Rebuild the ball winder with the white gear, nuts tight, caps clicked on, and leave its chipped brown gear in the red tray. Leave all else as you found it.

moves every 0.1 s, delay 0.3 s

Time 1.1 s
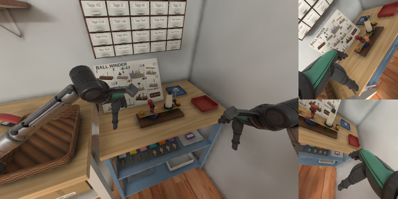C536 R571591322500600500511500599096t515488623i521606624m504606625r487607622l472604602e592597237 L470580336500600500488501401096t515512623i521394624m504394625r488393622l472396602e398570277

hold
Lm500502500
Li498500500m500519499r500511501l500502501
Li496500500m500544485r500542494l502524507
Li495500500m501554462r502563467l506554496
Lm502540457r503549448l507560468
Li498500500m502516470r502522458l505537455
Lm501504488r501503481l501510466
Lm500501494l500500486
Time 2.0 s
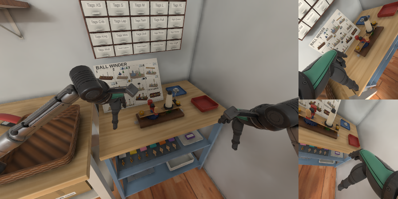C536 R571591322500600500511500599096t515488623i521606624m504606625r487607622l472604602e592597237 L470580336500600500488500401076t515512623i517395624m505448598r489451601l476439605e398570277

Lm500500496r500500498l500498495
Rm500498500 Lm500500497r500499495l500499497
Ri498500500m500481499r500489501l500498501 Lr500499496
Ri496500500m500456485r500458494l502476507 Lr500500498
Ri495500500m502446462r502437467l506446496
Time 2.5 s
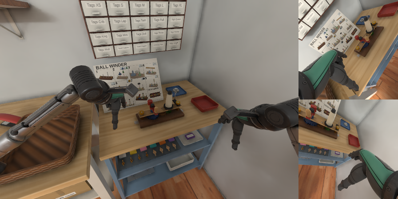C536 R571591322500600500511500599096t515488623i521606624m504606625r487607622l472604602e592597237 L470580336500600500488500401072t515512623i515394624m506456575r490460570l479461561e398570277

Rm502460457r503451448l507440468
Ri498500500m502484470l505463455
Rl501490466
Rm500499494l500500486
Ri500499500m500500496r500500495l500501494
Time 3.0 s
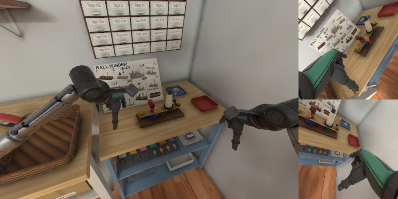C536 R571591322500600501511500599072t515488623i516604624m506545585r490540580l478541585e592597237 L470580336500600500488500401072t515512623i515394624m506456575r490460567l478461560e398570277

R499496500500499500500t500506501i500494501m500500497 L503500499500502500500t500494502i500505502
R498490500500497500500t500511501i500489501 L508500499500505500500t500489502i500511502
R496482501500494500500t500512501i500486498 L515500499500508500500t500489501i500511501
R494475502500492500500t500511499i500486492 L521500498500511500500t500490499i500512496
R494472502500491500500t500511493i500486484e506487521 L527500497500515500500t500492495i500510491
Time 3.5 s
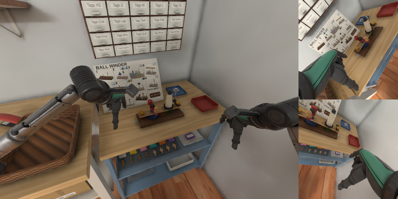C536 R571590323500600501509499600066t515492624i515601625m506544575r490540567l479539560e593597238 L471580335500600500486500401067t515509624i515398625m506456575r490460567l478461560e398570277

R493472501500491500500t500513484i500492487e512482519 L531500497500518500500t500490490i500512484
R495477501500493500500t500510484e513481514 L532500497500519500500t501488484i500505491
R496483501500495500500t500507496i500496497m500500499l500500499e510485509 L532499496500518499500t500493489i500503492
R498490500500497501500t500511502i502487495m500500497r500500498l500500498e506491505 L530500496500517499500t500496492i501502496
R499496500t500500498i500501500m500499500r500501500l501500500 L527500497500515499500t499498500i500504499m500500499r500500499l501500499
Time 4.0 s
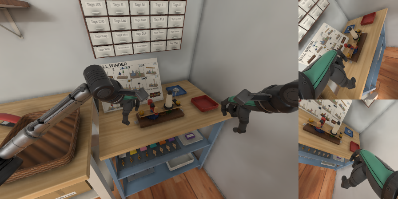C536 R568577323500600501495499600033t516513613i516579610m506544575r490540566l479539560e596591246 L484580334500600500461500408038t516491618i516420613m506456575r490460567l478461560e404571281

R500499500500500500500i499505500m500500501 L521500498500512500500t500491498i501509498m500500497r500500497l501500497
Ri499507501r500500501l500500501 L514499499500508500500t500500499i500500499m500500499r500499500l501500500
L507500499500504499500m500500501r500500501l500500501
L503500499
hold
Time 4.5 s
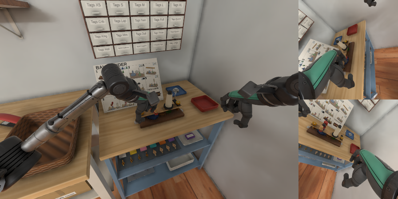C536 R567573323500600500491500600028t516517608i516577608m506543574r490540566l479539559e599586249 L498580333500600500438500422024t516480608i516427608m506456573r490460565l479461558e412572286

hold
hold
Le494490502
L500499500e486477505
Le482469505
L499499500500500500500e483467504
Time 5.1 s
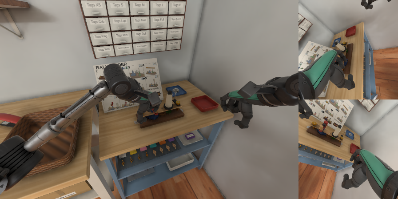C536 R567573323500600500491500600030t516516607i516578607m506544574r490540566l478539560e599586249 L499580332501600500436500423030t516484607i516422607m506456574r490460566l479461560e413572287

Le485467503
L500499500e488467503
Le490468502
Le492468501
R500499500 L500499500e493469500
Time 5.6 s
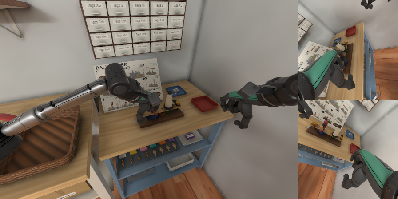C536 R567574323500600500491500600030t516516607i516578607m506544574r490540566l478539560e599586249 L499581332500600500436500423030t516484607i516422607m506456574r490460566l479461560e405557289

Le495473499
hold
hold
hold
L500499500
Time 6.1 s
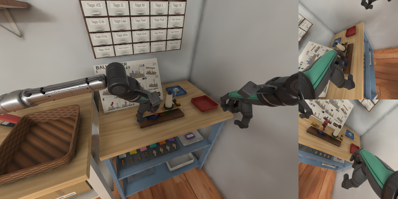C536 R567573323500600500491500600030t516516607i516578607m506544574r490540566l478539560e599586249 L499581332500600500436500423030t516484607i516422607m506456574r490460566l479461560e401541290

hold
B501499502
B506496508
B512491516
B519487526
L502501503500500500500 B526483534
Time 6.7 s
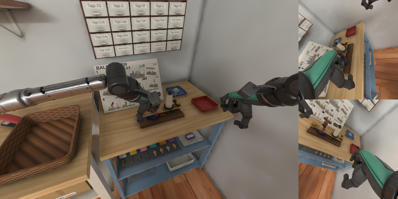C535 R567573324500600500491500600030t516516607i516578607m506544574r490540566l478539560e599587249 L499581333500600500436500423030t516484607i516422607m506456574r490460566l479461560e401540290

B532479541
B535476546
B537475551
B539475553
B540475553
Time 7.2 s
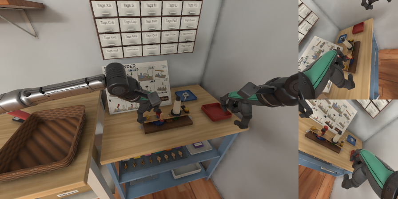C535 R567573324500600501491499600030t516516607i516578607m506544574r490540566l478539560e599587249 L499580333500600500436500423030t516484607i516422607m506456574r490460566l479461560e401540290

B539475551
B536476548
L500500499 B532479543
B527482537
B521485529
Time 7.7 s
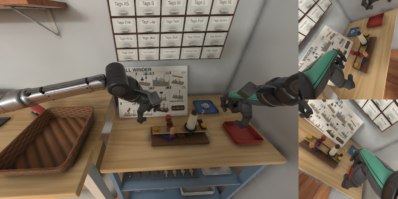C536 R567574324500600500491500600030t516516607i516578607m506544574r490540566l478539560e598586245 L499581333500600500436500423030t516484607i516422607m506456574r490460566l479461560e401540289

B515489520
B508495511
hold
hold
hold
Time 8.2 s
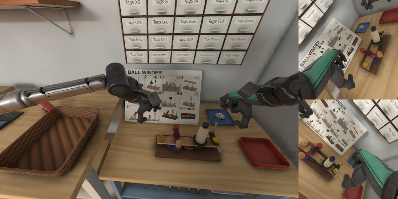C536 R567574323500600500491500600030t516516607i516578607m506544574r490540566l478539560e598586248 L499581332500600500436500423030t516484607i516422607m506456574r490460566l479461560e401540289

hold
hold
hold
hold
hold
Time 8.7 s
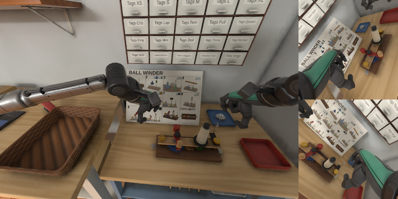C535 R567574324500600500491500600030t516516607i516578607m506544574r490540566l478539560e599586249 L499581333500600500436500423030t516484607i516422607m506456574r490460566l479461560e401540290

R493503502501497500500t501505499i501495500e504497499 L504501499500503500500t501495499i501505500
R486507506501494500500t501510499i501489500e507495498 L509504499500506500500t501489499i501511500
R480511509501491501500t501511499i501489500e502498499 L515508499500509499500t501488499i501511500
R476514510502489501500t500502499i500499499e495504500 L519509499501511499500t500495499i500505499m500500499r500500499l500500499
R476515508502489501500t501509497i501493496m500500497r500500498l500501498 L524512499501514499500t500505500i500501500m501500500r500499500l501500500
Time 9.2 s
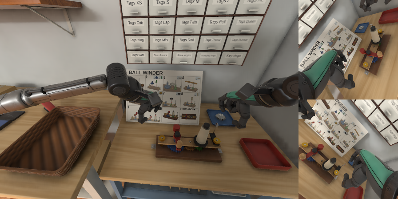C536 R565574324500600501488499599026t516518607i516575607m506544574r490540566l478539560e599586249 L500581332500600500434500425026t516482607i517425607m506456574r490460566l479461560e401540290

R482514506502491501500t500497500i500497500m500499500r499500500l501500500 L528514498501517499500t500503500i500502500m500500501l501500500
R490514503t500500501m500500501 L531516497501518499500t500499501i500502501m500500501
R497513501501498500500t500499501i500500501r500500501l500500501 L532517497501518498500
R499508500t501511497i502490496m500500498r500501498l500500498 L529518497501516498500t501496500
Rt501501500i500500501m500500501r500501500l501500500 L525517498501514499500t501492497i501508497m500500498r500500499l500500499
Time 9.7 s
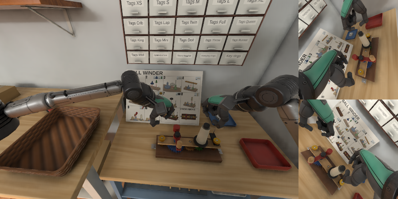C535 R554582329499600504471496596012t517527605i518565606m506543573r490540566l479539559e598587249 L513588332502600501417502444017t517477606i517434607m506457575r490459566l479461560e409544294

Rt500504499i500497500m500500499r500500499l501500500 L520516499501511499500t500498500i500500499m500500499r500501500l499500500
R500499499t500496502i499505503m500500501r500500501l500500501 L514514499501509499500i500498500
Ri499503501 L507514499t500502501m500500501
Rm500500501 L503512500e502503500
L501508500500500500500l501500500
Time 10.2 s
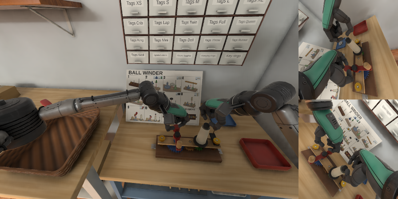C535 R553585329499600504470496595006t517531605i518562607m506543573r490540565l479539559e597589247 L526597331504600501405504468008t517470606i518437607m506457573r490460566l479461559e420550298

L500502500
hold
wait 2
R500500500
R500502500 L500501500
R500504500 L500503500
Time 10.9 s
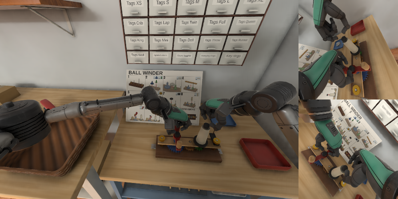C535 R553585329499600504470496595011t517528607i517565608m506543574r490540566l479539559e598589247 L528601331504600501404504471011t517471606i518434607m506457574r490460566l479461560e422552298

R500504500 L500504500500501499500
R501504500 L500504500
R501504500 L499505500500500500500
R500504500 L500505499
R500505500 L500505499
R500505499 L500505500
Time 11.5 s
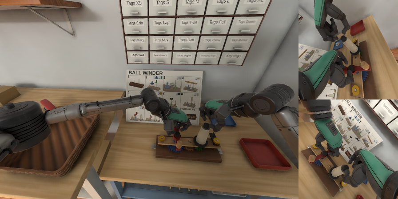C535 R554587329499600504470496595011t517528607i517565608m506543574r490540566l479539559e598589246 L528602331505600501404505471011t517471606i518434607m506457574r490460566l479461560e422553298

R500505499 L500505500
R500504500 L500504500
R500503500 L500503500
R500502500 L500502499
R499502500 L500502499
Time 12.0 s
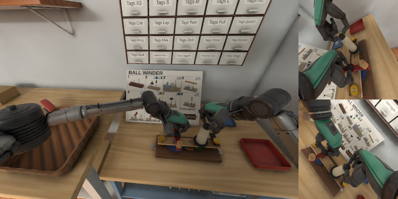C535 R554589329499600504470496595011t517528607i517565608m506543574r490540566l479539559e598590244 L528605331504600501404505471011t517471606i518434607m506457574r490460566l479461560e422554298

L500502500
R500502500 L500502500
hold
R500502499 L500501500
R500502499 L500502500
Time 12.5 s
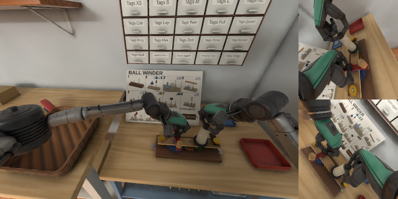C535 R554591329499600504470496595011t517528607i517565608m506543574r490540566l479539559e598591244 L528607331505600501404505471011t517471606i518434607m506457574r490460566l479461560e422555298

R500502500
R500503500 L499502500
Lt500501501
R500500500 L500500500
hold
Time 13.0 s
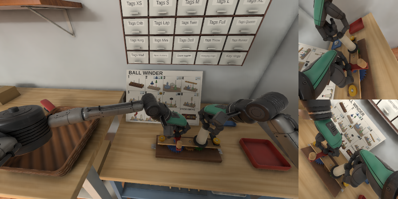C535 R554592329499600504470495595011t517529606i517565608m506543574r490540566l479539559e598591243 L528608331505600501404505471011t517471606i518434607m506457574r490460566l479461560e422555298

hold
Rt500499501
Lt500501501
hold
Rt500501501i500498500 Lt500499501i500502501
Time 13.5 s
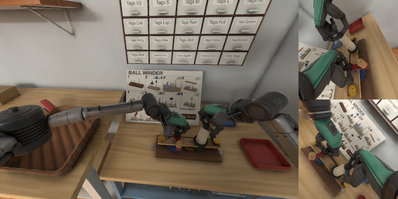C535 R554591329499600504470496595011t517529606i517566608m506543574r490540566l479539559e598591243 L528607331504600501404505471011t517471606i518434607m506457574r490460566l479461560e422555298

R500500500t500505500i501495500 L500500500t500495500i500504500
R500499500 L500499500i500505500
R500499500t500501500i500499499 Li500501500
R500499500t501502498i501496497m500500499r500500499l500500499 Lt501498498i501504498m500500499r500499499l500500499
Rt501503498i501496498m500500497r500500498l500500498 Lt501493496i502509495m500500497r500500497l500500497
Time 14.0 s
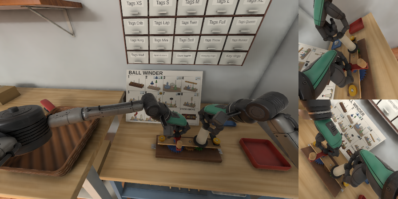C535 R554591329499600504470496595010t517529606i517565608m506543574r490540566l479539559e598591243 L528607331504600501404505471010t517470606i518435608m506457574r490460566l479461560e422555298

Rt501505498i501495498r500500497l501500497 Lt502488494i503514493
Ri500495498m500500497r500500497 L500499500i502512493m500500497r500500497l501500497
Rt500507498i500494498m500500497r500500497l501501498 Lt501487494i502513494m500500497r500500497
Rt500507497m500500497r500501498l500501498 Lm500500497r500500497l501499498
Rt500508496i501493497r500501498 Lm500500497r500500497l500500498
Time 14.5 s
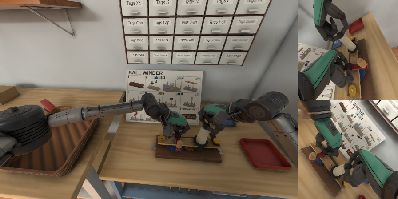C536 R554591329499600504470496595007t518531606i518562607m506543572r490540564l478539557e598591243 L528607330504600501404505471006t518468606i519438607m506457572r490460564l479461557e422555298

Rt501509496i502492496m500501498r500501498 Li502513493m500500497r500500497l500500498
R500498500i502491496r500501498l500500499
Rt501510496m500500498 Lm500500497r500499498l500499498
Rt501511495i501490495l500501499
hold
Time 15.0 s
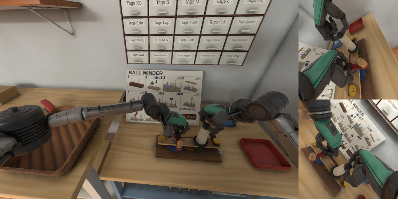C535 R554591329499600504470495595007t518531606i518562608m506544567r490541560l479540555e598591243 L528607331505600501404505471005t518467606i519438608m507456567r491460559l479460553e422555298

Rt501512494i502489494m500501499r500501498l500501499 Lm500499498r499499499l500499499
hold
Rt501513493i502488493m500501498l501500499 L500497500
L500496500m500499500r500499499
Rt502514493i503487493r500500499l500500499 L500495500
L500494499
R500497499 L500493499
R499496499 L500492500
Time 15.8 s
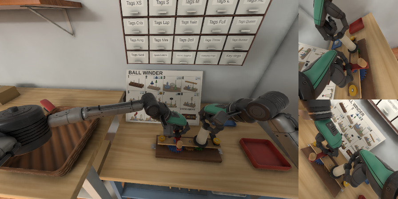C536 R554591329499600504470495595007t518532606i518562608m506545564r490543558l478541553e598591243 L528607331504600501404505471006t518468606i519438608m507455563r490459557l478458551e422555298

R498495499 L500491500
R498494499 L499494499
R499493499 L499498498
R499492499 L499498498
R499491499 L499497499
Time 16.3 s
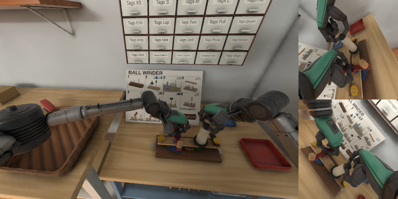C536 R554591329499600504470496595007t518532607i520561609m506545564r490543557l478541552e598590243 L528605331505600502404505471006t517468606i519439608m507455563r490458556l478458551e422554298

R499496499499500500500 L500497500
R500498500 L500497500
L500497500
R500498500 L500497500
R500496500
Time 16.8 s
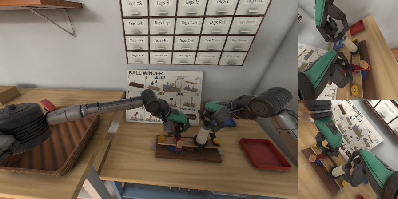C535 R554588329499600504470495595006t518533606i520562608m506545564r490543557l478541552e598590245 L528603331505600502404505471006t517468606i519439608m507455563r490458556l478458551e422554298

R500496500
R500497500 L500499500t503487494r500499499
R500497500
R500497499
hold
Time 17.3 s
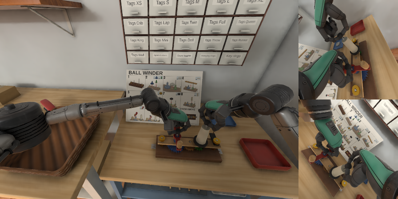C535 R554587329499600504470496595006t518533606i520562608m506545564r490543557l478541552e598589246 L528602331505600501404505471006t517468606i519439608m507455563r490458556l478458551e422553298

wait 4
R500500500
hold
R500500500
hold
hold
R506499504t502512495m500500499r499501499l500501499 L500497507t501488495i501512494
R513498509t502509496i500489494 L501494516t501491496i500510495
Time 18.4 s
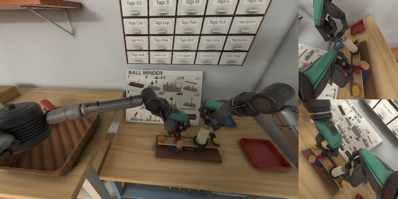C535 R554586329499600504470496595006t518533606i520562608m506545564r490543557l478541552e598589246 L528602331504600501404505471006t519468606i519439608m507455563r490457556l478458551e422553298

R520500515t502508497i500491495 L502491526t501492497i500508496
R526503520t501507497i500492495 L502492532t501493497i501507496
R531507522t500506497i500493496 L502497531t500494498i501506497
R533512522t500506498i501494497 L502506526t500495498
R530516519t500505498i501494497 L502518521i501506497
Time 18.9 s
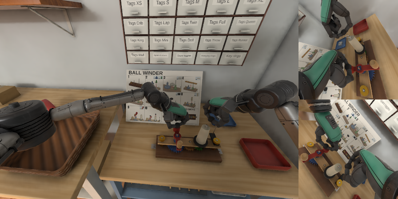C535 R560586334499600504470496595006t519532606i518562608m506545563r489543556l478542551e599588247 L528600339504600501404505471007t519468606i518438608m507455563r490457556l478458551e424552299

R524519515501501499500 L501530519t500495498e515510500
R519523511t500505498 L501541517i501505497e516515499
R516528508i501495497 L501548514i501505498e518520497
R514536505 L501548509t500496498
R512541504i501495498 L500540505
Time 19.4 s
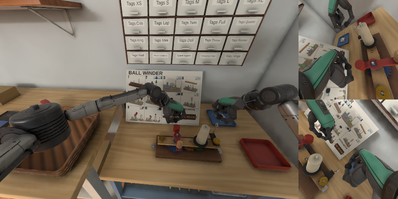C535 R575594344499600504471496596007t519532606i518562608m506545563r489543556l478542551e600586247 L529609352504600501404504471007t519469606i518438608m507455563r490457556l478458551e433556300

R509546501 L500530501
R506547499 L500519500
R503542499 L500509500
R501535499 L500503500
R500525500 L500502500500500501500
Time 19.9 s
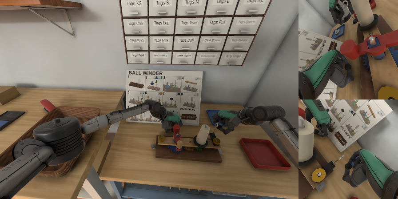C535 R582616346499600504471496596007t519531606i518562608m506545563r489543556l478542551e599590242 L530630356505600501404505471007t518469606i518438608m507455563r490457556l478458551e441565298

R500517500
R500508500
R500503500 L499502499
hold
hold
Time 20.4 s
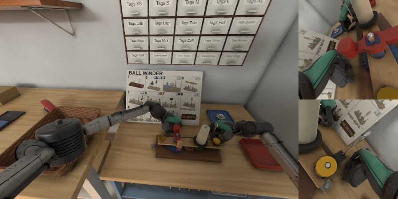C535 R582630346499600504471496596007t519532606i518562608m506545563r489543556l478542551e597593239 L530631356504600501404504471007t518468606i518438608m507455563r490457556l478458551e442566298

R500501500t500503499i501496498 Lt500497499i500504498
R500500500t500501500i500499500 L500501500t500499500i500501500
Rt500499500i500501500 Lt500501500i500499500
R500499500t500498500i500501500 L500500500t500502500i500499500
Rt500498500i500502500 Lt500503500i500498500
R500498500t500497500i500502500 L499499500t500503500i500498500
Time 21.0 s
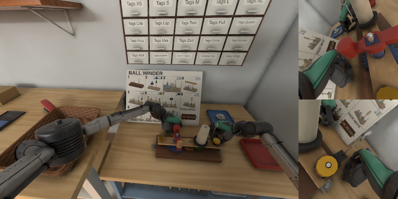C535 R582630346499600504471496596008t519531606i518563608m506545563r489543556l478542551e597594239 L530631356504600501404504471007t518468606i518437608m507455563r490457556l478458551e442566298

Rt499494501i499506499m500499502r500499501l500499501 Lt499506501i499494500m500501502r500501502l500501501
R500496500t498490501i498510500m500499505r500500503l501498504 L500497500t498512502i498489500m500501505r500503503l501502503
R500490500t497488503i498514503m500498507r500499505l501499503 L500490499t497514503i498486503m500500506r500502506l500502505
R500482500t497488506i498513507m500499507r501497505l501498505 L500482499t497514507i498487507m500500506r500501504l500500504
R498471499500499500500t498491506m500500506r500498505l500500503 L500474498500501500500t498508506m500500505l500500502
R496461497r500499504l500500502 L499470495499503500500m500501505r500500504l500500502e491485505
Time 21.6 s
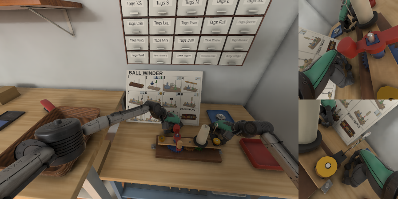C535 R582630346499600504471496596019t518523607i517570608m506544565r490543557l478541552e597593239 L530630356504600501404504471019t517477607i517430608m507456565r490459557l478460552e441566297

R491453493499499500500t499498501r500500502l500500502 L499465489499506500500r500499504
R486450490r500500502 L498462483500509501500l500500502
R480450487499499500500r500500502 L497459475500513501500t501499500r500500502
R475454484l501500501 L496459468500515501500l501500501
R470458481498499500500t501500500 L497465464499515502500l501500501
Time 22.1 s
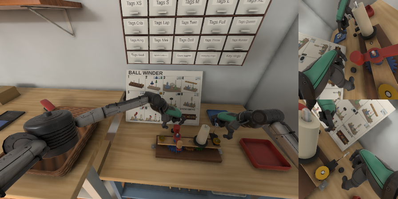C535 R580613345499600504470496595038t515510614i515583614m506543574r490540564l478540557e600590240 L530616353504600501403504476039t514490614i515417615m507456574r490460564l478460557e437560299

R467462480l501499501 L499473463499515502500e491488501
R465469480498499500500 L500484468499513501500e493492500
R466476482e491500514 L500494476499509501500
R471486485498498500500 L500504486499505501500
R477496489 L500509494
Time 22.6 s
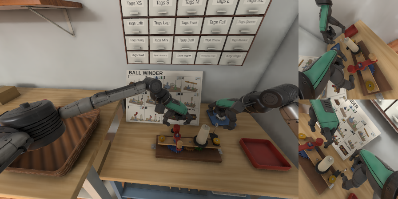C535 R566589336500600502469498595038t515511613i515583615m506543574r490540566l479540559e601586246 L528598336501600501400501501037t515489614i515417615m507456574r490460566l479460559e429553300

R487505494 L500507499
R495510498
hold
R500502500
hold
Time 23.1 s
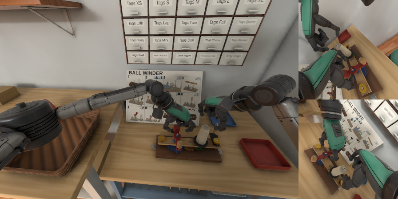C535 R553583328500600500467500594038t515511613i515583615m506543574r490540566l479539560e598587250 L528599329500600500400500510037t515489614i515417615m507456574r490460566l479460559e428553300

hold
Lt500501501i500499502
Lt501505505i500494506
Lt503512509i500486509
Lt497518508i500485507
Lt498516504i501489503
Lt501509501i501492500
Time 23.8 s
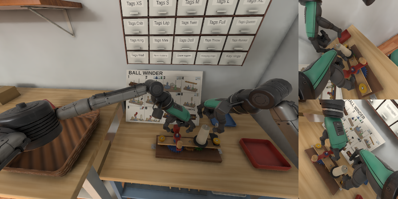C535 R553585328500600500467500594038t515511613i515583615m506543574r490540566l479539560e598588249 L528599330500600500400500510044t516493617i515412619m507456574r490460566l479460559e428553300

Lt501504499
hold
hold
hold
Lt500501500
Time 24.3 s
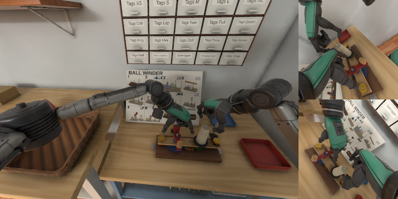C535 R553585328500600500467500594038t515511613i515583615m506543574r490540566l479539560e598588249 L528599330500600500400500510071t516511623i515394624m507456574r490460566l479460559e428553300

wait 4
Rt500498503i500503504
Rt501492508i499510509
Rt501485510i500517509
Rt500483506i501517504
Rt500486501
hold
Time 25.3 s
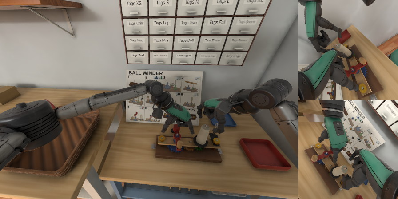C535 R553585328500600500467500594044t516507617i514588620m506543574r490540566l479539560e598588249 L528599330500600500400500510072t515513623i515394624m507456574r490460566l479460559e428553300

Rt499497500i500501500
Rt499499500
hold
Rt500508501i500497501 Lt500491502i500503501
Rt500513502i500492502 Lt500486502i500508502
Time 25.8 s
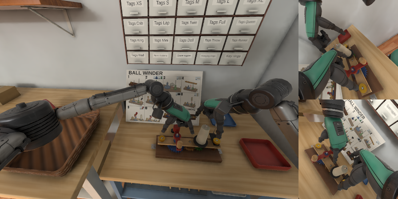C535 R553585328500600500467500594072t515488623i515606624m506543574r490540566l479539560e598588249 L528599330500600500400500510072t515513623i515394624m507456574r490460566l479460559e428553300

Rt500515501i500489502 Lt500484501i500513501
Rt500512500i500488500 Lt500488500i500514501
Rt500510500i500489500 Lt500490500i500512500
Rt500505500i500490500 Li500505500
Rt500504500i500495500 Li500504500
Rt499500500i500501500 Lt500497500
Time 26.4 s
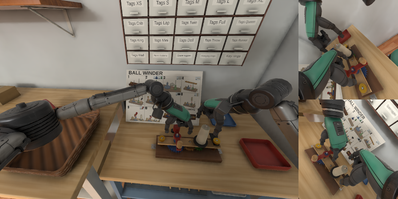C535 R553585328500600500467500594049t515504625i515593626m506543574r490540566l479539560e598588249 L528599330500600500400500510048t515495625i515408625m507456574r490460566l479460559e428553300

Rt500505500i500497500r500500499l500500499 Lt500493499i500506500m500500498r500500498l500500499
Rt500501500i500498500r500500499l500501500 Lt500501500i499500500m499500500r499500500l500501501
Rt500502500i500497500l500501500 Li499500500m500500501
Rt500498500r500500501l500500501 Li500499500m500500501r500500501l500500501
hold
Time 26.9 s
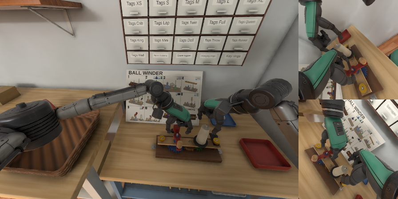C535 R553585328500600500467500594039t515510625i515585626m506543574r490540566l479539559e598588249 L528599330500600500400500510036t515487624i516416626m507456574r490460566l479460559e428553300

Rt500499500
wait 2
R500503500t500504500i500496500 L500503500t500495500i500505500
R500507500 L501507500
R501508499t500504500i500495500 L501508500i500505500
R501508499t500504500i500495500 L500508500500499500500t500496500i500505500
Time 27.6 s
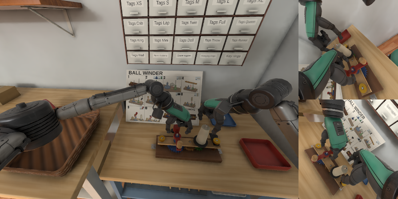C535 R553585329500600500467500594037t515511625i515582626m506543574r490540567l479539560e598588249 L528599330500600500400500510038t515490625i515417626m506456574r490460566l479461560e428553300

R500507500t500504500i500495500 L500508500i500505500
R500508500500499500500t500504500i500494500 L500508500t500496500i500505500
R500508500t500504500i500494500 L501507500t500496500i500506500
R500507500t500504500i500494500 L500507499t500495500i500506500
R500504500t500505500i500494500 L500505499t500495500i500506500
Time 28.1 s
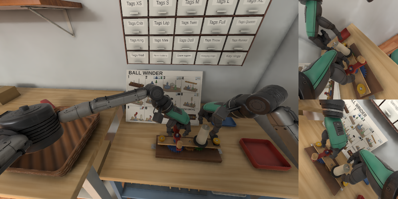C535 R553589329500600500467500594027t515517625i515574626m506543574r490540567l479539560e598589247 L528603330500600500400500509027t515483625i515425626m506456574r490460566l479461560e428555299

Rt500505500i500494500 Lt500495500i500506500
Rt500505500i500494500 Lt500495500i500506500
Rt500505500i500499500 Lt500498499i500503499
Rt500501500i500496499 Lt500491498i501509497m500500499r500500499l500500499
Rt500507498i501489497r500500499l500500499 Lt501484496i502515495m500500497r500500497l501500497
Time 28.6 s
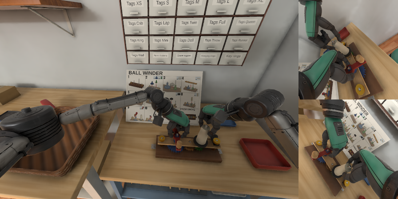C535 R553592329500600500466500594016t515524625i515567626m506543574r490540567l479539560e598590245 L528606330500600500400500509018t516477625i515433626m506457574r490460566l479461560e428557299

Rt501514496i502482495m500500497r500500497l501500497 L500499500t501480495i502519494
R500498499t501519494i503478492 L500498500m500500497r500500497l501500497
R500492499i503479493m500500497r500500497l501501497 L500491500i503518494m500500497r500500497
R500483499m500500497r500500497l501500497 L500483500m500500497r500500497l500500498
R500471499m500500497r500500497l500500498 L499479500t501486497i502513497m500500497r500500497l500500498
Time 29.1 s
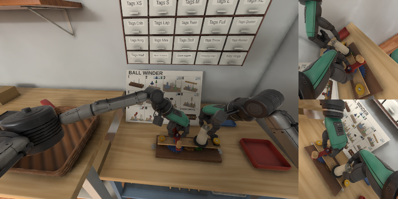C535 R553592329500600500466500594013t515526624i515565626m506544572r490540565l479539558e598590245 L528606330500600500400500509015t515476624i515434625m506456572r490460564l479461557e428557299

R500463499m500500497r500500497l500500498 L497481501t500491498i501508498m500500497r500500497l500499498
R500457500 L489487504m500500497l500499498
R500457500m500500497r500501497l500501498e501478526 L479494508m500500497r500499498l500499498e485494498
R501463500e508475519 L468500513m500500497l500499498
R504472501m500500497r500501498l500501498e513474511 L461506516
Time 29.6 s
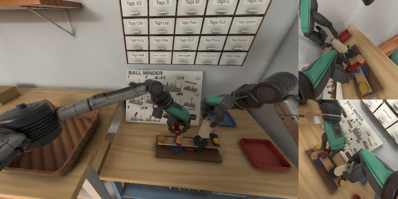C535 R553579328500600500466500594013t515526624i515565626m507544568r490540560l479540554e598586251 L527598330500600500400500509016t515476624i515434625m507456567r490460559l479460554e428554299

R513484504e516479501 L457514519t501491498m500499499r499499499l500499499
R524495508m500501498r500501499e515488493 L456519521
R534505511 L457524522
R540513514 L460527522r500499499
R542520516r499501499l500501499 L463532520500500501500
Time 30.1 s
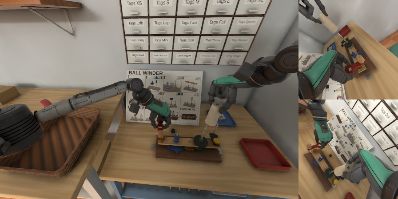C535 R557564330500600500466500594013t515526624i515564626m507544564r490541557l478541552e603574259 L508601339500600500400500509016t515476624i515434625m507456563r490459557l478458551e417553296

R542524517500500500500 L467534518
R540529518 L474533514
R536533519 L482529510
R532538519 L490523505t501489498i502511498r500499500
R528540519 L496517501t500491498i501509498
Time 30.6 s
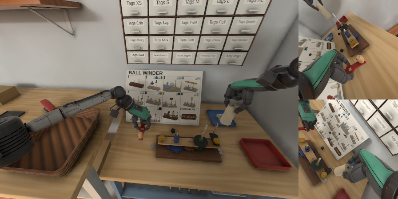C535 R576572337500600500466500594014t515526624i515564626m507545563r490542556l478542551e608574252 L490615349500600500400500509017t515476624i515434625m507455563r490458556l478458551e411559292

R523543518 L500508500
R518544517
R512541514 L500502500t501488498i502510498
R508535510 Lt501486497i502512497
R504527506 Lt501484496i502513496
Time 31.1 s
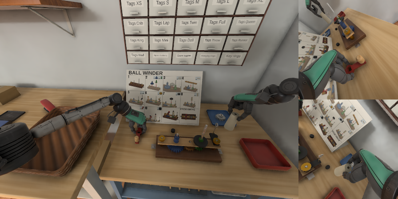C535 R594595348500600499466500594014t515526624i515564626m507545563r490542556l478542551e607577249 L485626352500600500400500509017t515477624i515435625m507455563r490457556l478458551e412564291

R501518502 Lt502483496i502515495
R500509500 Lt502481495i502517494m500500499
Lt502480495i502518494
hold
hold
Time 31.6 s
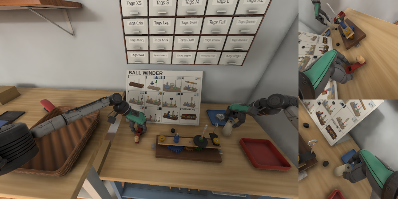C535 R597609352500600500466500594014t515526624i515564626m507545563r490542556l478542551e604580249 L485626352500600500400500509016t515476624i515435625m507455563r490457556l478458551e412564291

Rt501510498i502490497 Lt501490498i501509498
R499500501t500501500i500500501 Lt500500499i500500501
Rt500499500i500501500 L500501500t500501500i500499500
R499499500t500499500i500501500 L500500500t500501500i500498500
R500499500t500498500i500502499 Lt500501500i500497499
R500497500t500498500i500502500 L501498500t500502500i500496500
R500490500t500492500i500510500m500499504r500500503l501498502 L501490499t500508500i500488500m500501505r500501502l501502502e498492502
R500483500t500488500i500514500m500498507r500499504l500499503 L501482499t500512500i500485500m500501506r500503504l501503503
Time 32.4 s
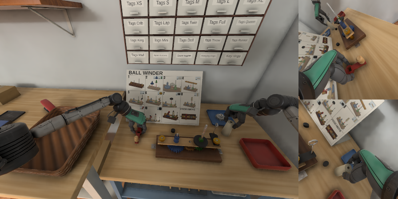C535 R597610352500600500466500594017t515523624i515566626m507545563r490542556l478542551e604581249 L485626352500600500400500509019t514479624i515434625m507455562r490457556l478458551e412564291

R500481499500502500500t500491500m500498507r501497504l501498506 L501477499500499500500t501515500i500483500m500500507r500502506l500502505
R500483499500504500500t500496500m500500506r500499505l500499504 L503477498499497500500t501516500i500483500m500500506
R501486498500507501500m500501504r500500504 L510477496498493499500i500488500m500500505
R502490497501511502500m500501503r500501503l500500502 L518478493497489498500t500506500m500500504r500500502l501500502
R502495497502514502500r500500502 L524480490496485497500r500500502
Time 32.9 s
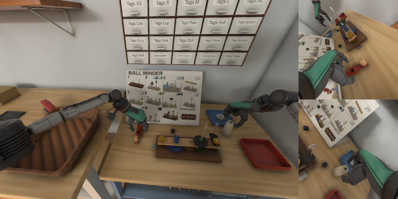C535 R597604352500600500467500594033t515513624i515580626m507543569r490541560l478540554e605579250 L485620352500600500400500508039t515491624i515417625m507456568r490460560l479461554e411561291

R502497496502516502500r500500502 L528482488495483497500r500500502l501500502
R502499495501518502500l501500501 L530484486495482496500r500500502l500500502e498493501
R502500495501519502500 L532485485495481496500e499492502
R502500495502519502500l500500501 L532487485495481496500
R502501495502518502500 L533488484495481496500
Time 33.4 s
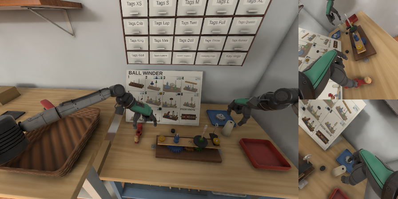C535 R598600351497600502488497599035t515512624i515581626m507544574r490540565l478540558e606580247 L495609347504600494401503486056t515502624i515405625m507456574r490460564l479461558e409558291

R502501495502518502500 L533489484495481497500
R502500496502519502500 L534490484495481497500
R502500496502519502500 L534492484495481496500
R501502495501518503500 L535493484495481496500
R501502495501518503500 L536495485494481497500e522500509
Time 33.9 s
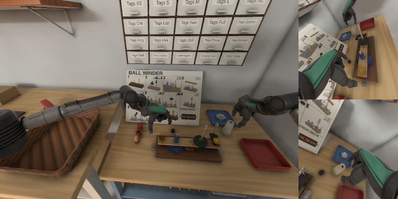C535 R599600348494600507523494597035t515512624i515581626m507544574r490541566l478540559e606583242 L513602339513598488412506453056t515502625i515405625m507456574r490460566l479461559e411554293

R501501495502519502500 L536497487494481497500e526502509
R500502495502519502500 L536500489495481497500e529506508
R500502494501518502500 L536504491495481496500e532510507
R500502495501518502500 L535507494496482497500
R501502495501518502500 L532509496496484497500
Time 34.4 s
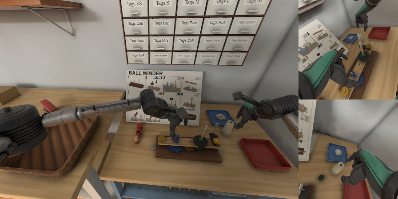C535 R600601346493599513555493583035t515512624i515581626m507544574r490541566l478540559e603587241 L532599331524596485434505425056t515502625i515405625m507456574r490460566l479461559e421555298

R500501495502519502500 L525509498497487498500
R500502494502519502500 L518510499498490498500
R499502494501518502500 L510511500499494499500
R500503494501518502500 L504512500
R500503495501519502500 L501508500
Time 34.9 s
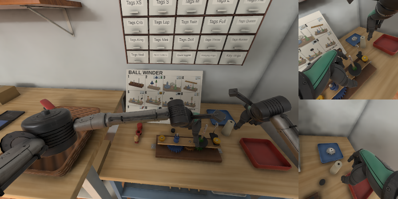C536 R600601343494598518581494559035t515512624i515581626m507544574r490541566l478540559e598591242 L550602327533593486460501408056t515502625i515405625m507456574r490460566l479461559e438560299

R500503495501519502500
R500502495502518502500
R500502495502518502500
R500502496501516502500
R500502497501513502500
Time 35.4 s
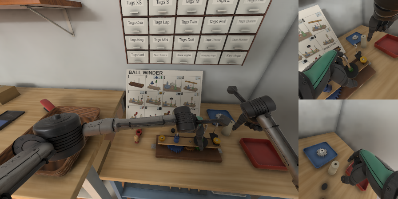C536 R600603340497597523596497527035t515512624i515581626m507544574r490541566l478540559e592594246 L553606327535593487465500406056t515502625i515405625m507456574r490460566l479461559e441563299

R500502497501510501500
R500501498500507500500
hold
hold
hold
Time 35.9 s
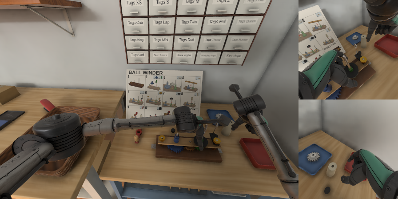C536 R600604339500596526600500501035t515512624i515581626m507544574r490541566l478540559e587595249 L553606327535593487465500406056t515502625i515405625m507456574r490460566l479461559e441563299

L500503500499501500500t500496500i500506500
L500506500
L501507500500502499500t500496500i500506500
L501506500500502499500t500496500i500506500
L500506500t500496500i500506500
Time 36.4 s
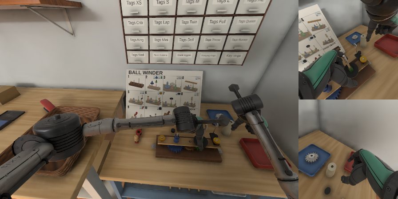C536 R600604338501597526600500498035t515512624i515581626m507544574r490541566l478540559e586595250 L553607327535593486464500407052t515500625i515409625m507456574r490460566l479461559e441563299

L500506500t500496500i500506500
L500504500t500496500i500505500
Lt500496500i500505500
Lt500496500i500505500
Lt500497500i500501500
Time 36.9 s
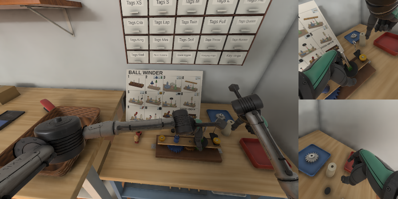C536 R600604338501597526600500498035t515512624i515581626m507544574r490541566l478540559e586595250 L553611327535593485462500407042t515494625i515418625m507456574r490460566l479461559e441565298

Lt500496500
Lt500497500i501505500
Lt500490499i501513499m500500497r500500498l500500498
Lt501482498i502520497r500500497l501500497
Lt501481498i502521496m500500497r500500497
R500499499 L500498499t501479497i502522496m500500497r500500497l501499497
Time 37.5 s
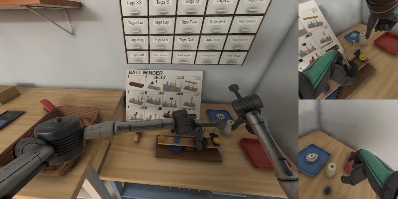C536 R600604338501597526600500498035t515512624i515581626m507544574r490541566l478540559e586595250 L553611327535593485462500407036t515490625i515421625m507456574r490460566l479461559e441565298

L500491499m500500497r500500497e500492502
L500481499t502479497m500500497r500500497l500500498
L500469500m500500497r500500497l500500498
L500460500
R500500500 L500454500m500500497r500499497l500499498
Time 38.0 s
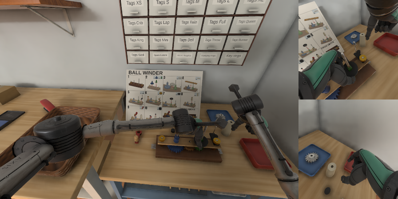C535 R600604338501597526600500498035t515512624i515581626m507544574r490541566l478540559e586595250 L553609327535593485462500407034t515488624i515422625m507456569r490460561l479460555e441564298

L500453500e501477506
L499460499m500500497e500479505
L495469499m500499498r499499499l500499499
L484482497500500501500
L472492495
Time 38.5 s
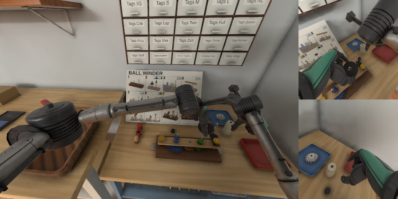C535 R600605339501597526600500498035t515512624i515581626m507544574r490541566l478540559e586595250 L553587328535593486462500407034t515488624i515422625m507456565r490459557l479460552e441555301

L461502492500500502500r500499499
L453510491501500503500e457502492
L450517491502500504500e454502488
L449522492501500505500
L451526493501501505500
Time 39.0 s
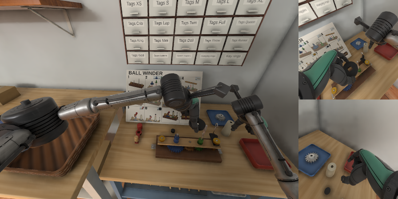C535 R600605339501597526600500498035t515512624i515581626m507544574r490541566l478540559e586595250 L539582325533593486462500407035t515488624i515422625m507455563r490458556l478459551e431552301

L452529494502501506500
L454532495502500506500
L455533495502500506500e465502476
L456534495501500505500
L458535496501500505500
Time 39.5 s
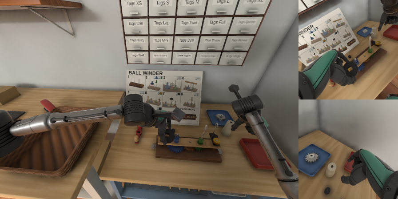C535 R600605338501597526600500498035t515512624i515581626m507544574r490541566l478540559e586595250 L513595321525596490462500407035t515488624i515422625m507455563r490457556l478459551e408554292

L464535496501500505500
L471534497501500504500
L480532498501500503500
L488530499
L495524500
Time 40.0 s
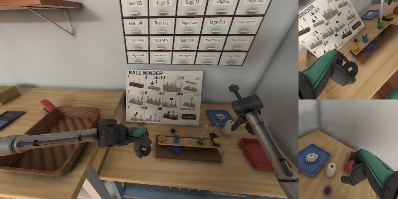C535 R600605338501597526600500498035t515512624i515581626m507544574r490541566l478540559e586595250 L491613319516598493462499407035t515488624i515422625m507455563r490457556l478459551e392556278

L499518500
L500509499e501501501
L500503499
hold
hold
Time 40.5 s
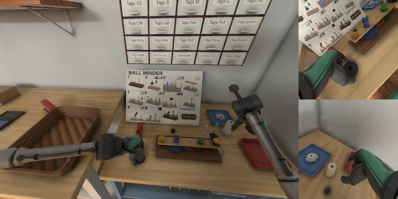C535 R600605338501597526600500498035t515512624i515581626m507544574r490541566l478540559e586595250 L486626319515599493462499407035t515488624i515422625m507455563r490457556l478459551e390560274

R494499496 L500503500500500500500t501484498i502516497
R487497492 L500502500t500495500i501506500
R478496489 Lt500501500i500499500
R471495487e472515498 L499501499i500498500
R464494485e441524498 Lt500501500i500498500
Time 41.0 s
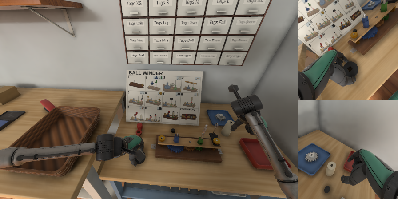C535 R599604337501597526600500498035t515512624i515581626m507544574r490541566l478540559e586595250 L486626320515599494462500407035t515489624i515423625m507455563r490457556l478459551e389560274

R458495483e428522496 L499499500t500502500i500498500
R459496485500501500500e438514495 L499493500t500506500i500493500m500500502r500501501l500501501
R463498489e454507495 L500485500t500507500i500489500m500501506r500503503l500501504
R471500493e469503496 L504478502500503500500t500503500i500493500m500502507r500502506l500501503
R479502496e480501496 L507475506501506501500m500501507l501501506
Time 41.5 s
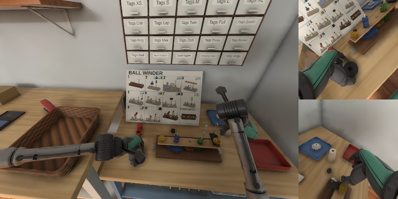C535 R581602329500596526600500498035t515512624i515581626m507544574r490541566l478540559e566604248 L486626319515599494462500407040t515492624i515419625m507455563r490458556l478459551e389559274

R488506498e492501495 L510473509501510501500m500500505r500500503l501501504
R495509499e502502495 L513471510501514501500t500499500r500500502l501501504
R499507500 L516471511502516501500m500500502r500500502l500500502
R500504500 L519473512502517502500r500500502
L519477511502518502500r500500502
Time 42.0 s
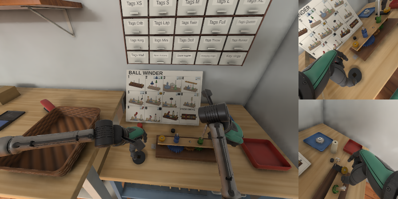C535 R569603327501596526600500497035t515512624i515581626m507544574r490541566l478540559e550606245 L489613322513599493452500412047t515496624i515411625m507457573r490460562l479461558e390555276

L519483509502519502500r500500502
L519488508503518501500
L518492507503518501500
L517496506503518501500e515495512
L516499505502518502500
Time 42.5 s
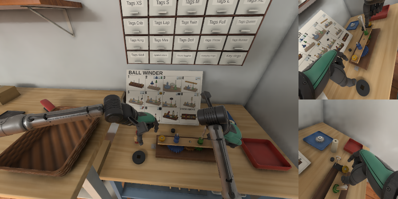C535 R569604327501596526600500497035t515512624i515581626m507544574r490541566l478540559e551606244 L499602327507600494426501433047t515496624i515411625m507457574r490460565l478461559e396550284

L514501504502518502500
L513503503502518501500
L512504503502517501500
R500499500 L511505502502515501500
L509506502502512501500
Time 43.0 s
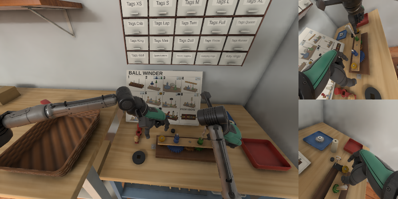C535 R569605327501596526600500497035t515512624i515581626m507544574r490541566l478540559e551606244 L507601330502600497408501461047t515496624i515411625m507457574r490460566l478461559e404549291

L507506501502508501500
L503509500501505501500
L501511500
L500508500
hold
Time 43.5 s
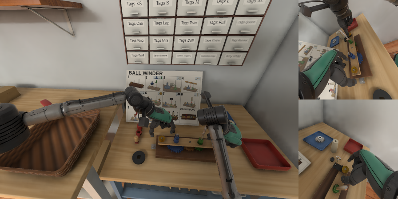C535 R569605327501596526600500497035t515512624i515581626m507544574r490541566l478540559e551606244 L512604332500600500402500483047t515496624i515411625m507457574r490460566l478461559e411551294

hold
hold
R500503500t500505500i500495500e504501499 L500502500t500495500i501505500
R501506500e507502498 L500504500
R501507499t500505500i500495500e505502497 L500505499501500500500t500495500i500505500
R500507499500499501500t500504500i500494500e502501496 L499504499t500496500i500505500
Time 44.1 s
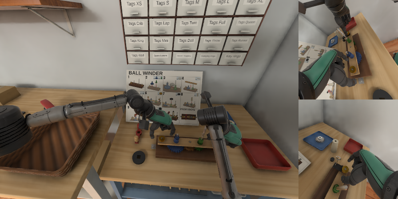C535 R569605327501596526600500497035t515512624i515581626m507544574r490541566l478540559e551606244 L512607332500600499401500484047t515496624i515411625m507457574r490460566l478461559e412553294

R500506500t500504500i500494500e504501497 L499504499t500496500i500505500
R500506500500500500500t500504500i500494500e507501498 L500504499500500499500t500496500i500505500
R500504500t500504500i500493500 L501505500t500497500i500505500
Rt500504500i500493500 L500504500t500496500i500505500
Rt500505500i500493500 L500504500t500496500i500505500
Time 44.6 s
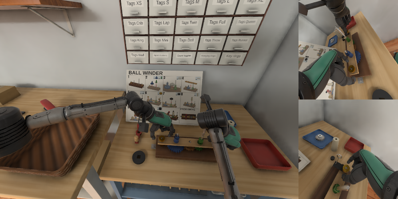C535 R569608327500597526600501498024t515519624i515572626m507544574r490541566l478540559e554607243 L512609331500600500401500484036t515489624i515419625m507457574r490460566l478461559e412553294

Rt500505500i500498499 L500504500t500496500i500505500
Rt500505500i500499499 Lt500496500i500505500
Rt500505500 Lt500496500i500505500
Rt500506498i501490498 Lt500496500i500505500
R500500499t501515495i503480494m500500497r500500498l501500498 Lt500496500i500505500
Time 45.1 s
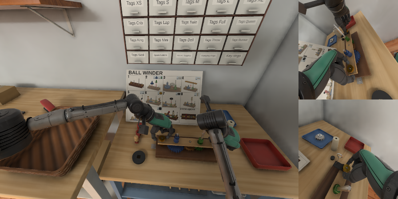C535 R569609327500597526600500498015t515525625i515566626m507544574r490541566l478540559e555607242 L512611331500600500401501484026t515483624i515427625m507457574r490460566l478461559e412555294

Rt503525491i505470489r500500497 Lt500496500i500505500
R500500500500499500500t503527491i505470488m500500497l501500497 Lt500496500i500505500
R500499500500493500500m500500497r500500497 Lt500495500i500506500
R500499500500486500500t503527490m500500497r500500497l501500498 Lt500495500i500501500
R500499501500482500500t504527490m500500497r500500497l500500498 L499500500t500495500i500500499
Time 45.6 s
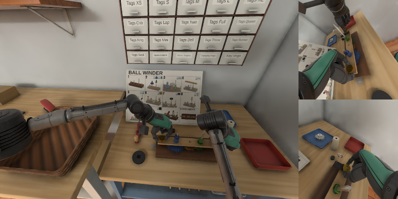C536 R569609327500597526600501498011t515528624i516564626m507544572r490541564l479540558e555607242 L512611331500600500401501484017t515477624i515434626m507457574r490460566l478461559e412555294

R500499501500482500500m500500497r500500497l500500498 Lt500494499i501510498
R501499501500482500500 Lt501485495i503521493m500500497r500499498l501500498
R501500501500482500500m500500497r500501497l500501498e522500488 L500500500500499500500t502475491i505530488r500500497
R501499501501482500500e529498489 L499500500500493500500t502473490i506531486m500500497r500500497l501500497
R501500500501482500500 L499499500500486500500i505530487m500500497r500500497e496494499
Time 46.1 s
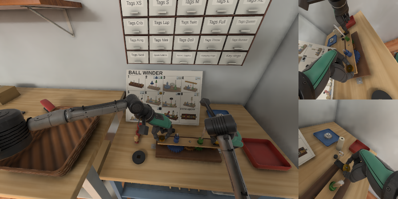C535 R569609327494597525598500521010t515529624i518564626m507544567r490540560l479540554e559608238 L512611331500600500401501484012t515472625i515435626m507457574r490460566l478461559e412555294

R500500500500483500500t506527490m500501498r499501499l500501499 L499499499500483500500m500500497r500500497l500500498
R500499501500484500500e507500492 L499500500500482500500t504474490m500500497r500500497l500500498
R500499501500490501500 L499500500500482501500m500500497r500500497l500499498
R499499501500496500500i502472488r500501499l500500499 L499500500500482501500
L499500500500482500500t507474490m500500497r500499497l500499498
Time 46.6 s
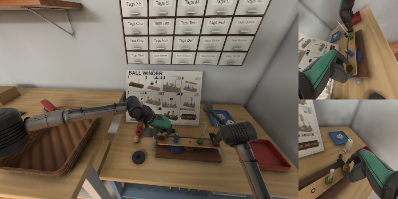C535 R569609327487597523587500550010t515528624i519563626m507544564r490541557l478541552e570608232 L512612332501600500404501471010t514471624i516437626m507457570r490460562l479461556e410554293

L499500500500484500500
L499500500500490500500
Lm500499498r500499499l500499498
hold
hold
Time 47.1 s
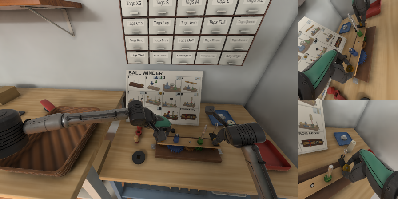C535 R569609327485597520580500560011t517528624i515563625m507545562r490543556l478541551e570608230 L512612332500600500421500439010t514472624i517437626m507456565r490459557l479459553e410555293

R498499499t501514496i502486496 L498500498500500501500t503486496i501515495
R498499496t500501500i500499500 L498500495500501501500t499500500i500501500m500501501l500501501
R498499485500501501500t500499500i500501500 L499500484t500501500i500499500r500501500e497497499
R497499477t500498500i500500499 L498500477t501502500l500500501
R486500496t500496500i501498499 L486500496t501504500i501502499
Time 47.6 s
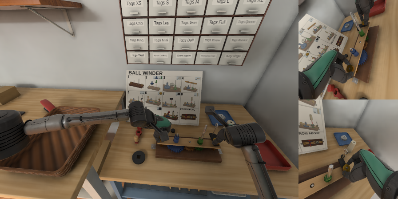C535 R569609327485597520580500560011t517528624i515563625m507545562r490543556l478541551e570608230 L512612332500600500423501437010t514472624i517437626m507455563r490458556l478458551e411555293

R477500524t500496500i501496499e494497528 L476500522t500504500i501504499
R490500536t499496500i501496499m500499504r500500503l500499503e501494533 L489501537t500504500i499502498m500500504r500501502l500500501
R512501528i502490498m500499506r500499504e508494519 L510502532t500502500i497509497m500500506r500499505l501502505
R530500498t499499500i501498499m499500507r500498507l501498506 L530500499i498502499m500500506r500500505
R531498469i500501500m500500503 L532497471t501500501i499500500m499500506l500500502
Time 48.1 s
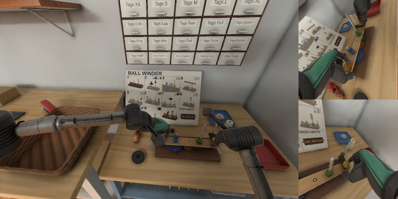C535 R565609327484596521581500559021t517525624i513578626m507545562r490543556l478541551e568608232 L508611331500600501421500438020t514475624i518422627m507456564r491459557l478459552e406554293

R509498461t497501500m500500502r500500503l500500503 L510497462r499500502l500500502
R486498472t491508499m500500502r500500502l500500502 L487498469t511492501r499500502l501501503
R469500503r500500502 L469500500i500502500m500500502l501501503e474493488
R469501530t500501500m500500502 L468501529t501499500r500500502
R490500538m500500502r500500502l501500501 L489501540r500500502l500500501
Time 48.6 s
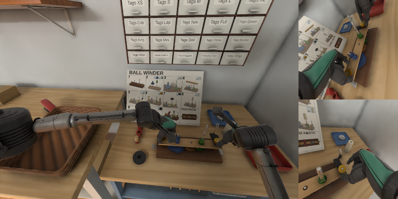C535 R574609323484596521580501560021t517521625i515569625m507544569r490541563l478539557e574608227 L516611328500600500422500437023t512480625i515428625m506457572r490459562l478460556e414555295

R513501528i502490499m500500502 L510502532t499500500i499510499
R530499497m500500502 L530499499i500503500
R531499469i500499500e517502470 L532498470i500501500
R509499462e509504467 L511498461
R486499472t491508499 L488498469t511493500
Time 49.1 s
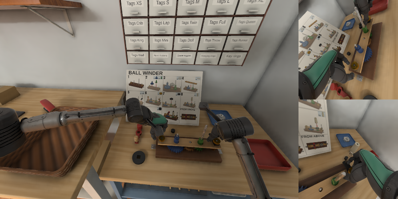C536 R568609332484597520580501559018t515524624i515570625m506543572r490541566l479539559e571607235 L510612337500600500422500438018t516476625i515430626m506457574r490460565l479461560e412553293

R470500503t497504499 L470500500t505496499e474492488
R469500530t500501500 L467500529t501499500
R490499538i501498500 L488500540t499500500
R514501528i502490499 L510502532i499510498
R531500497 L531499499i499503499
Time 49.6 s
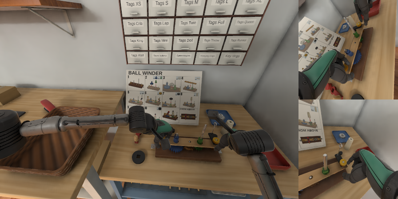C535 R568609323484597521581500559019t514524624i514572625m507543574r490541566l479539559e571608228 L511611327500600500422500438018t516476624i516429626m506457574r490460566l479461560e408554293

R531499469i500499500 L533497471
R509498462 L510497461i500499500
R486498472t491509499 L487498469t511492500e480498491
R469500503t497504499 L469500502e474493489
R469500531t500501500 L468501530t501499500e482492492
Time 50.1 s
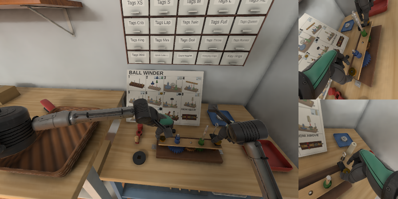C536 R573609327484597520580501560025t523516625i515569625m507543574r490541566l479539559e573607229 L516612332499600500422499437024t505483624i515431625m506457574r490460566l479461560e415554295

R490500538i501498500 L489501539
R514501527t501499500i502490499 L510502531i498509499
R531500497i500497500e516498492 L530500498
R531499469 L532498471
R509498462i500501500 L511497462
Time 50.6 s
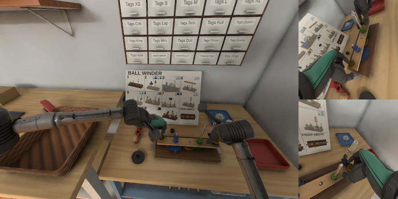C535 R565609330484597521581501559018t515524624i515572626m507543574r490541566l479539559e569608235 L507611335500600500422500438019t516476624i516428625m506457574r490460566l479461560e408552292

R486498472t491508499 L487497470t510492500
R469500503 L469500502
R469500531t500501500 L468501529t500499500
R490500539i501498500 L489501539i499501500e502493503
R514501528i502490499 L510502531i499509499
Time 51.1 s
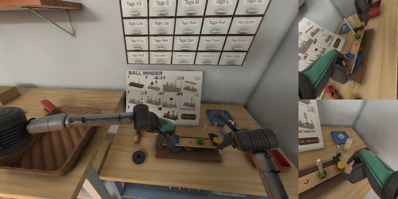C535 R571608321484596521580501559019t515523624i515570625m507543574r490541566l479539559e572608226 L513611326499600501422500437018t515477625i515430625m506457574r490460566l479461560e410554294

R531499496 L530499499i500503500
R531499468i500499500 L532498471
R509499462e509503467 L511498461i499500500
R486498473t491508499 L487498469t511493500
R470500503t497503499 L469500502
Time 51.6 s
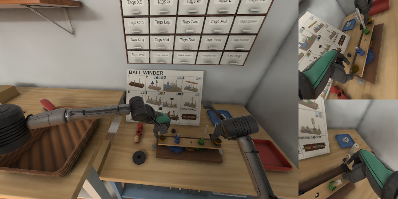C536 R570608332484597520580501559018t515524624i515570625m507543574r490541566l479539559e572607233 L512611336500600500422500437018t515476625i516430625m506457574r490460566l479461560e414552294

R469500530t500501500 L468501529t501499500e482492492
R490500538 L488501539t499500500e503493503
R514501528i502490499 L510502532i499510499
R531499497 L531500499i500503500
R531499469i500499500 L532498470i500501500
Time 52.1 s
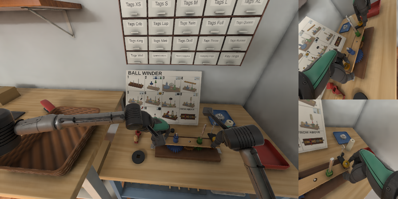C535 R565608327484596521581500559022t514524624i513578626m507543574r490541566l479539559e570608232 L508610330500600501421501438022t516476624i516422626m506457574r490460566l479461560e406552293

R509499462 L510497461
R486498473t491508498 L487498469t511492500
R469500503t497503499 L469500502t504496500e474493488
R469500530t500501500 L468501530t501499500
R490500538i501498500 L489501540
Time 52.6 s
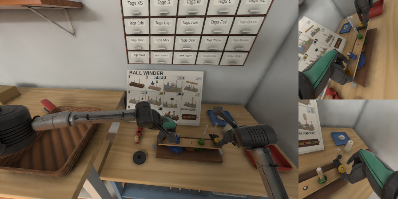C535 R574608323484597521580501559020t517521625i515570625m507543574r490541566l479539559e573608227 L516611328500600500422500438021t512479625i515430626m506457574r490460566l479461560e414553295

R514501528t501500500i502490499 L510502532i498510499
R531499497e516498493 L530499498t499500500
R531499469i500499500e518502470 L532498470i500501500
R509499462 L511498461
R486498473t491508499 L488498470t511493500
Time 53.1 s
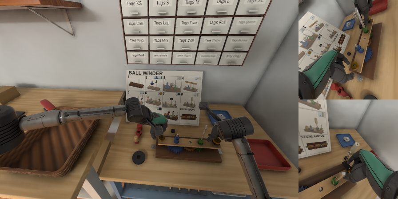C536 R568608332484597520580501559018t515524624i515570625m507543574r490541566l479539559e570607235 L510611337500600500422500438018t516476624i515430626m506457574r490460566l479461560e412552293

R469500503t497503500 L469500502t504497500e474493488
R469500530t500501500 L467501529t501499500
R490500538t501500500i501498500 L489501539t499500500
R514501528i502490499 L510502532i498510498
R530500497 L530499499
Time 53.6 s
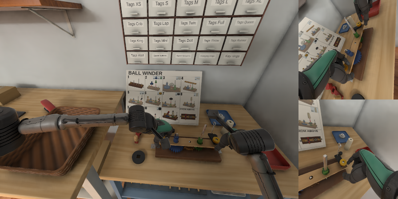C535 R569608321484596521580501559018t514524624i515570625m507543574r490541566l479539559e571608228 L512611326499600501422500438018t515477624i515431626m506457574r490460566l479461560e408552293

R531499471i500499500 L532497473i500501500
R509499476 L510497476i500499500
R488498495t491508499 L489498492t510492500e487496495
R484500505t497506499 L483501504t505494499
R492501505t500501500 Lt501498500
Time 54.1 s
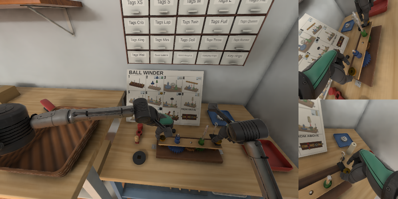C536 R573608327484597520580501560025t522516625i515569625m507543574r490541566l479539559e573607230 L516611332499600500422499437024t506483624i515431625m506457574r490460566l479461560e415552295

R498500501
Lt499501500
hold
hold
R500499486500500499500e505501487 L500499487
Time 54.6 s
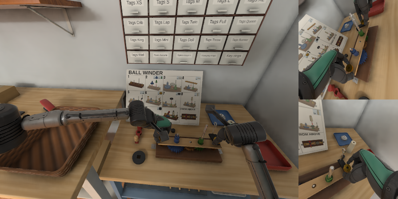C536 R569608327484597521580501560017t514524624i515570626m507543574r490541566l479539559e571608231 L512611331500600500422500437017t516475624i515430625m506457574r490460566l479461560e411551294

R497499476e505502479 L499498479
R486499496e496501501 L487498498
R477499525e489498528 L476499525i500502500
R491500537 L489501538
R513501528i502489499 L512502529i499510499
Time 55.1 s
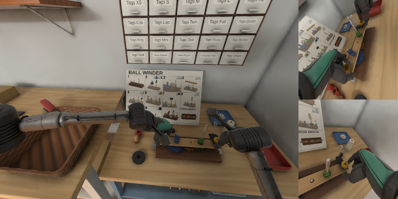C536 R569608321485597521580500559019t515524624i515572626m507543574r490541566l479539559e572608226 L512610326500600500422500437019t515476624i515429625m506457574r490460566l479461560e410551293

R530499498 L531499498i500503500
R531499470i500499500 L533498471500500500500i500501500
R509499462i499501500 L511498462i500499500
R484499474t496509499 L486498471t508490500e480498491
R468500505t499503500i500501500 L468501503t502496500e473493488
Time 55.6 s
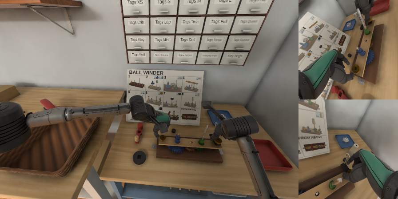C536 R571608330485597520580500560019t517522625i515569625m507543574r490541566l479539559e573607233 L514611335499600500422499437018t513477624i515431625m506457574r490460566l479461560e414551294

R469500531t500501500 L467501530
R491500537 L489501538
R515501526i501489499 L514501527t500501500i500508499
R531499496i500497500e515497491 L532499497i500502500
R531499469e517501469 L533498470
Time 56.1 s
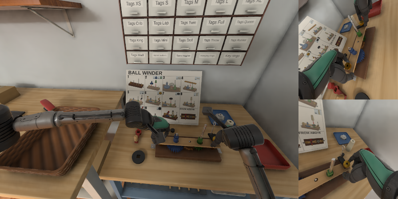C535 R565607327485597521581500559022t515524625i514579626m507543574r490541566l479539559e569608232 L507610331500600500422500438020t515476624i515423626m506457574r490460566l479461560e407550293

R508499462e507504467 L510498462t502499500
R484499474t494508499 L487499471t510490500
R469500504t499502500 L468501503t503496500
R470500531 L467501529t500499500
R491500538t501500500 L489501538e503494503
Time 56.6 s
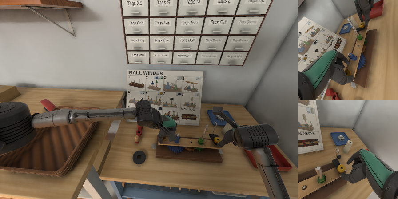C535 R573608323485597521580500559020t516522625i515570626m507543574r490541566l479539559e574608227 L517610328500600500422500438021t513480625i515430625m506457574r490460566l479461560e414551296

R514501526i502490499 L514501527i499508499e522497512
R531500495 L532499497i500502500e525502512
R531499471i500500499 L533498472e519504508
R508499477i500501500 L509498476e501501500
R487499497t495509498 L488498493t511490500
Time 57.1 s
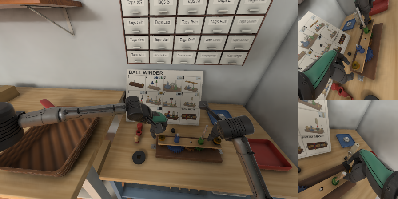C536 R568608332485597520580500559018t515524625i515570626m507543574r490541566l479539559e571607236 L510611337500600499422500438018t515476625i515430625m506457574r490460566l479461560e412550294

R483501506t499503499 L482501505t503495500
R491501504
Lt499500500
hold
hold
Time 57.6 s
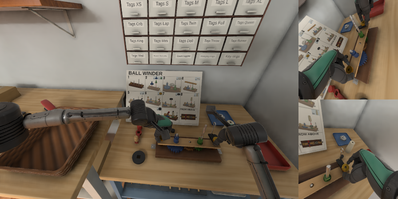C535 R569608327485597521580500559017t515524624i516570626m507544574r490541566l479539559e572608231 L512610332500600500422500437018t516476625i515430626m506457574r490460566l479461560e411550295

hold
R500500500t500503501i499495500 Lt500494500i500506500
R501500500 L500500501
Rt500504500i500494500 Lt500494500i500506500
Rt500506500i500498500 Lt500496499i500504499
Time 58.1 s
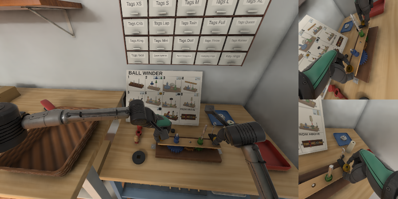C535 R569608327485597521580500559017t515524624i516570626m507544574r490541566l479539559e572608231 L512610332500600500422500437017t515476625i515430626m506457574r490460566l479461560e411550294

Lt501490497i501510497m500499498r500500499l500500498
Rt500506498i501492498r500500499 Lt501483495i502516495m500500497r500500497l501500497
Rt501511496i502485495m500500497r500500497l500500498 Lt501482494i502517494m500500497
Rt502516494i504480493 Lt501481494i503518494m500500497r500500497l501499497
R500498500t502517495i503482494m500500497r500500497l501500497 L501499500m500500497r500500497
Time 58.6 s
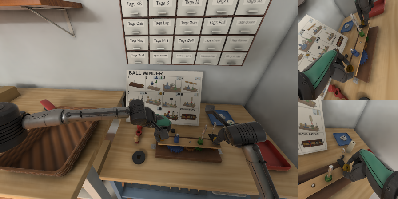C535 R569608327485597521580500560011t515529625i515567626m507544574r490541566l479539559e572608231 L512610332500600500422500437012t515473625i515435626m506457574r490460565l478461559e411550294

R500496500m500500497r500500497 L500497500t501482495i503517495m500500497l500500498
R500495500m500500497r500500497l501501498 L500495500m500500497r500500497l500500498
R500495500m500500497r500500497l500500498 L500494500
R500495499 L500494500m500500497r500499497l500499498
R500495499m500500497r500501497l500500498 L500494500
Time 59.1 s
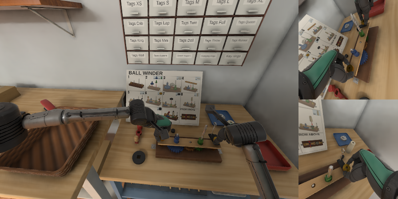C535 R569607327485597521580500559010t515529624i515564625m507544570r490541562l479539556e572608231 L512610332500600500422500437011t515472624i516436625m506456569r490460561l479460555e411550294

R500495500 L500495500m500500497r500499498l500499498
R500494500m500500497r500501497l500501498 L500495500
L500496500
R500498500 Lm500499499r500499499l500499499
Ri503483495m500501499r499501499l500501499 L500499499
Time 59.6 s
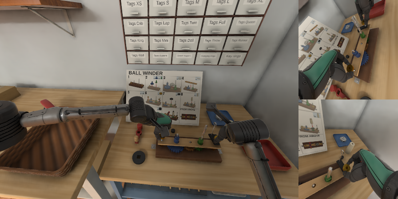C535 R569605327485597521580500560010t515529624i515564625m507544565r490541558l479540553e572607233 L512608332500600500422500437010t515471624i516436626m506456565r490459557l478459552e411549294

hold
hold
R502497500500498500500 L498498505
R504494501500495500500 L496497510
R507494502500492500500 L493500517
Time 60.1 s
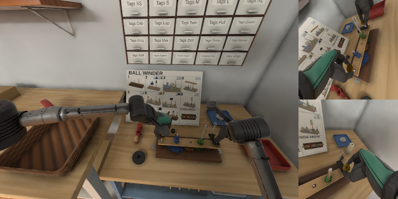C535 R569604327485597521580500560011t515529624i516564625m507545563r490542556l478541551e572607233 L512607332500600500422500438011t515471624i516436626m506455563r490458556l478458551e411549294

R510496503500488500500 L491506523
R514499504500485500500 L489513528
R516503505500482500500 L488519531
R517508505500481500500 L488525531e506507502
R517512505501481501500 L489528528e508508502
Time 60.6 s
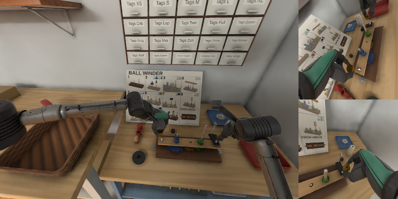C535 R572602327483597519573500569011t515529624i516564625m507545563r489542556l478541551e575606233 L509607339500600500422500437011t515471624i516436626m506455563r490458556l478458551e411549295

R518517506501482501500 L492526522e508510502
R517520506500482500500 L495523514e507510501
R516525506500482500500 L497519507e505508500
R515526506500483500500 L499513503
R511527504500486500500 L500508499
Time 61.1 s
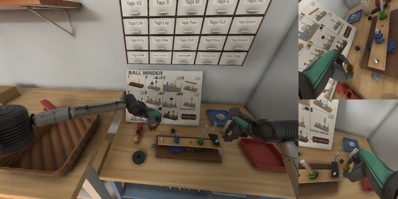C535 R581607330477597512545500589011t515529624i516564625m507545563r489542556l478541551e583604229 L504620354500600499422500438011t515471624i516436626m506455563r490458556l478458551e415553295

R508525502501489500500
R504521501501493500500
R502517501
R500510500
hold
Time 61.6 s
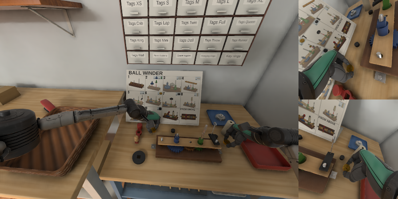C535 R587621333475597504518500598011t515529624i516564625m507545563r489542556l478541551e588602227 L504626356500600500422500438011t515472624i515436626m506455563r490458556l478458551e416556296

hold
hold
Rt503517495i502484495r500501500
Rt502511497i500491498
Rt501495502i499510502m500499503r500500501
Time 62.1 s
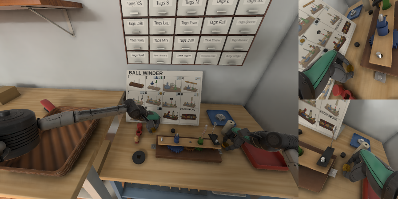C535 R588626333475597504516500599011t515529624i516564625m507545563r489542556l478541551e588602226 L504626356500600500422500438011t515472624i515436626m506455563r490458556l478458551e416556296

Rt499474502i499526502m499499507r500500503l500500501
Rt499464500i499534500m499500509r500499505l501499503
Rt500470498i500532497m500500507r500498507l501499504
Rt500482496i501519496m500500505r500498506
Ri502510497
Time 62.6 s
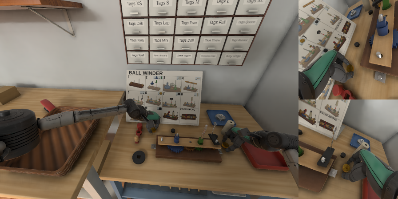C535 R588625333475597504516500599033t516514627i514580628m506543568r490543558l478541552e588602226 L504626356500600500422500438011t515471624i515436626m506455563r490458556l478458551e416556296

Ri501503499m500500501r500500502l500500502
hold
Rt500499500r500500501
Rl500500502
hold
hold
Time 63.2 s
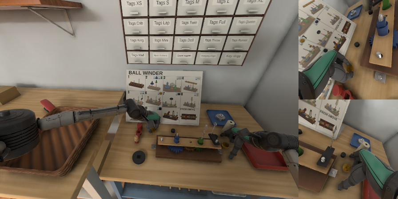C535 R588626333475597504516500599071t515488623i516604624m506544574r490541565l478540557e587602226 L504626356500600500422500438011t515472624i515436626m506455563r490458556l478458551e416556295

R500491500t500503501i500497501l501499501 Lt500486496i502513496r500499500
R500483500t500508501i500492501l501499501 L500500500t500495499i501505499
R498479499499504500500t500511501i500488501 Lt500501500i500499500r500501500
R496479498499508500500t499512501i499491500 L500499500t500501500i500499500r500501500
R493481497500512499500t500510497i500495498 Lt500501500i500498500
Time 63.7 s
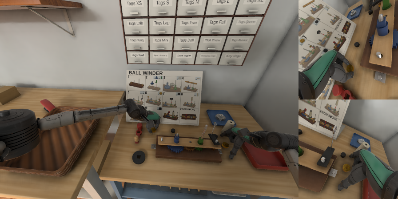C535 R588625333475597504516500599071t515488623i516604624m506544574r490540566l478540559e588602226 L504626356500600500422500438011t515472624i515436626m506455563r490458556l478458551e416556295

R492483496500514499500t500511491i500493490 L500497500t500501500i500497500
R491485494499516499500t500512484i500489484 L500491500t500505500i500494500m500500502r500500501l500501501
R490487494499518499500t501509485i501490484 L500484499t500510500i500489500m500501506r500501504l501503503
R489488494499520499500t501510491i501491491 L501481496500498500500t500514500i500486500m500500506l500501504
R489489495499520499500t501506496i501497497 L503480491500496500500t500516500i500484500m500500506r500501507l500501503
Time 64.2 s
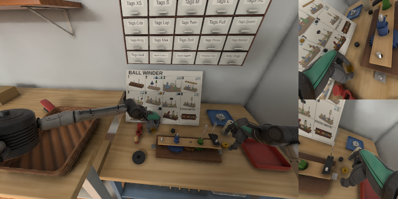C535 R586614332476597508532500595043t515507621i515587623m506544574r490540566l479539559e586603227 L503625356500600500422500438015t515475625i516433626m506455563r490458556l478458551e416556295

R490490495499519498500i500496500 L504479483500492500500t500517500i499484500m500500505l501501505
R490491496499519498500t500500499i500499499 L505478473500489500500i499488500m500501504l501501504
R490492496499519499500t500503499i501496498m500500498r500500498l500500499 L507477463500485500500r500500502l501500504
R490494497499519499500t500502500i500498500m499500500r501500500l500500501 L509478457500483500500m500500501r500500502e495492499
R490498499499519499500t500501500i500497500m500500499r500500499l500500499 L511481453499482500500m500500501
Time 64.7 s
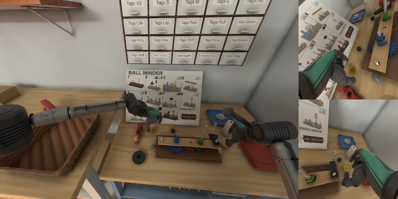C535 R580608329482597514563500578024t517520606i516574608m506544574r490540566l479539559e580605230 L504616352500600500426500433045t515494625i515412626m506456571r491460563l478461556e413552295

R491501500498519499500t500499501i500500501m500500501r500500501l500500501 L511485453499483501500
R491502500498520499500t500500501 L511488458499485501500
R490502500499520498500e488498515 L510492464499487501500
R490502501499519498500t500501500 L509495474499490500500
R492502501499519499500 L507497482499494500500
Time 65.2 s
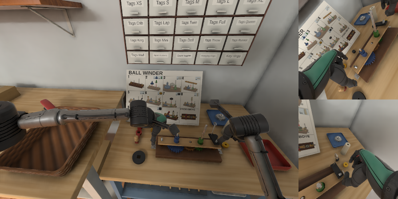C535 R576606328490598517587500550020t516522606i517570607m506544574r490540565l479539559e572606237 L509605329500600500450500414055t515501625i515405626m506457574r491460566l479461560e411550295

R492504500499518499500e475500512 L503499491499497501500
R492505500499516499500e465501509
R493506500499514499500e468500506 L500500500500500500500
R495507500500511499500e478499504
R498510500500507499500e491500500
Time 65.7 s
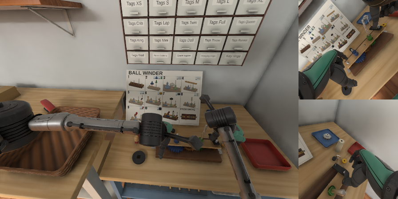C535 R572607328498598518598499519020t516522607i517571608m506544574r490540566l478539560e563606244 L512602317500600500464500407055t515501625i515405626m506457574r491460566l479461560e417551297

R499512500e500501497
R500508500e503501498
hold
hold
hold
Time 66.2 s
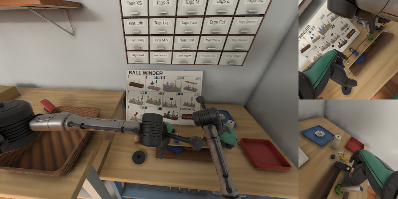C535 R569612328503598517600497499020t516522607i517571608m506544574r490540566l478539560e553606245 L513602317500600500464500407055t515501625i515405626m506457574r491460566l479461560e417551297

Li501500500m500500501
R500500500 Lt500503500i503497500m499499512
Lt500507499i506492499m498490531
Lt500510499i507490499m499462546
Lt500508499i506492499m501441536
Lt500505499m502455517
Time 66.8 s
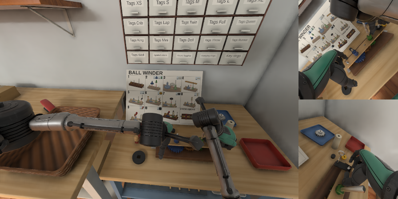C535 R569612328503598517600498499020t516522607i517571608m506544574r490540566l478539560e554606245 L512602317500600500464500407056t515501625i516405626m506457578r491460566l479461560e417551297

Lm502472502
hold
hold
R500501500500499500500
R500503500500497500500
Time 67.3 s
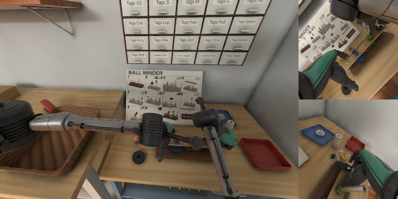C535 R569613328503598517600498499020t516522607i517571608m506544574r490540566l478539560e554606245 L512602317500600500464500407096t515512623i524395625m507396626r491460566l479461560e417551297

R501505500500494500500
R501505500500494500500
R501504499500496500500
R500503500
R500503500
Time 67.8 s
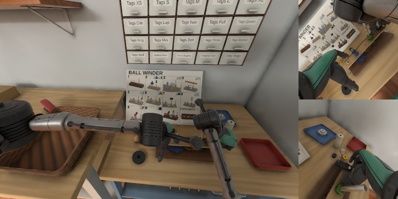C535 R569614328502598517600497504020t516522607i517571608m506544574r490540566l478539560e555607243 L512602317500600500464500407096t515512623i524395625m507394626r491460566l479461560e417551297

R500503500
R500503500
R500503500
R500503500
R500500500
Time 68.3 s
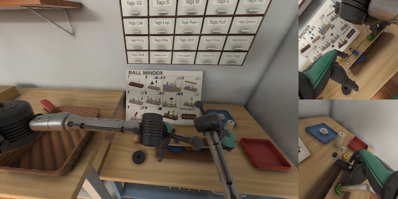C535 R569616328501598517600497507020t516522607i517571608m506544574r490540566l478539560e555607242 L512602317500600500464500407096t515512623i524395625m507394626r491460566l479461560e417551297

hold
Rt500499500
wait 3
Rt500502500i500497500
Rt501504500i501495500
hold
Rt500504500i500495500
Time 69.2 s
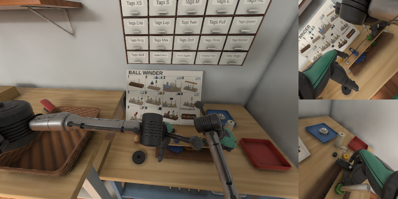C535 R569616328501598517600498507020t517522606i517571608m506544574r490540566l478539560e555607242 L512602317500600500464500407096t515512623i524395625m507394626r491460566l479461560e417551297

Ri500495500
Rt500502500i500495500
Rt501502500i501495500
Rt500499500i500499499
Rt500503499i500496498m500500498r500500498l500500498
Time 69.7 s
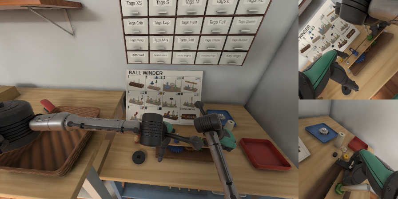C535 R569616328501598517600497507012t517527606i518564608m506544574r490540566l478539560e555607242 L512602317500600500464500407096t515512623i524395625m507394626r491460566l479461560e417551297

Rt500506498i501495497m500500497r500500497l501500497
Rm500500497r500500497
Rt500506498i501493498m500500497r500500497l501501497
R500499500m500500497r500500497
R500497500t501505498i501492497m500500497r500500497l500500498
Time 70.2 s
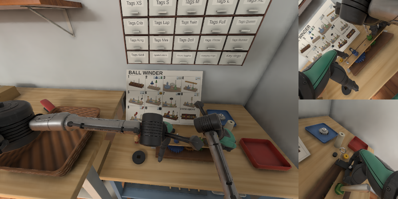C535 R569616328501598517600497507009t517528606i518562607m506544573r490540565l478539559e555607242 L512602317500600500464500407096t515512623i524396625m507394626r491460566l479461560e417551297

R500494500t501502499i501495498m500500497r500500497l500500498
R500493500m500500497l500500498
R500493500m500500497r500501498l500501498
R500493500i501494497m500500497r500501498l500501498
R500493500
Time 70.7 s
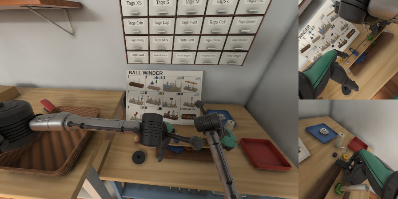C535 R569615328501598517600497507008t518530607i518562608m506544568r490540560l479540554e555607242 L512602317500600500464500407096t515512623i524395625m507394626r491460566l479461560e417551297

R500493500
R500493500t499503498m500501500r499501499
R500493500
R500494500
R500496500
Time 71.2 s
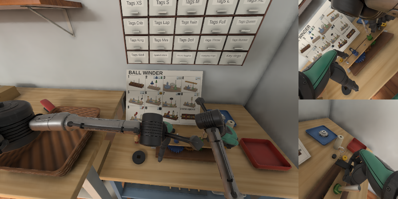C535 R569611328501598517600497507008t518530607i518562608m506544564r490541557l478541552e555606244 L512602317500600500464500407096t515512623i524395625m507394626r491460566l479461560e417551297

hold
hold
hold
R501496498500497500500 Lt500495502i500506501m500506500
R501492496501494500500 Lt500489502i500511501m500511500
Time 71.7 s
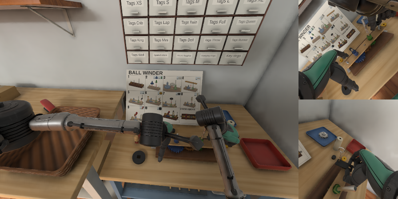C535 R569609328501598517600497507008t517530607i518562608m506545564r490542557l478541552e555606245 L512602317500600500464500407096t515512623i524395625m507394626r491460566l479461560e417551297

R503491494501492500500 Lt500488501i500510500m500511500
R504492493501489500500 Lt500489500m500511499
R505493492501486501500 Li500507499m500510500
R506494490501484501500 Li500503500m500505500
R506495489501482500500e518504479 Lt500497498i500504500m500504500
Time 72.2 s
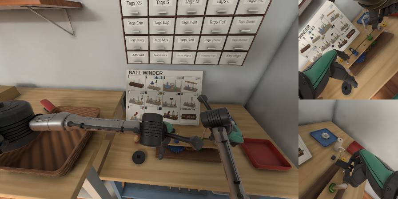C535 R570607327500598518599497515008t517530607i518562608m506545564r490542557l478541552e557607243 L512602317500600500464500407084t515504624i523407626m507404626r491460566l479461560e417551297

R506496489502482500500e524502478 Lt501500500i500502500m500503500
R505497489502482500500e522501477 Lt500493501i500506500m500506500r499500498l500500498
R505498490501482500500e517501477 Lt500498500i501500500m500501500r499500500l500501500
R505499490501482500500 Lt500491500i500502500m500502500r500500499l500500499
R505501490501482501500 Lt500501500i500498500m500497500r500500501l500500501
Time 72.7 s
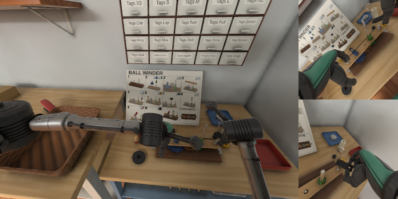C535 R573603321493598520589497546008t517530607i518562608m506545564r490542557l478541552e565608234 L512602317500600500464500407066t515495624i523414626m507414625r490460566l479461560e417551297

R504503491502481501500 Lt500502500
R504504491502481500500 L501499501
R505505491502482500500r500501500 L505498505500498500500
R506508491501482501500m500500499 L511498511500496500500
R506511490501482501500 L519498516500494500500
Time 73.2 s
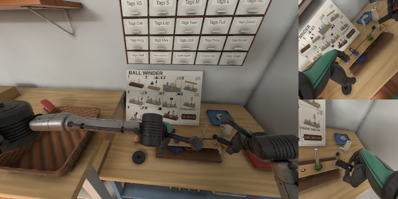C535 R575604316486597519567495574008t517530607i518562608m506545564r490542557l478541552e573608221 L512603317500600499464500407063t515492625i524414626m507414625r490460566l479461560e417551297

R507514490502482500500 L527499519500493500500
R507519489502482500500 L536502518500492500500
R507523488502482501500i501493497l500501499 L542505515501491500500
R507527488502483501500i501494497 L543507510501490500500e551503504
R507530488502484500500t500504498i501493497r500501499 L539508506501491500500e547502500
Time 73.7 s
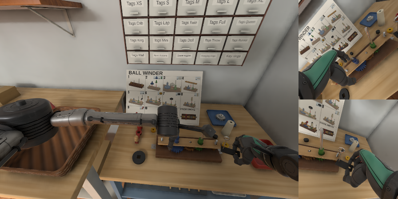C535 R578610311481597516538493592008t517530607i518562608m506545563r490543557l478541552e579606207 L522602324500600499473499404064t515492625i524414626m507414625r490460566l479461560e427552300

R505530489501487500500t500505497i502492496 L530509503501494500500e536503497
R503526492501490500500t500506497i502491496 L521509500501496500500
R501521495501494500500t500507496i502490495 L511511499
R500516498500497500500t500504498i501493497 L504511500500499499500
R500509499t500502498i501494497 L501507500
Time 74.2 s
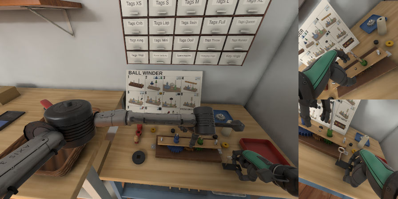C535 R581625305476596512511491599008t517530606i518562608m506545563r490543556l478542551e582601194 L542606328499600500487500401064t515492625i524414626m507414625r490460566l479461560e451554301

R500503500 L500502500
Rt500503499i501493497
Rt500504499i501492497
Rt500503499i501493497 L500501500t500498500i500502500m500503500
Rt500501499i500498499 L500503501t500496500i500504500m500505500
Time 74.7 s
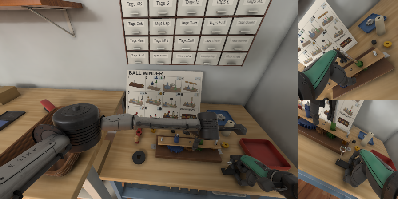C535 R581630304476596511506490599008t518531606i518563608m506545563r490543556l478542551e583600192 L544610328500600500489500401064t515492625i524414626m507414625r490460566l479461560e455556300

R500501500t500499500i500501500 L500506501500499500500m500505500
Rt500498500i500501500 L500508500t500496500i500504500m500505500
R500500500t499497501i500501500 L500508500501499501500t500497500i500505500m500505500
Rt499497501i500502500 L500507500t500496500i500505500m500505500
R500498499t499493501i500506499m500500502r500499501l500499501 L500506500500500500500i500505500m500505500
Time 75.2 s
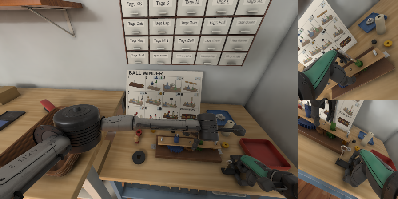C535 R581630304476596511506490599009t518531605i518564609m506545563r490543556l478542551e583600192 L544611329500600500489500401057t515489625i524417626m507418625r490460566l479461560e455557300

R500492500t498486502i498511499m500499505r500500503 L500504500t500496500i500506500m500505500
R500485500t498484502i498512499m500500506r500499504l501498505 Lt500496500i500506500m500505500
R502483500500500498500t499492501i498507500m500500506r500497505l501499503 Lt500496500i500506500m500505500
R505484499499501495500t500499500m500500506r500498506l501499506 Lt500495500i500506500m500505500
R510484498498501491500 Lt500495500i500506500m500502500
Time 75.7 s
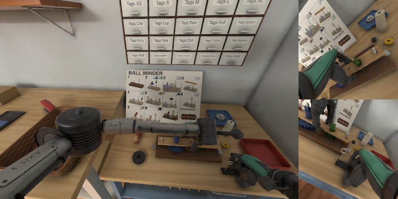C535 R581628304476596511507490599025t516519607i517573608m506544567r490543558l478541552e583600192 L544615329500600500490500401043t515484625i524426626m506427625r490460566l479461560e456558299

R514483498498501489500r500500502l500499504 Lt500498500i500501500m500500499
R516484499497502488500r500500502 Lt500489498i499506498m500506498r500500499l500500499
R516487499497502488500 Lt501478494i498512496m499511496r500500497l501500497
R513491498498501491500 Lt502471491i498516495m499515495
R509494498499500494500 L500498499r500500497l501499497
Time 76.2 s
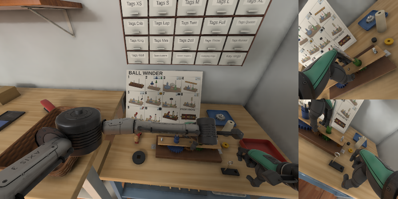C535 R587620303489599509507492599031t516515607i516578608m506544574r490540565l478539559e587598194 L544615329500600500490500400036t515480625i524430626m507429625r490460566l479461560e456558299

R504497499499500497500m500500501 L500491499t503471491i499516495r500500497l501500497
L500482499m500515495l500500498
L500472499r500500497l500500498e499486504
R500499500 L500463499e499481505
L502454500i498515496r500499497l500499498e500479505
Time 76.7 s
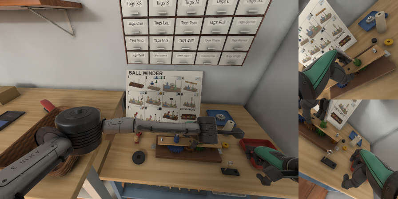C535 R592616303502600506508494600031t516515607i516578608m506544574r490540566l478539560e591597196 L544613328500600500490500401032t515478624i524431625m506431625r490460561l479461555e455558299

L502449500t502477492i498514496m499512495l500499498e501478504
L500457500t500493498i499507499m499505499r500499498e501481502
L499466500t498516507i501493503m500493505r500500508l500501507e501484501
L499481500t498512506i501496503m501496505
Lt499508505i501498503m501498504r500500507
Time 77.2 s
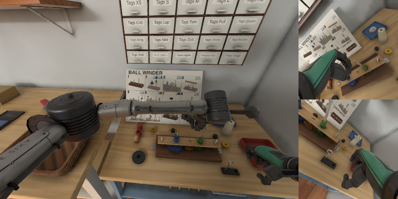C536 R592616302501600506508494600031t516515607i516578608m506544574r490540566l478539560e592597196 L544591328500600501490501400000t517453618i523444622m506446620r490459558l478460552e455548302

Lt500498502i500502501m500503501
L500500500t500496501i500505500m500505500
Lt500494500i500507500m500506500
Lt500494500i500506500m500505500
Lt500493498i499504499m500503499
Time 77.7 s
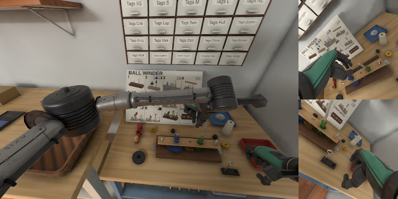C535 R592616303501600505508494600031t516515607i516578608m506544574r490540566l478539560e592597196 L544585328499600500490500401005t515463625i524442626m506444625r490460566l478461559e455544302

Lt502482493i498508496m499508496r500500498l501500498
Lr500500497
Lt501492497i499504498m499504498r500500498
L500505500t500498499i500499500m500499499r500500499
L500513500t500515502i502485502m501484502r500500501
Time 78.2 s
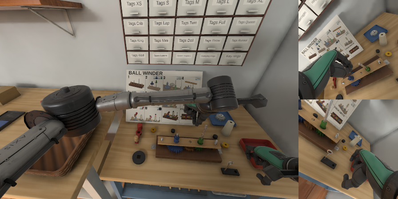C535 R592616303501600506508494600031t516515607i516578608m506544574r490540566l478539560e592597196 L544585328499600500490500400000t515456624i523449625m506449625r490460565l479461558e455544302

L500524500t500531501i502473501m501474501r500500502l500500502
L499534500t500534500i501470500m500473500
L499540500i498480499m500479499
L500540500t500511499e499516497
L500533499m500495500e500512497
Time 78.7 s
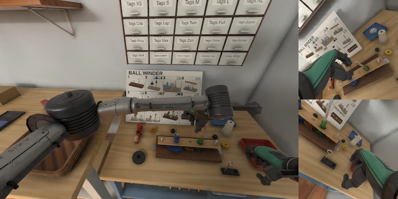C535 R592616303501600506508494600031t516515607i516578608m506544574r490540566l478539560e592597196 L544592329499600500490500401033t515476626i526428627m507429626r490460565l479461559e455547302

L500524499e500509498
L500513500
L500505500
hold
hold
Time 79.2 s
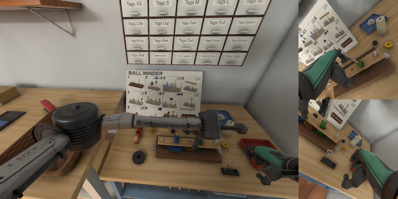C535 R592616303501600505508494600031t516515607i516578608m506544574r490540566l478539560e592596196 L544610328499600500490500401064t515493624i523414626m507414626r490460566l479461559e455555300

hold
L499500500t500498500m500501500
L499503500t500494500i500504500m500505500
L500506500t500494500
L500507500500500499500t500495500i500504500m500505500
L500507500t500496500i500504500m500505500
L500507500t500496500i500504500m500505500
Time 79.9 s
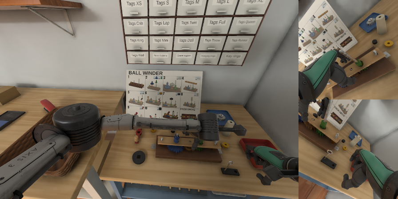C535 R592616303501600506508494600031t516515607i516578608m506544574r490540566l478539560e592597196 L544611328500600500490500401058t515490624i523416626m507417626r490460566l479461559e455556300

L500507500t500496500i500505500m500506500
Lt500496500i500505500m500506500
L500501500t500496500i500506500m500506500
Lt500496500i500506500m500506500
Lt500496500i500506500m500506500
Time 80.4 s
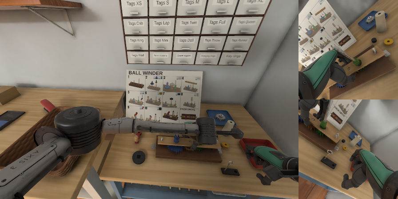C535 R592616303501600506508494600031t516515607i516578608m506544574r490540566l478539560e592597196 L544615328500600500490500401044t515483624i523423626m507425626r490460566l479461559e455558299

Lt500501500i500506500m500501500
Lt500499500i500502500m500502499
Lt500488498i500506498m499507497r500500499l500500499
Lt501477495i499510497m499512496r500500497l500500497
Lt502471491i498514495m499515494
Li498514496r500500497l501499497
Lt503472491i499515496m500516494r500500497
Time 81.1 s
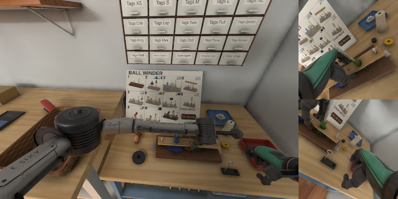C535 R592616303501600505508494600031t516515607i516578608m506544574r490540566l478539560e592597196 L544615329500600500490500401035t515480624i524430626m506430626r490460565l479461559e455558299

Li499515496l501499498
Lr500500497l500500498
hold
Lr499499497l500500498
hold
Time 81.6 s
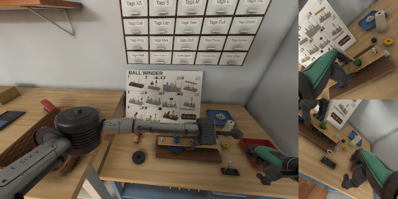C535 R592616303501600505508494600031t516515607i516578608m506544574r490540566l478539560e592597196 L544615328500600500490500401032t516478624i524431625m507431625r491460561l479460555e455558299

L500498500
L500496500r500499499l500499499
L500494500
L500493500
L500493499r500499499l500499499
L500494499
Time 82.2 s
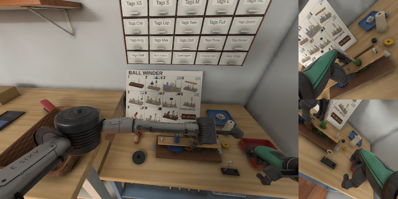C535 R592616303501600505508494600031t516515607i516578608m506544574r490540566l478539560e592597196 L544614329500600500490500401032t516478624i524431625m507431625r490459557l478459552e455558299

L500494500
L500494500
L500494500
L500494500
L500493500
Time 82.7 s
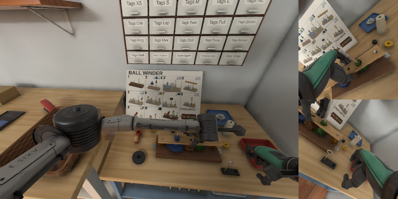C535 R592616303501600505508494600031t516515607i516578608m506544574r490540566l478539560e592597196 L544611329501600500490500401032t516478624i524431625m507431625r490458556l478458551e455557300

L500493500
L500494499
L500494499
L500495500
hold
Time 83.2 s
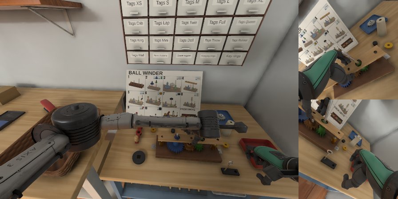C535 R592616303501600506508494600031t516515607i516578608m506544574r490540566l478539560e592597196 L544608329501600500490500401032t516478624i524431625m507431625r490458556l478458551e455555300

hold
hold
L500492500e500493501
L500482500
L500471500
L500464500
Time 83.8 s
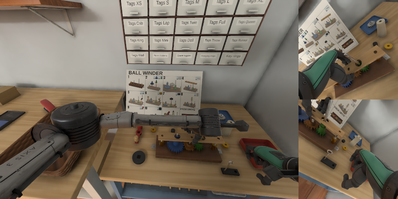C535 R592616303501600506508494600031t516515607i516578608m506544574r490540566l478539560e592597196 L544606328501600500490500401032t516478624i524431625m507431625r490458556l478458551e455555300

L500460500
L500460499e501481503
L499467499499502500500e499483502
L496476499499503500500e495488502
L488485499500506500500
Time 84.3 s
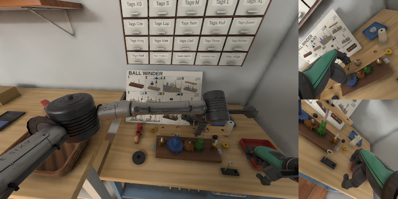C535 R592616303501600506508494600031t516515607i516578608m506544574r490540566l478539560e592597196 L544591329500600500490500401032t516478624i524431625m507431625r490458556l478458551e455548302

L480493497500510500500
L470498497500513500500
L462504497500516500500
L456507497500518500500
L452509498500518500500e439505488
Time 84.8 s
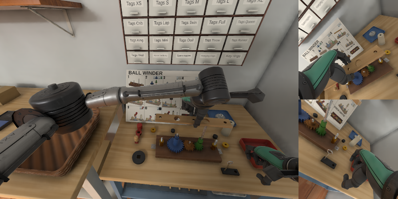C535 R592616303501600505508494600031t516515607i516578608m506544574r490540566l478539560e591597196 L539580328500600500481500402032t516478624i524431625m507431625r490458556l478458551e448543303

L449510499500518500500
L448512499499518501500
L448512500500518501500
L449514501500518500500
L449515501500518500500
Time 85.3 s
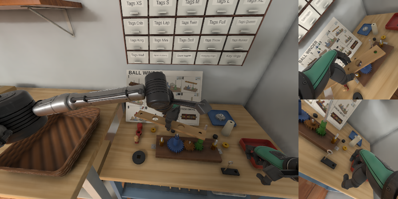C535 R592616303501600506508494600031t516515607i516578608m506544574r490540566l478539560e592597196 L516584327500600500451500413032t516478624i524431625m507431625r490458556l478458551e418546298

L450515501500518500500e460496463
L452516501500519501500e465493464
L454516500499518501500
L460515499499516500500
L467512499500513500500t503471491m498515495r500499500
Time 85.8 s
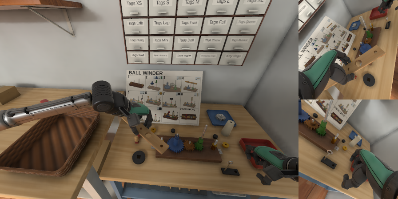C535 R592616303501600506508494600031t516515607i516578608m506544574r490540566l478539560e592597196 L488591327500600500425500434032t516478624i524431625m507431625r490458556l478458551e391548279

L475509498500510501500
L483506498500507501500
L492503499
hold
hold
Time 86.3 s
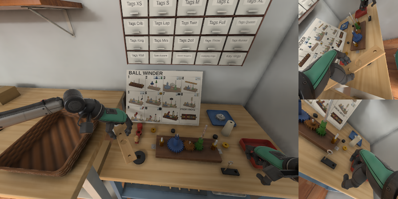C535 R592616303501600506508494600031t516515607i516578608m506544574r490540566l478539560e592597196 L469599326500600500410500457032t516478624i524431625m506431626r490457556l478458551e380546266

R493496503500500498500
R484492505499500496500
R474487509498501494500
R466484511498501492500 L499500500
R457484511498501491500
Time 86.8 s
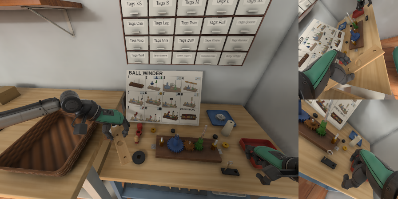C535 R591616303502600505508494600031t516515607i516578608m506544574r490540566l478539560e592597197 L467599326499600500409499459032t516478624i524431625m506431626r490457556l478458551e379546265

R450486509498501490500
R446491507498502489500
R445496506498502488500
R447499509497501488500
R451500513497501488500
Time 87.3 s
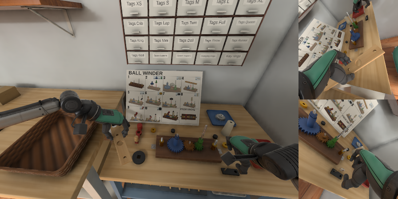C535 R572608308518598502509497600031t516515607i516578608m506544574r490540566l478539560e593599214 L466600326499600500409499459032t516478624i524431625m506431626r490457556l478458551e379546265

R459501517497501488500
R469503520498501489500
R481505522498500492500
R491506523498500494500 Lt501471491i498515496m500514495
R500507524499501495500
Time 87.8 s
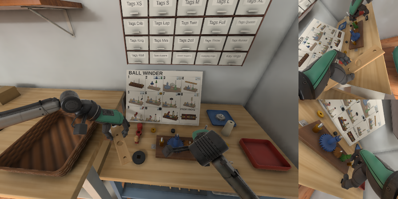C535 R547607314540592496512499599031t516515607i516578608m506544574r490540566l478539560e579603240 L467600326499600500409499459032t516478624i524431625m506431626r490457556l478458551e380546265

R505507523500501495500
R506509518500500497500
R505511511500500498500
R503513504
R501514500
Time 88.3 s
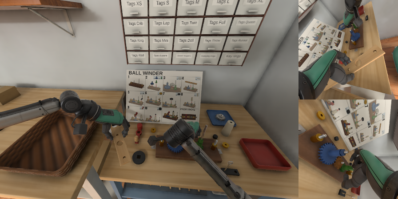C535 R543610326551586493514500599031t516515607i516578608m506544574r490540566l478539560e572600252 L467600326499600500409499459032t515478624i523431625m506431626r490457556l478458551e379546265

R500509499
hold
R500500500
hold
R500500500t500502499i500498499
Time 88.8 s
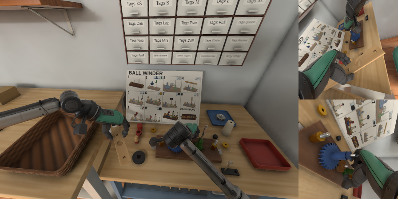C535 R544616329553585492514500599031t516515607i516578608m506544575r490540566l478539560e572601251 L466600326499600500409499459032t515478624i523431625m506431626r490457556l478458551e379546265

R500502500t501505499i501496500
R499505500i501495500
R499507500t501505500i501495500
R499507500i500495500
R500506500i500495500
R500505500t500502500i501495500
R500503500i501495500
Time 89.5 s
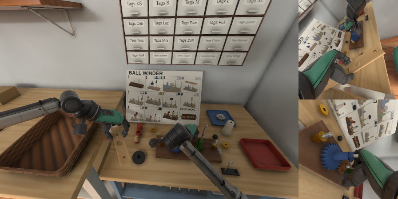C535 R544618329553585493514500599023t517520606i517573608m506544574r490540566l478539560e572601250 L466600326499600500409499459032t515478624i523431625m506431626r490457556l478458551e379546265

Rt500503500i500495500
Rt500504500i500495500
Rt500504500i500495500
Rt501504500i501495500
Rt501504500i500500499
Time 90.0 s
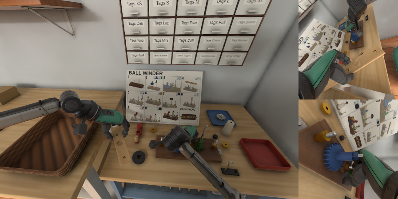C535 R544621330553585493514500599016t517524607i518566608m506544574r490540566l478539560e572601249 L466600326499600500409499459032t515478624i523431625m506431626r490457556l478458551e379546265

R500500499t500504499i500501499
Rt500502498i501495498m500500499r500500499l501500499
Rt501505497i502490496m500500497r500500497l501500497
R500498500t501508496i502487494
R500492499m500500497r500500497l501500497
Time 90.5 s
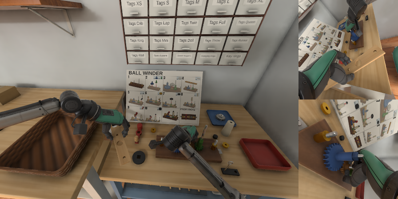C535 R544621329553585493514500599009t517530607i518563608m506544574r490540566l478539560e572601249 L466600326499600500409499459032t515478624i523431625m506431626r490457556l478458551e379546265

R500484499t500510496i502488494m500500497r500500497l501501497
R500477500m500500497
R500475500m500500497r500500497l500500498
R500479503500501500500m500500497l500500498
R501486508500502500500m500500497r500501497l500500498
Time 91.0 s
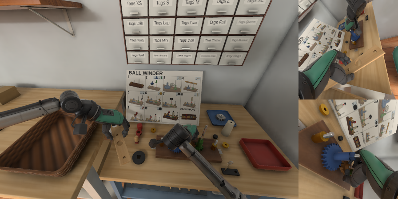C535 R544617329553585493514500599008t518530606i518562608m506544570r490540562l479539556e572601250 L466600326499600500409499459032t515478624i523431625m506431626r490457556l478458551e380546264

R503491516499505500500
R507493523500507500500m500500497r500501498l500501499
R514494523500509500500
R522493520500511500500
R532491515501512500500m500501499r499501499l500501499e507489511
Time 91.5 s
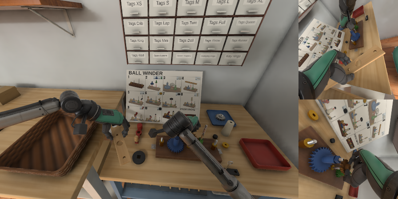C535 R544609332552585491516500599008t517530607i518562608m506544566r490541558l479540553e569598256 L466600326499600500409499459032t515478624i523431625m506431626r490457556l478458551e379546265

R541490510501513500500
R549491504500514500500
R552494499500514500500
R552498494500513500500
R551503489500511500500
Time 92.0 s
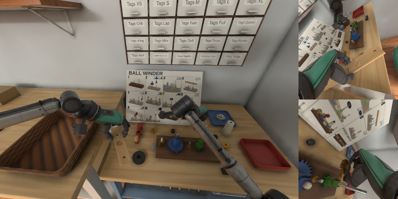C535 R558604342549585480538500593008t517530607i518562608m506545563r490542556l478541551e570593263 L467600326499600500409499459032t515478624i523431625m506431626r490457556l478458551e380546265

R549508485500510499500
R548512482500509499500
R547515479500508500500
R546516477500506500500e524504473
R545515476500505500500e524502472
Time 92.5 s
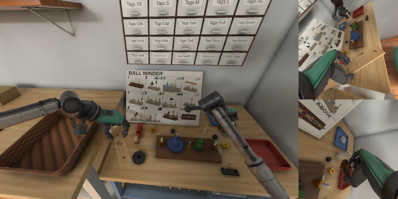C535 R586605338543585469558501582008t517530607i518562608m506545563r490542556l478541551e580593259 L466600326499600500409499459032t515478624i523431625m506431626r490457556l478458551e379546265

R545513477500505499500
R540511481500505499500
R534509484500504500500
R525506489500503500500
R517504493
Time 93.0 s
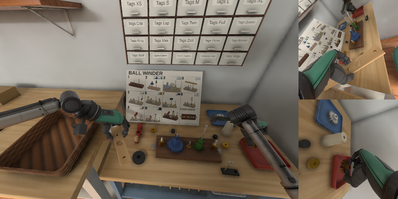C535 R610613326539585464567501574008t517530607i518562608m506545563r490542556l478541551e592594245 L466600326499600500409499459032t515478624i523431625m506431626r490457556l478458551e379546265

R508502496
R502500498
hold
R500499500500501500500
hold
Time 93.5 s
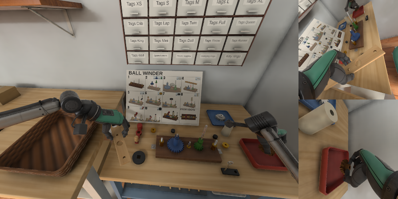C535 R622616320537585463570501571008t517530607i518562608m506545563r490542556l478541551e596594239 L466600326499600500409499459032t515478624i523431625m506431626r490457556l478458551e379546265

R500501500
R499507500
R499514500t502510494i502488495r500501499
R500518500
R500518500500500499500
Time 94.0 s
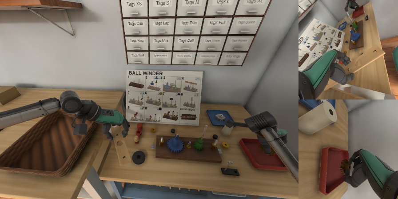C535 R622616320537585462571501570008t517530607i518562608m506545563r490542556l478541551e596594239 L466600326499600500409499459032t515478624i523431625m506431626r490457556l478458551e379546265

R500512500
R500507500
R500505499
R500504499
hold
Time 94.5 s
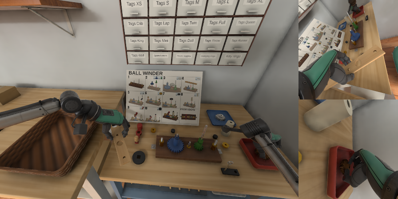C535 R622624321537585462571500570008t519531607i518562609m506545563r490543556l478541551e594596237 L466600326499600500409499459032t515478624i523431625m506431626r490457556l478458551e379546265

hold
Rt500505498i501493497
Rt500500501i500499500
R500501500t500499500i500501500
R500500500t500498500i500502500
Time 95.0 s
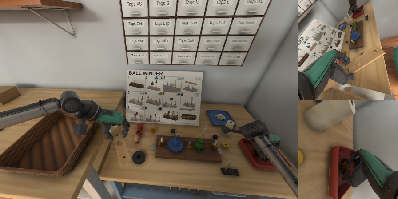C535 R622625321538585462571500570008t518531606i518562609m506545563r490543556l478541551e594596237 L467600326499600500409499459032t515478624i523431625m506431626r490457556l478458551e380546265

Rt500497500i500502500
R500498499t500497500i500503500
R500491499t499492500i499510499m500499504r500499504l500500502
R500485501500499500500t497489500i498514498m500499506l500499503
R500482505500497500500t497490501i498511499m500500506r500498507l501498506
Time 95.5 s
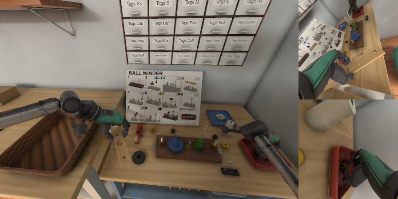C535 R622625321537585462571500570012t518528607i518564609m506545563r490543556l478541551e594596237 L466600326499600500409499459032t515478624i523431625m506431626r490457556l478458551e379546265

R500481510500495500500t499495500m500500506
R499481519500491500500t500498500m500499505r500500503l500500503
R498483529500487500500m500499504r500500502l500500502
R497485540500484500500m500500502r500500502
R495488547500482501500
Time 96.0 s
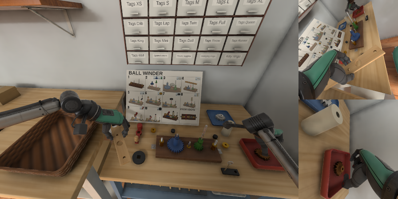C535 R622617324540585464567500574030t516516607i516578608m506544571r490540563l479539557e595594239 L466600326499600500409499459032t515478624i523431625m506431626r490457556l478458551e379546265

R492491549500482501500r500500502l501500501
R490495549501481500500
R487497548501481500500
R485499545501481500500
R482502543501481500500
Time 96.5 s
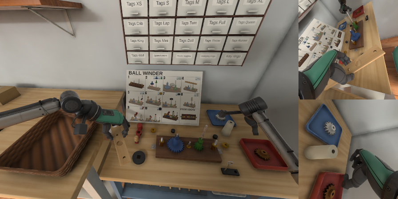C535 R620611347548585477541501591031t516515607i516579608m506544574r490541566l479539559e594589252 L466600326499600500409499459032t515478624i523431625m506431626r490457556l478458551e379546265

R480506541501481500500
R480509536501482501500
R482513531501483501500
R486515523501486500500
R490517515501489500500
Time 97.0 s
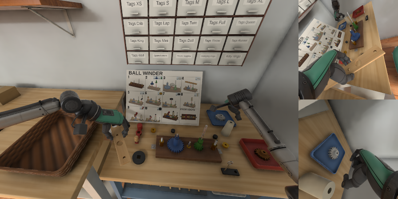C535 R611612371553584495508501600031t516515607i516579608m506544574r490541566l479539559e588582265 L466600326499600500409499459032t515478624i523431625m506431626r490457556l478458551e379546265

R494517508
R498514503501498501500
R500508500
hold
hold
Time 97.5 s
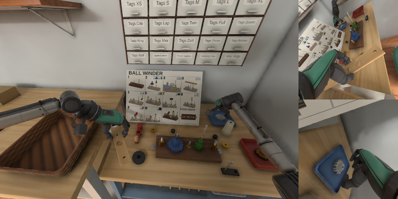C535 R606620381553585505490501599031t516515607i516579608m506544574r490541566l479539559e583580270 L466600326499600500409499459032t515478624i523431625m506431626r490457556l478458551e379546265

hold
R499502499500497500500t501505499i501495500
R498504498500495500500 Lt501471491i498515496m500515494
R498504497500494500500i501495500
R499504497500494500500t500503500i500495500
R499504498500494500500t500503500i500495500
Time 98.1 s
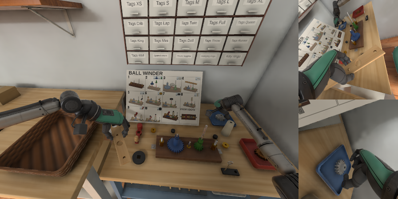C535 R606621381552585507488500599029t516516607i516577608m506544574r490541566l479539559e584580270 L466600326499600500409499459032t515478624i523431625m506431626r490457556l478458551e380546265

R498504498500494500500i500495500
R499504498t500502500i500495500
R500504499t501503500i501495500
Rt501503500i501495500
R500501500t501504500i501495500
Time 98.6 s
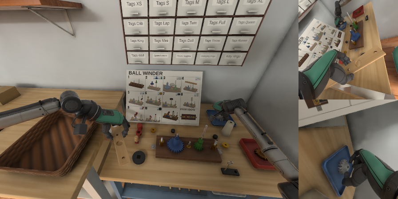C535 R605624380552585512477500597019t517523606i517569608m506544574r490541566l479539559e586582267 L466600326499600500409499459032t514478624i523431625m507431626r490457556l478458551e379546265

Rt500504500i500495500
Rt500504500i500495500
Rt500502500i500499500
Rt500502499i501496498m500500499r500500499
Rt501507496i502492495m500500497r500500497l500500497
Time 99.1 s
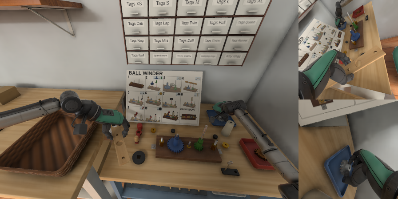C535 R605625380551585513476500597010t518527606i518561608m506544574r490541566l479539559e586583266 L466600326499600500409499459032t514478624i523431625m507431626r490457556l478458551e379546265

R500499500t501510495i502489493 Lt503471491
R500497500t500509496i502489494m500500497r500500497
R500495500t500510496i502487493m500500497r500500497l501501498
R500494500m500500497l501501498
R500494499m500500497r500500497l500501498
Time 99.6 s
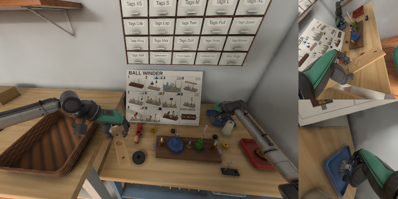C535 R605625380551585513476500597007t519530606i518561608m506544572r490541564l479540557e586583266 L466600326499600500409499459032t514478624i523431625m507431626r490457556l478458551e379546265

R500494499
R500494500m500500497r500501497l500500498
hold
Rt499509495m500500497r500501497l500501498
hold
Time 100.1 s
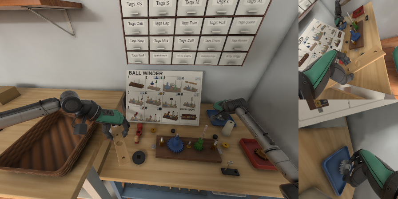C535 R604622379551585513476500597007t519530607i518561609m506544567r490541560l479541554e586582266 L466600326499600500409499459032t514478624i523431625m507431626r490457556l478458551e379546265

hold
R494496495500502500500m500501499r500501499l500500499e504502496 Lt504471491
R486492491500504500500
R477489485500505500500
R470487480500506500500
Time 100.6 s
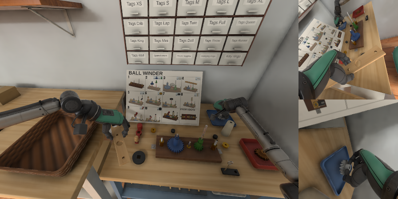C535 R604621380551585513476500597007t518531607i518561609m506544564r490542557l478542552e586582266 L466600326499600500409499459032t514478624i523431625m507431626r490457556l478458551e379546265

R463485476500507500500
R458485473500508500500
R455486473500508500500
R453487474499508500500
R451489475499508500500
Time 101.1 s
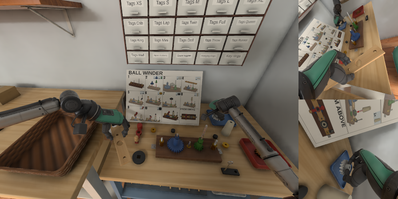C535 R591615371552585508485499599007t518531607i518561609m506545563r490542556l478542551e586587261 L466599326499600500409499459032t516478624i523431625m507431626r490457556l478458551e379546265

R451491476499507500500
R452495473499507500500
R454497470499506499500
R458499466499506499500
R463501463499506500500
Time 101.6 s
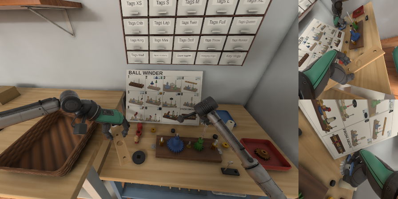C535 R567609357553585501499499600007t518531607i518561609m506545563r490542556l478542551e578593259 L466599326499600500409499459032t516478624i523431625m507431626r490457556l478458551e379546265

R472502463500505500500
R481502467500504500500
R490501474499504500500
R496501482499503500500
R499501490499502500500e502500498
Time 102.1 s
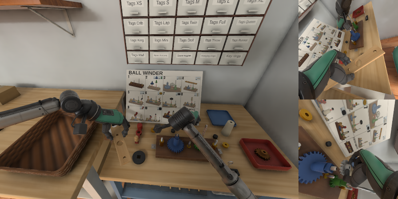C535 R547609338553585496510499599007t518531607i518561609m506545563r490542556l478542551e569599255 L467599326499600500409499459032t516478624i523431625m507431626r490457556l478458551e380546265

hold
hold
hold
hold
R500501500500504499500
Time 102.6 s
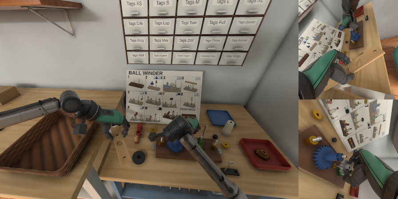C535 R544610330553585493515500599007t518531607i518561609m506545563r490542556l478542551e569601252 L466600326499600500409499459032t516478624i523431625m507431626r490457556l478458551e379546265

R500502500500508499500
R500503501500510499500
R500503501500510500500 Lt501471491
R500504500500507500500
R500504500
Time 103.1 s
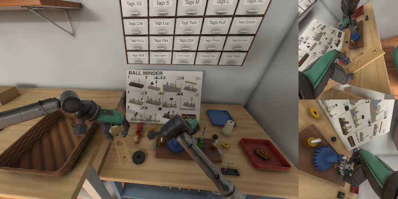C535 R544610330553584489520500598007t518531607i518561609m506545563r490542556l478542551e567601253 L466600326499600500409499459032t516478624i523431625m507431626r490457556l478458551e379546265

R500505499500502500500t499509496i503486492r499501500
R500505499501503500500
R501505500
R500505500500502500500
R500505500500502500500
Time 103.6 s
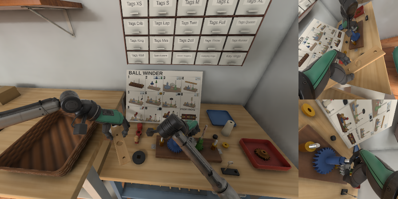C535 R544613330551584483532500595007t518531607i518561609m506545563r490543556l478542551e564601254 L467600326499600500409499459032t515478624i523431625m507431626r490457556l478458551e379546265

R500505500500502500500
R501505500500502500500
R501505500500503500500
R501505500500503500500
R501504500
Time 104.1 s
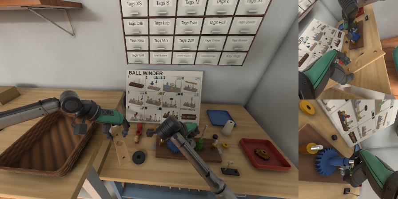C535 R544615330551584482535499594007t517531607i519561609m506545563r489543556l478542551e563601254 L466600326499600500409499459032t515478624i523431625m507431626r490457556l478458551e379546265

R501503500500495500500
R500502500500489500500
R501502499500486500500
R501503499499487500500
R501504500
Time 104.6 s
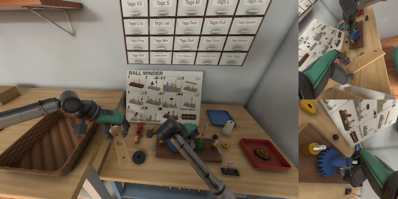C535 R544617330551584483533499594007t517531607i519561609m506545563r489543556l478542551e563602253 L467600326499600500409499459032t515478624i523431625m507431626r490457556l478458551e380546265

R501504500500500500500
R501504500500504500500
R501504500500505500500
R501504500500505500500
R501504500500504500500
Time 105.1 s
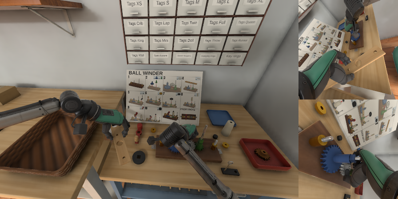C535 R544619330553584489522499598007t517530607i519561609m506545563r489543556l478542551e567602250 L467600326499600500409499459032t515478624i523431625m507431626r490457556l478458551e380546265

R501502500500503500500
hold
hold
Rt500505498i501493496
Rt500501500i500499500
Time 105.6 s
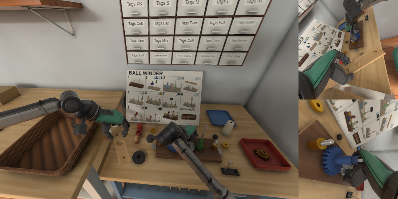C535 R544620330552584485529499596007t517530607i519561609m506545563r489543556l478542551e565603251 L467600326499600500409499459032t515478624i523431625m507431626r490457556l478458551e380546265

R501500500t500499500i500501500
R501498500t500498500i500502500
R501492501t500497500i500502500
R500485500500500501500t500497500i500503500
R496484494501499503500t499491499i499509499m500499504r500498503l500499503
R492488488501498505500t499494499i498508499m500498507r500499503 L501499499
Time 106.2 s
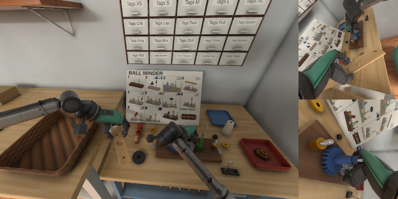C535 R544620330552584485529499596010t518529607i519563609m506545563r489543556l478542551e564602251 L467600326499600500409499459032t515478624i523431625m507431626r490457556l478458551e380546265

R492491482501497507500m500498507r500498507l501498506 L508497499501498500500
R494492477501496510500m500500506 L516494499501494500500
R501493476502496511500t500501500m500501504r500500503l500500503e514507478 L526491498501490500500
R510493478502496511500m500501503r500500502l501500502 L534488498501488500500t503471491i499514496
R523493478501495513500r500500502 L542485498501485500500
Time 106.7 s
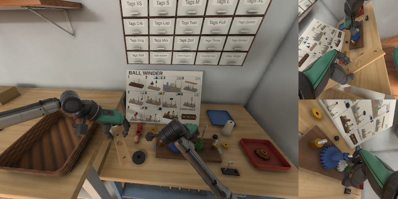C535 R541614325546588487526500596021t517521606i517572608m506543569r490541560l478540555e565603249 L468599326499600500409499458032t515478624i523431625m507431626r490457556l478458551e380546265

R534493478502494515500 L547483498501483501500
R544491481503494517500l500500501 L550482499501482500500e536500539
R551491484503493517500r500499501 L551482500501481500500e543498540
R552494487502493517500 L550481500501481500500e549497538
R549499489502494516500 L549482500501481500500e553496535
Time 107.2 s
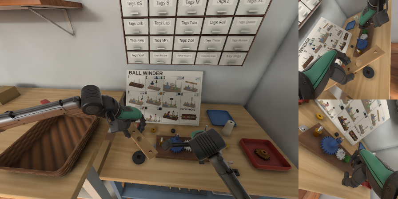C535 R548610313525597494517501599021t517522606i517572608m506544574r490541565l479539559e576606233 L487593325498600501422500438032t515478624i523431625m507431626r490457556l478458551e389548278

R541505491503495515500 L547483501501481500500e557493530
R533512491503496512500e495499471 L547484502501481501500
R525517492502497509500 L549486503501482500500
R518523493501498507500 L550491503501482500500
R512527496501498505500 L548495505501483500500
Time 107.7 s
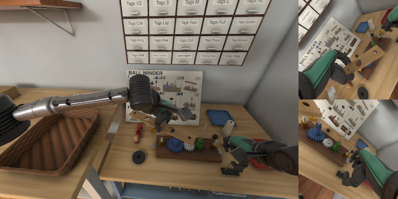C535 R572609307495600501504500600021t517522606i517572608m506544574r490540566l478539559e585604210 L513583326497600502448501415032t515478624i523431625m507431626r490457556l478458551e415546297

R507530497500499503500 L544500505501484501500
R503526498 L533506504502487501500
R501519499500500500500 L522513502502491500500e529500496
R500509500 L510521502501495499500
R499502500 L503526501
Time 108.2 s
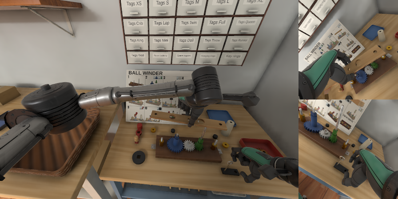C535 R581622304483599502500498600021t517522606i517572608m506544574r490540566l478539559e581603200 L538579328495600503479501402032t515478624i523431625m507431626r490457556l478458551e449543303

L500532500
L499533500
L499527500
L499518500
L500509499
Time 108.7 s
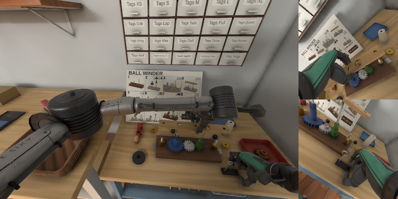C535 R581627304483599502500498600021t517522606i517572608m506544574r490540566l478539559e580604199 L544591329495600504487503401032t515478624i523431625m507431626r490457556l478458551e457547301

hold
hold
hold
hold
L499500500
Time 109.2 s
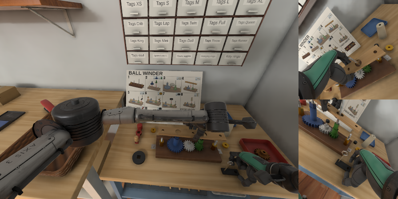C535 R581627304483599502500498600021t517522606i517572608m506544574r490540566l478539559e580604199 L544600329495600504487503401032t515478624i523431625m507431626r490457556l478458551e457552301

L499502500
L499504500e500498501
L500504500499499500500
L500504501
L500504500
L499505500
L499504500500499500500
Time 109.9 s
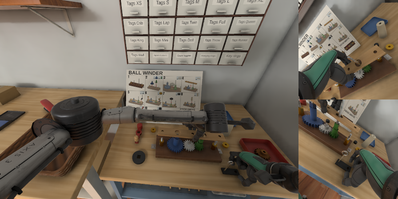C535 R581627304483599502500498600021t517522606i517572608m506544574r490540566l478539559e580603199 L544601329495600503488503401032t515478624i523431625m507431626r490457556l478458551e457551301

L499504500
L500504499
L500505500
L500505500500499500500
L499504500
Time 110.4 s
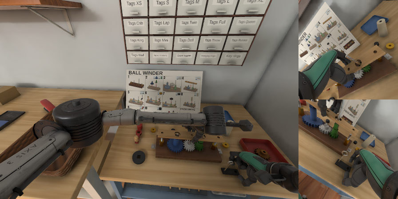C535 R581627304483599502500498600021t517522606i517572608m506544574r490540566l478539559e580603199 L544604329495600503489502401032t515478624i523431625m507431626r490457556l478458551e457552300

L499502501500499500500
L500502502500498500500
L500501501500497500500
L499501500
L499501498
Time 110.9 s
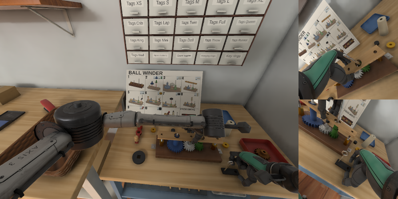C535 R581627304483599502500498600021t517522606i517572608m506544574r490540566l478539559e580604199 L543606329495600503490502401032t515478624i523431625m507431626r490457556l478458551e457554300

L499502496501501500500
L500502496500502500500
L501502498500503500500
L501502500500503500500
R500500500 L501501502500503500500
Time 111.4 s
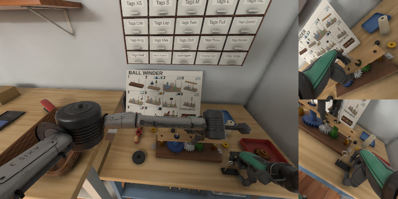C535 R581627304483599502500498600021t517522606i517572608m506544574r490540566l478539559e580604199 L543607329495600503492503400032t515478624i523431625m507431626r490457556l478458551e457554300

L500501503500503500500
L500502503
L499501501500500500500
L499501500500499500500
L499501499500498500500
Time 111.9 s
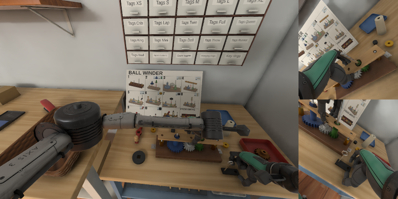C535 R581627304483599502500498600021t517522606i517572608m506544574r490540566l478539559e580603199 L544608329495600503487502401032t516478624i523431625m507432626r490457556l478458551e456555300

L499502497500497500500
L500501497500496500500
L501501498500497500500
L501501500500498500500
L501501502
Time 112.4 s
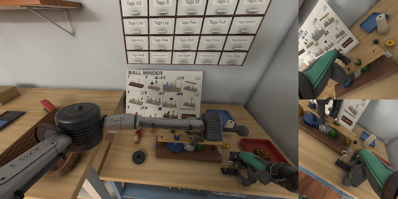C535 R581627304483599502500498600021t517522606i517572608m506544574r490540566l478539559e580603198 L543609329495600503490502401032t516478624i524431625m507431626r490457556l478458551e457555300

L500501502500501500500
L499501501500502500500
L499503500
L500504500t504471491
L500504500
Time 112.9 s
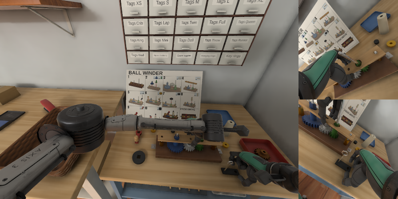C535 R581627304483599502500498600021t517522606i517572608m506544574r490540566l478539559e580604199 L544610329495600503492502400032t515478624i524431625m507431626r490457556l478458551e458556299

L500504500500501500500
L500504500
L499504500
L499505500
L500505500e501499500
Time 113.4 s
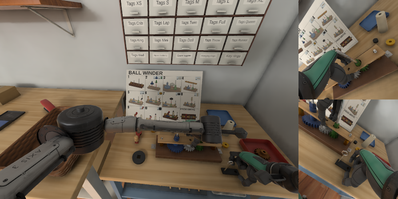C535 R581627304483599502500498600021t517522606i517572608m506544574r490540566l478539559e580604199 L544612329495600503490502401032t516478624i524431625m507431626r490457556l478458551e457557299

L500504499
L500503499
hold
L500501500
hold
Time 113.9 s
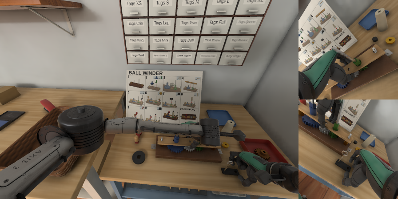C535 R581627304483599502500498600021t517522606i517572608m506544574r490540566l478539559e580604199 L544615329495600503490502401032t516478624i524431625m507431626r490457556l478458551e457557299

hold
R500500500
R499502500500501500500
R499504501501502501500
R499505501501502501500
R499506500500501500500
R499505500
R500503500
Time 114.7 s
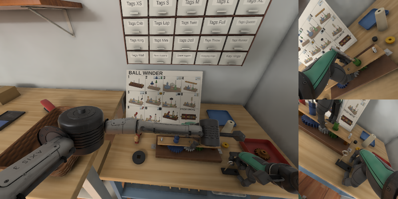C535 R581628304482598503502497600021t517522606i517572608m506544574r490540566l478539559e579604198 L544615329495600503490502401032t516478624i524431625m507431626r490457556l478458551e457557299

R500502500
R500502500
R500503500
hold
R500500500 L500500500
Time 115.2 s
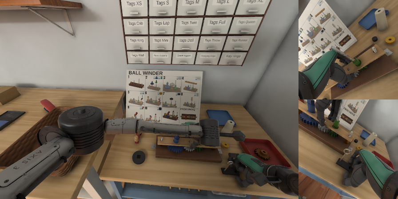C535 R581630304482598503503497600021t517522606i517572608m506544574r490540566l478539559e578604198 L544615329495600503490502401032t516478624i524431625m507431626r490457556l478458551e457557299

hold
Rt500499501
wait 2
R500500500
Rt500502500i500497500
Rt501505500i501495500
Ri501495500
Ri501495500
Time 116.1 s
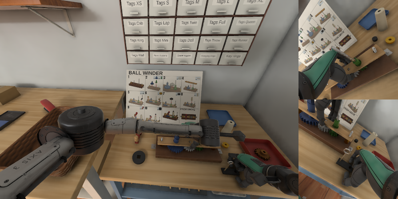C535 R581630304483598503503497600021t517522606i517572608m506544574r490540566l478539559e578604198 L544615329495600503490502401032t516478624i524431625m507431626r490457556l478458551e457557299

Rt500502500i501495500
Ri500495500
Rt500502500i500495500
Ri500499500
Rt500502499i501497498r500500499
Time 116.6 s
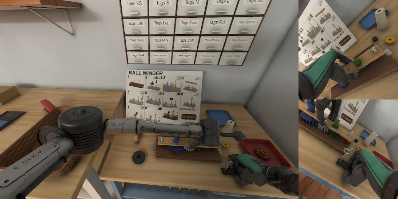C535 R581630304483598503503497600011t518527606i518564608m506544574r490540566l478539559e578604198 L544615329495600503490502401032t516478624i524431625m507431626r490457556l478458551e457557299

Rt500506497i501494496m500500497r500500497l501500497
Rt500508496i501491495
Rm500500497r500500497
Rt500509497i502489496m500500497r500500497l501501498
R500497500m500500497l501501498
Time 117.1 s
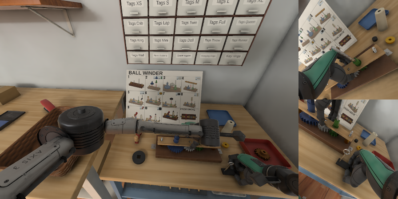C535 R581630304483598503503497600009t518529606i518562608m507544573r490540565l479539559e578604198 L544615329495600503490502401032t516478624i524431625m507431626r490457556l478458551e457557299

R500495500i502489495m500500497r500500497l500500498 Lt502470491
R500494500t501509495m500500497l500500498
R500494500m500500497r500501497l500500498
R500494500
R500494500m500500497r500501498l500501498
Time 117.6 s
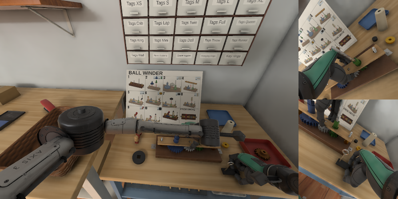C535 R581629304482598503503497600008t517529607i518562609m507544567r490540560l479540554e578604198 L544615329495600503490502401032t516478624i524431625m507431626r490457556l478458551e457557299

hold
hold
Rm500501499r500501499l500501499
hold
Lt502476493i499511497m499512496
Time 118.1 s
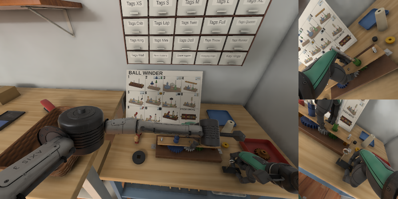C535 R581627304482598503503497600009t518530607i518562609m507544563r490541557l478541551e579604198 L544615329495600503490502401032t516478624i524431625m507431626r490457556l478458551e457557299

Rt500508495r500502499 Lt500491498i499504499m500505499
R500499500 L500499500t500501500i500499500m500499500
Lt500501500i500499500
L500498500t500501500i500498500m500498500
L500498500t500501500i500498500m500498500
L500497500t500504500i500496500m500494500r500501501l500501501
R500500500 L500495500t500507500i500492500m500491499r500502503l501502503
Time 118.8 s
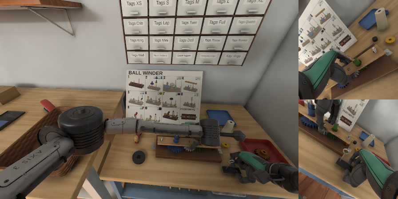C535 R581627304482598503503497600009t518530607i518562609m507545562r490543556l478542551e579604198 L544615329495600503490502401036t516481624i524429625m507429626r490457556l478458551e457557299

L500492500t500505500r500503505l501502506
L500491500m499497500r500501506l500501503
L500492500r500501504l500500502
L500495500t499500500r500500504l500500502
Lr500500502
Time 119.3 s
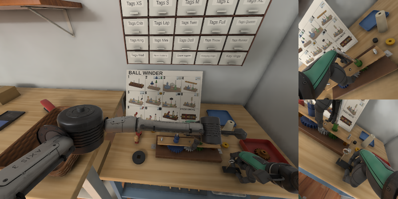C535 R581627304483598503503497600009t518530607i518562609m507545562r490543556l478542551e579604198 L544613329495600503490502401050t516486624i524422625m507421625r490459559l479460554e457556299

Lr500500502
Lt500499500l500500502
hold
Lt500502501i499496501m500503498
Lt500509501i497488501m499518489
Lt500518500i494480500m499532471
Lt500521498i494480497m500528462l501501500
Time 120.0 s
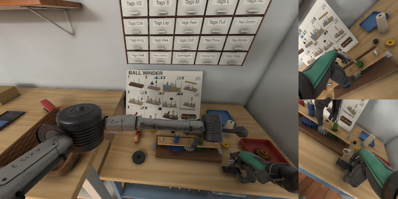C535 R581627304483598503503497600009t518530607i518562609m507545562r490543556l478542551e579604198 L544610329495600503490502401051t515486624i524420626m506420626r490460566l478460559e457556300

Lt501517498i495487497m501516464
Lt500509498m501505479
hold
Lm500500496
Lm500500498
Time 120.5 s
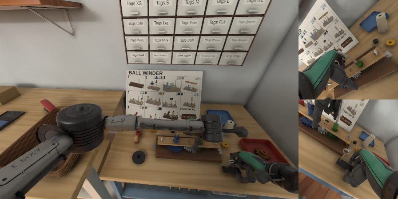C535 R581627304482598503503497600009t518530607i518562609m507545562r490543556l478542551e579604198 L544610329495600503490502401070t515511623i516397625m506456580r490460566l479461559e457556300

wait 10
Rt499508495
hold
hold
hold
hold
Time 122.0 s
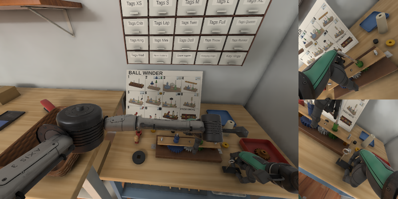C535 R581627304483598503503497600009t518530607i518562609m507545562r490543556l478542551e579604198 L544611329495600503490502401072t515512623i515394624m506457574r490460566l479461559e457556300

hold
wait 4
R499494501500503500500 L494495500500503499500t500489502i499505502
R498488502500506500500 L487490501500507499500t500483502i499511502
R496483503500509500500 L478485504500510499500t500484501i500511501
R495481505500513500500 L471482507499513499500t500489500i500512500
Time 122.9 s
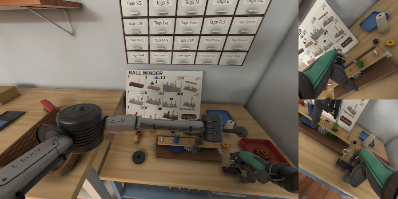C535 R581626304482598503503497600009t517530607i518562609m507545562r490543556l478542551e579604198 L544610329495600503490502401071t515512623i515395624m506457574r490460566l479461559e457556300

R494479507500516500500 L464483513499516499500t500490500i500510500e450487502
R495478509500517499500 L460486518499518500500i500511500e447487498
R495478510500518499500 L460493521499519500500t500491499i500505500e449492493
R496480511500518500500 L462501524499520499500t500499500i500500499e454496490
R496481512501518500500 L464510527498519499500i500502500
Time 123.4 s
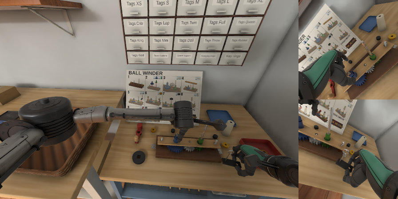C535 R579618306483598507522497597009t517530607i518562609m507545562r490543556l478542551e576606202 L531603332498600503470502405042t515491625i515412626m506457574r490460566l479461559e439552302

R497483512500519500500 L466517530499519499500t501491499i501513499m500500498r500500499l500500499
R496485512500519500500 L471522530499518499500t500501500i500502500m501500500r500500501l500500501
R496487512500518499500e499500526 L476526528499517499500m500500501l500500501
R496490511500518499500e506498523 L483527521500514499500m500500501
R497494510500518500500e502498522 L489525514500511499500
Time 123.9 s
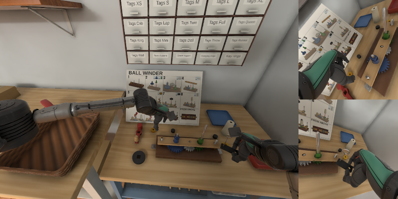C535 R577607313487598513557497582009t517530607i518562609m507545562r490543556l478542551e571609215 L510607347500600501436501423027t515482624i515424625m506457573r490460565l479461559e416550297

R496498509500518500500e494499520 L495522506500506500500
R494500508500518500500e496498518 L498516502
R494503508500518500500e501497518 L500509500500501500500
R495505508500518500500e497498518
R495505509500519500500
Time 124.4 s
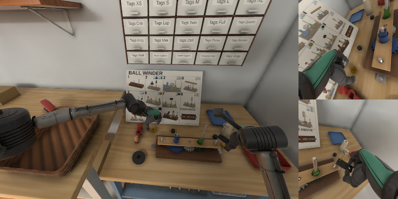C535 R575604319492598517581496558009t517530607i518562609m507545562r490543556l478542551e570609228 L504620356501600500422500437034t515487625i515419625m506457574r490460566l479461560e414555295

R494504510501519500500
R493504510501518499500
R493505509500517499500
R494504509500515500500
R496504508500513500500e479497513
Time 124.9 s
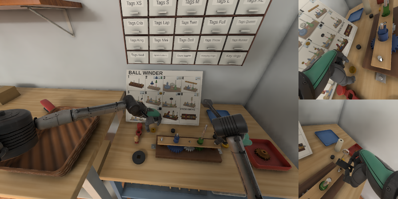C535 R572606324499598519596496527009t517530607i518562609m507545562r490543556l478542551e566607237 L504621356501600500422500438035t515487625i515419625m506457574r490460566l479461560e415556295

R497503505500510500500e479498508
R497502503500506500500e485499505
R498500501500503500500
hold
hold
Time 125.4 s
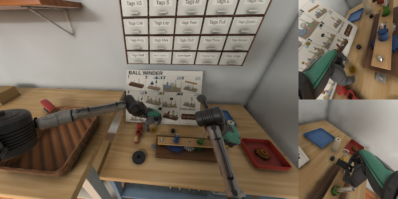C535 R570608328504598519600496503009t517530607i518562609m507545562r490543556l478542551e556606245 L504621356501600500422500438035t515487625i515419625m506457574r490460566l479461560e415556295

hold
Rt500510495i503488494 L500501499t500493500i500505500
L499503499
L499505500501500501500i500505500
L500506500t500496500i500504500
L500506499t500496500i500504500
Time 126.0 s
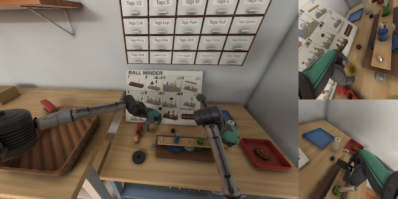C535 R570608328504598519600496501009t517530607i518562609m507545562r490543556l478542551e554606246 L504621356501600500422501438033t515486625i515420625m506457574r490460566l479461560e415556295

L500505499500499500500t500496500i500504500
R500500501500500499500 L500505500t500496500i500504500
R500502502501501498500 L500505500t500495500i500504500
R500503502501502497500 L500504500t500495500i500504500
R499503501500502498500 Lt500495500i500504500
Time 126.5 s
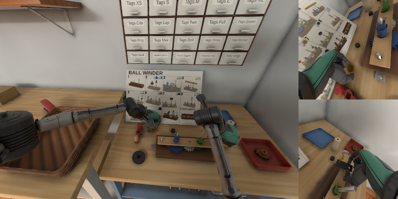C535 R570608328504598519600496501008t516530607i520562609m507545562r490543556l478542551e554606246 L503624355500600500422500437021t515478625i515427625m506457574r490460566l479461560e415557295

R499503501500502500500 L500500499t500495500i500504500
R500505500 Lt500495500i500504500
R501505500t502509495i500488493 Lt500496499r500500499
R500505499 Lt501489496i501511497m500500498r500500497l500500498
R500506500 Lt502482494i503518494m500500497
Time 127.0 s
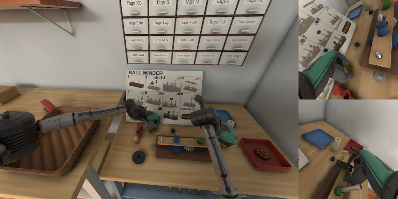C535 R570609329507598519600493499008t516530607i520562609m507545562r490543556l478542551e554606246 L503626356500600500422500437013t515472625i515432625m506457574r490460566l479461560e416558295

R500505500 Lt502481493i503519493m500500497r500500497l501500497
R500505500 L500499500t501481494i503519494m500500497r500500497
R500505500 L500496500m500500497l501499497
R500505500 L500494500m500500497r500500497
R500505500 L500493500m500500497l500500498
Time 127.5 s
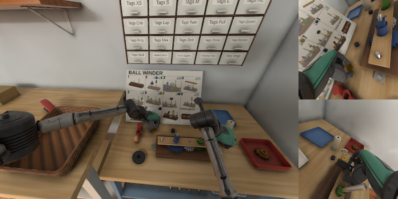C535 R569612329507598519600493498009t517530607i518562609m507545562r490543556l478542551e553606245 L503626355500600500422500437009t515470624i516434625m506457571r491460563l479461558e416558295

R500505501 L500494500t502481494m500500497r499500497l500500498
R500504501 L500494500
R500503500 L500495500m500500497r500499498l500499498
hold
hold
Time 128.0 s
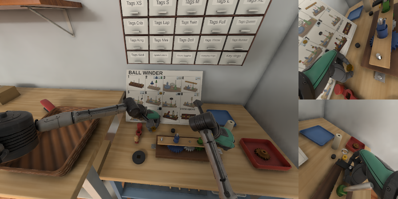C535 R569615329507598519600493498009t518530607i518562609m507545562r490543556l478542551e553607243 L503623355500600501422500437009t515470624i516434625m506456567r490460559l479460554e415557295

Lm500499499r499499499l500499499
hold
Rt500505498i501493497 L501496499
Rt500500501i500499500 L501490497r500498499
R501500500t500499500i500501500 L503482491e495489500
Rt500498500i500502500 L506478482
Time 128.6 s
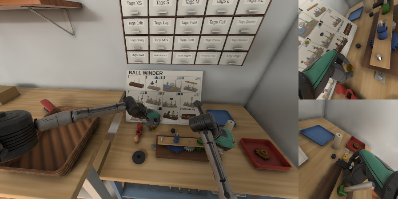C535 R569616329507598519600493498009t518530607i518563609m507545562r490543556l478542551e553607243 L503622355500600500422500437010t515469624i516434625m506456563r490459557l478458552e415556295

R500496500t500497500i500502499 L510475474499501500500
R500488500t500496500i500502499 L512475468
R501483500500498500500t499492500i499508499m500499504r500498504l500499503 L513477467
R502484500500493500500t498488502i498513500m500499506 L513484468
R504487499500489501500t498488505i498514504m500500506r500498507l501498506 L511491474
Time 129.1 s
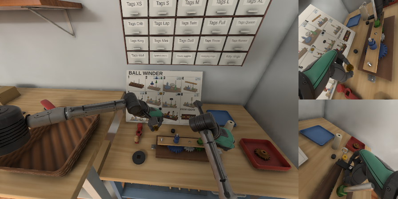C535 R570615329507598519600493498013t518527607i518565608m507545562r490543556l478542551e553607243 L506612346500600500422500438010t515469624i516434625m506456563r490457556l478458551e412552294

R505491499500487501500t499493503m500500506r500500504l501499503 L508496481
R506494499500485501500m500500506r500500504l500500503 L506499488
R507495499500482501500l500500502
R507496499500481502500r500500502e518503488
R507497500500481502500r500500502e528501488 Le500496501
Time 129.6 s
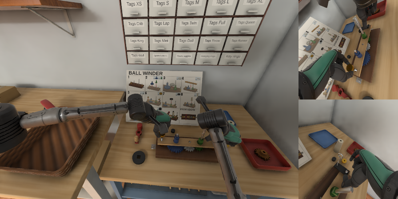C535 R571608329503598520599494515034t516513611i515581612m507544571r490541563l478540556e556607243 L512606333500600500422500438010t515469624i516434625m506456563r490457556l478458551e410551294

R507498500500481502500l500500501e531499487
R507499500501480502500r500499501e524499486 L500499499
R507499500501480502500
R506500500500481502500l501499501
R506500501500481501500
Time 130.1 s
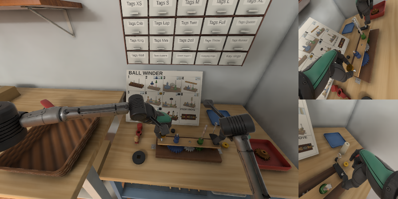C535 R574606329493598519587497549035t516513610i515581612m507544574r490541566l478540559e568607237 L512606332500600500422500438010t515469624i516434625m506456563r490457556l478458551e411550294

R507502501500481502500
R509503502501481502500
R511506504501481502500
R513508505500481502500
R514510505500481502500
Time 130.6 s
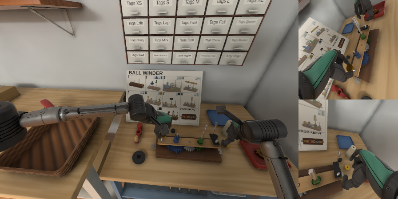C535 R578607329483597515564499577035t516513610i515581612m507544574r490540566l479539560e576606231 L512606332500600500422500438010t515469624i516434625m506456563r490457556l478458551e411550294

R513511506501481502500
R513513506501482501500
R512513505500484501500
R510514503500487501500
R506514502501491501500 Lt503481494
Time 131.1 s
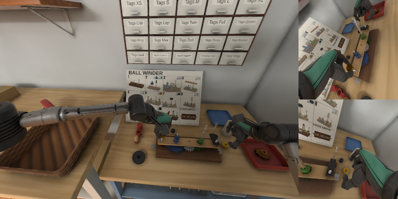C535 R584612332476597508533500594035t516513610i515581612m507544574r490540566l479539560e584604228 L512606332500600500422500438010t515469624i516434625m506456563r490457556l478458551e411550294

R503515501
R501512500500499500500
R500506500
hold
R500499500500500500500
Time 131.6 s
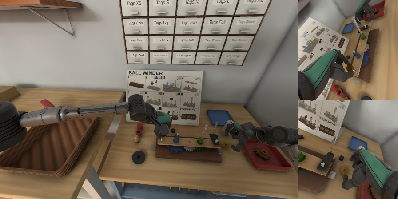C535 R588620333474596504516500599035t516513610i515581612m507544574r490540566l479539560e587602228 L512606332500600500422500438010t516469624i516434625m506456563r490457556l478458551e411550294

hold
Rt500499501i500501501
R500500500t501495507i499506507
Rt502488512i499515512
Rt498481511i500519509
Rt498482506i501514504
Rt501489501i501508500
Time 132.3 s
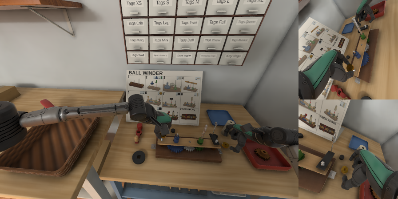C535 R588621333474597504516500599041t516509615i515587617m507544574r490540566l479539560e587602228 L512606332500600500422500438010t516469624i516434625m506456563r490457556l478458551e411550294

Rt500494499
hold
hold
Rt500510502i500495502
Rt500516502i500489502
Rt500515501i500489502
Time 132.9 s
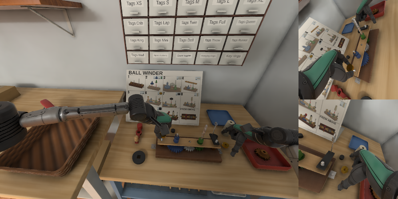C535 R588621333474597504516500599072t515488623i515606624m507544574r490540566l479539560e587602228 L512606332500600500422500438010t516469624i516434625m506456563r490457556l478458551e411550294

Rt500510500i500489500
Rt500509499i500490499
Rt500505500i500490500
Rt500505500i500496500
Rt500501500 Lt500481494i502520494
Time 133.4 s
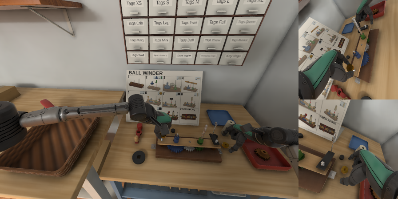C535 R588621333474597504516500599048t515505625i515593626m507544574r490540566l479539560e587602228 L512606332500600500422500438010t516469624i516434625m506456563r490457556l478458551e411550294

Rt500506500i500495500m500500499r500500499l500500499
Rt499500500i500498500m500500501r499500500l500501500
Rt500503500i500496500m499500500
Rt500499500i499500500m500500501l500500501
Ri499500500
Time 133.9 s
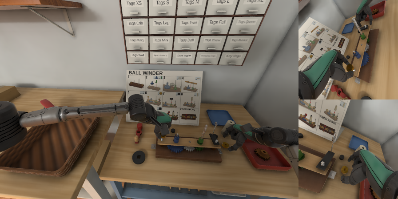C535 R588621333474597504516500599035t515513625i515582626m507544573r490540566l479539559e587602228 L512606332500600500422500438010t516469624i515434625m507456563r490457556l478458551e411550294

Ri500501500
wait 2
R499502500t500505500i500495500
R499504499
R499505499i500495500
R499505499t500504500i500494500
R499506499t500504500i500494500
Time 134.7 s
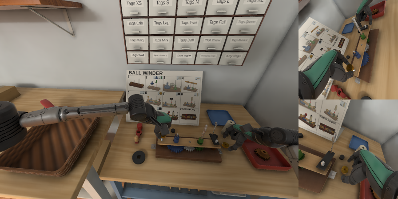C535 R588621333474597504516500599032t515515625i515579626m507544574r490540566l478539560e587602228 L512606332500600500422500438010t515469624i515434625m507456563r490457556l478458551e411550294

R499506499t500504500i500494500
R500505499t500505500i500494500
R500504500t500505500i500494500
R500502500t499505500i500494500
R500501500t499505500i500494500
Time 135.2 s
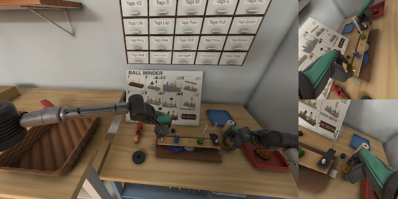C535 R587624333474597504516500599021t515521625i515570626m507544574r490540566l478539560e586603227 L512606332500600500422500438010t515469624i515434625m507456563r490457556l478458551e411550294

Rt500505500i501493500
Rt501504499i501495499
Rt501512497i502488496m500500498r500500498l500500498
Rt502520494i503482493m500500497r501500497l501500497
Rt502522493i503481492m500500497
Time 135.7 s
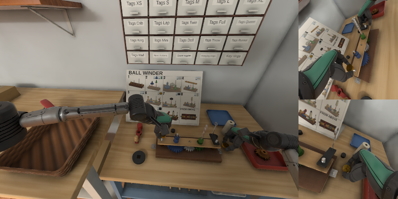C535 R588625333474597504516500599013t515526625i515563626m507544574r490540566l478539560e586603227 L512606332500600500422500438010t515469624i515434625m507456563r490457556l478458551e411550294

R500499500t502523493i503480493m500500497r500500497l501501497
R500497500t501519495i502482494m500500497r500500497
R500495500t501512497i502488497m500500497r500500497l500500498 Lt500482494i504520493
R500494500t501510498i502490497m500500497r500500497l500500498
R500493500i502489497m500500497l500500498
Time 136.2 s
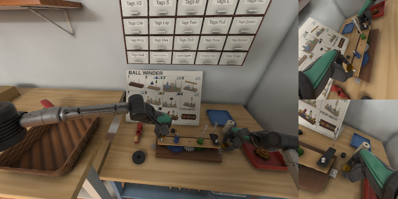C535 R588625333474597504516500599011t515527624i515562625m507544571r490540563l479539557e586603226 L512606332500600500422500438010t515469624i515434625m507456563r490457556l478458551e411550294

R500493500m500500497r500501497l500501498
R500495500m500500497l500501498
R500497499
Rm500501498r499501499l500501499
Lt503481494
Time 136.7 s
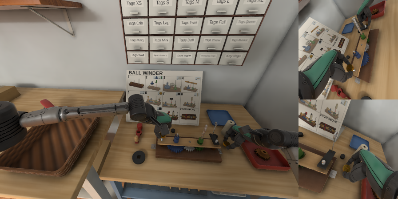C535 R588622333474597504516500599012t515527625i516563626m507544566r490540558l479540553e587602227 L512606332500600500422500438010t514470624i517435625m507456563r490457556l478458551e411550294

hold
R499498500m500500499r500501499
R498493499500502500500
R496487498500505500500
R494481497500508500500
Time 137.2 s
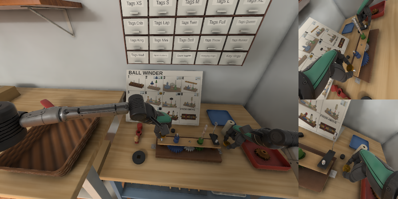C535 R588622333474597504516500599012t515527625i516563626m507545563r490541557l478542551e587602227 L512606332500600500422500438010t514470624i517435625m507456563r490457556l478458551e411550294

R491478496500511500500
R489476495500514500500t501512497r500501499
R488477494500516500500 Lt504481494
R487479494500517500500t502514496i502487496
R486482495499517499500t502516496i502484495
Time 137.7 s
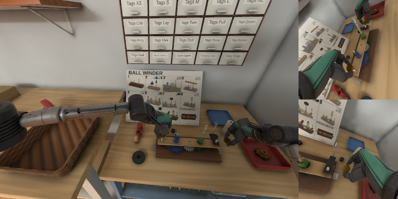C535 R584613331475596508530500595012t515527625i516563626m507545563r490542556l478542551e586603227 L512606332500600500422500438010t514470624i517435625m507456563r490457556l478458551e411550294

R486486495499517499500t502518495i503482494
R486490495500518500500t502519494i503480493
R485494495500517500500t502521493i504479492
R484497496500516500500i503479492
R485499497500514500500
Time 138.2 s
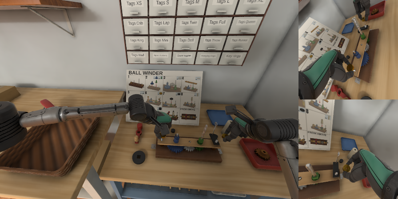C535 R578604329479597515558500581011t516527624i516563626m507545563r490543556l478542551e580605230 L512606332500600500422500438010t516470624i517435625m507456563r490457556l478458551e411550294

R488500498499512500500
R491501499499509500500t502518495i502481493l500500499
R494501499500506500500t501512497i501487496
Rt501510498i501489497
hold
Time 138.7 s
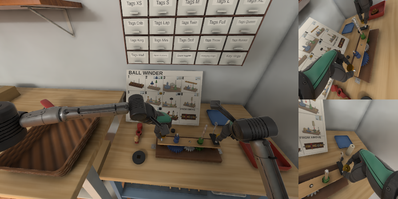C535 R570603327484597520578500563011t515528624i516563626m507545563r490543556l478542551e573607233 L512606332500600500422500438010t516470624i517435625m507456563r490457556l478458551e411550294

R500500500
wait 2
R500501500 L499501500500499499500
R500503500501500501500 L498502499
R500504500 L498502498501499499500
R500504500 L499502499501499500500
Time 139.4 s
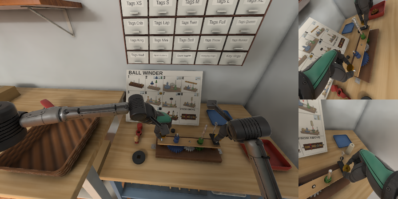C535 R569603327484597521580500560012t515527625i515563626m507545563r490543555l478542550e571607234 L512606332500600500422500438010t516470624i517435625m507456563r490457556l478458551e411550294

R500504500 L499503499
R500504500 L500504499
R500504500500499500500 L500504500
R500504500 L500503500
R500504500 L500504500
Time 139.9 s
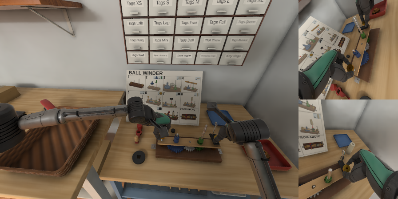C535 R569605327484596522580500560012t515527625i515563626m507545563r490543555l478542550e571608232 L511607331501600500423501436010t516470624i517435625m507456563r490457556l478458551e410551294

R500504500 L500504500
R500504500 L500504500
R500503500 L500504500
R500503500t502513497i502487496
Rt502515496i503485495 L500501499
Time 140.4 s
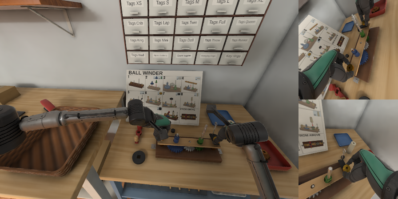C535 R570608327483596521580500560012t515527625i515563626m507545563r490543555l478542550e571608231 L511610331501600500423501436010t516470624i517435625m507456563r490457556l478458551e410552294

Rt502517495i503484494
Rt502519495i503482494
R499502500t501515496i502486495 Lt501486496i501515495
R497500499499500500500t500505499i500495499 L500499498t500495499i500505499
R494498499498500499500t500499500i500501500 L498498498499500501500t500501500i501500500
R483498503t500498500 L487498502t501502500i501499500
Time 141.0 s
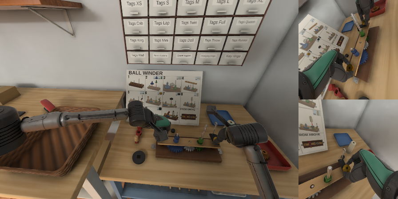C535 R570608327483596522580500560012t515527624i516562626m507545563r490543555l478542550e571608230 L512611332501600501423501436010t516470624i517435625m507456563r490457556l478458551e410552294

R476499504t500497500i500500499e499498509 L479499503t501503500i501500500
R492499487500500500500t500496500i501497499e509499490 L494500488t500503500i500502499
R518499470t500495500i500502499m500499502r500499502l500499501e516501471 L519499472t500503500i500502499
R535500481t500498500m500499506r500497503l501497503e515499480 L534499482i502506499
R533499502t500501500i498491498m500498507r500499505l500499504e511497502 L533499503t500501500i503513499
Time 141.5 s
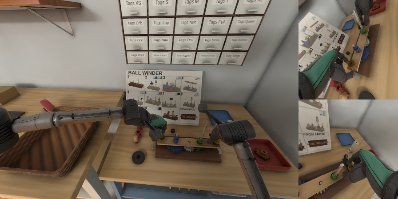C536 R563608328484597520580500560016t515525624i515568626m507545563r490543555l478542550e569608233 L506610332500600500423500436016t516472624i516427626m507456563r490457556l478458551e407551292

R508498527i499496499m499499507r500499504l501499503 L506497528t500502500i501505500m500501503r500501502l500501501
R480501538t500501500m499500505r500500506l501500505 L477501537t499502500i499501500m500500506r500500504l500502504
R464500519i499500500m500501504 L464501518i499499500m500501507r500501503l500501503
R467501494t513510501m500500502r500500504l500500504 L466501496t491497500e471495486
R493501471m500500502l500500502 L495501470t494496499i499499500m500500503r500500502l501500502e487498493
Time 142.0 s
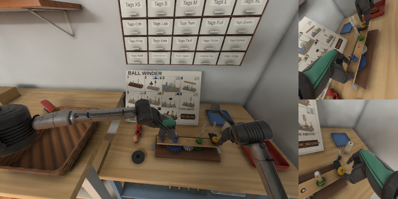C535 R573608328484597520580501560019t512523624i515570625m507543570r490541560l478540554e574607232 L516610332499600500423499436016t517475624i517432625m507456564r490457556l478459552e414553297

R521499462t501501500 L523498463t498499500i499499500m500500503r500500502
R536500481 L537499480l500500502
R532500505t499499500i499488499 L534500503i502512499r500500502l500500502
R506498529 L505498530i501504500
R479500538i500499500 L477500537i500501500m500500501r500500502l500500502
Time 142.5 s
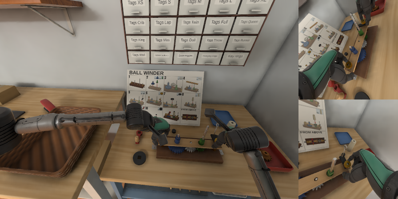C536 R569608321485597520580500560020t516524625i515576626m506543574r490540566l479539559e573608227 L513611325501600500423500436021t515476624i514424626m507457572r490458561l479460556e409552291

R464500519 L463500518
R467501494t515510500e492504497 L466501495t491493499r500501501e471495486
R494501470t505505500 L496502470t496496499r500501501l501501501e486499493
R522499462t501501500 L523499463t499499500r500501501e509504504
R535500481t499500500 L537499481r500501501e526505512
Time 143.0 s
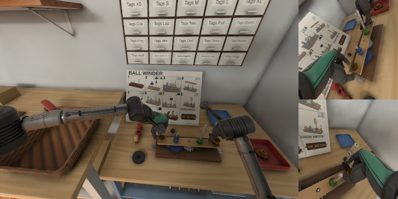C535 R565608331484597520580501560020t513522625i515570625m506543574r490540566l479539559e572607236 L508610335500600500423500436020t516478625i515431625m507457574r490458564l478460559e411552293

R531499505i499488499 L533499504i502511499r500501501e530503514
R506499529i500496500 L504498530e512498506
R479501538i500499500 L477501537i500501500r500500501e491496497
R464499519 L464501517e477495490
R467501494t515508501 L467501495t491493499
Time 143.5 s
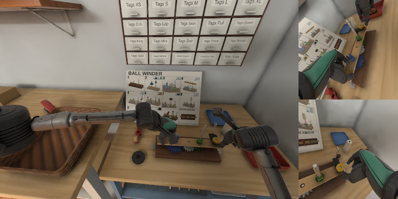C535 R574608326484597521580500560017t516524624i515569626m506543574r490540566l479539559e575607229 L517610330500600500423500436018t515476625i515430625m507457574r490460565l479461560e414553297

R494501471t505504500 L496501470t496496499
R521499462t501501500 L523499463t499499500
R535500481t499500500 L536499481i501502500
R531500505i499488498 L533499504i502511499
R506499529t499500500i500496499 L505498530
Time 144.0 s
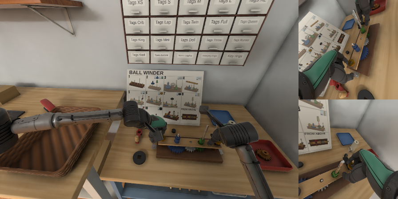C536 R565608326485597520580500560018t516524624i516571626m506543574r490540566l479539559e573607231 L508611330500600500423500436019t515476624i514429626m507457574r490460566l479461560e407552291

R479500538i499500500 L477501537i500501500
R465500519i499501500 L463501518e475493490
R468501494t513509500 L466501495t491494499
R494501471t504504500e504504474 L496501470t496496499
R521499462t501501500 L523499463t499499500
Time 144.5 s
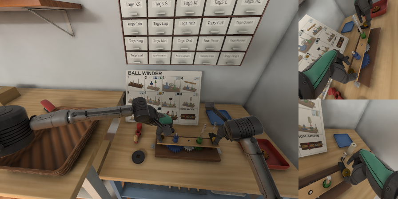C535 R569608333484597520580501560024t509517625i515570625m506543574r490540566l479539559e573606236 L512610336500600500423500436024t523483625i515430625m507457574r490460566l479461560e413553296

R535500480t499500500 L536499481t499500500
R531500505i499489499 L533500504i502511499
R506499530 L504499530
R479500538i500499500 L477500537i500501500
R465499518 L464500517
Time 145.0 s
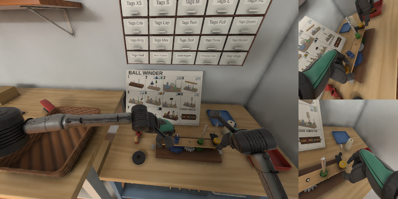C535 R573609323484597520580500560018t515524624i515571625m506543574r490540566l479539559e575608226 L516611327500600500423500436018t515476625i515429626m507457574r490460566l479461560e411553294

R467501494t515509501 L466501495t491493499i500499500e471495486
R493501471t505505500 L495502470t496496499e487499493
R521499463t501501500 L523499464t499499500e509504504
R536500481t499500500 L537498481i501502500e526505513
R532500504i499488499 L533499504i502512499e529503514
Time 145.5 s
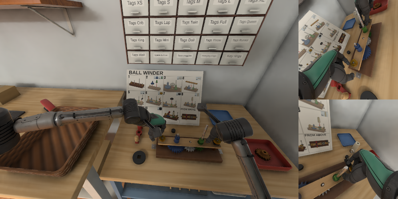C536 R564608328485597520580500560018t516524624i515570625m506543574r490540566l479539559e572607234 L506611332500600500423500436018t516477624i515430626m507457574r490460566l479461560e408552291

R506499529i500496500 L504499530e512498506
R479500538i500499500 L477500537i500501500e491495497
R464500519 L464501517
R467501494t515509501e491503497 L466501495t491493499
R494501471t505505500 L495501470t496496499
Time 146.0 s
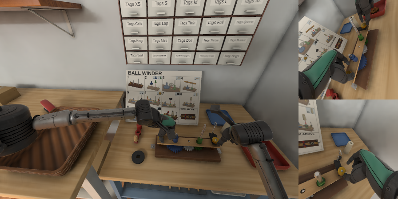C535 R572608330484597520580501560021t505520624i515569626m506543574r490540566l479539559e575607232 L515611333500600499423499437020t523479625i515431625m507457574r490460566l479461560e414553297

R521499462t501501500 L523499463t499499500
R535500481t499500500 L537499481
R532500506 L534500504i502512499
R506499530 L505499530
R479501538 L476501537i500501500e491493497
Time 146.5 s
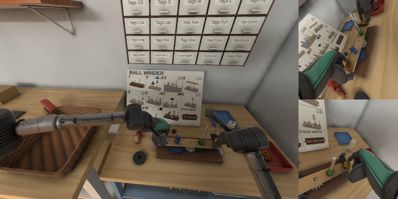C536 R569609321485597520580500560020t516524625i516576626m506543574r490540566l479539559e575607227 L513611325501600500423500436021t515476624i514423626m507457574r490460566l479461560e409553291

R464500518t504501500 L463501517e475493490
R467501494t516508501 L466501495t491495499e471496486
R493501471t506505500 L495502471t495496499
R521499463t501501500e515501463 L523498464t498499500
R535500481t499500500 L537498481t499500500
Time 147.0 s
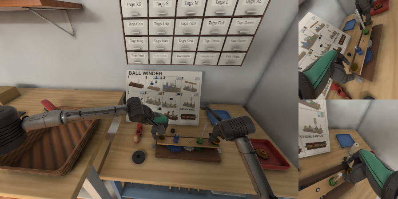C535 R567608332484597520580500560021t511520625i515570625m506543574r490540566l479539559e573606237 L510611336500600500423500436021t518480625i515430626m507457574r490460566l479461560e410552294

R532500505 L534499503i502512499
R506499529t499500500 L505499529i501504499
R481501537 L479501537i500501500
R479500515 L477501514i500499500
R490501490t514509500 L488501492t491494499
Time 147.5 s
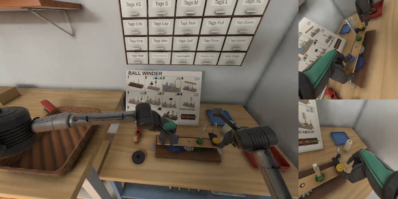C535 R574609326484597520580500560018t516524625i515570626m506543574r490540566l479539559e576607228 L517611330500600500423500436017t515476624i515431626m507457574r490460566l479461560e414554296

R499501484t507508499 L501501484t494493499e494498498
Rt501502500 Lt498498500
Rt499499500 Lt499500500
hold
Rt499499500
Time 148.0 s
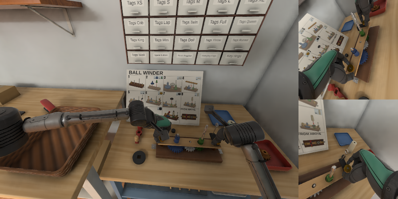C536 R569608327485597520580500560016t517525624i515570625m506543574r490540566l479539559e574607231 L512611331500600500423500436017t515476624i515430625m507457574r490460566l479461560e411553293

hold
R494500502 L494500502
R482501507 L482500507
R487501499 L487500498
R509500478e511500476 L510500478
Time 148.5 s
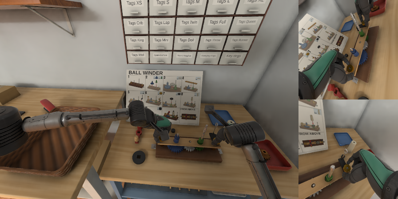C535 R569608327485597520580500560018t515524624i515570625m506543574r490540566l479539559e574607231 L512611331500600500423500436018t515476624i515430625m507457574r490460566l479461560e411553294

R527500474e517499470 L528500474
R531500489e513498486 L532500488i502507499
R513499513i499495499e503498512 L513499514
R487499535500500500500i500499500 L485500535
R472500531 L470501530
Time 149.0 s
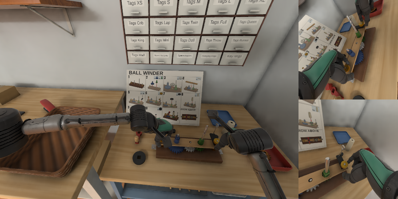C536 R571609322485597520580500560019t515524624i515571626m506543574r490540566l479539559e576607226 L515611326500600500423500436019t515476624i515428626m507457574r490460566l479461560e411553293

R469499509 L469500510
R487500484t505504500 L488500483
R513500464t501501500 L515499465
R528499469 L530499470i499500500e517503509
R529501490 L533500487
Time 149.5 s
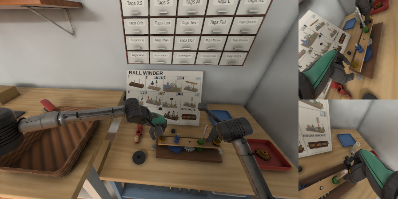C536 R564609330485597520580500560019t515523624i515571626m506543574r490540566l479539559e573606235 L507611334500600500423500436018t515477624i515431625m507457574r490460566l479461560e409553292

R513499515i499495499 L512498515i501504500
R488499535i500499500 L485500534
R472500531e490497530 L470500530
R470499509t506505500 L469500510
R487500484 L488500484t497497500
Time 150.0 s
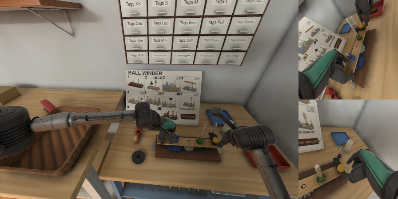C535 R572609327484597520580501560019t513522624i515570625m506543574r490540566l479539559e576607229 L515611331500600500423500436018t516477624i515430625m507457574r490460566l479461560e414554296

R512500464i500499500 L515500464
R528499469 L530499470
R530501490 L532500489e524502512
R513499515i499495499 L512498516e514496508
R487500535i500499499 L485500534500500500500e497494500
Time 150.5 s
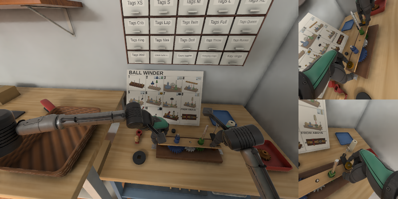C536 R569609323485597521580500560021t515524624i516577627m506543574r490540566l479539559e575607229 L512611327501600500423501436021t515476625i514424626m507457574r490460566l479461560e409553291

R472500531 L470501530
R471499509 L469500510
R487500483 L488500484
R512499464 L515499464
R528499470e517499468 L529498470
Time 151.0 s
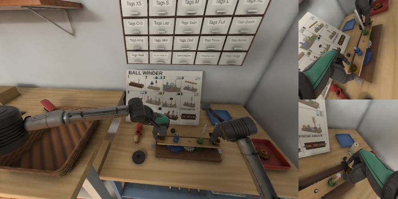C535 R567609332484597520580500560019t514522625i516569625m506543575r490540566l479539559e575606235 L509611336500600500423500436019t516478625i515430625m507457574r490460566l479461560e411553294

R534501488i496494499 L531500489
R514498513i498494500 L513498514
R488499534i499499500 L486500533
R478500528 L476501528
R487500502 L487500502e490496497
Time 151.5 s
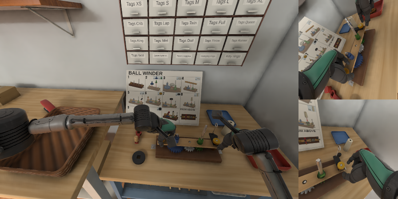C535 R573609322484597521580500560018t515524624i516571625m506543575r490540566l479539559e578607225 L516611327500600500423500436018t515476625i515430626m507457574r490460566l479461560e413554295

R499501486t509506500 L500500486t495495499
R503500487t502502500 L504499487t499498499
hold
Rt499500500 Lt501500500
L499501501t501501500
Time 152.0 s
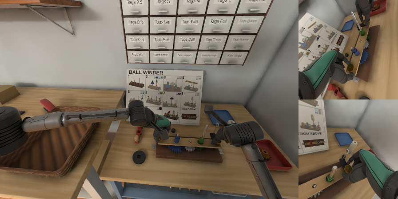C536 R569609327484597520580500560017t516524624i515570625m506543574r490540566l479539559e576606231 L512611331500600500423500436017t514476625i515430625m507457574r490460566l479461560e411553293

hold
Rt499503500i500498500 Lt500498500i499503500
R501499500t499505500i500495500 L501500500t500496500i500505500
Rt500505500 Li500505500
R501500500t500505500i500495500 L500501500t500496500i500506500
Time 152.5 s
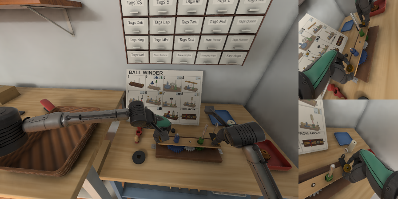C536 R569609327484597520580500560017t516524625i515570625m506543574r490540566l479539559e576607230 L512611331500600500423500436017t515476624i515431625m507457574r490460566l479461560e411553293

Rt501505499i501495499 Lt500499500i500502499
Rt501516495i502485495m500500497r500500498l500500498 Lt501490497i502512496m500500499r500500498l500500499
Rt502526490i504476490r500500497l501500497 Lt502480493i504522492m500500497r500500497l500500497
Rt503528489i505474489m500500497 L500500500t503474490i505528489r500500497l501500497
R500499500500501500500t504528489i505474490m500500497r500500497l501501497 L500500500500501500500m500500497r500500497
R499499500501507500500t503528489m500500497r500500497 L500500500500507500500m500500497r500500497l501499497
R499499501501514500500t503528489i494475489m500500497l500500498 L500500500500514500500m500500497r500500497
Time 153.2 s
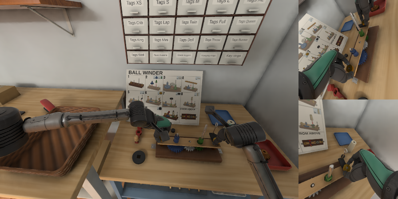C536 R569609327484597520580500560010t515529624i515564625m506543572r490540564l479539558e576606231 L512611331500600500423500436010t515471624i516435625m507457573r490460564l479461558e411553294

R501499500500518499500t506527489m500500497r500500497l500500498 L500500500500517500500t503475491m500500497r500500497l500500498
R503499498500519499500t510526490m500500497l500500498 L500499500500518500500m500500497r500499497l500500498
R505500494499519499500t510525491m500500497r500501497l500501498 L500499499500518500500
R505500491499519500500t502523491i502479491m500500497l500501498e491499510 L500499498501517500500t497475491m500500497r500499498l500499498
R503500490499520500500t498515494i502483492m500501498e490498510 L500499498501517500500
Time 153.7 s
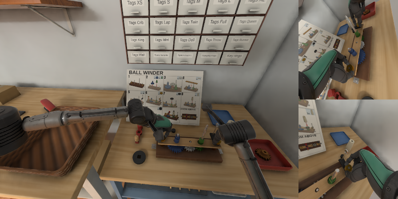C536 R568609328487596524588500547004t507532623i519560624m506543568r490540560l479540554e572607233 L513611331500600500413500450009t518470623i515436625m507457568r490460560l479460554e411552293

R502502490498520500500r499501499l500501499 L501499498500517500500t494475491m500499498r499499498l500499499
R502502491498519500500i500483492m500501499 L501499497500511500500
R503503490498518500500t497513494i501481491m500501499r499501499e473501506 L501499497t492476491i505527489m500499499r499499499l500499499
R503503489498512500500r500501499e475502501
R503503488498506500500t493491504i497506502m500499511r500498510l501497509
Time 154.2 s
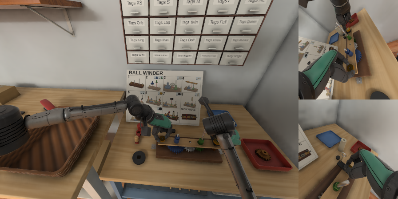C536 R568608329496596527599500515000t522547619i519553623m506544564r490541557l478541551e565606240 L512612331500600500402500480009t522470624i515436625m507456564r490459557l479459552e412552293

Rt493494504i498502502 Lt491476491r500499500
hold
Ri498502502
Rt498499500i498501502 Lt490476490i505527488
R501498497500500500500i498501502 L501498497
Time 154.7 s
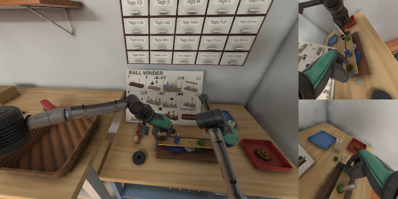C536 R569608329500596528600500500000t518539623i519552623m506543572r490540564l479539558e558606243 L512612331501600500401501483009t522470624i515436625m507455563r490458556l478458551e412553293

Rt498505499i498500500
R500499496t500517495i501491495m500500498r500501498l500501498
Rt502526489i503481489m500500497r500500497l501500497 L500498499500500500500
Rt502528486i504478486m500500497l501500497
Rt502527488i504477488m500500497r500500497l501500497 Lt492475490
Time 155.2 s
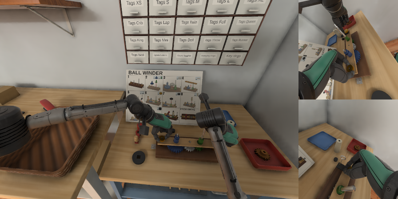C536 R568607330500596529600500501000t516538625i518550625m506544574r490540566l479539560e557606244 L512611331500600500401500483010t519471624i516436625m507455563r490457556l478458551e412553294

Rt502526488i504475487m500500497r500500497
Rm500500497r500500497l500500498
Rt503526487m500500497r500500497l500500498
Rm500500497l500501498
Rt502525488i504475487r500500498l500500498 Lt495482494i503520493
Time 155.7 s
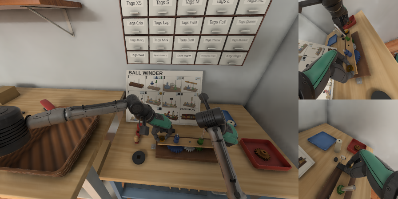C536 R568607330500596529600500501000t516542624i517551625m506544569r490540562l479539556e557606244 L512611331500600500402500482010t518471624i516436625m507455563r490457556l478458551e412553294

R501498497t501512494i502488494m500500501r500500501l500500501 L500498499t498495499i501506499
R501496498t500489500i499511500m500500506r500500502 Lt500501500i500499500
R501493498t499475501i497525501m500500506r500501505l500500505 L500497499t500501500i500499500
R500491498t499476501i497526501m500500506 L500496499t499502500i500499500
R500494498500498500500r500500504l500500504 L500490499t499502500i500499500
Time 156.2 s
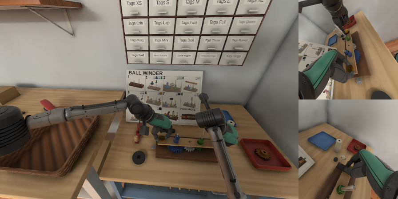C536 R568607330500596529600500500000t516542624i518551625m506544566r490540559l479540553e557606244 L512611331500600500402500482010t518471624i516436625m507455563r490457556l478458551e412553294

R500498499500497500500t500494500r500500502 L500485499t499506500i500494500m500501502r500501502l500501501
R500499500500496500500i500501500r500500502 L498484499500497500500t499511500i500488499m500501506l500501504
R500499500500496500500r500500501 L495487497499494499500t498515501i500484500m500502507r500502506l500501503
R500500499500496500500l501500500 L492491497499491499500t499517500i500483500m499500506r500501504l501501505
R500500499500496500500 L490494496498488499500t499518500i500483500m499500505
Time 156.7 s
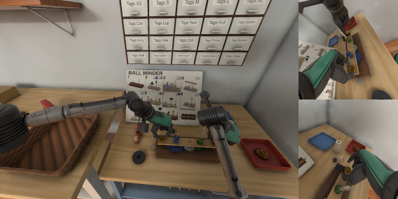C535 R569605329500596528600500502028t515517624i515578625m506544574r490540565l478539559e558606245 L512607331500600500402501483017t517475624i515432626m507456563r490458556l478459551e411551294

R500500499500496500500 L489495495498486498500m500499504r500500502l500500503
R500500499500496500500 L487496494498484498500r500500502l500500502
R500500499500496500500 L485497494498482499500r500500502
R501499499500496500500 L485498494497482499500r500500502e485495490
R501499500500496500500 L485499495497482498500r500500502l501500501
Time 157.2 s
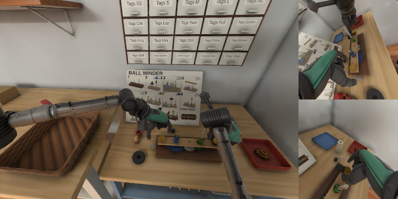C535 R569604329498596528600500509029t515516624i515578626m506544574r490540566l479539559e559606243 L508603330502600498405502467050t515498624i515408625m506457572r490459562l478460557e405549291

R500500500500496500500 L484501495498482498500
R500500499499497500500 L483504494498482498500
R500500499500497500500 L483507494497482499500l500501501
R500500499500496500500 L482512492497482499500
R500500499500496500500 L481518489498482499500
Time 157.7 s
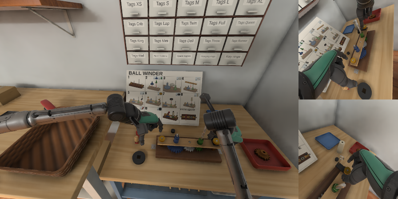C535 R569605329495596528598500517029t515516624i515578626m506544574r490540566l479539559e560607242 L500602327507600496423503436056t515502624i515405625m507456574r490459565l479460559e397548285

R500499499500496500500 L481524488498483498500
R500499499500496500500 L483527489498485499500
R501500500500496500500 L488526491498488499500
R501500500500496500500 L492523494499491499500e499507496
R501500499500496500500 L495520497499495500500
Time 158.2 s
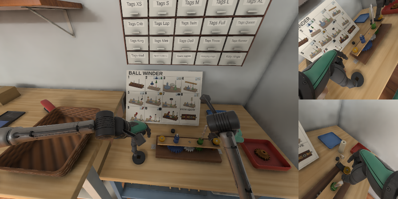C535 R569605329494596527597500524029t515516624i515578626m506544574r490540566l479539559e562607240 L490610322512599495449502414056t515502624i515405625m507456574r490459566l478461560e390552278

R500499499499496500500 L498515499
R500499500499496500500 L500508499500499500500
R500500500500496500500
R500500499500496500500
R500500499500497500500
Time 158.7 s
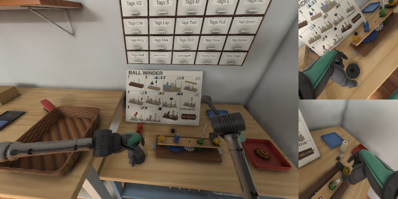C535 R569604328492596526595500531029t515516624i515578626m506544574r490540566l479539559e563607239 L486621319514599494461500408056t515502624i515405625m507456574r490459566l478461560e389556275

R500500499500497500500e510499498
R501499499500496500500e513498498
R501499499500496500500e509498498
R500500500500496500500
R500500500500496500500
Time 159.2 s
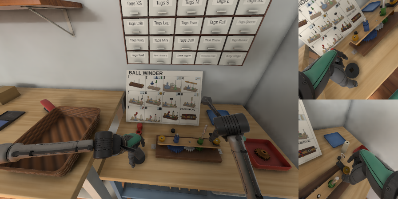C535 R569605328490596525593500538029t515516624i515578626m506544574r490540566l479539559e566607238 L486622319515599494462500408056t515502624i515405625m507456574r490459566l478461560e389556275

R500500499500496500500
R500500499500496500500
R501500499500496500500
R501499499500496500500
R500499499500496500500
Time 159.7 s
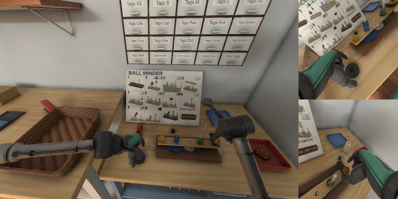C535 R569605328488596524589500545029t515516624i515578626m506544574r490540566l479539559e569607236 L486622319514599494462500408056t515502624i515405625m507456574r490459566l478461560e389556275

R500500500499496500500
R500500500499496500500
R500499500500497500500
R500499499500497500500
R500500499500496500500
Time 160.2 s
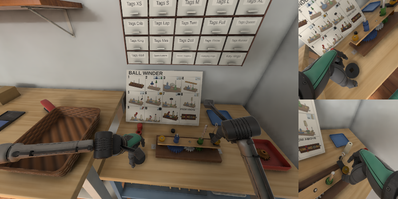C535 R569604327487596523586500551029t515516624i515578626m506544574r490540566l479539559e570607235 L486622319514599494462500408056t515502624i515405625m507456574r490459566l478461560e389556275

R501500499500496500500
R501500499500496500500
R500500499500497500500
R500500500500498500500
hold
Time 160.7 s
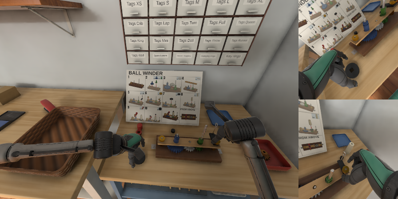C535 R569605327485597521582500557029t515516624i515578626m506544574r490540566l479539559e571607234 L486622319514599494462500408056t515502624i515405625m507456574r490459566l478461560e389556275

hold
hold
Re514496501
Re533489502
Re545482503
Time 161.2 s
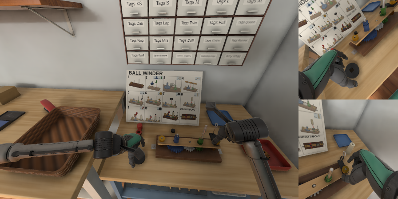C535 R569605327485597521580500560029t515516624i515578626m506544574r490540566l479539559e572607233 L486622319514599494462500408056t515502624i515405625m507456574r490459566l478461560e389556275

Re546477504
Re543473504
Re540470505
R500499500e537468506
Re534467507
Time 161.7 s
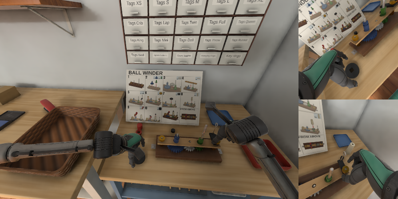C535 R569605327485597521580500560029t515516625i515578626m506544574r490540566l479539559e588600234 L486622319514599494462500408056t515502624i515405625m507456574r490459566l478461560e389556275

Re530466507
Re526466507
Re522466507
Re519467507
Re516468507
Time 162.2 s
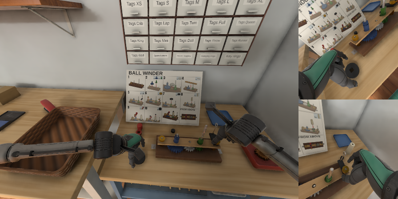C535 R569605327485597521580500560029t515516625i515578626m506544574r490540566l479539559e607583238 L486622319514599494462500408056t515502624i515405625m507456574r490459566l478461560e389556275

Re513470507
Re510471507
R501499500e508473506
Re506474506
Re505476505
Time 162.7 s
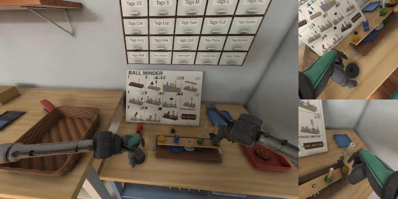C535 R569605327485597521580500560029t515516625i515578626m506544574r490540566l479539559e617566242 L486622319514599494462500408056t515502624i515405625m507456574r490459566l478461560e389556275

Re503482504
hold
hold
hold
R500504499t500505500i500495500
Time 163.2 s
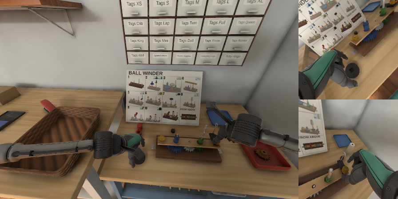C535 R569605327485597520580500560029t515516625i515578626m506544574r490540566l479539559e620553245 L486622319514599494462500408056t515502624i515405625m507456574r490459566l478461560e389556275

R500508499
R500511499t500505500i500495500
R499510500t500505500i500495500
R499506500t500504500i500495500
Rt500504500i500494500
Rt500505500i500494500
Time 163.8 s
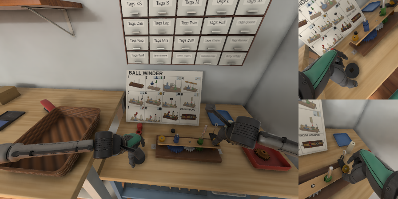C535 R569608327485597520580500560022t515521625i515573626m506544574r490540566l479539559e620554245 L486622319514599494462500408056t515502624i515405625m507456574r490459566l478461560e389556275

Rt500505500i500494500
Rt500505500i500499500
Rt500501499i500496499
Rt501511497i502486496m500500499r500500499l500500499
Rt502521493i504476492m500500497r500500497l500500497
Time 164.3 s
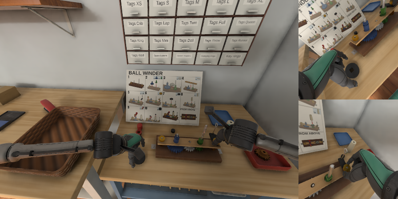C535 R569609327485597520580500560012t515528625i515566626m506544574r490540566l479539559e620554245 L486622319514599494462500408056t515502624i515405625m507456574r490459566l478461560e389556275

R500500499500506500500t503528490i505470488
R499499499500513500500m500500497r500500497l501500497
R499499499500516500500m500500497r500500497
R499500499500516500500m500500497l501501498
R499500498500516500500t507528490m500500497r500500497l500500498e491504515
R499499498500516500500
R499500498500516499500t510527490m500500497r500501497l500500498
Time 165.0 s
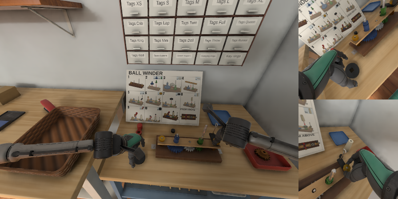C535 R569609327488597523588500547009t512530624i517564626m507544570r490540562l479539556e617557248 L486622319514599494462500408056t515502624i515405625m507456574r490459566l478461560e389556275

R499500498500517499500
R499500498500517500500t513527490m500500497l500501498
R500500497500515500500t514527490m500501498r499501498
R500500497499510500500
hold
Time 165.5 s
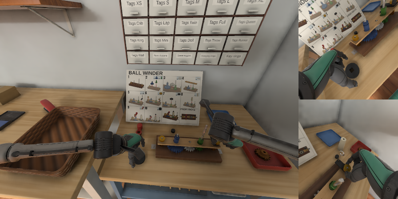C535 R569609327494596526597500523009t509531624i518565626m507544566r490541558l479540553e612560256 L486622319514599494462500408056t515502624i515405625m507456574r490459566l478461560e389556275

R500499495m500501499r500502499l500501499
hold
Rt507520493i501477491r500501500l500501500 Lt500496500i500504500
Rt502507498i499492498m500499500r500499500l500500501 L499501499t500494500i500506500
R500498495t500499500i500501500m500499501l500499501 L499503498i500506500
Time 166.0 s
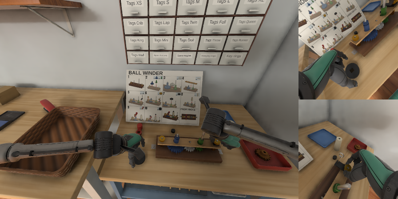C536 R568609327498596526600501506008t514531624i518564626m507545563r490543556l478541551e609562259 L486622319514599494462500408056t515502624i515405625m507456574r490459566l478461560e389556275

Rt500499500i500501500r500499500 L500504497500499500500t500495500i500506500
R501497496t500499500i500501500 L500505497t500495500i500506500
R500490498t500498500i500500499 L500505498500499500500t500495500i500506500
R500484500t500495500i500504499m500500502r500499502l501500501 L499505499500499500500t500495500i500506500
R502482502500497499500t500489500i498510499m500499505l501498503 L499505500t500495500i500505500
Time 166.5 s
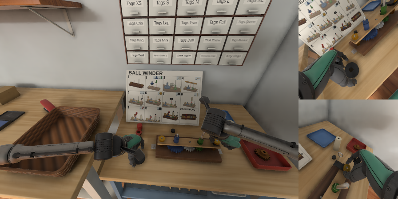C535 R568609327498597526600500506012t515529624i519567627m507545563r490542556l478541551e609562259 L486623319515599494462500407047t515496624i515412625m507456574r490459566l478461560e389557275

R503484503500493499500t500485500i497514500m500500506r500499505l501499505 L500505500t500496500i500505500
R504487503499490499500t500487500i497512500m500500506 Lt499500500i499500500
R506489504499488498500m500500505l500500502e509488493 Lt500495500i500505500l500500499
R508491505499485498500i499502500m500499504r500500502l500500502e511487490 Lt501489499i501511499m500500497r500500497l501500497
R508493506498483498500r500500502e511489487 Lt501485499i501515498
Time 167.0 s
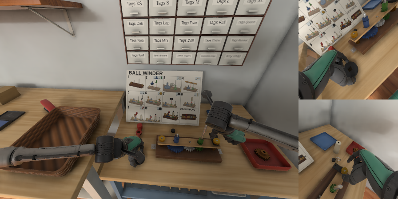C535 R569601327497597525599499512031t514516624i516579626m507544569r490540560l478539555e611559259 L486626319515599494464500407037t515490624i515420625m507456574r490459566l478461560e389558275

R508495506498482498500r500500502e511492485 Lm500500497r500500497l501499497
R508494506499482497500r500500502l501500502e511491485 Lt501483499i501515498m500500497r500500497l501499497
R509496506499482497500r500500502e510491485 Lt501484498m500500497
R509496507499482498500r500500502 Lm500500497r500500497l500500498
R509498507498482498500 L500499500
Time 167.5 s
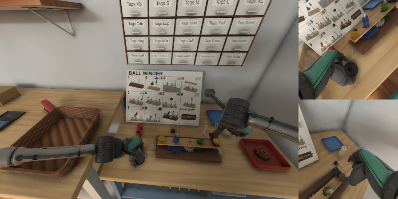C535 R573597330495598521591496541038t515510624i515583626m507543574r490540564l478539558e616553253 L486626319515599494464500407035t515489624i515422625m507456571r490459562l479461556e389558275

R509498506498481498500 L500497499m500500497r500499497l500500498
R509497507499481498500 L500495500
R509497507499482498500 L500493500m500500497r500499498l500499498
R509498507499482498500 L500493500
R509498507499482497500 L500494500
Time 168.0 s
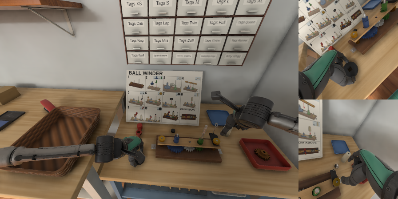C535 R578596333493598516572494569038t515510624i515583626m507543574r490540566l479539559e621549245 L486625318515599494464500407034t515488624i515422625m507456566r490459558l479460553e389558275

R509499508498482497500 Lm500499499r500499499l500499499
R509499508498482498500
R509499509498482498500
R509500509499482498500
R510500510499481498500
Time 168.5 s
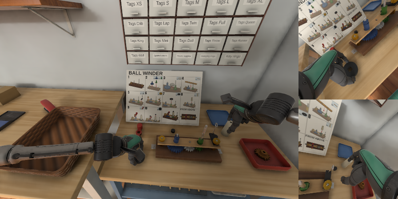C535 R582595337493599511547494588038t515510624i515583626m507543574r490540566l479539559e623547239 L486623318515599495464500407035t515488624i515422625m507456564r490458557l478459551e389557275

R511500511499481498500
R511501512499482497500
R511502512498482497500
R511503513498482498500
R512505513499482498500
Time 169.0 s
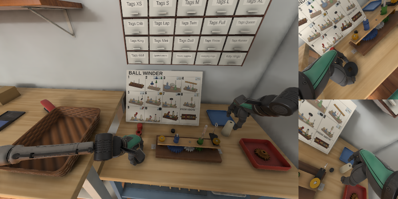C535 R588595343495600505511496599038t515510624i515583626m507543574r490540566l479539559e624546238 L486623318515599494464500407035t515488624i515422625m507455563r490458556l478459551e389557275

R512506512499483497500e496500511
R510506511499484498500
R508506509500487498500
R507509507500490498500
R504510504500494499500
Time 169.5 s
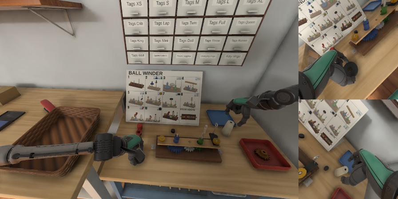C535 R594598349498600501479499598038t515510624i515583626m507543574r490540566l479539559e622547243 L486623318515599494464500407035t515488624i515422625m507455563r490458556l478459551e389557275

R502511501
R501508500
hold
R500500500499500500500
hold
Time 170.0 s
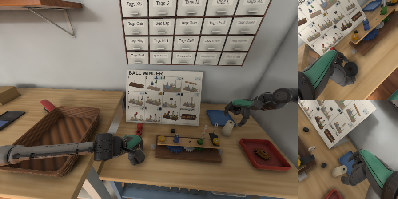C535 R597603352500600500466500594038t515510624i515583626m507543574r490540566l479539559e620549247 L486623318515599494464500407035t515488624i515422625m507455563r490458556l478459551e389557275

hold
R500503499t500503500i500498500 L504492500t500482498i502518497r499499500
R500506499t500505500i500496500 L509484500500499500500t500480498i502519497
R500508499 L518476501
R499508499t500504500i500495500 L525470502500499500500i502520496
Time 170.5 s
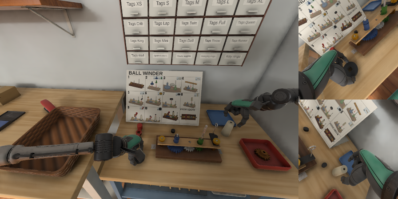C535 R597603352500600500466500594038t515510624i515583626m507543574r490540566l479539559e620549247 L486623318515599494464500407035t515488624i515422625m507455563r490458556l478459551e389557275

R499508499501500499500t500504500i500495500 L532465503500498500500e524493526
R500507499i500494499 L536462504t502480497
R501507499t500504500i500494499 L540462504500498500500
R500507500t500504500i500494500 L542463505
Rt500504500 L543465506500498500500
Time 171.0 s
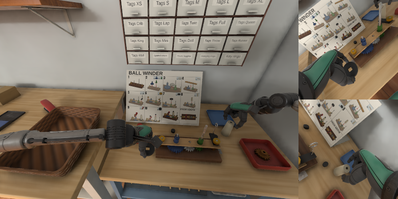C535 R597608352501600500466500594028t515517624i515576626m507543574r490540566l479539559e620550247 L499608319515599495466500406035t514488624i514422625m507455563r490457556l478459551e396555283

R500501500t500504500i500496500 L545468507500498500500e546487524
Rt500504500i500495500 L547471507e548486520
Rt500504500i500495500 L548474508500499500500e549487516
Rt500504500i500495500 L549479508500498499500e550489511
Rt500501500i500498500 L549484508
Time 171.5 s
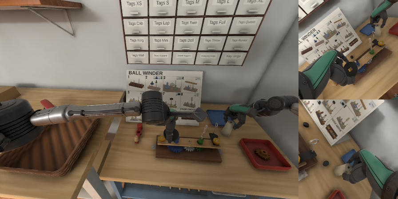C535 R597610352501600500466500594018t515522624i515568625m507543574r490540566l479539559e619551247 L522589323514599495469500405035t514488624i514422625m507455563r490457556l478459551e418550297

Rt501507499i501492498m500500499r500500499l500500499 L544490508
Rt501514496i502485495m500500497r500500497l500500497 L537498507
R499497500t502519495i503482494 L528502505
R499495500m500500497r500500497l501500497 L518503503501499500500
R500493500t502519495i503482494m500500497r500500497 L508502502
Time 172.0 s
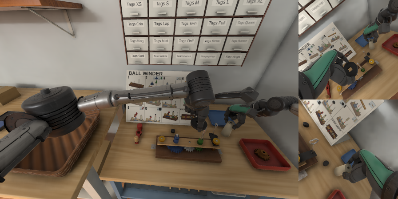C535 R597610352501600500466500594014t515525624i515565626m507543573r490540565l479539559e619551247 L547581327515599495471499404035t514488624i514422625m507455563r490457556l478459551e444545303

R500493500m500500497l501501498
R500493500m500500497r500500497l500500498 L500500500500500499500
R500494500
Rm500500497r500501497l500500498
hold
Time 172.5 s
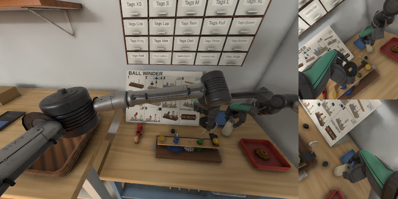C535 R597608352501600501466500594013t515526624i515564625m507543568r490540560l479540555e619551247 L554582328514599496471500404035t514488624i514422625m507455563r490457556l478459551e454545302

hold
Rm500501498r499501499l500501499 L499503499500500499500
L499507499
L499511499500501499500
Rm500501499r500501499l500501499 L499514499
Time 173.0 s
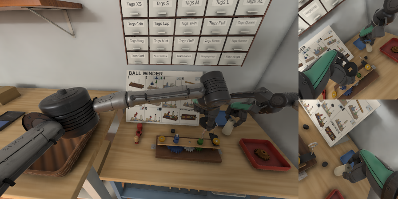C535 R597607352501600500466500594013t515526624i515564625m507543565r490541557l479540552e620550247 L554582328515599496471500404035t514488624i514422625m507455563r490457556l478459551e453546302

L500520500e498507500
L500527500e499509499
L499532500e499513498
L499530500e499513497
L500524500e500511498
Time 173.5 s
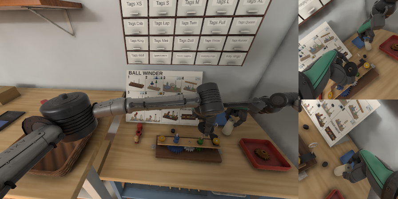C535 R597606352501600500466500594014t515526624i515564625m507545563r490542556l478542551e620550247 L554590328516599495471500404035t514488624i514422625m507455563r490457556l478459551e452549302

L500516499
L500509499
hold
hold
hold
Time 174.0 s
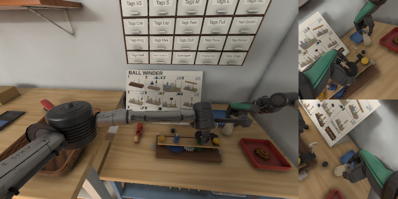C535 R597606352501600500466500594014t515526624i515564625m507545563r490542556l478542551e620550247 L553603328516599495471500404035t514488624i514422625m507455563r490457556l478459551e452555301

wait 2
L499501500499498496500
L499502500498496493500
L499503501499497495500
L500502501500497499500
L499501501500497500500
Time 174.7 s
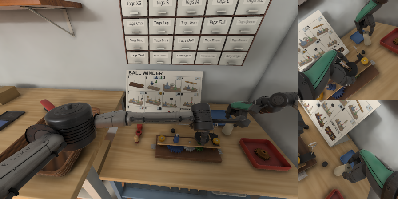C535 R597606352500600500466500594014t515526624i515564625m507545563r490542556l478542551e620550247 L553604328520598495473500404035t514488624i514422625m507455563r490457556l478459551e451556301

L499500500500497500500
L498500499500499500500
L499500497500501500500
L500500497500503500500
L502500498500504500500
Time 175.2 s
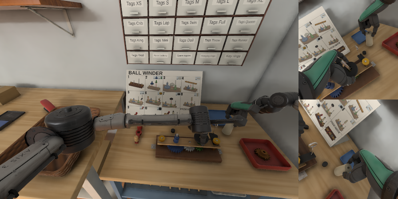C535 R597606352500600500466500594014t515526624i515564625m507545563r490542556l478542551e620550247 L553605328523597495478500403035t514488624i514422625m507455563r490457556l478459551e450557300

L503500500500504500500
L502500501500504500500
L501500502500503500500
L499499503
L498499502
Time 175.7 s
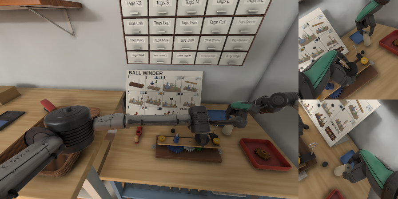C535 R597606352501600500466500594014t515526624i515564625m507545563r490542556l478542551e620550247 L554605327523597494473500404035t514488624i514422625m507455563r490457556l478459551e450558300

L497500500500499500500
L498500498500497500500
L499500497500496500500
L501500497500496500500
L502501497500496500500
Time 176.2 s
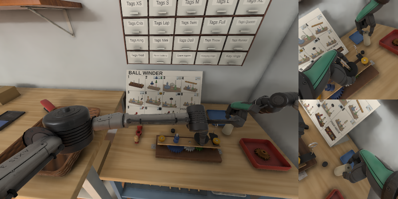C535 R597606352501600500466500594014t515526624i515564625m507545563r490542556l478542551e620550247 L553605328523597494471500404035t515488624i514422625m507455563r490457556l478459551e449558300

L502501499
L502500501500499500500
L500500502500501500500
L499500502500502500500
L499500501500503500500
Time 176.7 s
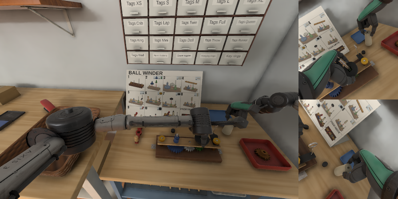C535 R597606352501600500466500594014t515526624i515564625m507545563r490542556l478542551e620550247 L554606327523597495477500403035t514488624i514422625m507455563r490457556l478459551e450558300

L499500499e497496501
hold
Lt500480497i503519497
hold
hold
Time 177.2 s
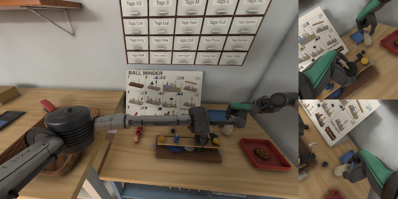C535 R597606352501600500466500594014t515526624i515564625m507545563r490542556l478542551e620550247 L554606328523597494474500403035t514488624i514422625m507455563r490457556l478459551e450558300

L499499500500501499500
L499499501499503499500
L499500501498503499500
Lt503480497
L499501500499500497500
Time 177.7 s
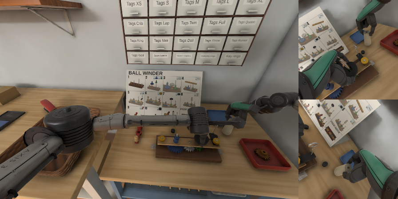C535 R597607352500600500466500594014t515526624i515564625m507545563r490542556l478542551e620550247 L553606328524597494473500404034t513488624i516422625m507455563r490457556l478459551e449557300

L499502500498500494500
L498503500498500491500
L498503500498500490500
L497503501497500490500
L498504501497500490500
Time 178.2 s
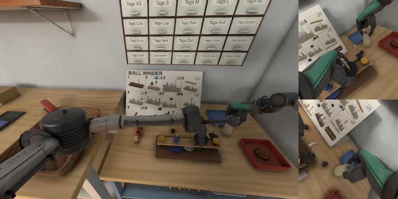C535 R597607352500600500466500594014t515526624i515564625m507545563r490542556l478542551e620550247 L553607328529595490471499404034t514488624i516422625m507455563r490457556l478459551e446559300

L499504500498500492500
L499504500
L500505500
L500505500
L500504500
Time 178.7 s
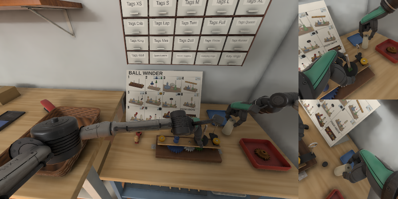C535 R597606352501600500466500594014t515526624i515564625m507545563r490542556l478542551e620550247 L553608328544589486471500404035t514488624i516422625m507455563r490457556l478459551e439565298

L499504500
L500504500
Lt502480498
hold
hold
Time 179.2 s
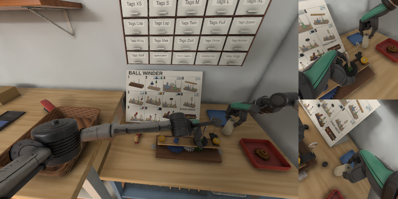C535 R597606352501600500466500594014t515526624i515564625m507545563r490542556l478542551e620550247 L553610328545588486471500404035t514488624i516422625m507455563r490457556l478459551e439566297

R498492498500499500500 Lt501490499i501510499
R495483497 L499500500t499500500i500499500
R492472495500498500500 Lt500501500
R488465492 L500498499t500501500i500499500
R482458489500498500500e504486495 L500491499t500501500i500498500
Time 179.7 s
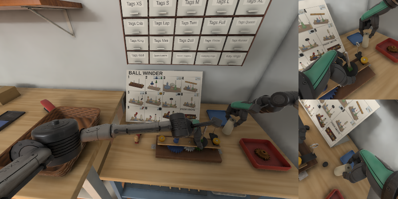C535 R596604351501600500466500594014t515526624i515564625m507545563r490542556l478542551e620550247 L553611328545588486471500404035t515489624i516421625m507455563r490457556l478459551e439566297

R477455487500497500500e504484494 L500484500t500502500i500497500
R473456484 L497480501501502501500t500507500i500492500m500501504r500502503l500501503e496487505
R469460482499498500500 L493480501501505501500t500505500m500502507r500501503e492485505
R464464482499498500500 L487480502503509502500m500502507r500502506l501502506
R460468481499498501500 L483479504504512502500m500500506r500501504
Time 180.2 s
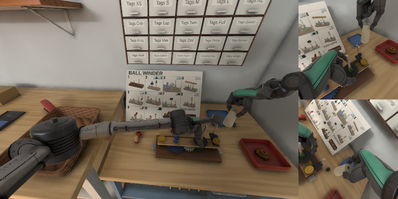C535 R587584346501600501462499592014t515526624i515564625m507545563r490542556l478542551e622544244 L553606328544589486471500404040t515491625i516417625m507455563r490457556l478459551e439565298

R457474481500498501500 L478482506504515503500m500499504r500500504l500500503
R457480481500498500500 L475485508505516504500t500499500r500500502l500500502
R460488483 L475489509506517503500m500500502r500500502
R466494486 L474491509506517503500r500500502
R474499489 L473495509505517504500l501500501
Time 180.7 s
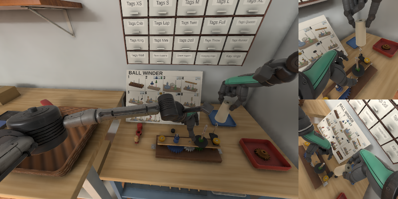C535 R567567336501600501459499591014t515526624i515564625m507545563r490542556l478542551e622539244 L544597330537591484452504413047t515496625i516411625m507457573r490459563l478461557e431557300

R483501492 L472496509505518504500r500501501
R492502495 L471499510505518504500e482493495
L470502510506517504500e484495495
R500500500500499500500 L469505510506517504500e485500494
L468507510506518504500e487503493
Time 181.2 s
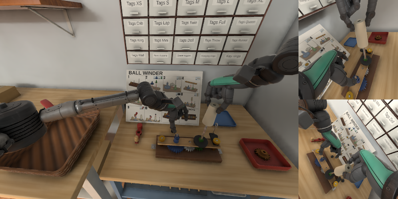C535 R553565329501600501458500591014t515526624i515564625m507545563r490542556l478542551e620539248 L529593335525595483426508433046t515495625i516411625m507457574r490459566l479461559e419552298

L467510511505518504500e489505493
L467513511505517503500e491506494
L467517511506517504500
L467518512506518504500
L467519512506518504500
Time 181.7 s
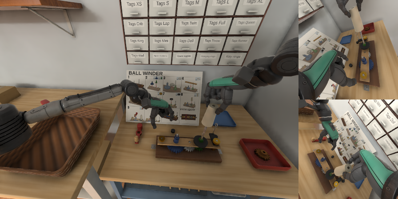C535 R552566329501600501458500591014t515526624i515564625m507545563r490542556l478542551e620539248 L512597341514598487408508461046t515495625i516411625m507457574r490460566l479461559e412552294

L468521511506517504500
L470522511505516504500
Rt501519494r500501500 L473522510505515504500
L479519508504512503500
L484517506503509502500
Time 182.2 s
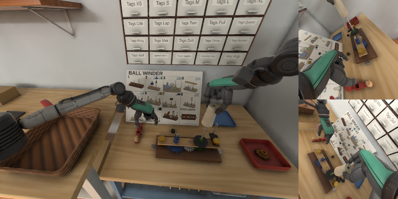C535 R552566329501600501458500591014t515526624i515564625m507545563r490542556l478542551e620539248 L494608348505600495400504492046t515495625i516411625m507457574r490460566l479461559e409556292

L490515504502505501500
L496513502501502501500
L499508500e501499501
hold
hold
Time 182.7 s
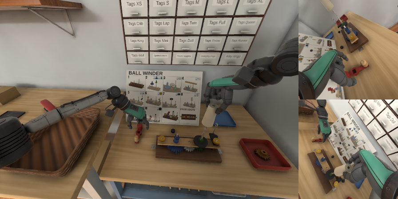C535 R552566329501600501458500591014t515526624i515564625m507545563r490543556l478542551e620539248 L485618352501600500400501509046t515495625i516411625m507457574r490460566l479461559e410560291

hold
R500503498 L500502500t500498500i500503500
R500507496501500501500t502520495i503481494 L500504500t500496500i500505500
R500509497 L500505500i500505500
R500509499 L499505500t500496500i500505500
R500510500 L499505500t499496500i499505500
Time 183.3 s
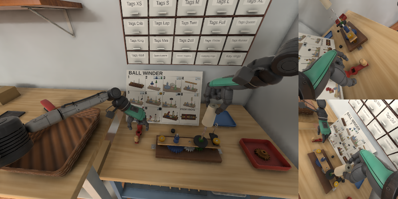C535 R552566329501600501458500591014t515526624i515564625m507545563r490543556l478542551e620539248 L485619352500600500400500509045t515495625i516412625m507457574r490460566l479461559e411559292

R500511500 L499505500i499505500
R500513500 L499505500t500497500i500505500
R500517499 L499505500t500497500i500505500
R500525499 L499505500500501500500t500496500i500505500
R500530500e501504497 L499505500t500496500i500505500
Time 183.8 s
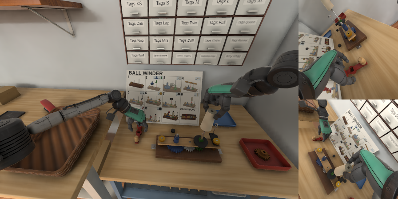C535 R552572328500600501458499591014t515526624i515565626m507545563r490543556l478542551e621541246 L484622352500600500400500509035t515489625i515420625m507457574r490460566l479461559e411561292

R500526500 L500505500t500496500i500505500
R500518499501501500500 L500505500t500496500i500505500
R500510499 Lt500495500i500505500
Lt500495500i500505500
Lt500495500i500505500
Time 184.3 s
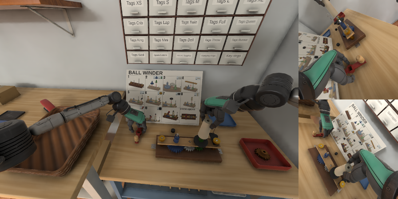C536 R552584328500600501458499591014t515526624i515565626m507545563r490543556l478542551e622543244 L484625352500600500401500510026t515484625i515428625m507457574r490460566l479461559e412562291

Rt502519494i503479493 Lt500495500i500505500
L500500500t500497499i500504499
Lt501489498i502511497m500500498r500500498l500500499
Lt502482495i503517494m500500497r500500497l501500497
Lt502479494i503519493m500500497
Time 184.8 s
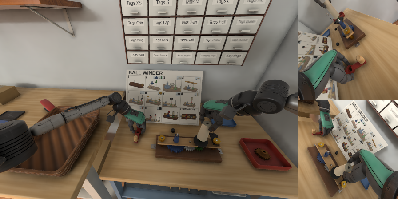C536 R552587328500600502458498591013t514526624i515565626m507545563r490543556l478542551e622544244 L484625352500600500401500510018t515478625i515434626m507457574r490460566l479461559e412562291

L500497500t502479494i503520493m500500497r500500497l501499497
L500495500t501486497i502514496m500500497r500500497
L500494500t500491499i501509498m500500497l500500498
L500494499m500500497r500499497l500500498
L500493499m500500497l500500498
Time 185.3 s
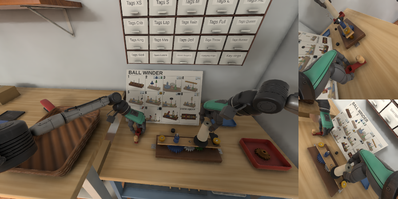C536 R552587328500600502458498591014t514526624i515565626m507545563r490543556l478542551e622544244 L484625352500600500401500510015t515476624i516436625m507457571r490460562l479461556e412562291

L499494500t501490498m500500497r500499497l500499498
L499496500
Lm500500497r500499498l500499498
hold
hold
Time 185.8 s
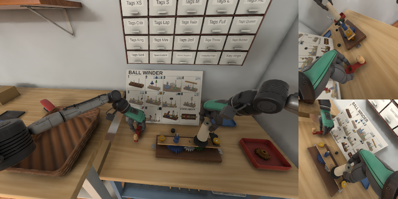C536 R552587328500600502458498591014t514526624i515565626m507545563r490543556l478542551e622544244 L484622352500600500401500510017t515477625i515435626m507456566r490459558l478460553e411561291

R500500500500503500500 Lm500498499r500499499l500499500
R500501500500508500500
R500501500500512500500
R500501500500514500500
R500502500500511500500
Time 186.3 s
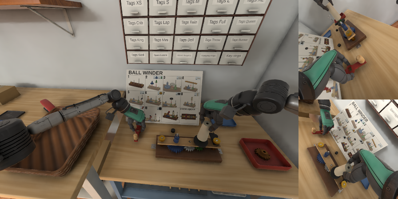C536 R552587328500600502460498592014t514526624i515565625m507545563r490543556l478542551e622544244 L484622352500600500401500510017t515477625i515435626m507456563r490458556l478459551e411561291

R500502500
R500502499500501499500
R500502499
R500502500500497500500
R500501500500491500500
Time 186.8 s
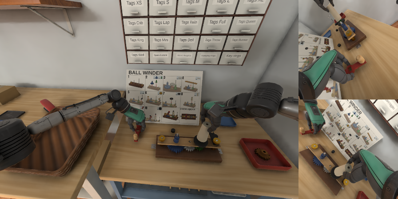C536 R553588329500600502477498597014t514526624i515564625m507545563r490543556l478542551e621545246 L484622352500600500401500510017t515477625i515435626m507455562r490457556l478458551e411561291

R500500500500487500500
R500500500500486500500
R500500500500486500500
R500500499500486501500
R500500499500486501500
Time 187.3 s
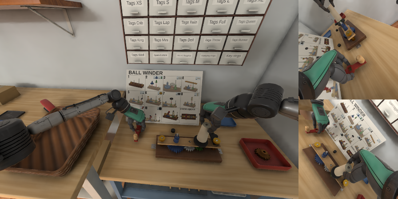C535 R552589329501600502467499594014t514526624i515564625m507545563r490543556l478542551e621545245 L484622352500600500401500510017t515477625i515435626m507455562r490457556l478458551e411561292

R500500500500486500500
R500500500
R500502500500501500500
R500503499500507500500
R500504499500509500500
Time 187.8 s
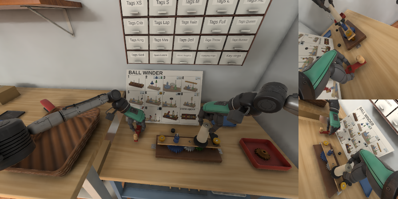C536 R552589329500600502443499582014t514526624i515564625m507545563r490543556l478542551e622545244 L484622352500600500401500510017t515477625i515435626m507455562r490457556l478458551e411561291

R500504500500509500500
R500504500500509500500
R500503500500508500500
hold
hold
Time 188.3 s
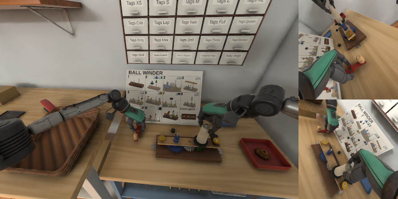C536 R553591329500600502452499587014t514526624i515564625m507545563r490543556l478542551e622546244 L484622352500600500401500510017t515477625i515435626m507455562r490457556l478458551e411561291

hold
L505493498
L511486495
L518479491
L524474488500501500500e503488505
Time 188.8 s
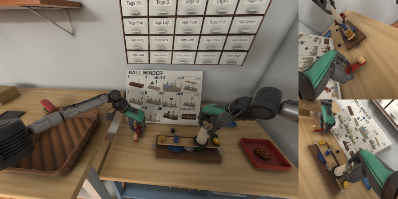C536 R553592329500600502458499591014t514526624i515564625m507545563r490543556l478542551e621546244 L484622352500600500401500510017t515477625i515435626m507455562r490457556l478458551e411561291

L531469486
R500500499 L537467484500501500500
L541469481499502500500
L543472479
L544478478500501500500e520489510
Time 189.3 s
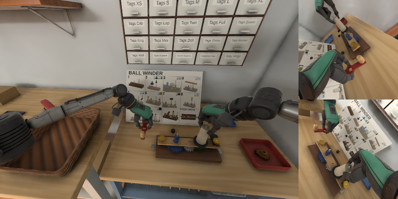C535 R553592329500600502458499591014t514526624i515564625m507545563r490543556l478542551e622546244 L494611347500600500401500511017t515477625i515435626m507455562r490457556l478458551e413557294

L543483478500501500500
L539490479
L533496482500501500500
L525500487500501500500
L517502491
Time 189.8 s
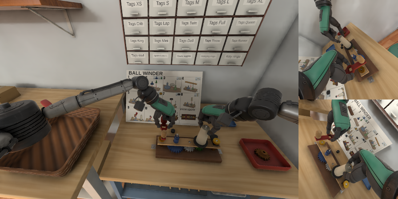C535 R553592329500600502458499591014t514526624i515565625m507545563r490543556l478542551e621546244 L517598336499600499401499513017t515477625i515435626m507455562r490457556l478458551e423552299

L508502495
hold
hold
hold
L500499500
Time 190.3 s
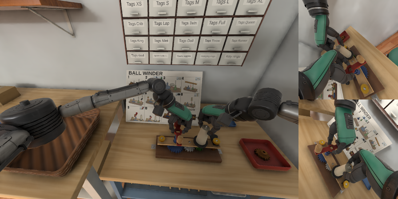C535 R552593329500600502458499591014t514526624i515565625m507545563r490543556l478542551e621546244 L529598330499600499401499514017t515477625i515435626m507455562r490457556l478458551e430552301

L500500500500500501500
L500502499500499501500
L499503499500498501500
L499503500500498501500
L500503500
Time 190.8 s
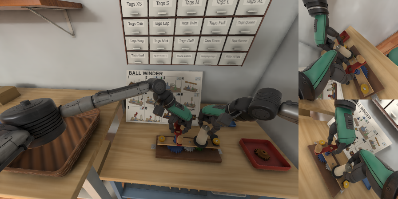C535 R553593329500600502458499591014t514526624i515565625m507545563r490543556l478542551e621546244 L529598330498600499401498514017t515477625i515435626m507455562r490457556l478458551e430552301

L500503500
L500504500500502500500
L500504500
L500504499500503500500
L500504499
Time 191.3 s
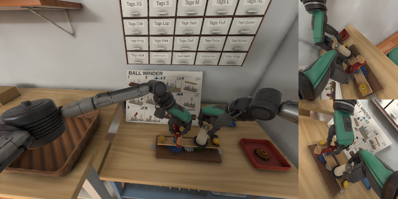C535 R553593329500600502458499591014t514526624i515565625m507545563r490543556l478542551e621546244 L528600330497600499401497512017t515477625i515435626m507455562r490457556l478458551e430552300

L500504500500502500500
L500504500500503500500
L500502500500500500500
L500501500500495500500e495497500
L499501500500492499500e493496500
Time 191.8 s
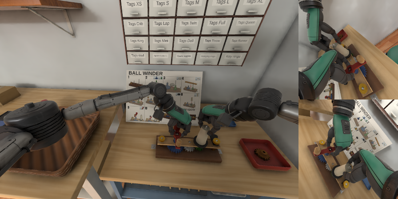C535 R553593329500600502458499591014t514526624i515564625m507545563r490543556l478542551e621546244 L529603330497600499401497517017t515477625i515435626m507455562r490457556l478458551e431554300

L500500500501491499500
L500500500501493500500
L500502500500498500500
L500504500500502500500
L500504499500503500500
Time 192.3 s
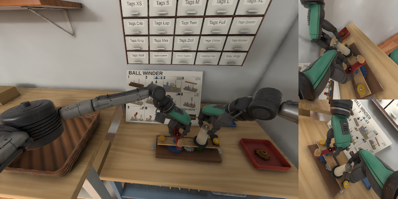C535 R553592329500600502458499591014t514526624i515564625m507545563r490543556l478542551e622546244 L529603330498600500400498507017t515477624i515435626m507455562r490457556l478458551e429553300

L500504499500503500500
L500503500500503500500
L500502500500502500500
hold
hold
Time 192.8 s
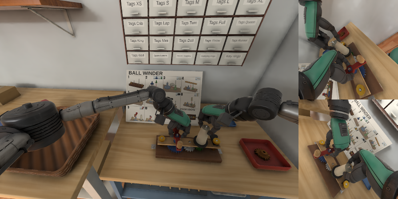C535 R553592329500600502458499591014t514526624i515565625m507545563r490543556l478542551e622546244 L529605330498600500400498510017t515477624i515435626m507455562r490457556l478458551e430554300

R500499500t502515496i503484495 Lt500492499i501508498
R500498500t501505499i501495499 Lt500497499i500503499
Rt500499500i500501500 L499499500t500501500i500499500
R500497500t500499500 L499498500t500501500
R500491500t500498500i500502500 L500492500t500502500i500498500
R500484500t500498500i500502500 L500485500t500502500i500498500
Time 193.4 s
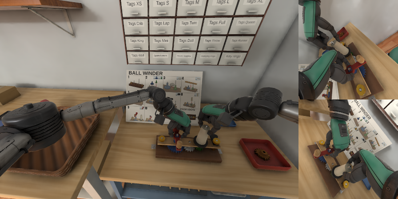C535 R553592329500600502458499591014t515526624i515565626m507545563r490543556l478542551e621546244 L529606330498600500401498511018t515478625i515435625m507455562r490457556l478458551e430554300

R501481500t500495500i500507500m500499502r500499501l500499501 L500481501t500505500i500493500m500501502r500501501l500501501
R504483502500501500500t500491500i500511500m500499506r500500503 L500482503t500507500i500489500m500502506r500503503l500500503
R513493507500503500500t500493500r500499504l501498505 L500488510500497500500t500504500i500492500m500502507r500502506l500501504
R522505512499504500500m499500506r500499503l501499504 L500494518500494500500m499501507l501502506
R530516516499505500500m499500506r500497504l501498503e502499495 L501502525500491500500m499500506r500500503
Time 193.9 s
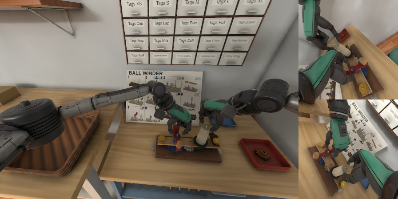C535 R553586329500600502458498591022t514521624i515571626m507544564r490543557l478541551e622545244 L528600330498600500401498511025t515482625i515428626m507455564r490458557l478459552e430552300

R534524518500505500500t501500500r500498504l501499503 L501508529500490500500r500500502l500500502
R535531519500504500500m500500503r500498503 L501518531500488499500r500500502l500500502
R533537519500503500500r500500502 L501526530501486499500r500500502e510506500
R529540518500503500500r500500502l500500501 L502531527501485499500r500500502
R524542516500503499500l500500501 L502532522501486499500r500500502
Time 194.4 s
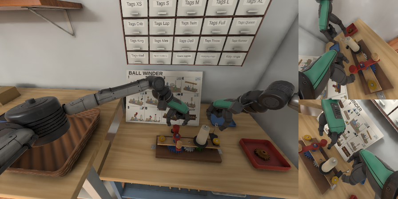C535 R567592337500600501465499594031t515515624i515579626m506544573r490540563l479538557e622544243 L529600342498600499400498497030t515485625i515422626m506457574r490460563l478460558e433551301

R517540512500503499500 L502530514501489500500
R512535509l500501501 L502525509501492500500
R506527505501501500500 L500519504
R502518502 L500514501
R500508500 L500508500
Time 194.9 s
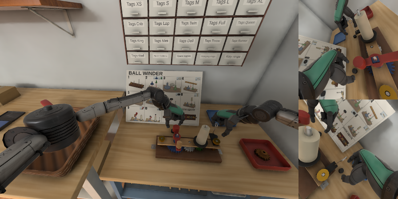C535 R580614345500600500470500595031t515515624i515579626m506544574r490540565l479538559e620550245 L530616354499600499404499474031t515485625i515422626m506457574r490460566l478460559e439556301

R500502500
hold
hold
R500502499t500505500i500494499 L499502500t500494500i500506500
R500504499 L499505500
R500506499499501500500i500495500 L500506500500499499500t500495500i500506500
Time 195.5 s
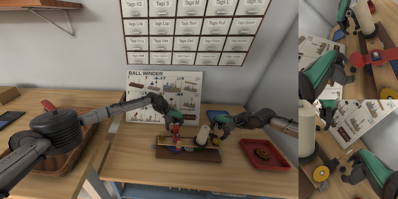C535 R581621346500600500471500596031t515515624i515579626m506544574r490540566l479539559e619553247 L530621355499600500404499472031t515485625i515422626m506457574r490460566l478460559e441559300

R499506499t500504500i500496500 L500505500t500495500i500506500
R499506498i500496500 L499505500t500496500i500506500
R499505499t500504500i500495500 L499506501501500500500t500495500i500506500
R500505499t500504500i500496500 L500506500t500495500i500506500
R500505500t500504500i500496500 L500505500t500495500i500506500
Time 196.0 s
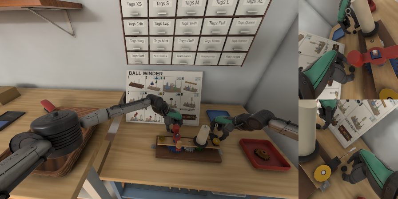C535 R581623346500600499472500596023t515521624i515572625m506544574r490540566l479539559e619554247 L530623355500600500404500471021t515479625i515429626m506457574r490460566l478460559e441561299

R500503500t500504500i500495500 L500503500t500495500i500507500
Rt500504500 Lt500495500i501507500
Rt500504500i500495500 Lt500496499i500505499
Rt499504500i500495500 Lt501491497i502509496m500500498r500499498l501500498
Rt499500500i500499500 Lt501485495i502514494m500500497r500500497
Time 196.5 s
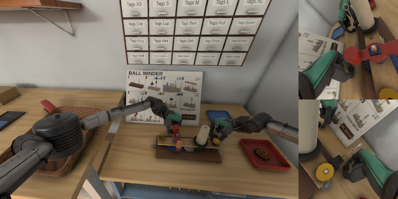C535 R581626346500600500472500596014t515526624i515566625m506544574r490540566l479539559e619555247 L530626355500600500404500471010t515472625i515438626m506457574r490460566l478460559e441562299

Rt500505498i500495498r500501500 Lm500500497r500500497l501500497
Rt501511497i501490497m500500497r500501498l500500497 Lt501485496i502514496m500500497r500500497
Rt502515496i502487496r500500497l501500497 Lm500500497r500500497l500500498
R500498500m500500497r500500497 L500497500i502514495m500500497r500500497l500500498
R500495500t501514496i502487496m500500497r500500497l501501498 L500495500m500500497r500500497l500499498
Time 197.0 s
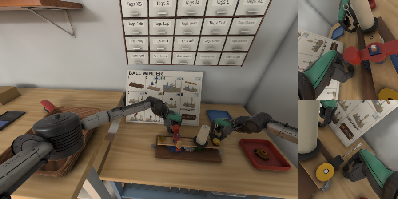C535 R581626346500600500472500596010t515529624i515562625m506544574r490540566l479539559e619555247 L530626355500600500404500471007t515471624i516440625m506456571r490460563l479460557e441562299

R500493500m500500497r500500497l500500498 L500494500
R500494500m500500497r500500497l500500498 L500494499t502485496m500500497r500499497l500499498
R500494500m500500497r500500497l500500498 L500494499
R500494500 L500494500m500500497l500499498
Rm500500497r500501498l500501498 Lm500499498r499499499
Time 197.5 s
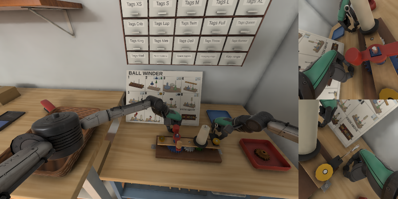C535 R581624346500600500472500596007t515530624i515561625m506544570r490540562l479540556e619555247 L530625355500600500404500471008t515471624i516441625m506456567r490460559l479460554e441562299

hold
Rm500500497r499501498l500501498
Lm500500499r500498499l500500499
R499498499 L500498500e499496502
R500491499m500501499r500502499l500501499e502494499 L500491499
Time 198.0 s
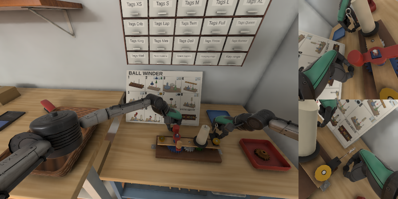C535 R581622346500600500472500596008t515530624i515561625m506544565r491541558l479541552e619554246 L530623355500600500404500471008t515471624i516441625m506455563r490458556l478458551e440561299

R501482499e503490498 L499482499
R501469498 L499470497
R500461495 L499463494
R498454493 L498457490
R494452490500499501500 L498456486499500500500
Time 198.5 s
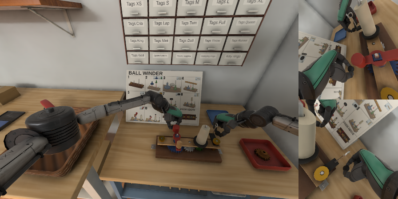C535 R581617345500600500472500596008t515530624i515561625m506545563r490543556l478542550e620552246 L530617355500600501404500471008t515471624i516441625m506455563r490457556l478458551e439558300

R490456488 L498462484e488481502
R486463488 L499472483498500500500e489485501
R481471489499500500500 L499485479e489492500
R477477489 L499496476e487497498
R471481487 L499503472
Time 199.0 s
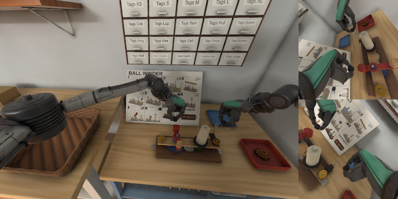C535 R578594340499600500471500596008t515530624i515561625m506545563r490543556l478542550e623546241 L529596348500600500404500471008t515471624i516441625m506455563r490457556l478458551e432549302

R465485485 L499507469
R463489484 L499508474
R465492485e497496509 L500507482
R473496489 L500504491
R481498492
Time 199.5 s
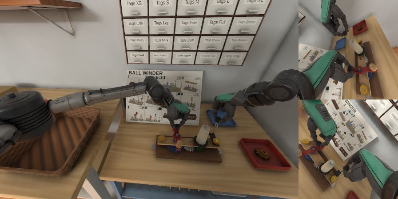C535 R563583333500600500471500596008t515530624i515561625m506545563r490543556l478542550e622543242 L528596334500600499404500471008t515471624i516441625m506455563r490457556l478458551e425547300

R490499496
R497499499
hold
hold
L500500499
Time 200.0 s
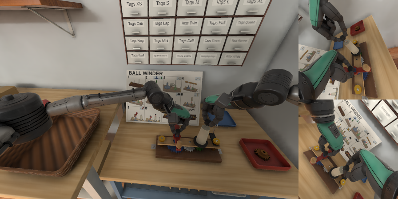C535 R553581329500600499471500596008t515530624i515561625m506545563r490543556l478542550e621542246 L528598331500600499404500471008t515471624i516441625m506455563r490457556l478458551e424548300

R501502499 L500503499
R501503499 L500504499
R500503499 L500504500
R500503500 L500503500
R500504500 L500503500
R500503500 L500503499
R500503499 L500503499
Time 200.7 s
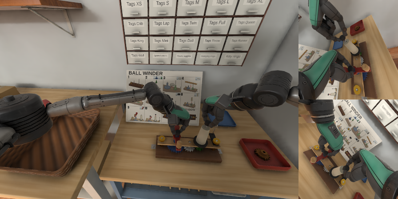C535 R553582328500600499471500596008t515530624i515561625m506545563r490543556l478542550e621543246 L528599330500600499404500471008t515471624i516441625m506455563r490457556l478458551e424548300

R500503499 L500503500
R500503500 L500503500
R500503500 L500503499
R500504500 L500503499
R500503499t502514496 L500503500
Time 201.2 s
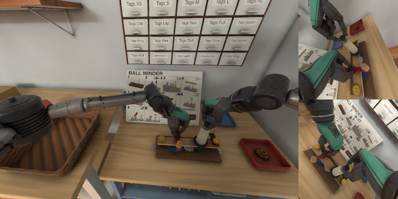C535 R553584328499600499471501596008t515530624i515561625m506545563r490543556l478542550e621543246 L528601330500600499404500471008t515471624i516441625m506455563r490457556l478458551e424549300

R500503499
hold
R500501500 L500499499
hold
hold
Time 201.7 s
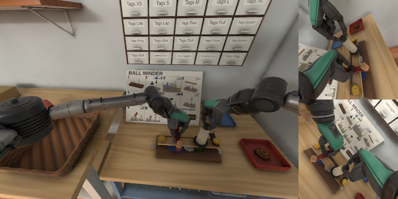C535 R553586328499600499471500596008t516531624i515562625m506545563r490543556l478542550e621544245 L528602330500600499404500471008t515471624i516440625m506455563r490457556l478458551e424550299

hold
R500500499t501507498i501493498 Lt501492498i501507498
R500499499t500499500i500499500 L500498499t501500500i500501500
Ri500501500 Lt500501500i500499500
R500499500t500498500i500501500 L500498500t500502500i500499500
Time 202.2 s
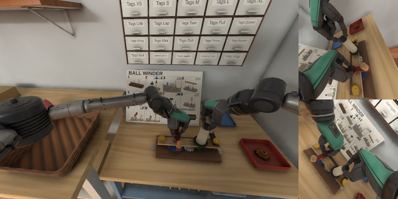C535 R553586328500600499471501596008t516531624i515562625m506545563r490543556l478542550e621544246 L528602330500600499404500471008t515471624i516440625m506455563r490457556l478458551e424550299

R500498500t500498500i500502500 L500498500t500502500i500498500
R500497500t500497500i500502500 L500497500t500502500
R500494499t500496500i500505499m500499504r500499504l500498503 L500494499t500504500i499493500m500501504r500502504l500501503
R500491499t500498500l500499503 L499491498501500500500t501503500
R500489500501499500500i500503500m500499507r500498507l501498506 L499489498t501501500m500501508r500502507l501502506
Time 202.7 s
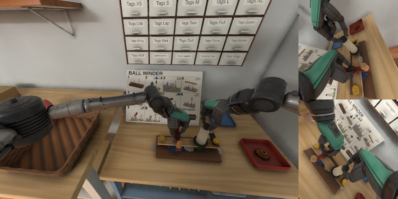C535 R553586328499600499471501596012t516528624i515565626m506545563r490543556l478542550e621544246 L528602330500600499404500471012t515474624i515437626m506455563r490457556l478458551e424550300

R499490500t500499500m500499507l501499503 L499490499t500499500r500500504l501501503
Rm500500503r500501503 Lm500499504r500500504
Rm500500502r500500502l500500502 L499498500m500500502l500500502
R500500500m500500502r500500502 Lm500500502r500500502
Lm500500502r500500502
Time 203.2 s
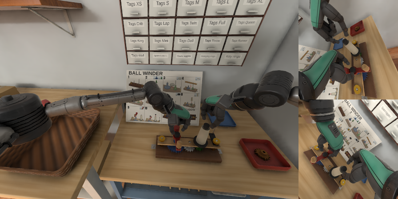C535 R553581328499600500470500595017t516525624i515570625m507543571r490541563l479540556e621543246 L528597330500600500404500471017t515476624i515430626m506457571r490459563l478460556e423548300

Rt500502500i500497500m500500502r500499502l501500502 Lt500497500i500505500m500500502r500501502l501501502
Rt500504500i500495500r500499501 Lt500495500i501507500
Ri500495500 Lt500495500i501508500
Rt499504500i500495500 Lt500495500i501507500
Rt499503500i500495500 Lt500496500i501507500
Rt499503500i500494500 Lt500495500i501507500
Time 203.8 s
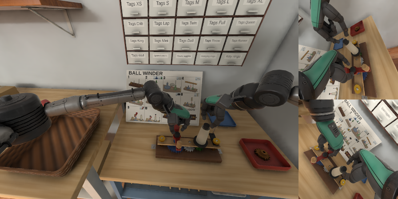C535 R553581328499600500470500595014t516526624i515567626m507543573r490540566l479539559e621543246 L528597330500600499404500471012t515473625i515434626m507457574r490460566l479461559e423548300

Rt500503500i500494500 Lt500495500i501507500
Rt500503500i501494500 Lt500495500i501506499
Rt500504500i501494500 Lt500495500
Rt500504500i501494499 Lt500495500
Rt500504500 Lt500495500
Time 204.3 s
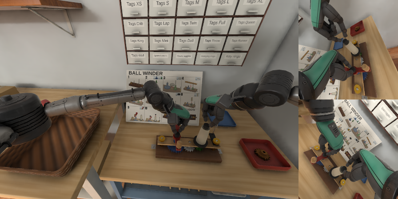C535 R553581328499600500470500595005t515531624i516559626m507543574r490540566l479539559e621543246 L528597330500600499404500471000t515465625i516445626m506457574r490460566l479462559e423548300

Rt500504500 Lt500497499i500503499
Rt500504500i500499500 Lt501491497i501509497m500500499r500500498l500499499
Rt500504500 Lt500495498i500506498m500500497r500500497l500500498
Rt500504500 Lr500500497l500500497
Rt500502500 Lm500500497r500500497l500500497
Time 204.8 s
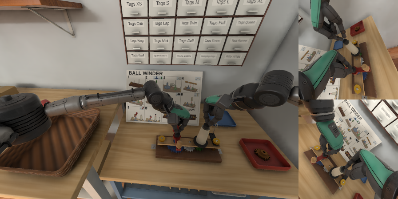C535 R553581328499600500470500595000t515537624i517551625m507543574r490540566l479539559e621543246 L528597330500600499404500471000t515460625i517448626m506457574r490460566l479462559e423548300

Rt501506498i501494498r500500499 Lm500500497
Rt501505498i501495498m500500497r500500497l500500497 Lt501496499i501504499r500499498l500499499
R502500499
R504501497t500504499m500500497r500500497
R504502496m500500497r500501498l500501498
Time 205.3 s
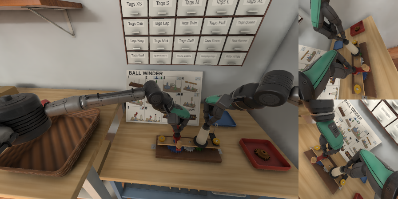C535 R553581328499600500470500595000t515540625i517552625m507543574r490540566l479539559e621543246 L528597330500600499404500471000t515460624i517449625m506457570r490460562l479461556e423548300

R504502497r500501498 Lt500495498
R502503498500500499500
R501505499
R500505499
R500507498t500504498i500497499 Lt501496499
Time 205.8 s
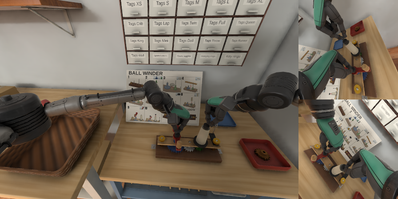C535 R554582327499600500470500595000t515540624i517551625m507544569r490541562l479540555e622543244 L528597330500600499404500471000t515460625i517449625m507457569r490459561l478460555e423548300

R501510498
R501512498t501504498 Li501503499
R501514498t501504499 Lt500496498
R501515498
R501517497t500504499 L501500501
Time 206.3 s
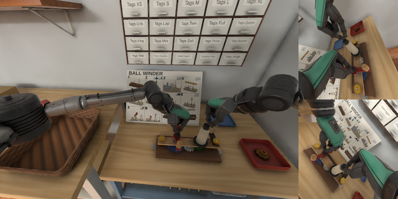C535 R555583327500600502470498595000t515539624i517550625m507543569r490541561l479541555e622543243 L528597330500600500404500471000t515461624i517449625m507457569r490459561l478460555e423548300

R501519497
Ri501500500 Li500503499
hold
Rt500504498
Ri500501501
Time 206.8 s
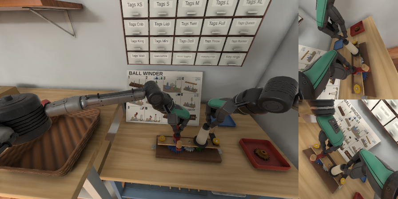C535 R555583328500600503470497595000t515538625i517548624m507543569r490541561l479541555e623543243 L528597330500600500404500471000t515461624i518449625m507457569r490459561l478460555e424548300

R500518496
R500516496
R500514497
R500511498
R499509498
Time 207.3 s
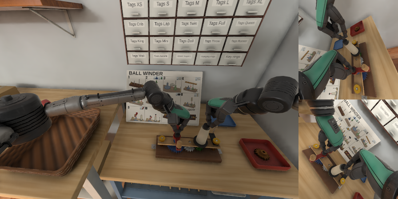C535 R555583328500600503470497595000t515537624i518548624m507543569r490541561l479541555e623543243 L528597330500600500404500471000t515461624i517449625m507457569r490459561l478460555e424548300

R499507498t500504499
R499504499
R499502500i500501500
R498500500
R498498500
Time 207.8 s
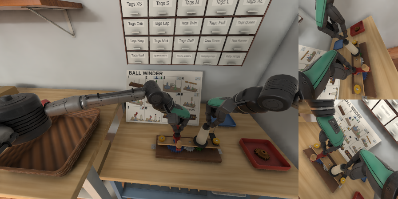C535 R555583327500600501470499595000t515537624i518549625m507543569r490541561l479541555e622543243 L528597330500600500404500471000t515461624i517449625m507457568r490459561l478460555e423548300

hold
R500501500
R500504500
R501505500
R501507499
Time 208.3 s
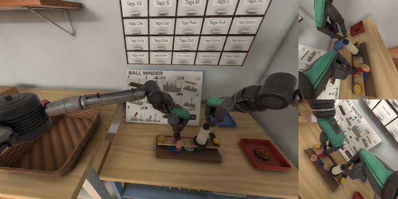C535 R554582327500600500470500595000t514539624i517551625m507543569r490541561l479541555e622543244 L528597330500600499404500471000t515461624i517449625m507457568r490459561l478460555e423548300

R501509499i500499500
R501511498
R501513498
R502515498
R502517498
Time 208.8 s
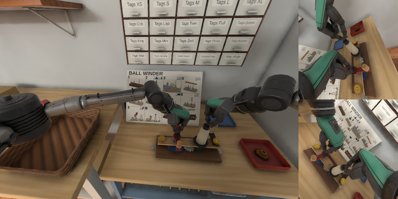C535 R554583328500600502470499595000t514538624i518549625m507543569r490541561l479541555e622543244 L528597330500600500404500471000t515461624i517449625m507457568r490459561l478460555e423548300

R502519497
R502521497 Li500502499
hold
R503521496i500502500
hold
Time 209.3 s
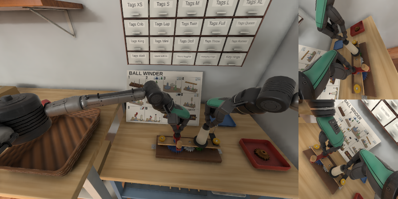C535 R554583328499600503470497595000t514537624i518548624m507543569r490541561l479541555e622544244 L528597330500600500404500471000t515461624i517449625m507457568r490459561l478460555e424548300

hold
hold
Rt501503499 L500501502
L498503504
L497504505
L497504505
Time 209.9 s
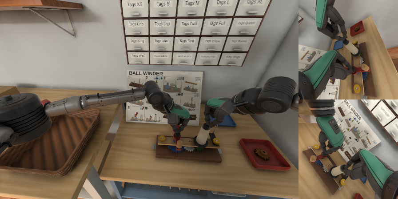C535 R554583328499600503470496595000t514538624i518549624m507543569r490541561l479541555e623544244 L528597330500600500404500471000t515460624i517449625m507457569r490459561l478460555e424548300

Ri500502501 L499504503500500501500
L500505502
L501506501
L500507501e499499500
L500509501
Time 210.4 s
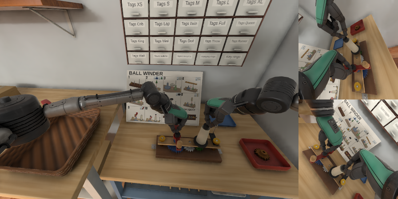C535 R554583328499600503470497595000t514538624i518549624m507543569r490541561l479541555e623544244 L526598331500600500404500471000t515460624i517449625m507457569r490459561l478460555e423548300

L500511501500500501500
L499513501
L498516501t500496499
L498518501
L498519501t501496499
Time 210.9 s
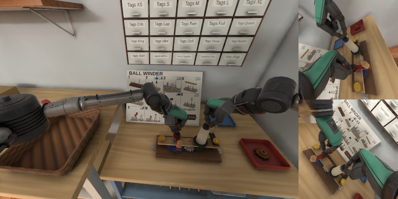C535 R554583328499600504470496595000t515538624i518550624m507543569r490541561l479541555e623544244 L526599332501600501404501471000t515461624i517450625m507457568r490459561l478460555e423548300

L497520500
Lt501496498
Ri500500501 Lt500496498i500499500
hold
hold
R502516498t500497501i499507502l500499500 L497514500t500503500i500493502
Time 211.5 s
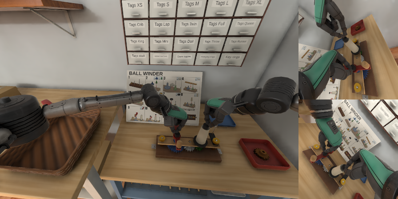C535 R554583329499600504470496595000t515538624i518550624m507543569r490541561l479541555e623544244 L527599332502600502404502471000t515462624i517451624m507457568r490459561l478460555e422549300

R502508498t500479502i498526504m500500503r500500502l500499502 L497507500t500522503i498473505m500500503r500500502l500500502
R502498498t500463501i498540502m500500505r500499504l500499504e500494501 L498497500t500538501i498457502m500500505r500499503l501501503
R503486498t500465499i498544500m500500505r500499505 L498486500t500536499i498457501m500500505r500499503
R506480494i499534496r500500502 L494478496t500521498i499469496r500500502l500500502
R509479484t500492499i500511498r500500501 L486474489i500488497
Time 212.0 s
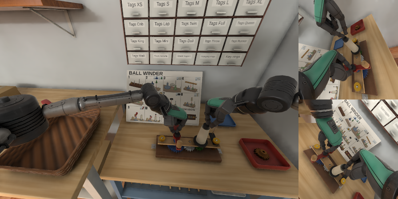C535 R554583327500600502470498595001t515532625i517553626m507543569r490541562l478540556e622544244 L526599331501600501404501471001t514468624i517448625m506457569r490459562l478460556e422548300

R509485480i500501500 L478475481i500495498r500501501l500500501
R507490483 L471475478t501500500i500498498e471486488
R504496491i500498500 L470479480i500498498r500501501
R502499498t501501500 L473483483t500499500
Ri500499500 L480488487
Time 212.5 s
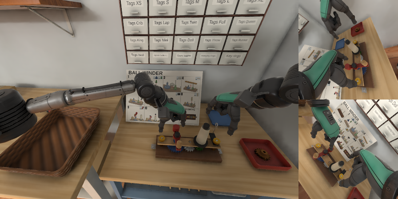C535 R557574321500600501470500595058t515498624i515597626m507543574r490540566l478539559e624540238 L520588326500600501404500471055t514502624i515407627m506457574r490459565l478461559e415543297

Rt500501500 L486491491t500499500
L492495495
Li500501500
hold
R500501500
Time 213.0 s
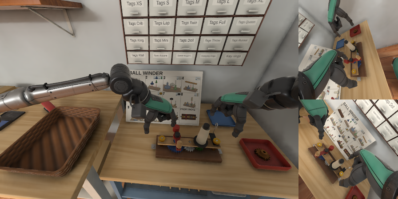C535 R559573319500600500470500595055t515499624i515595626m507543574r490540566l478539559e625539235 L507579318500600501404500471055t515501624i515405625m506457574r490460566l479461559e402539290

hold
hold
hold
hold
hold
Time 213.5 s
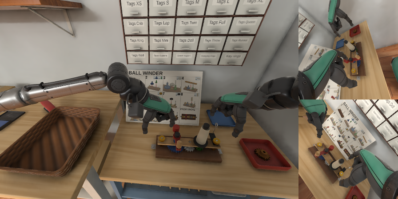C535 R559573319500600500470500595055t515499624i515595626m507543574r490540566l478539559e625539235 L506579318499600500404499471055t515501624i515406625m506457574r490460566l479461559e402539290

hold
hold
hold
hold
hold
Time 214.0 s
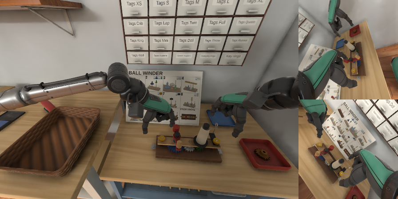C535 R559573319500600500470500595055t515499624i515595626m507543574r490540566l478539559e625539235 L506579318499600500404499471055t515501624i515406625m506457574r490460566l479461559e402539290

done
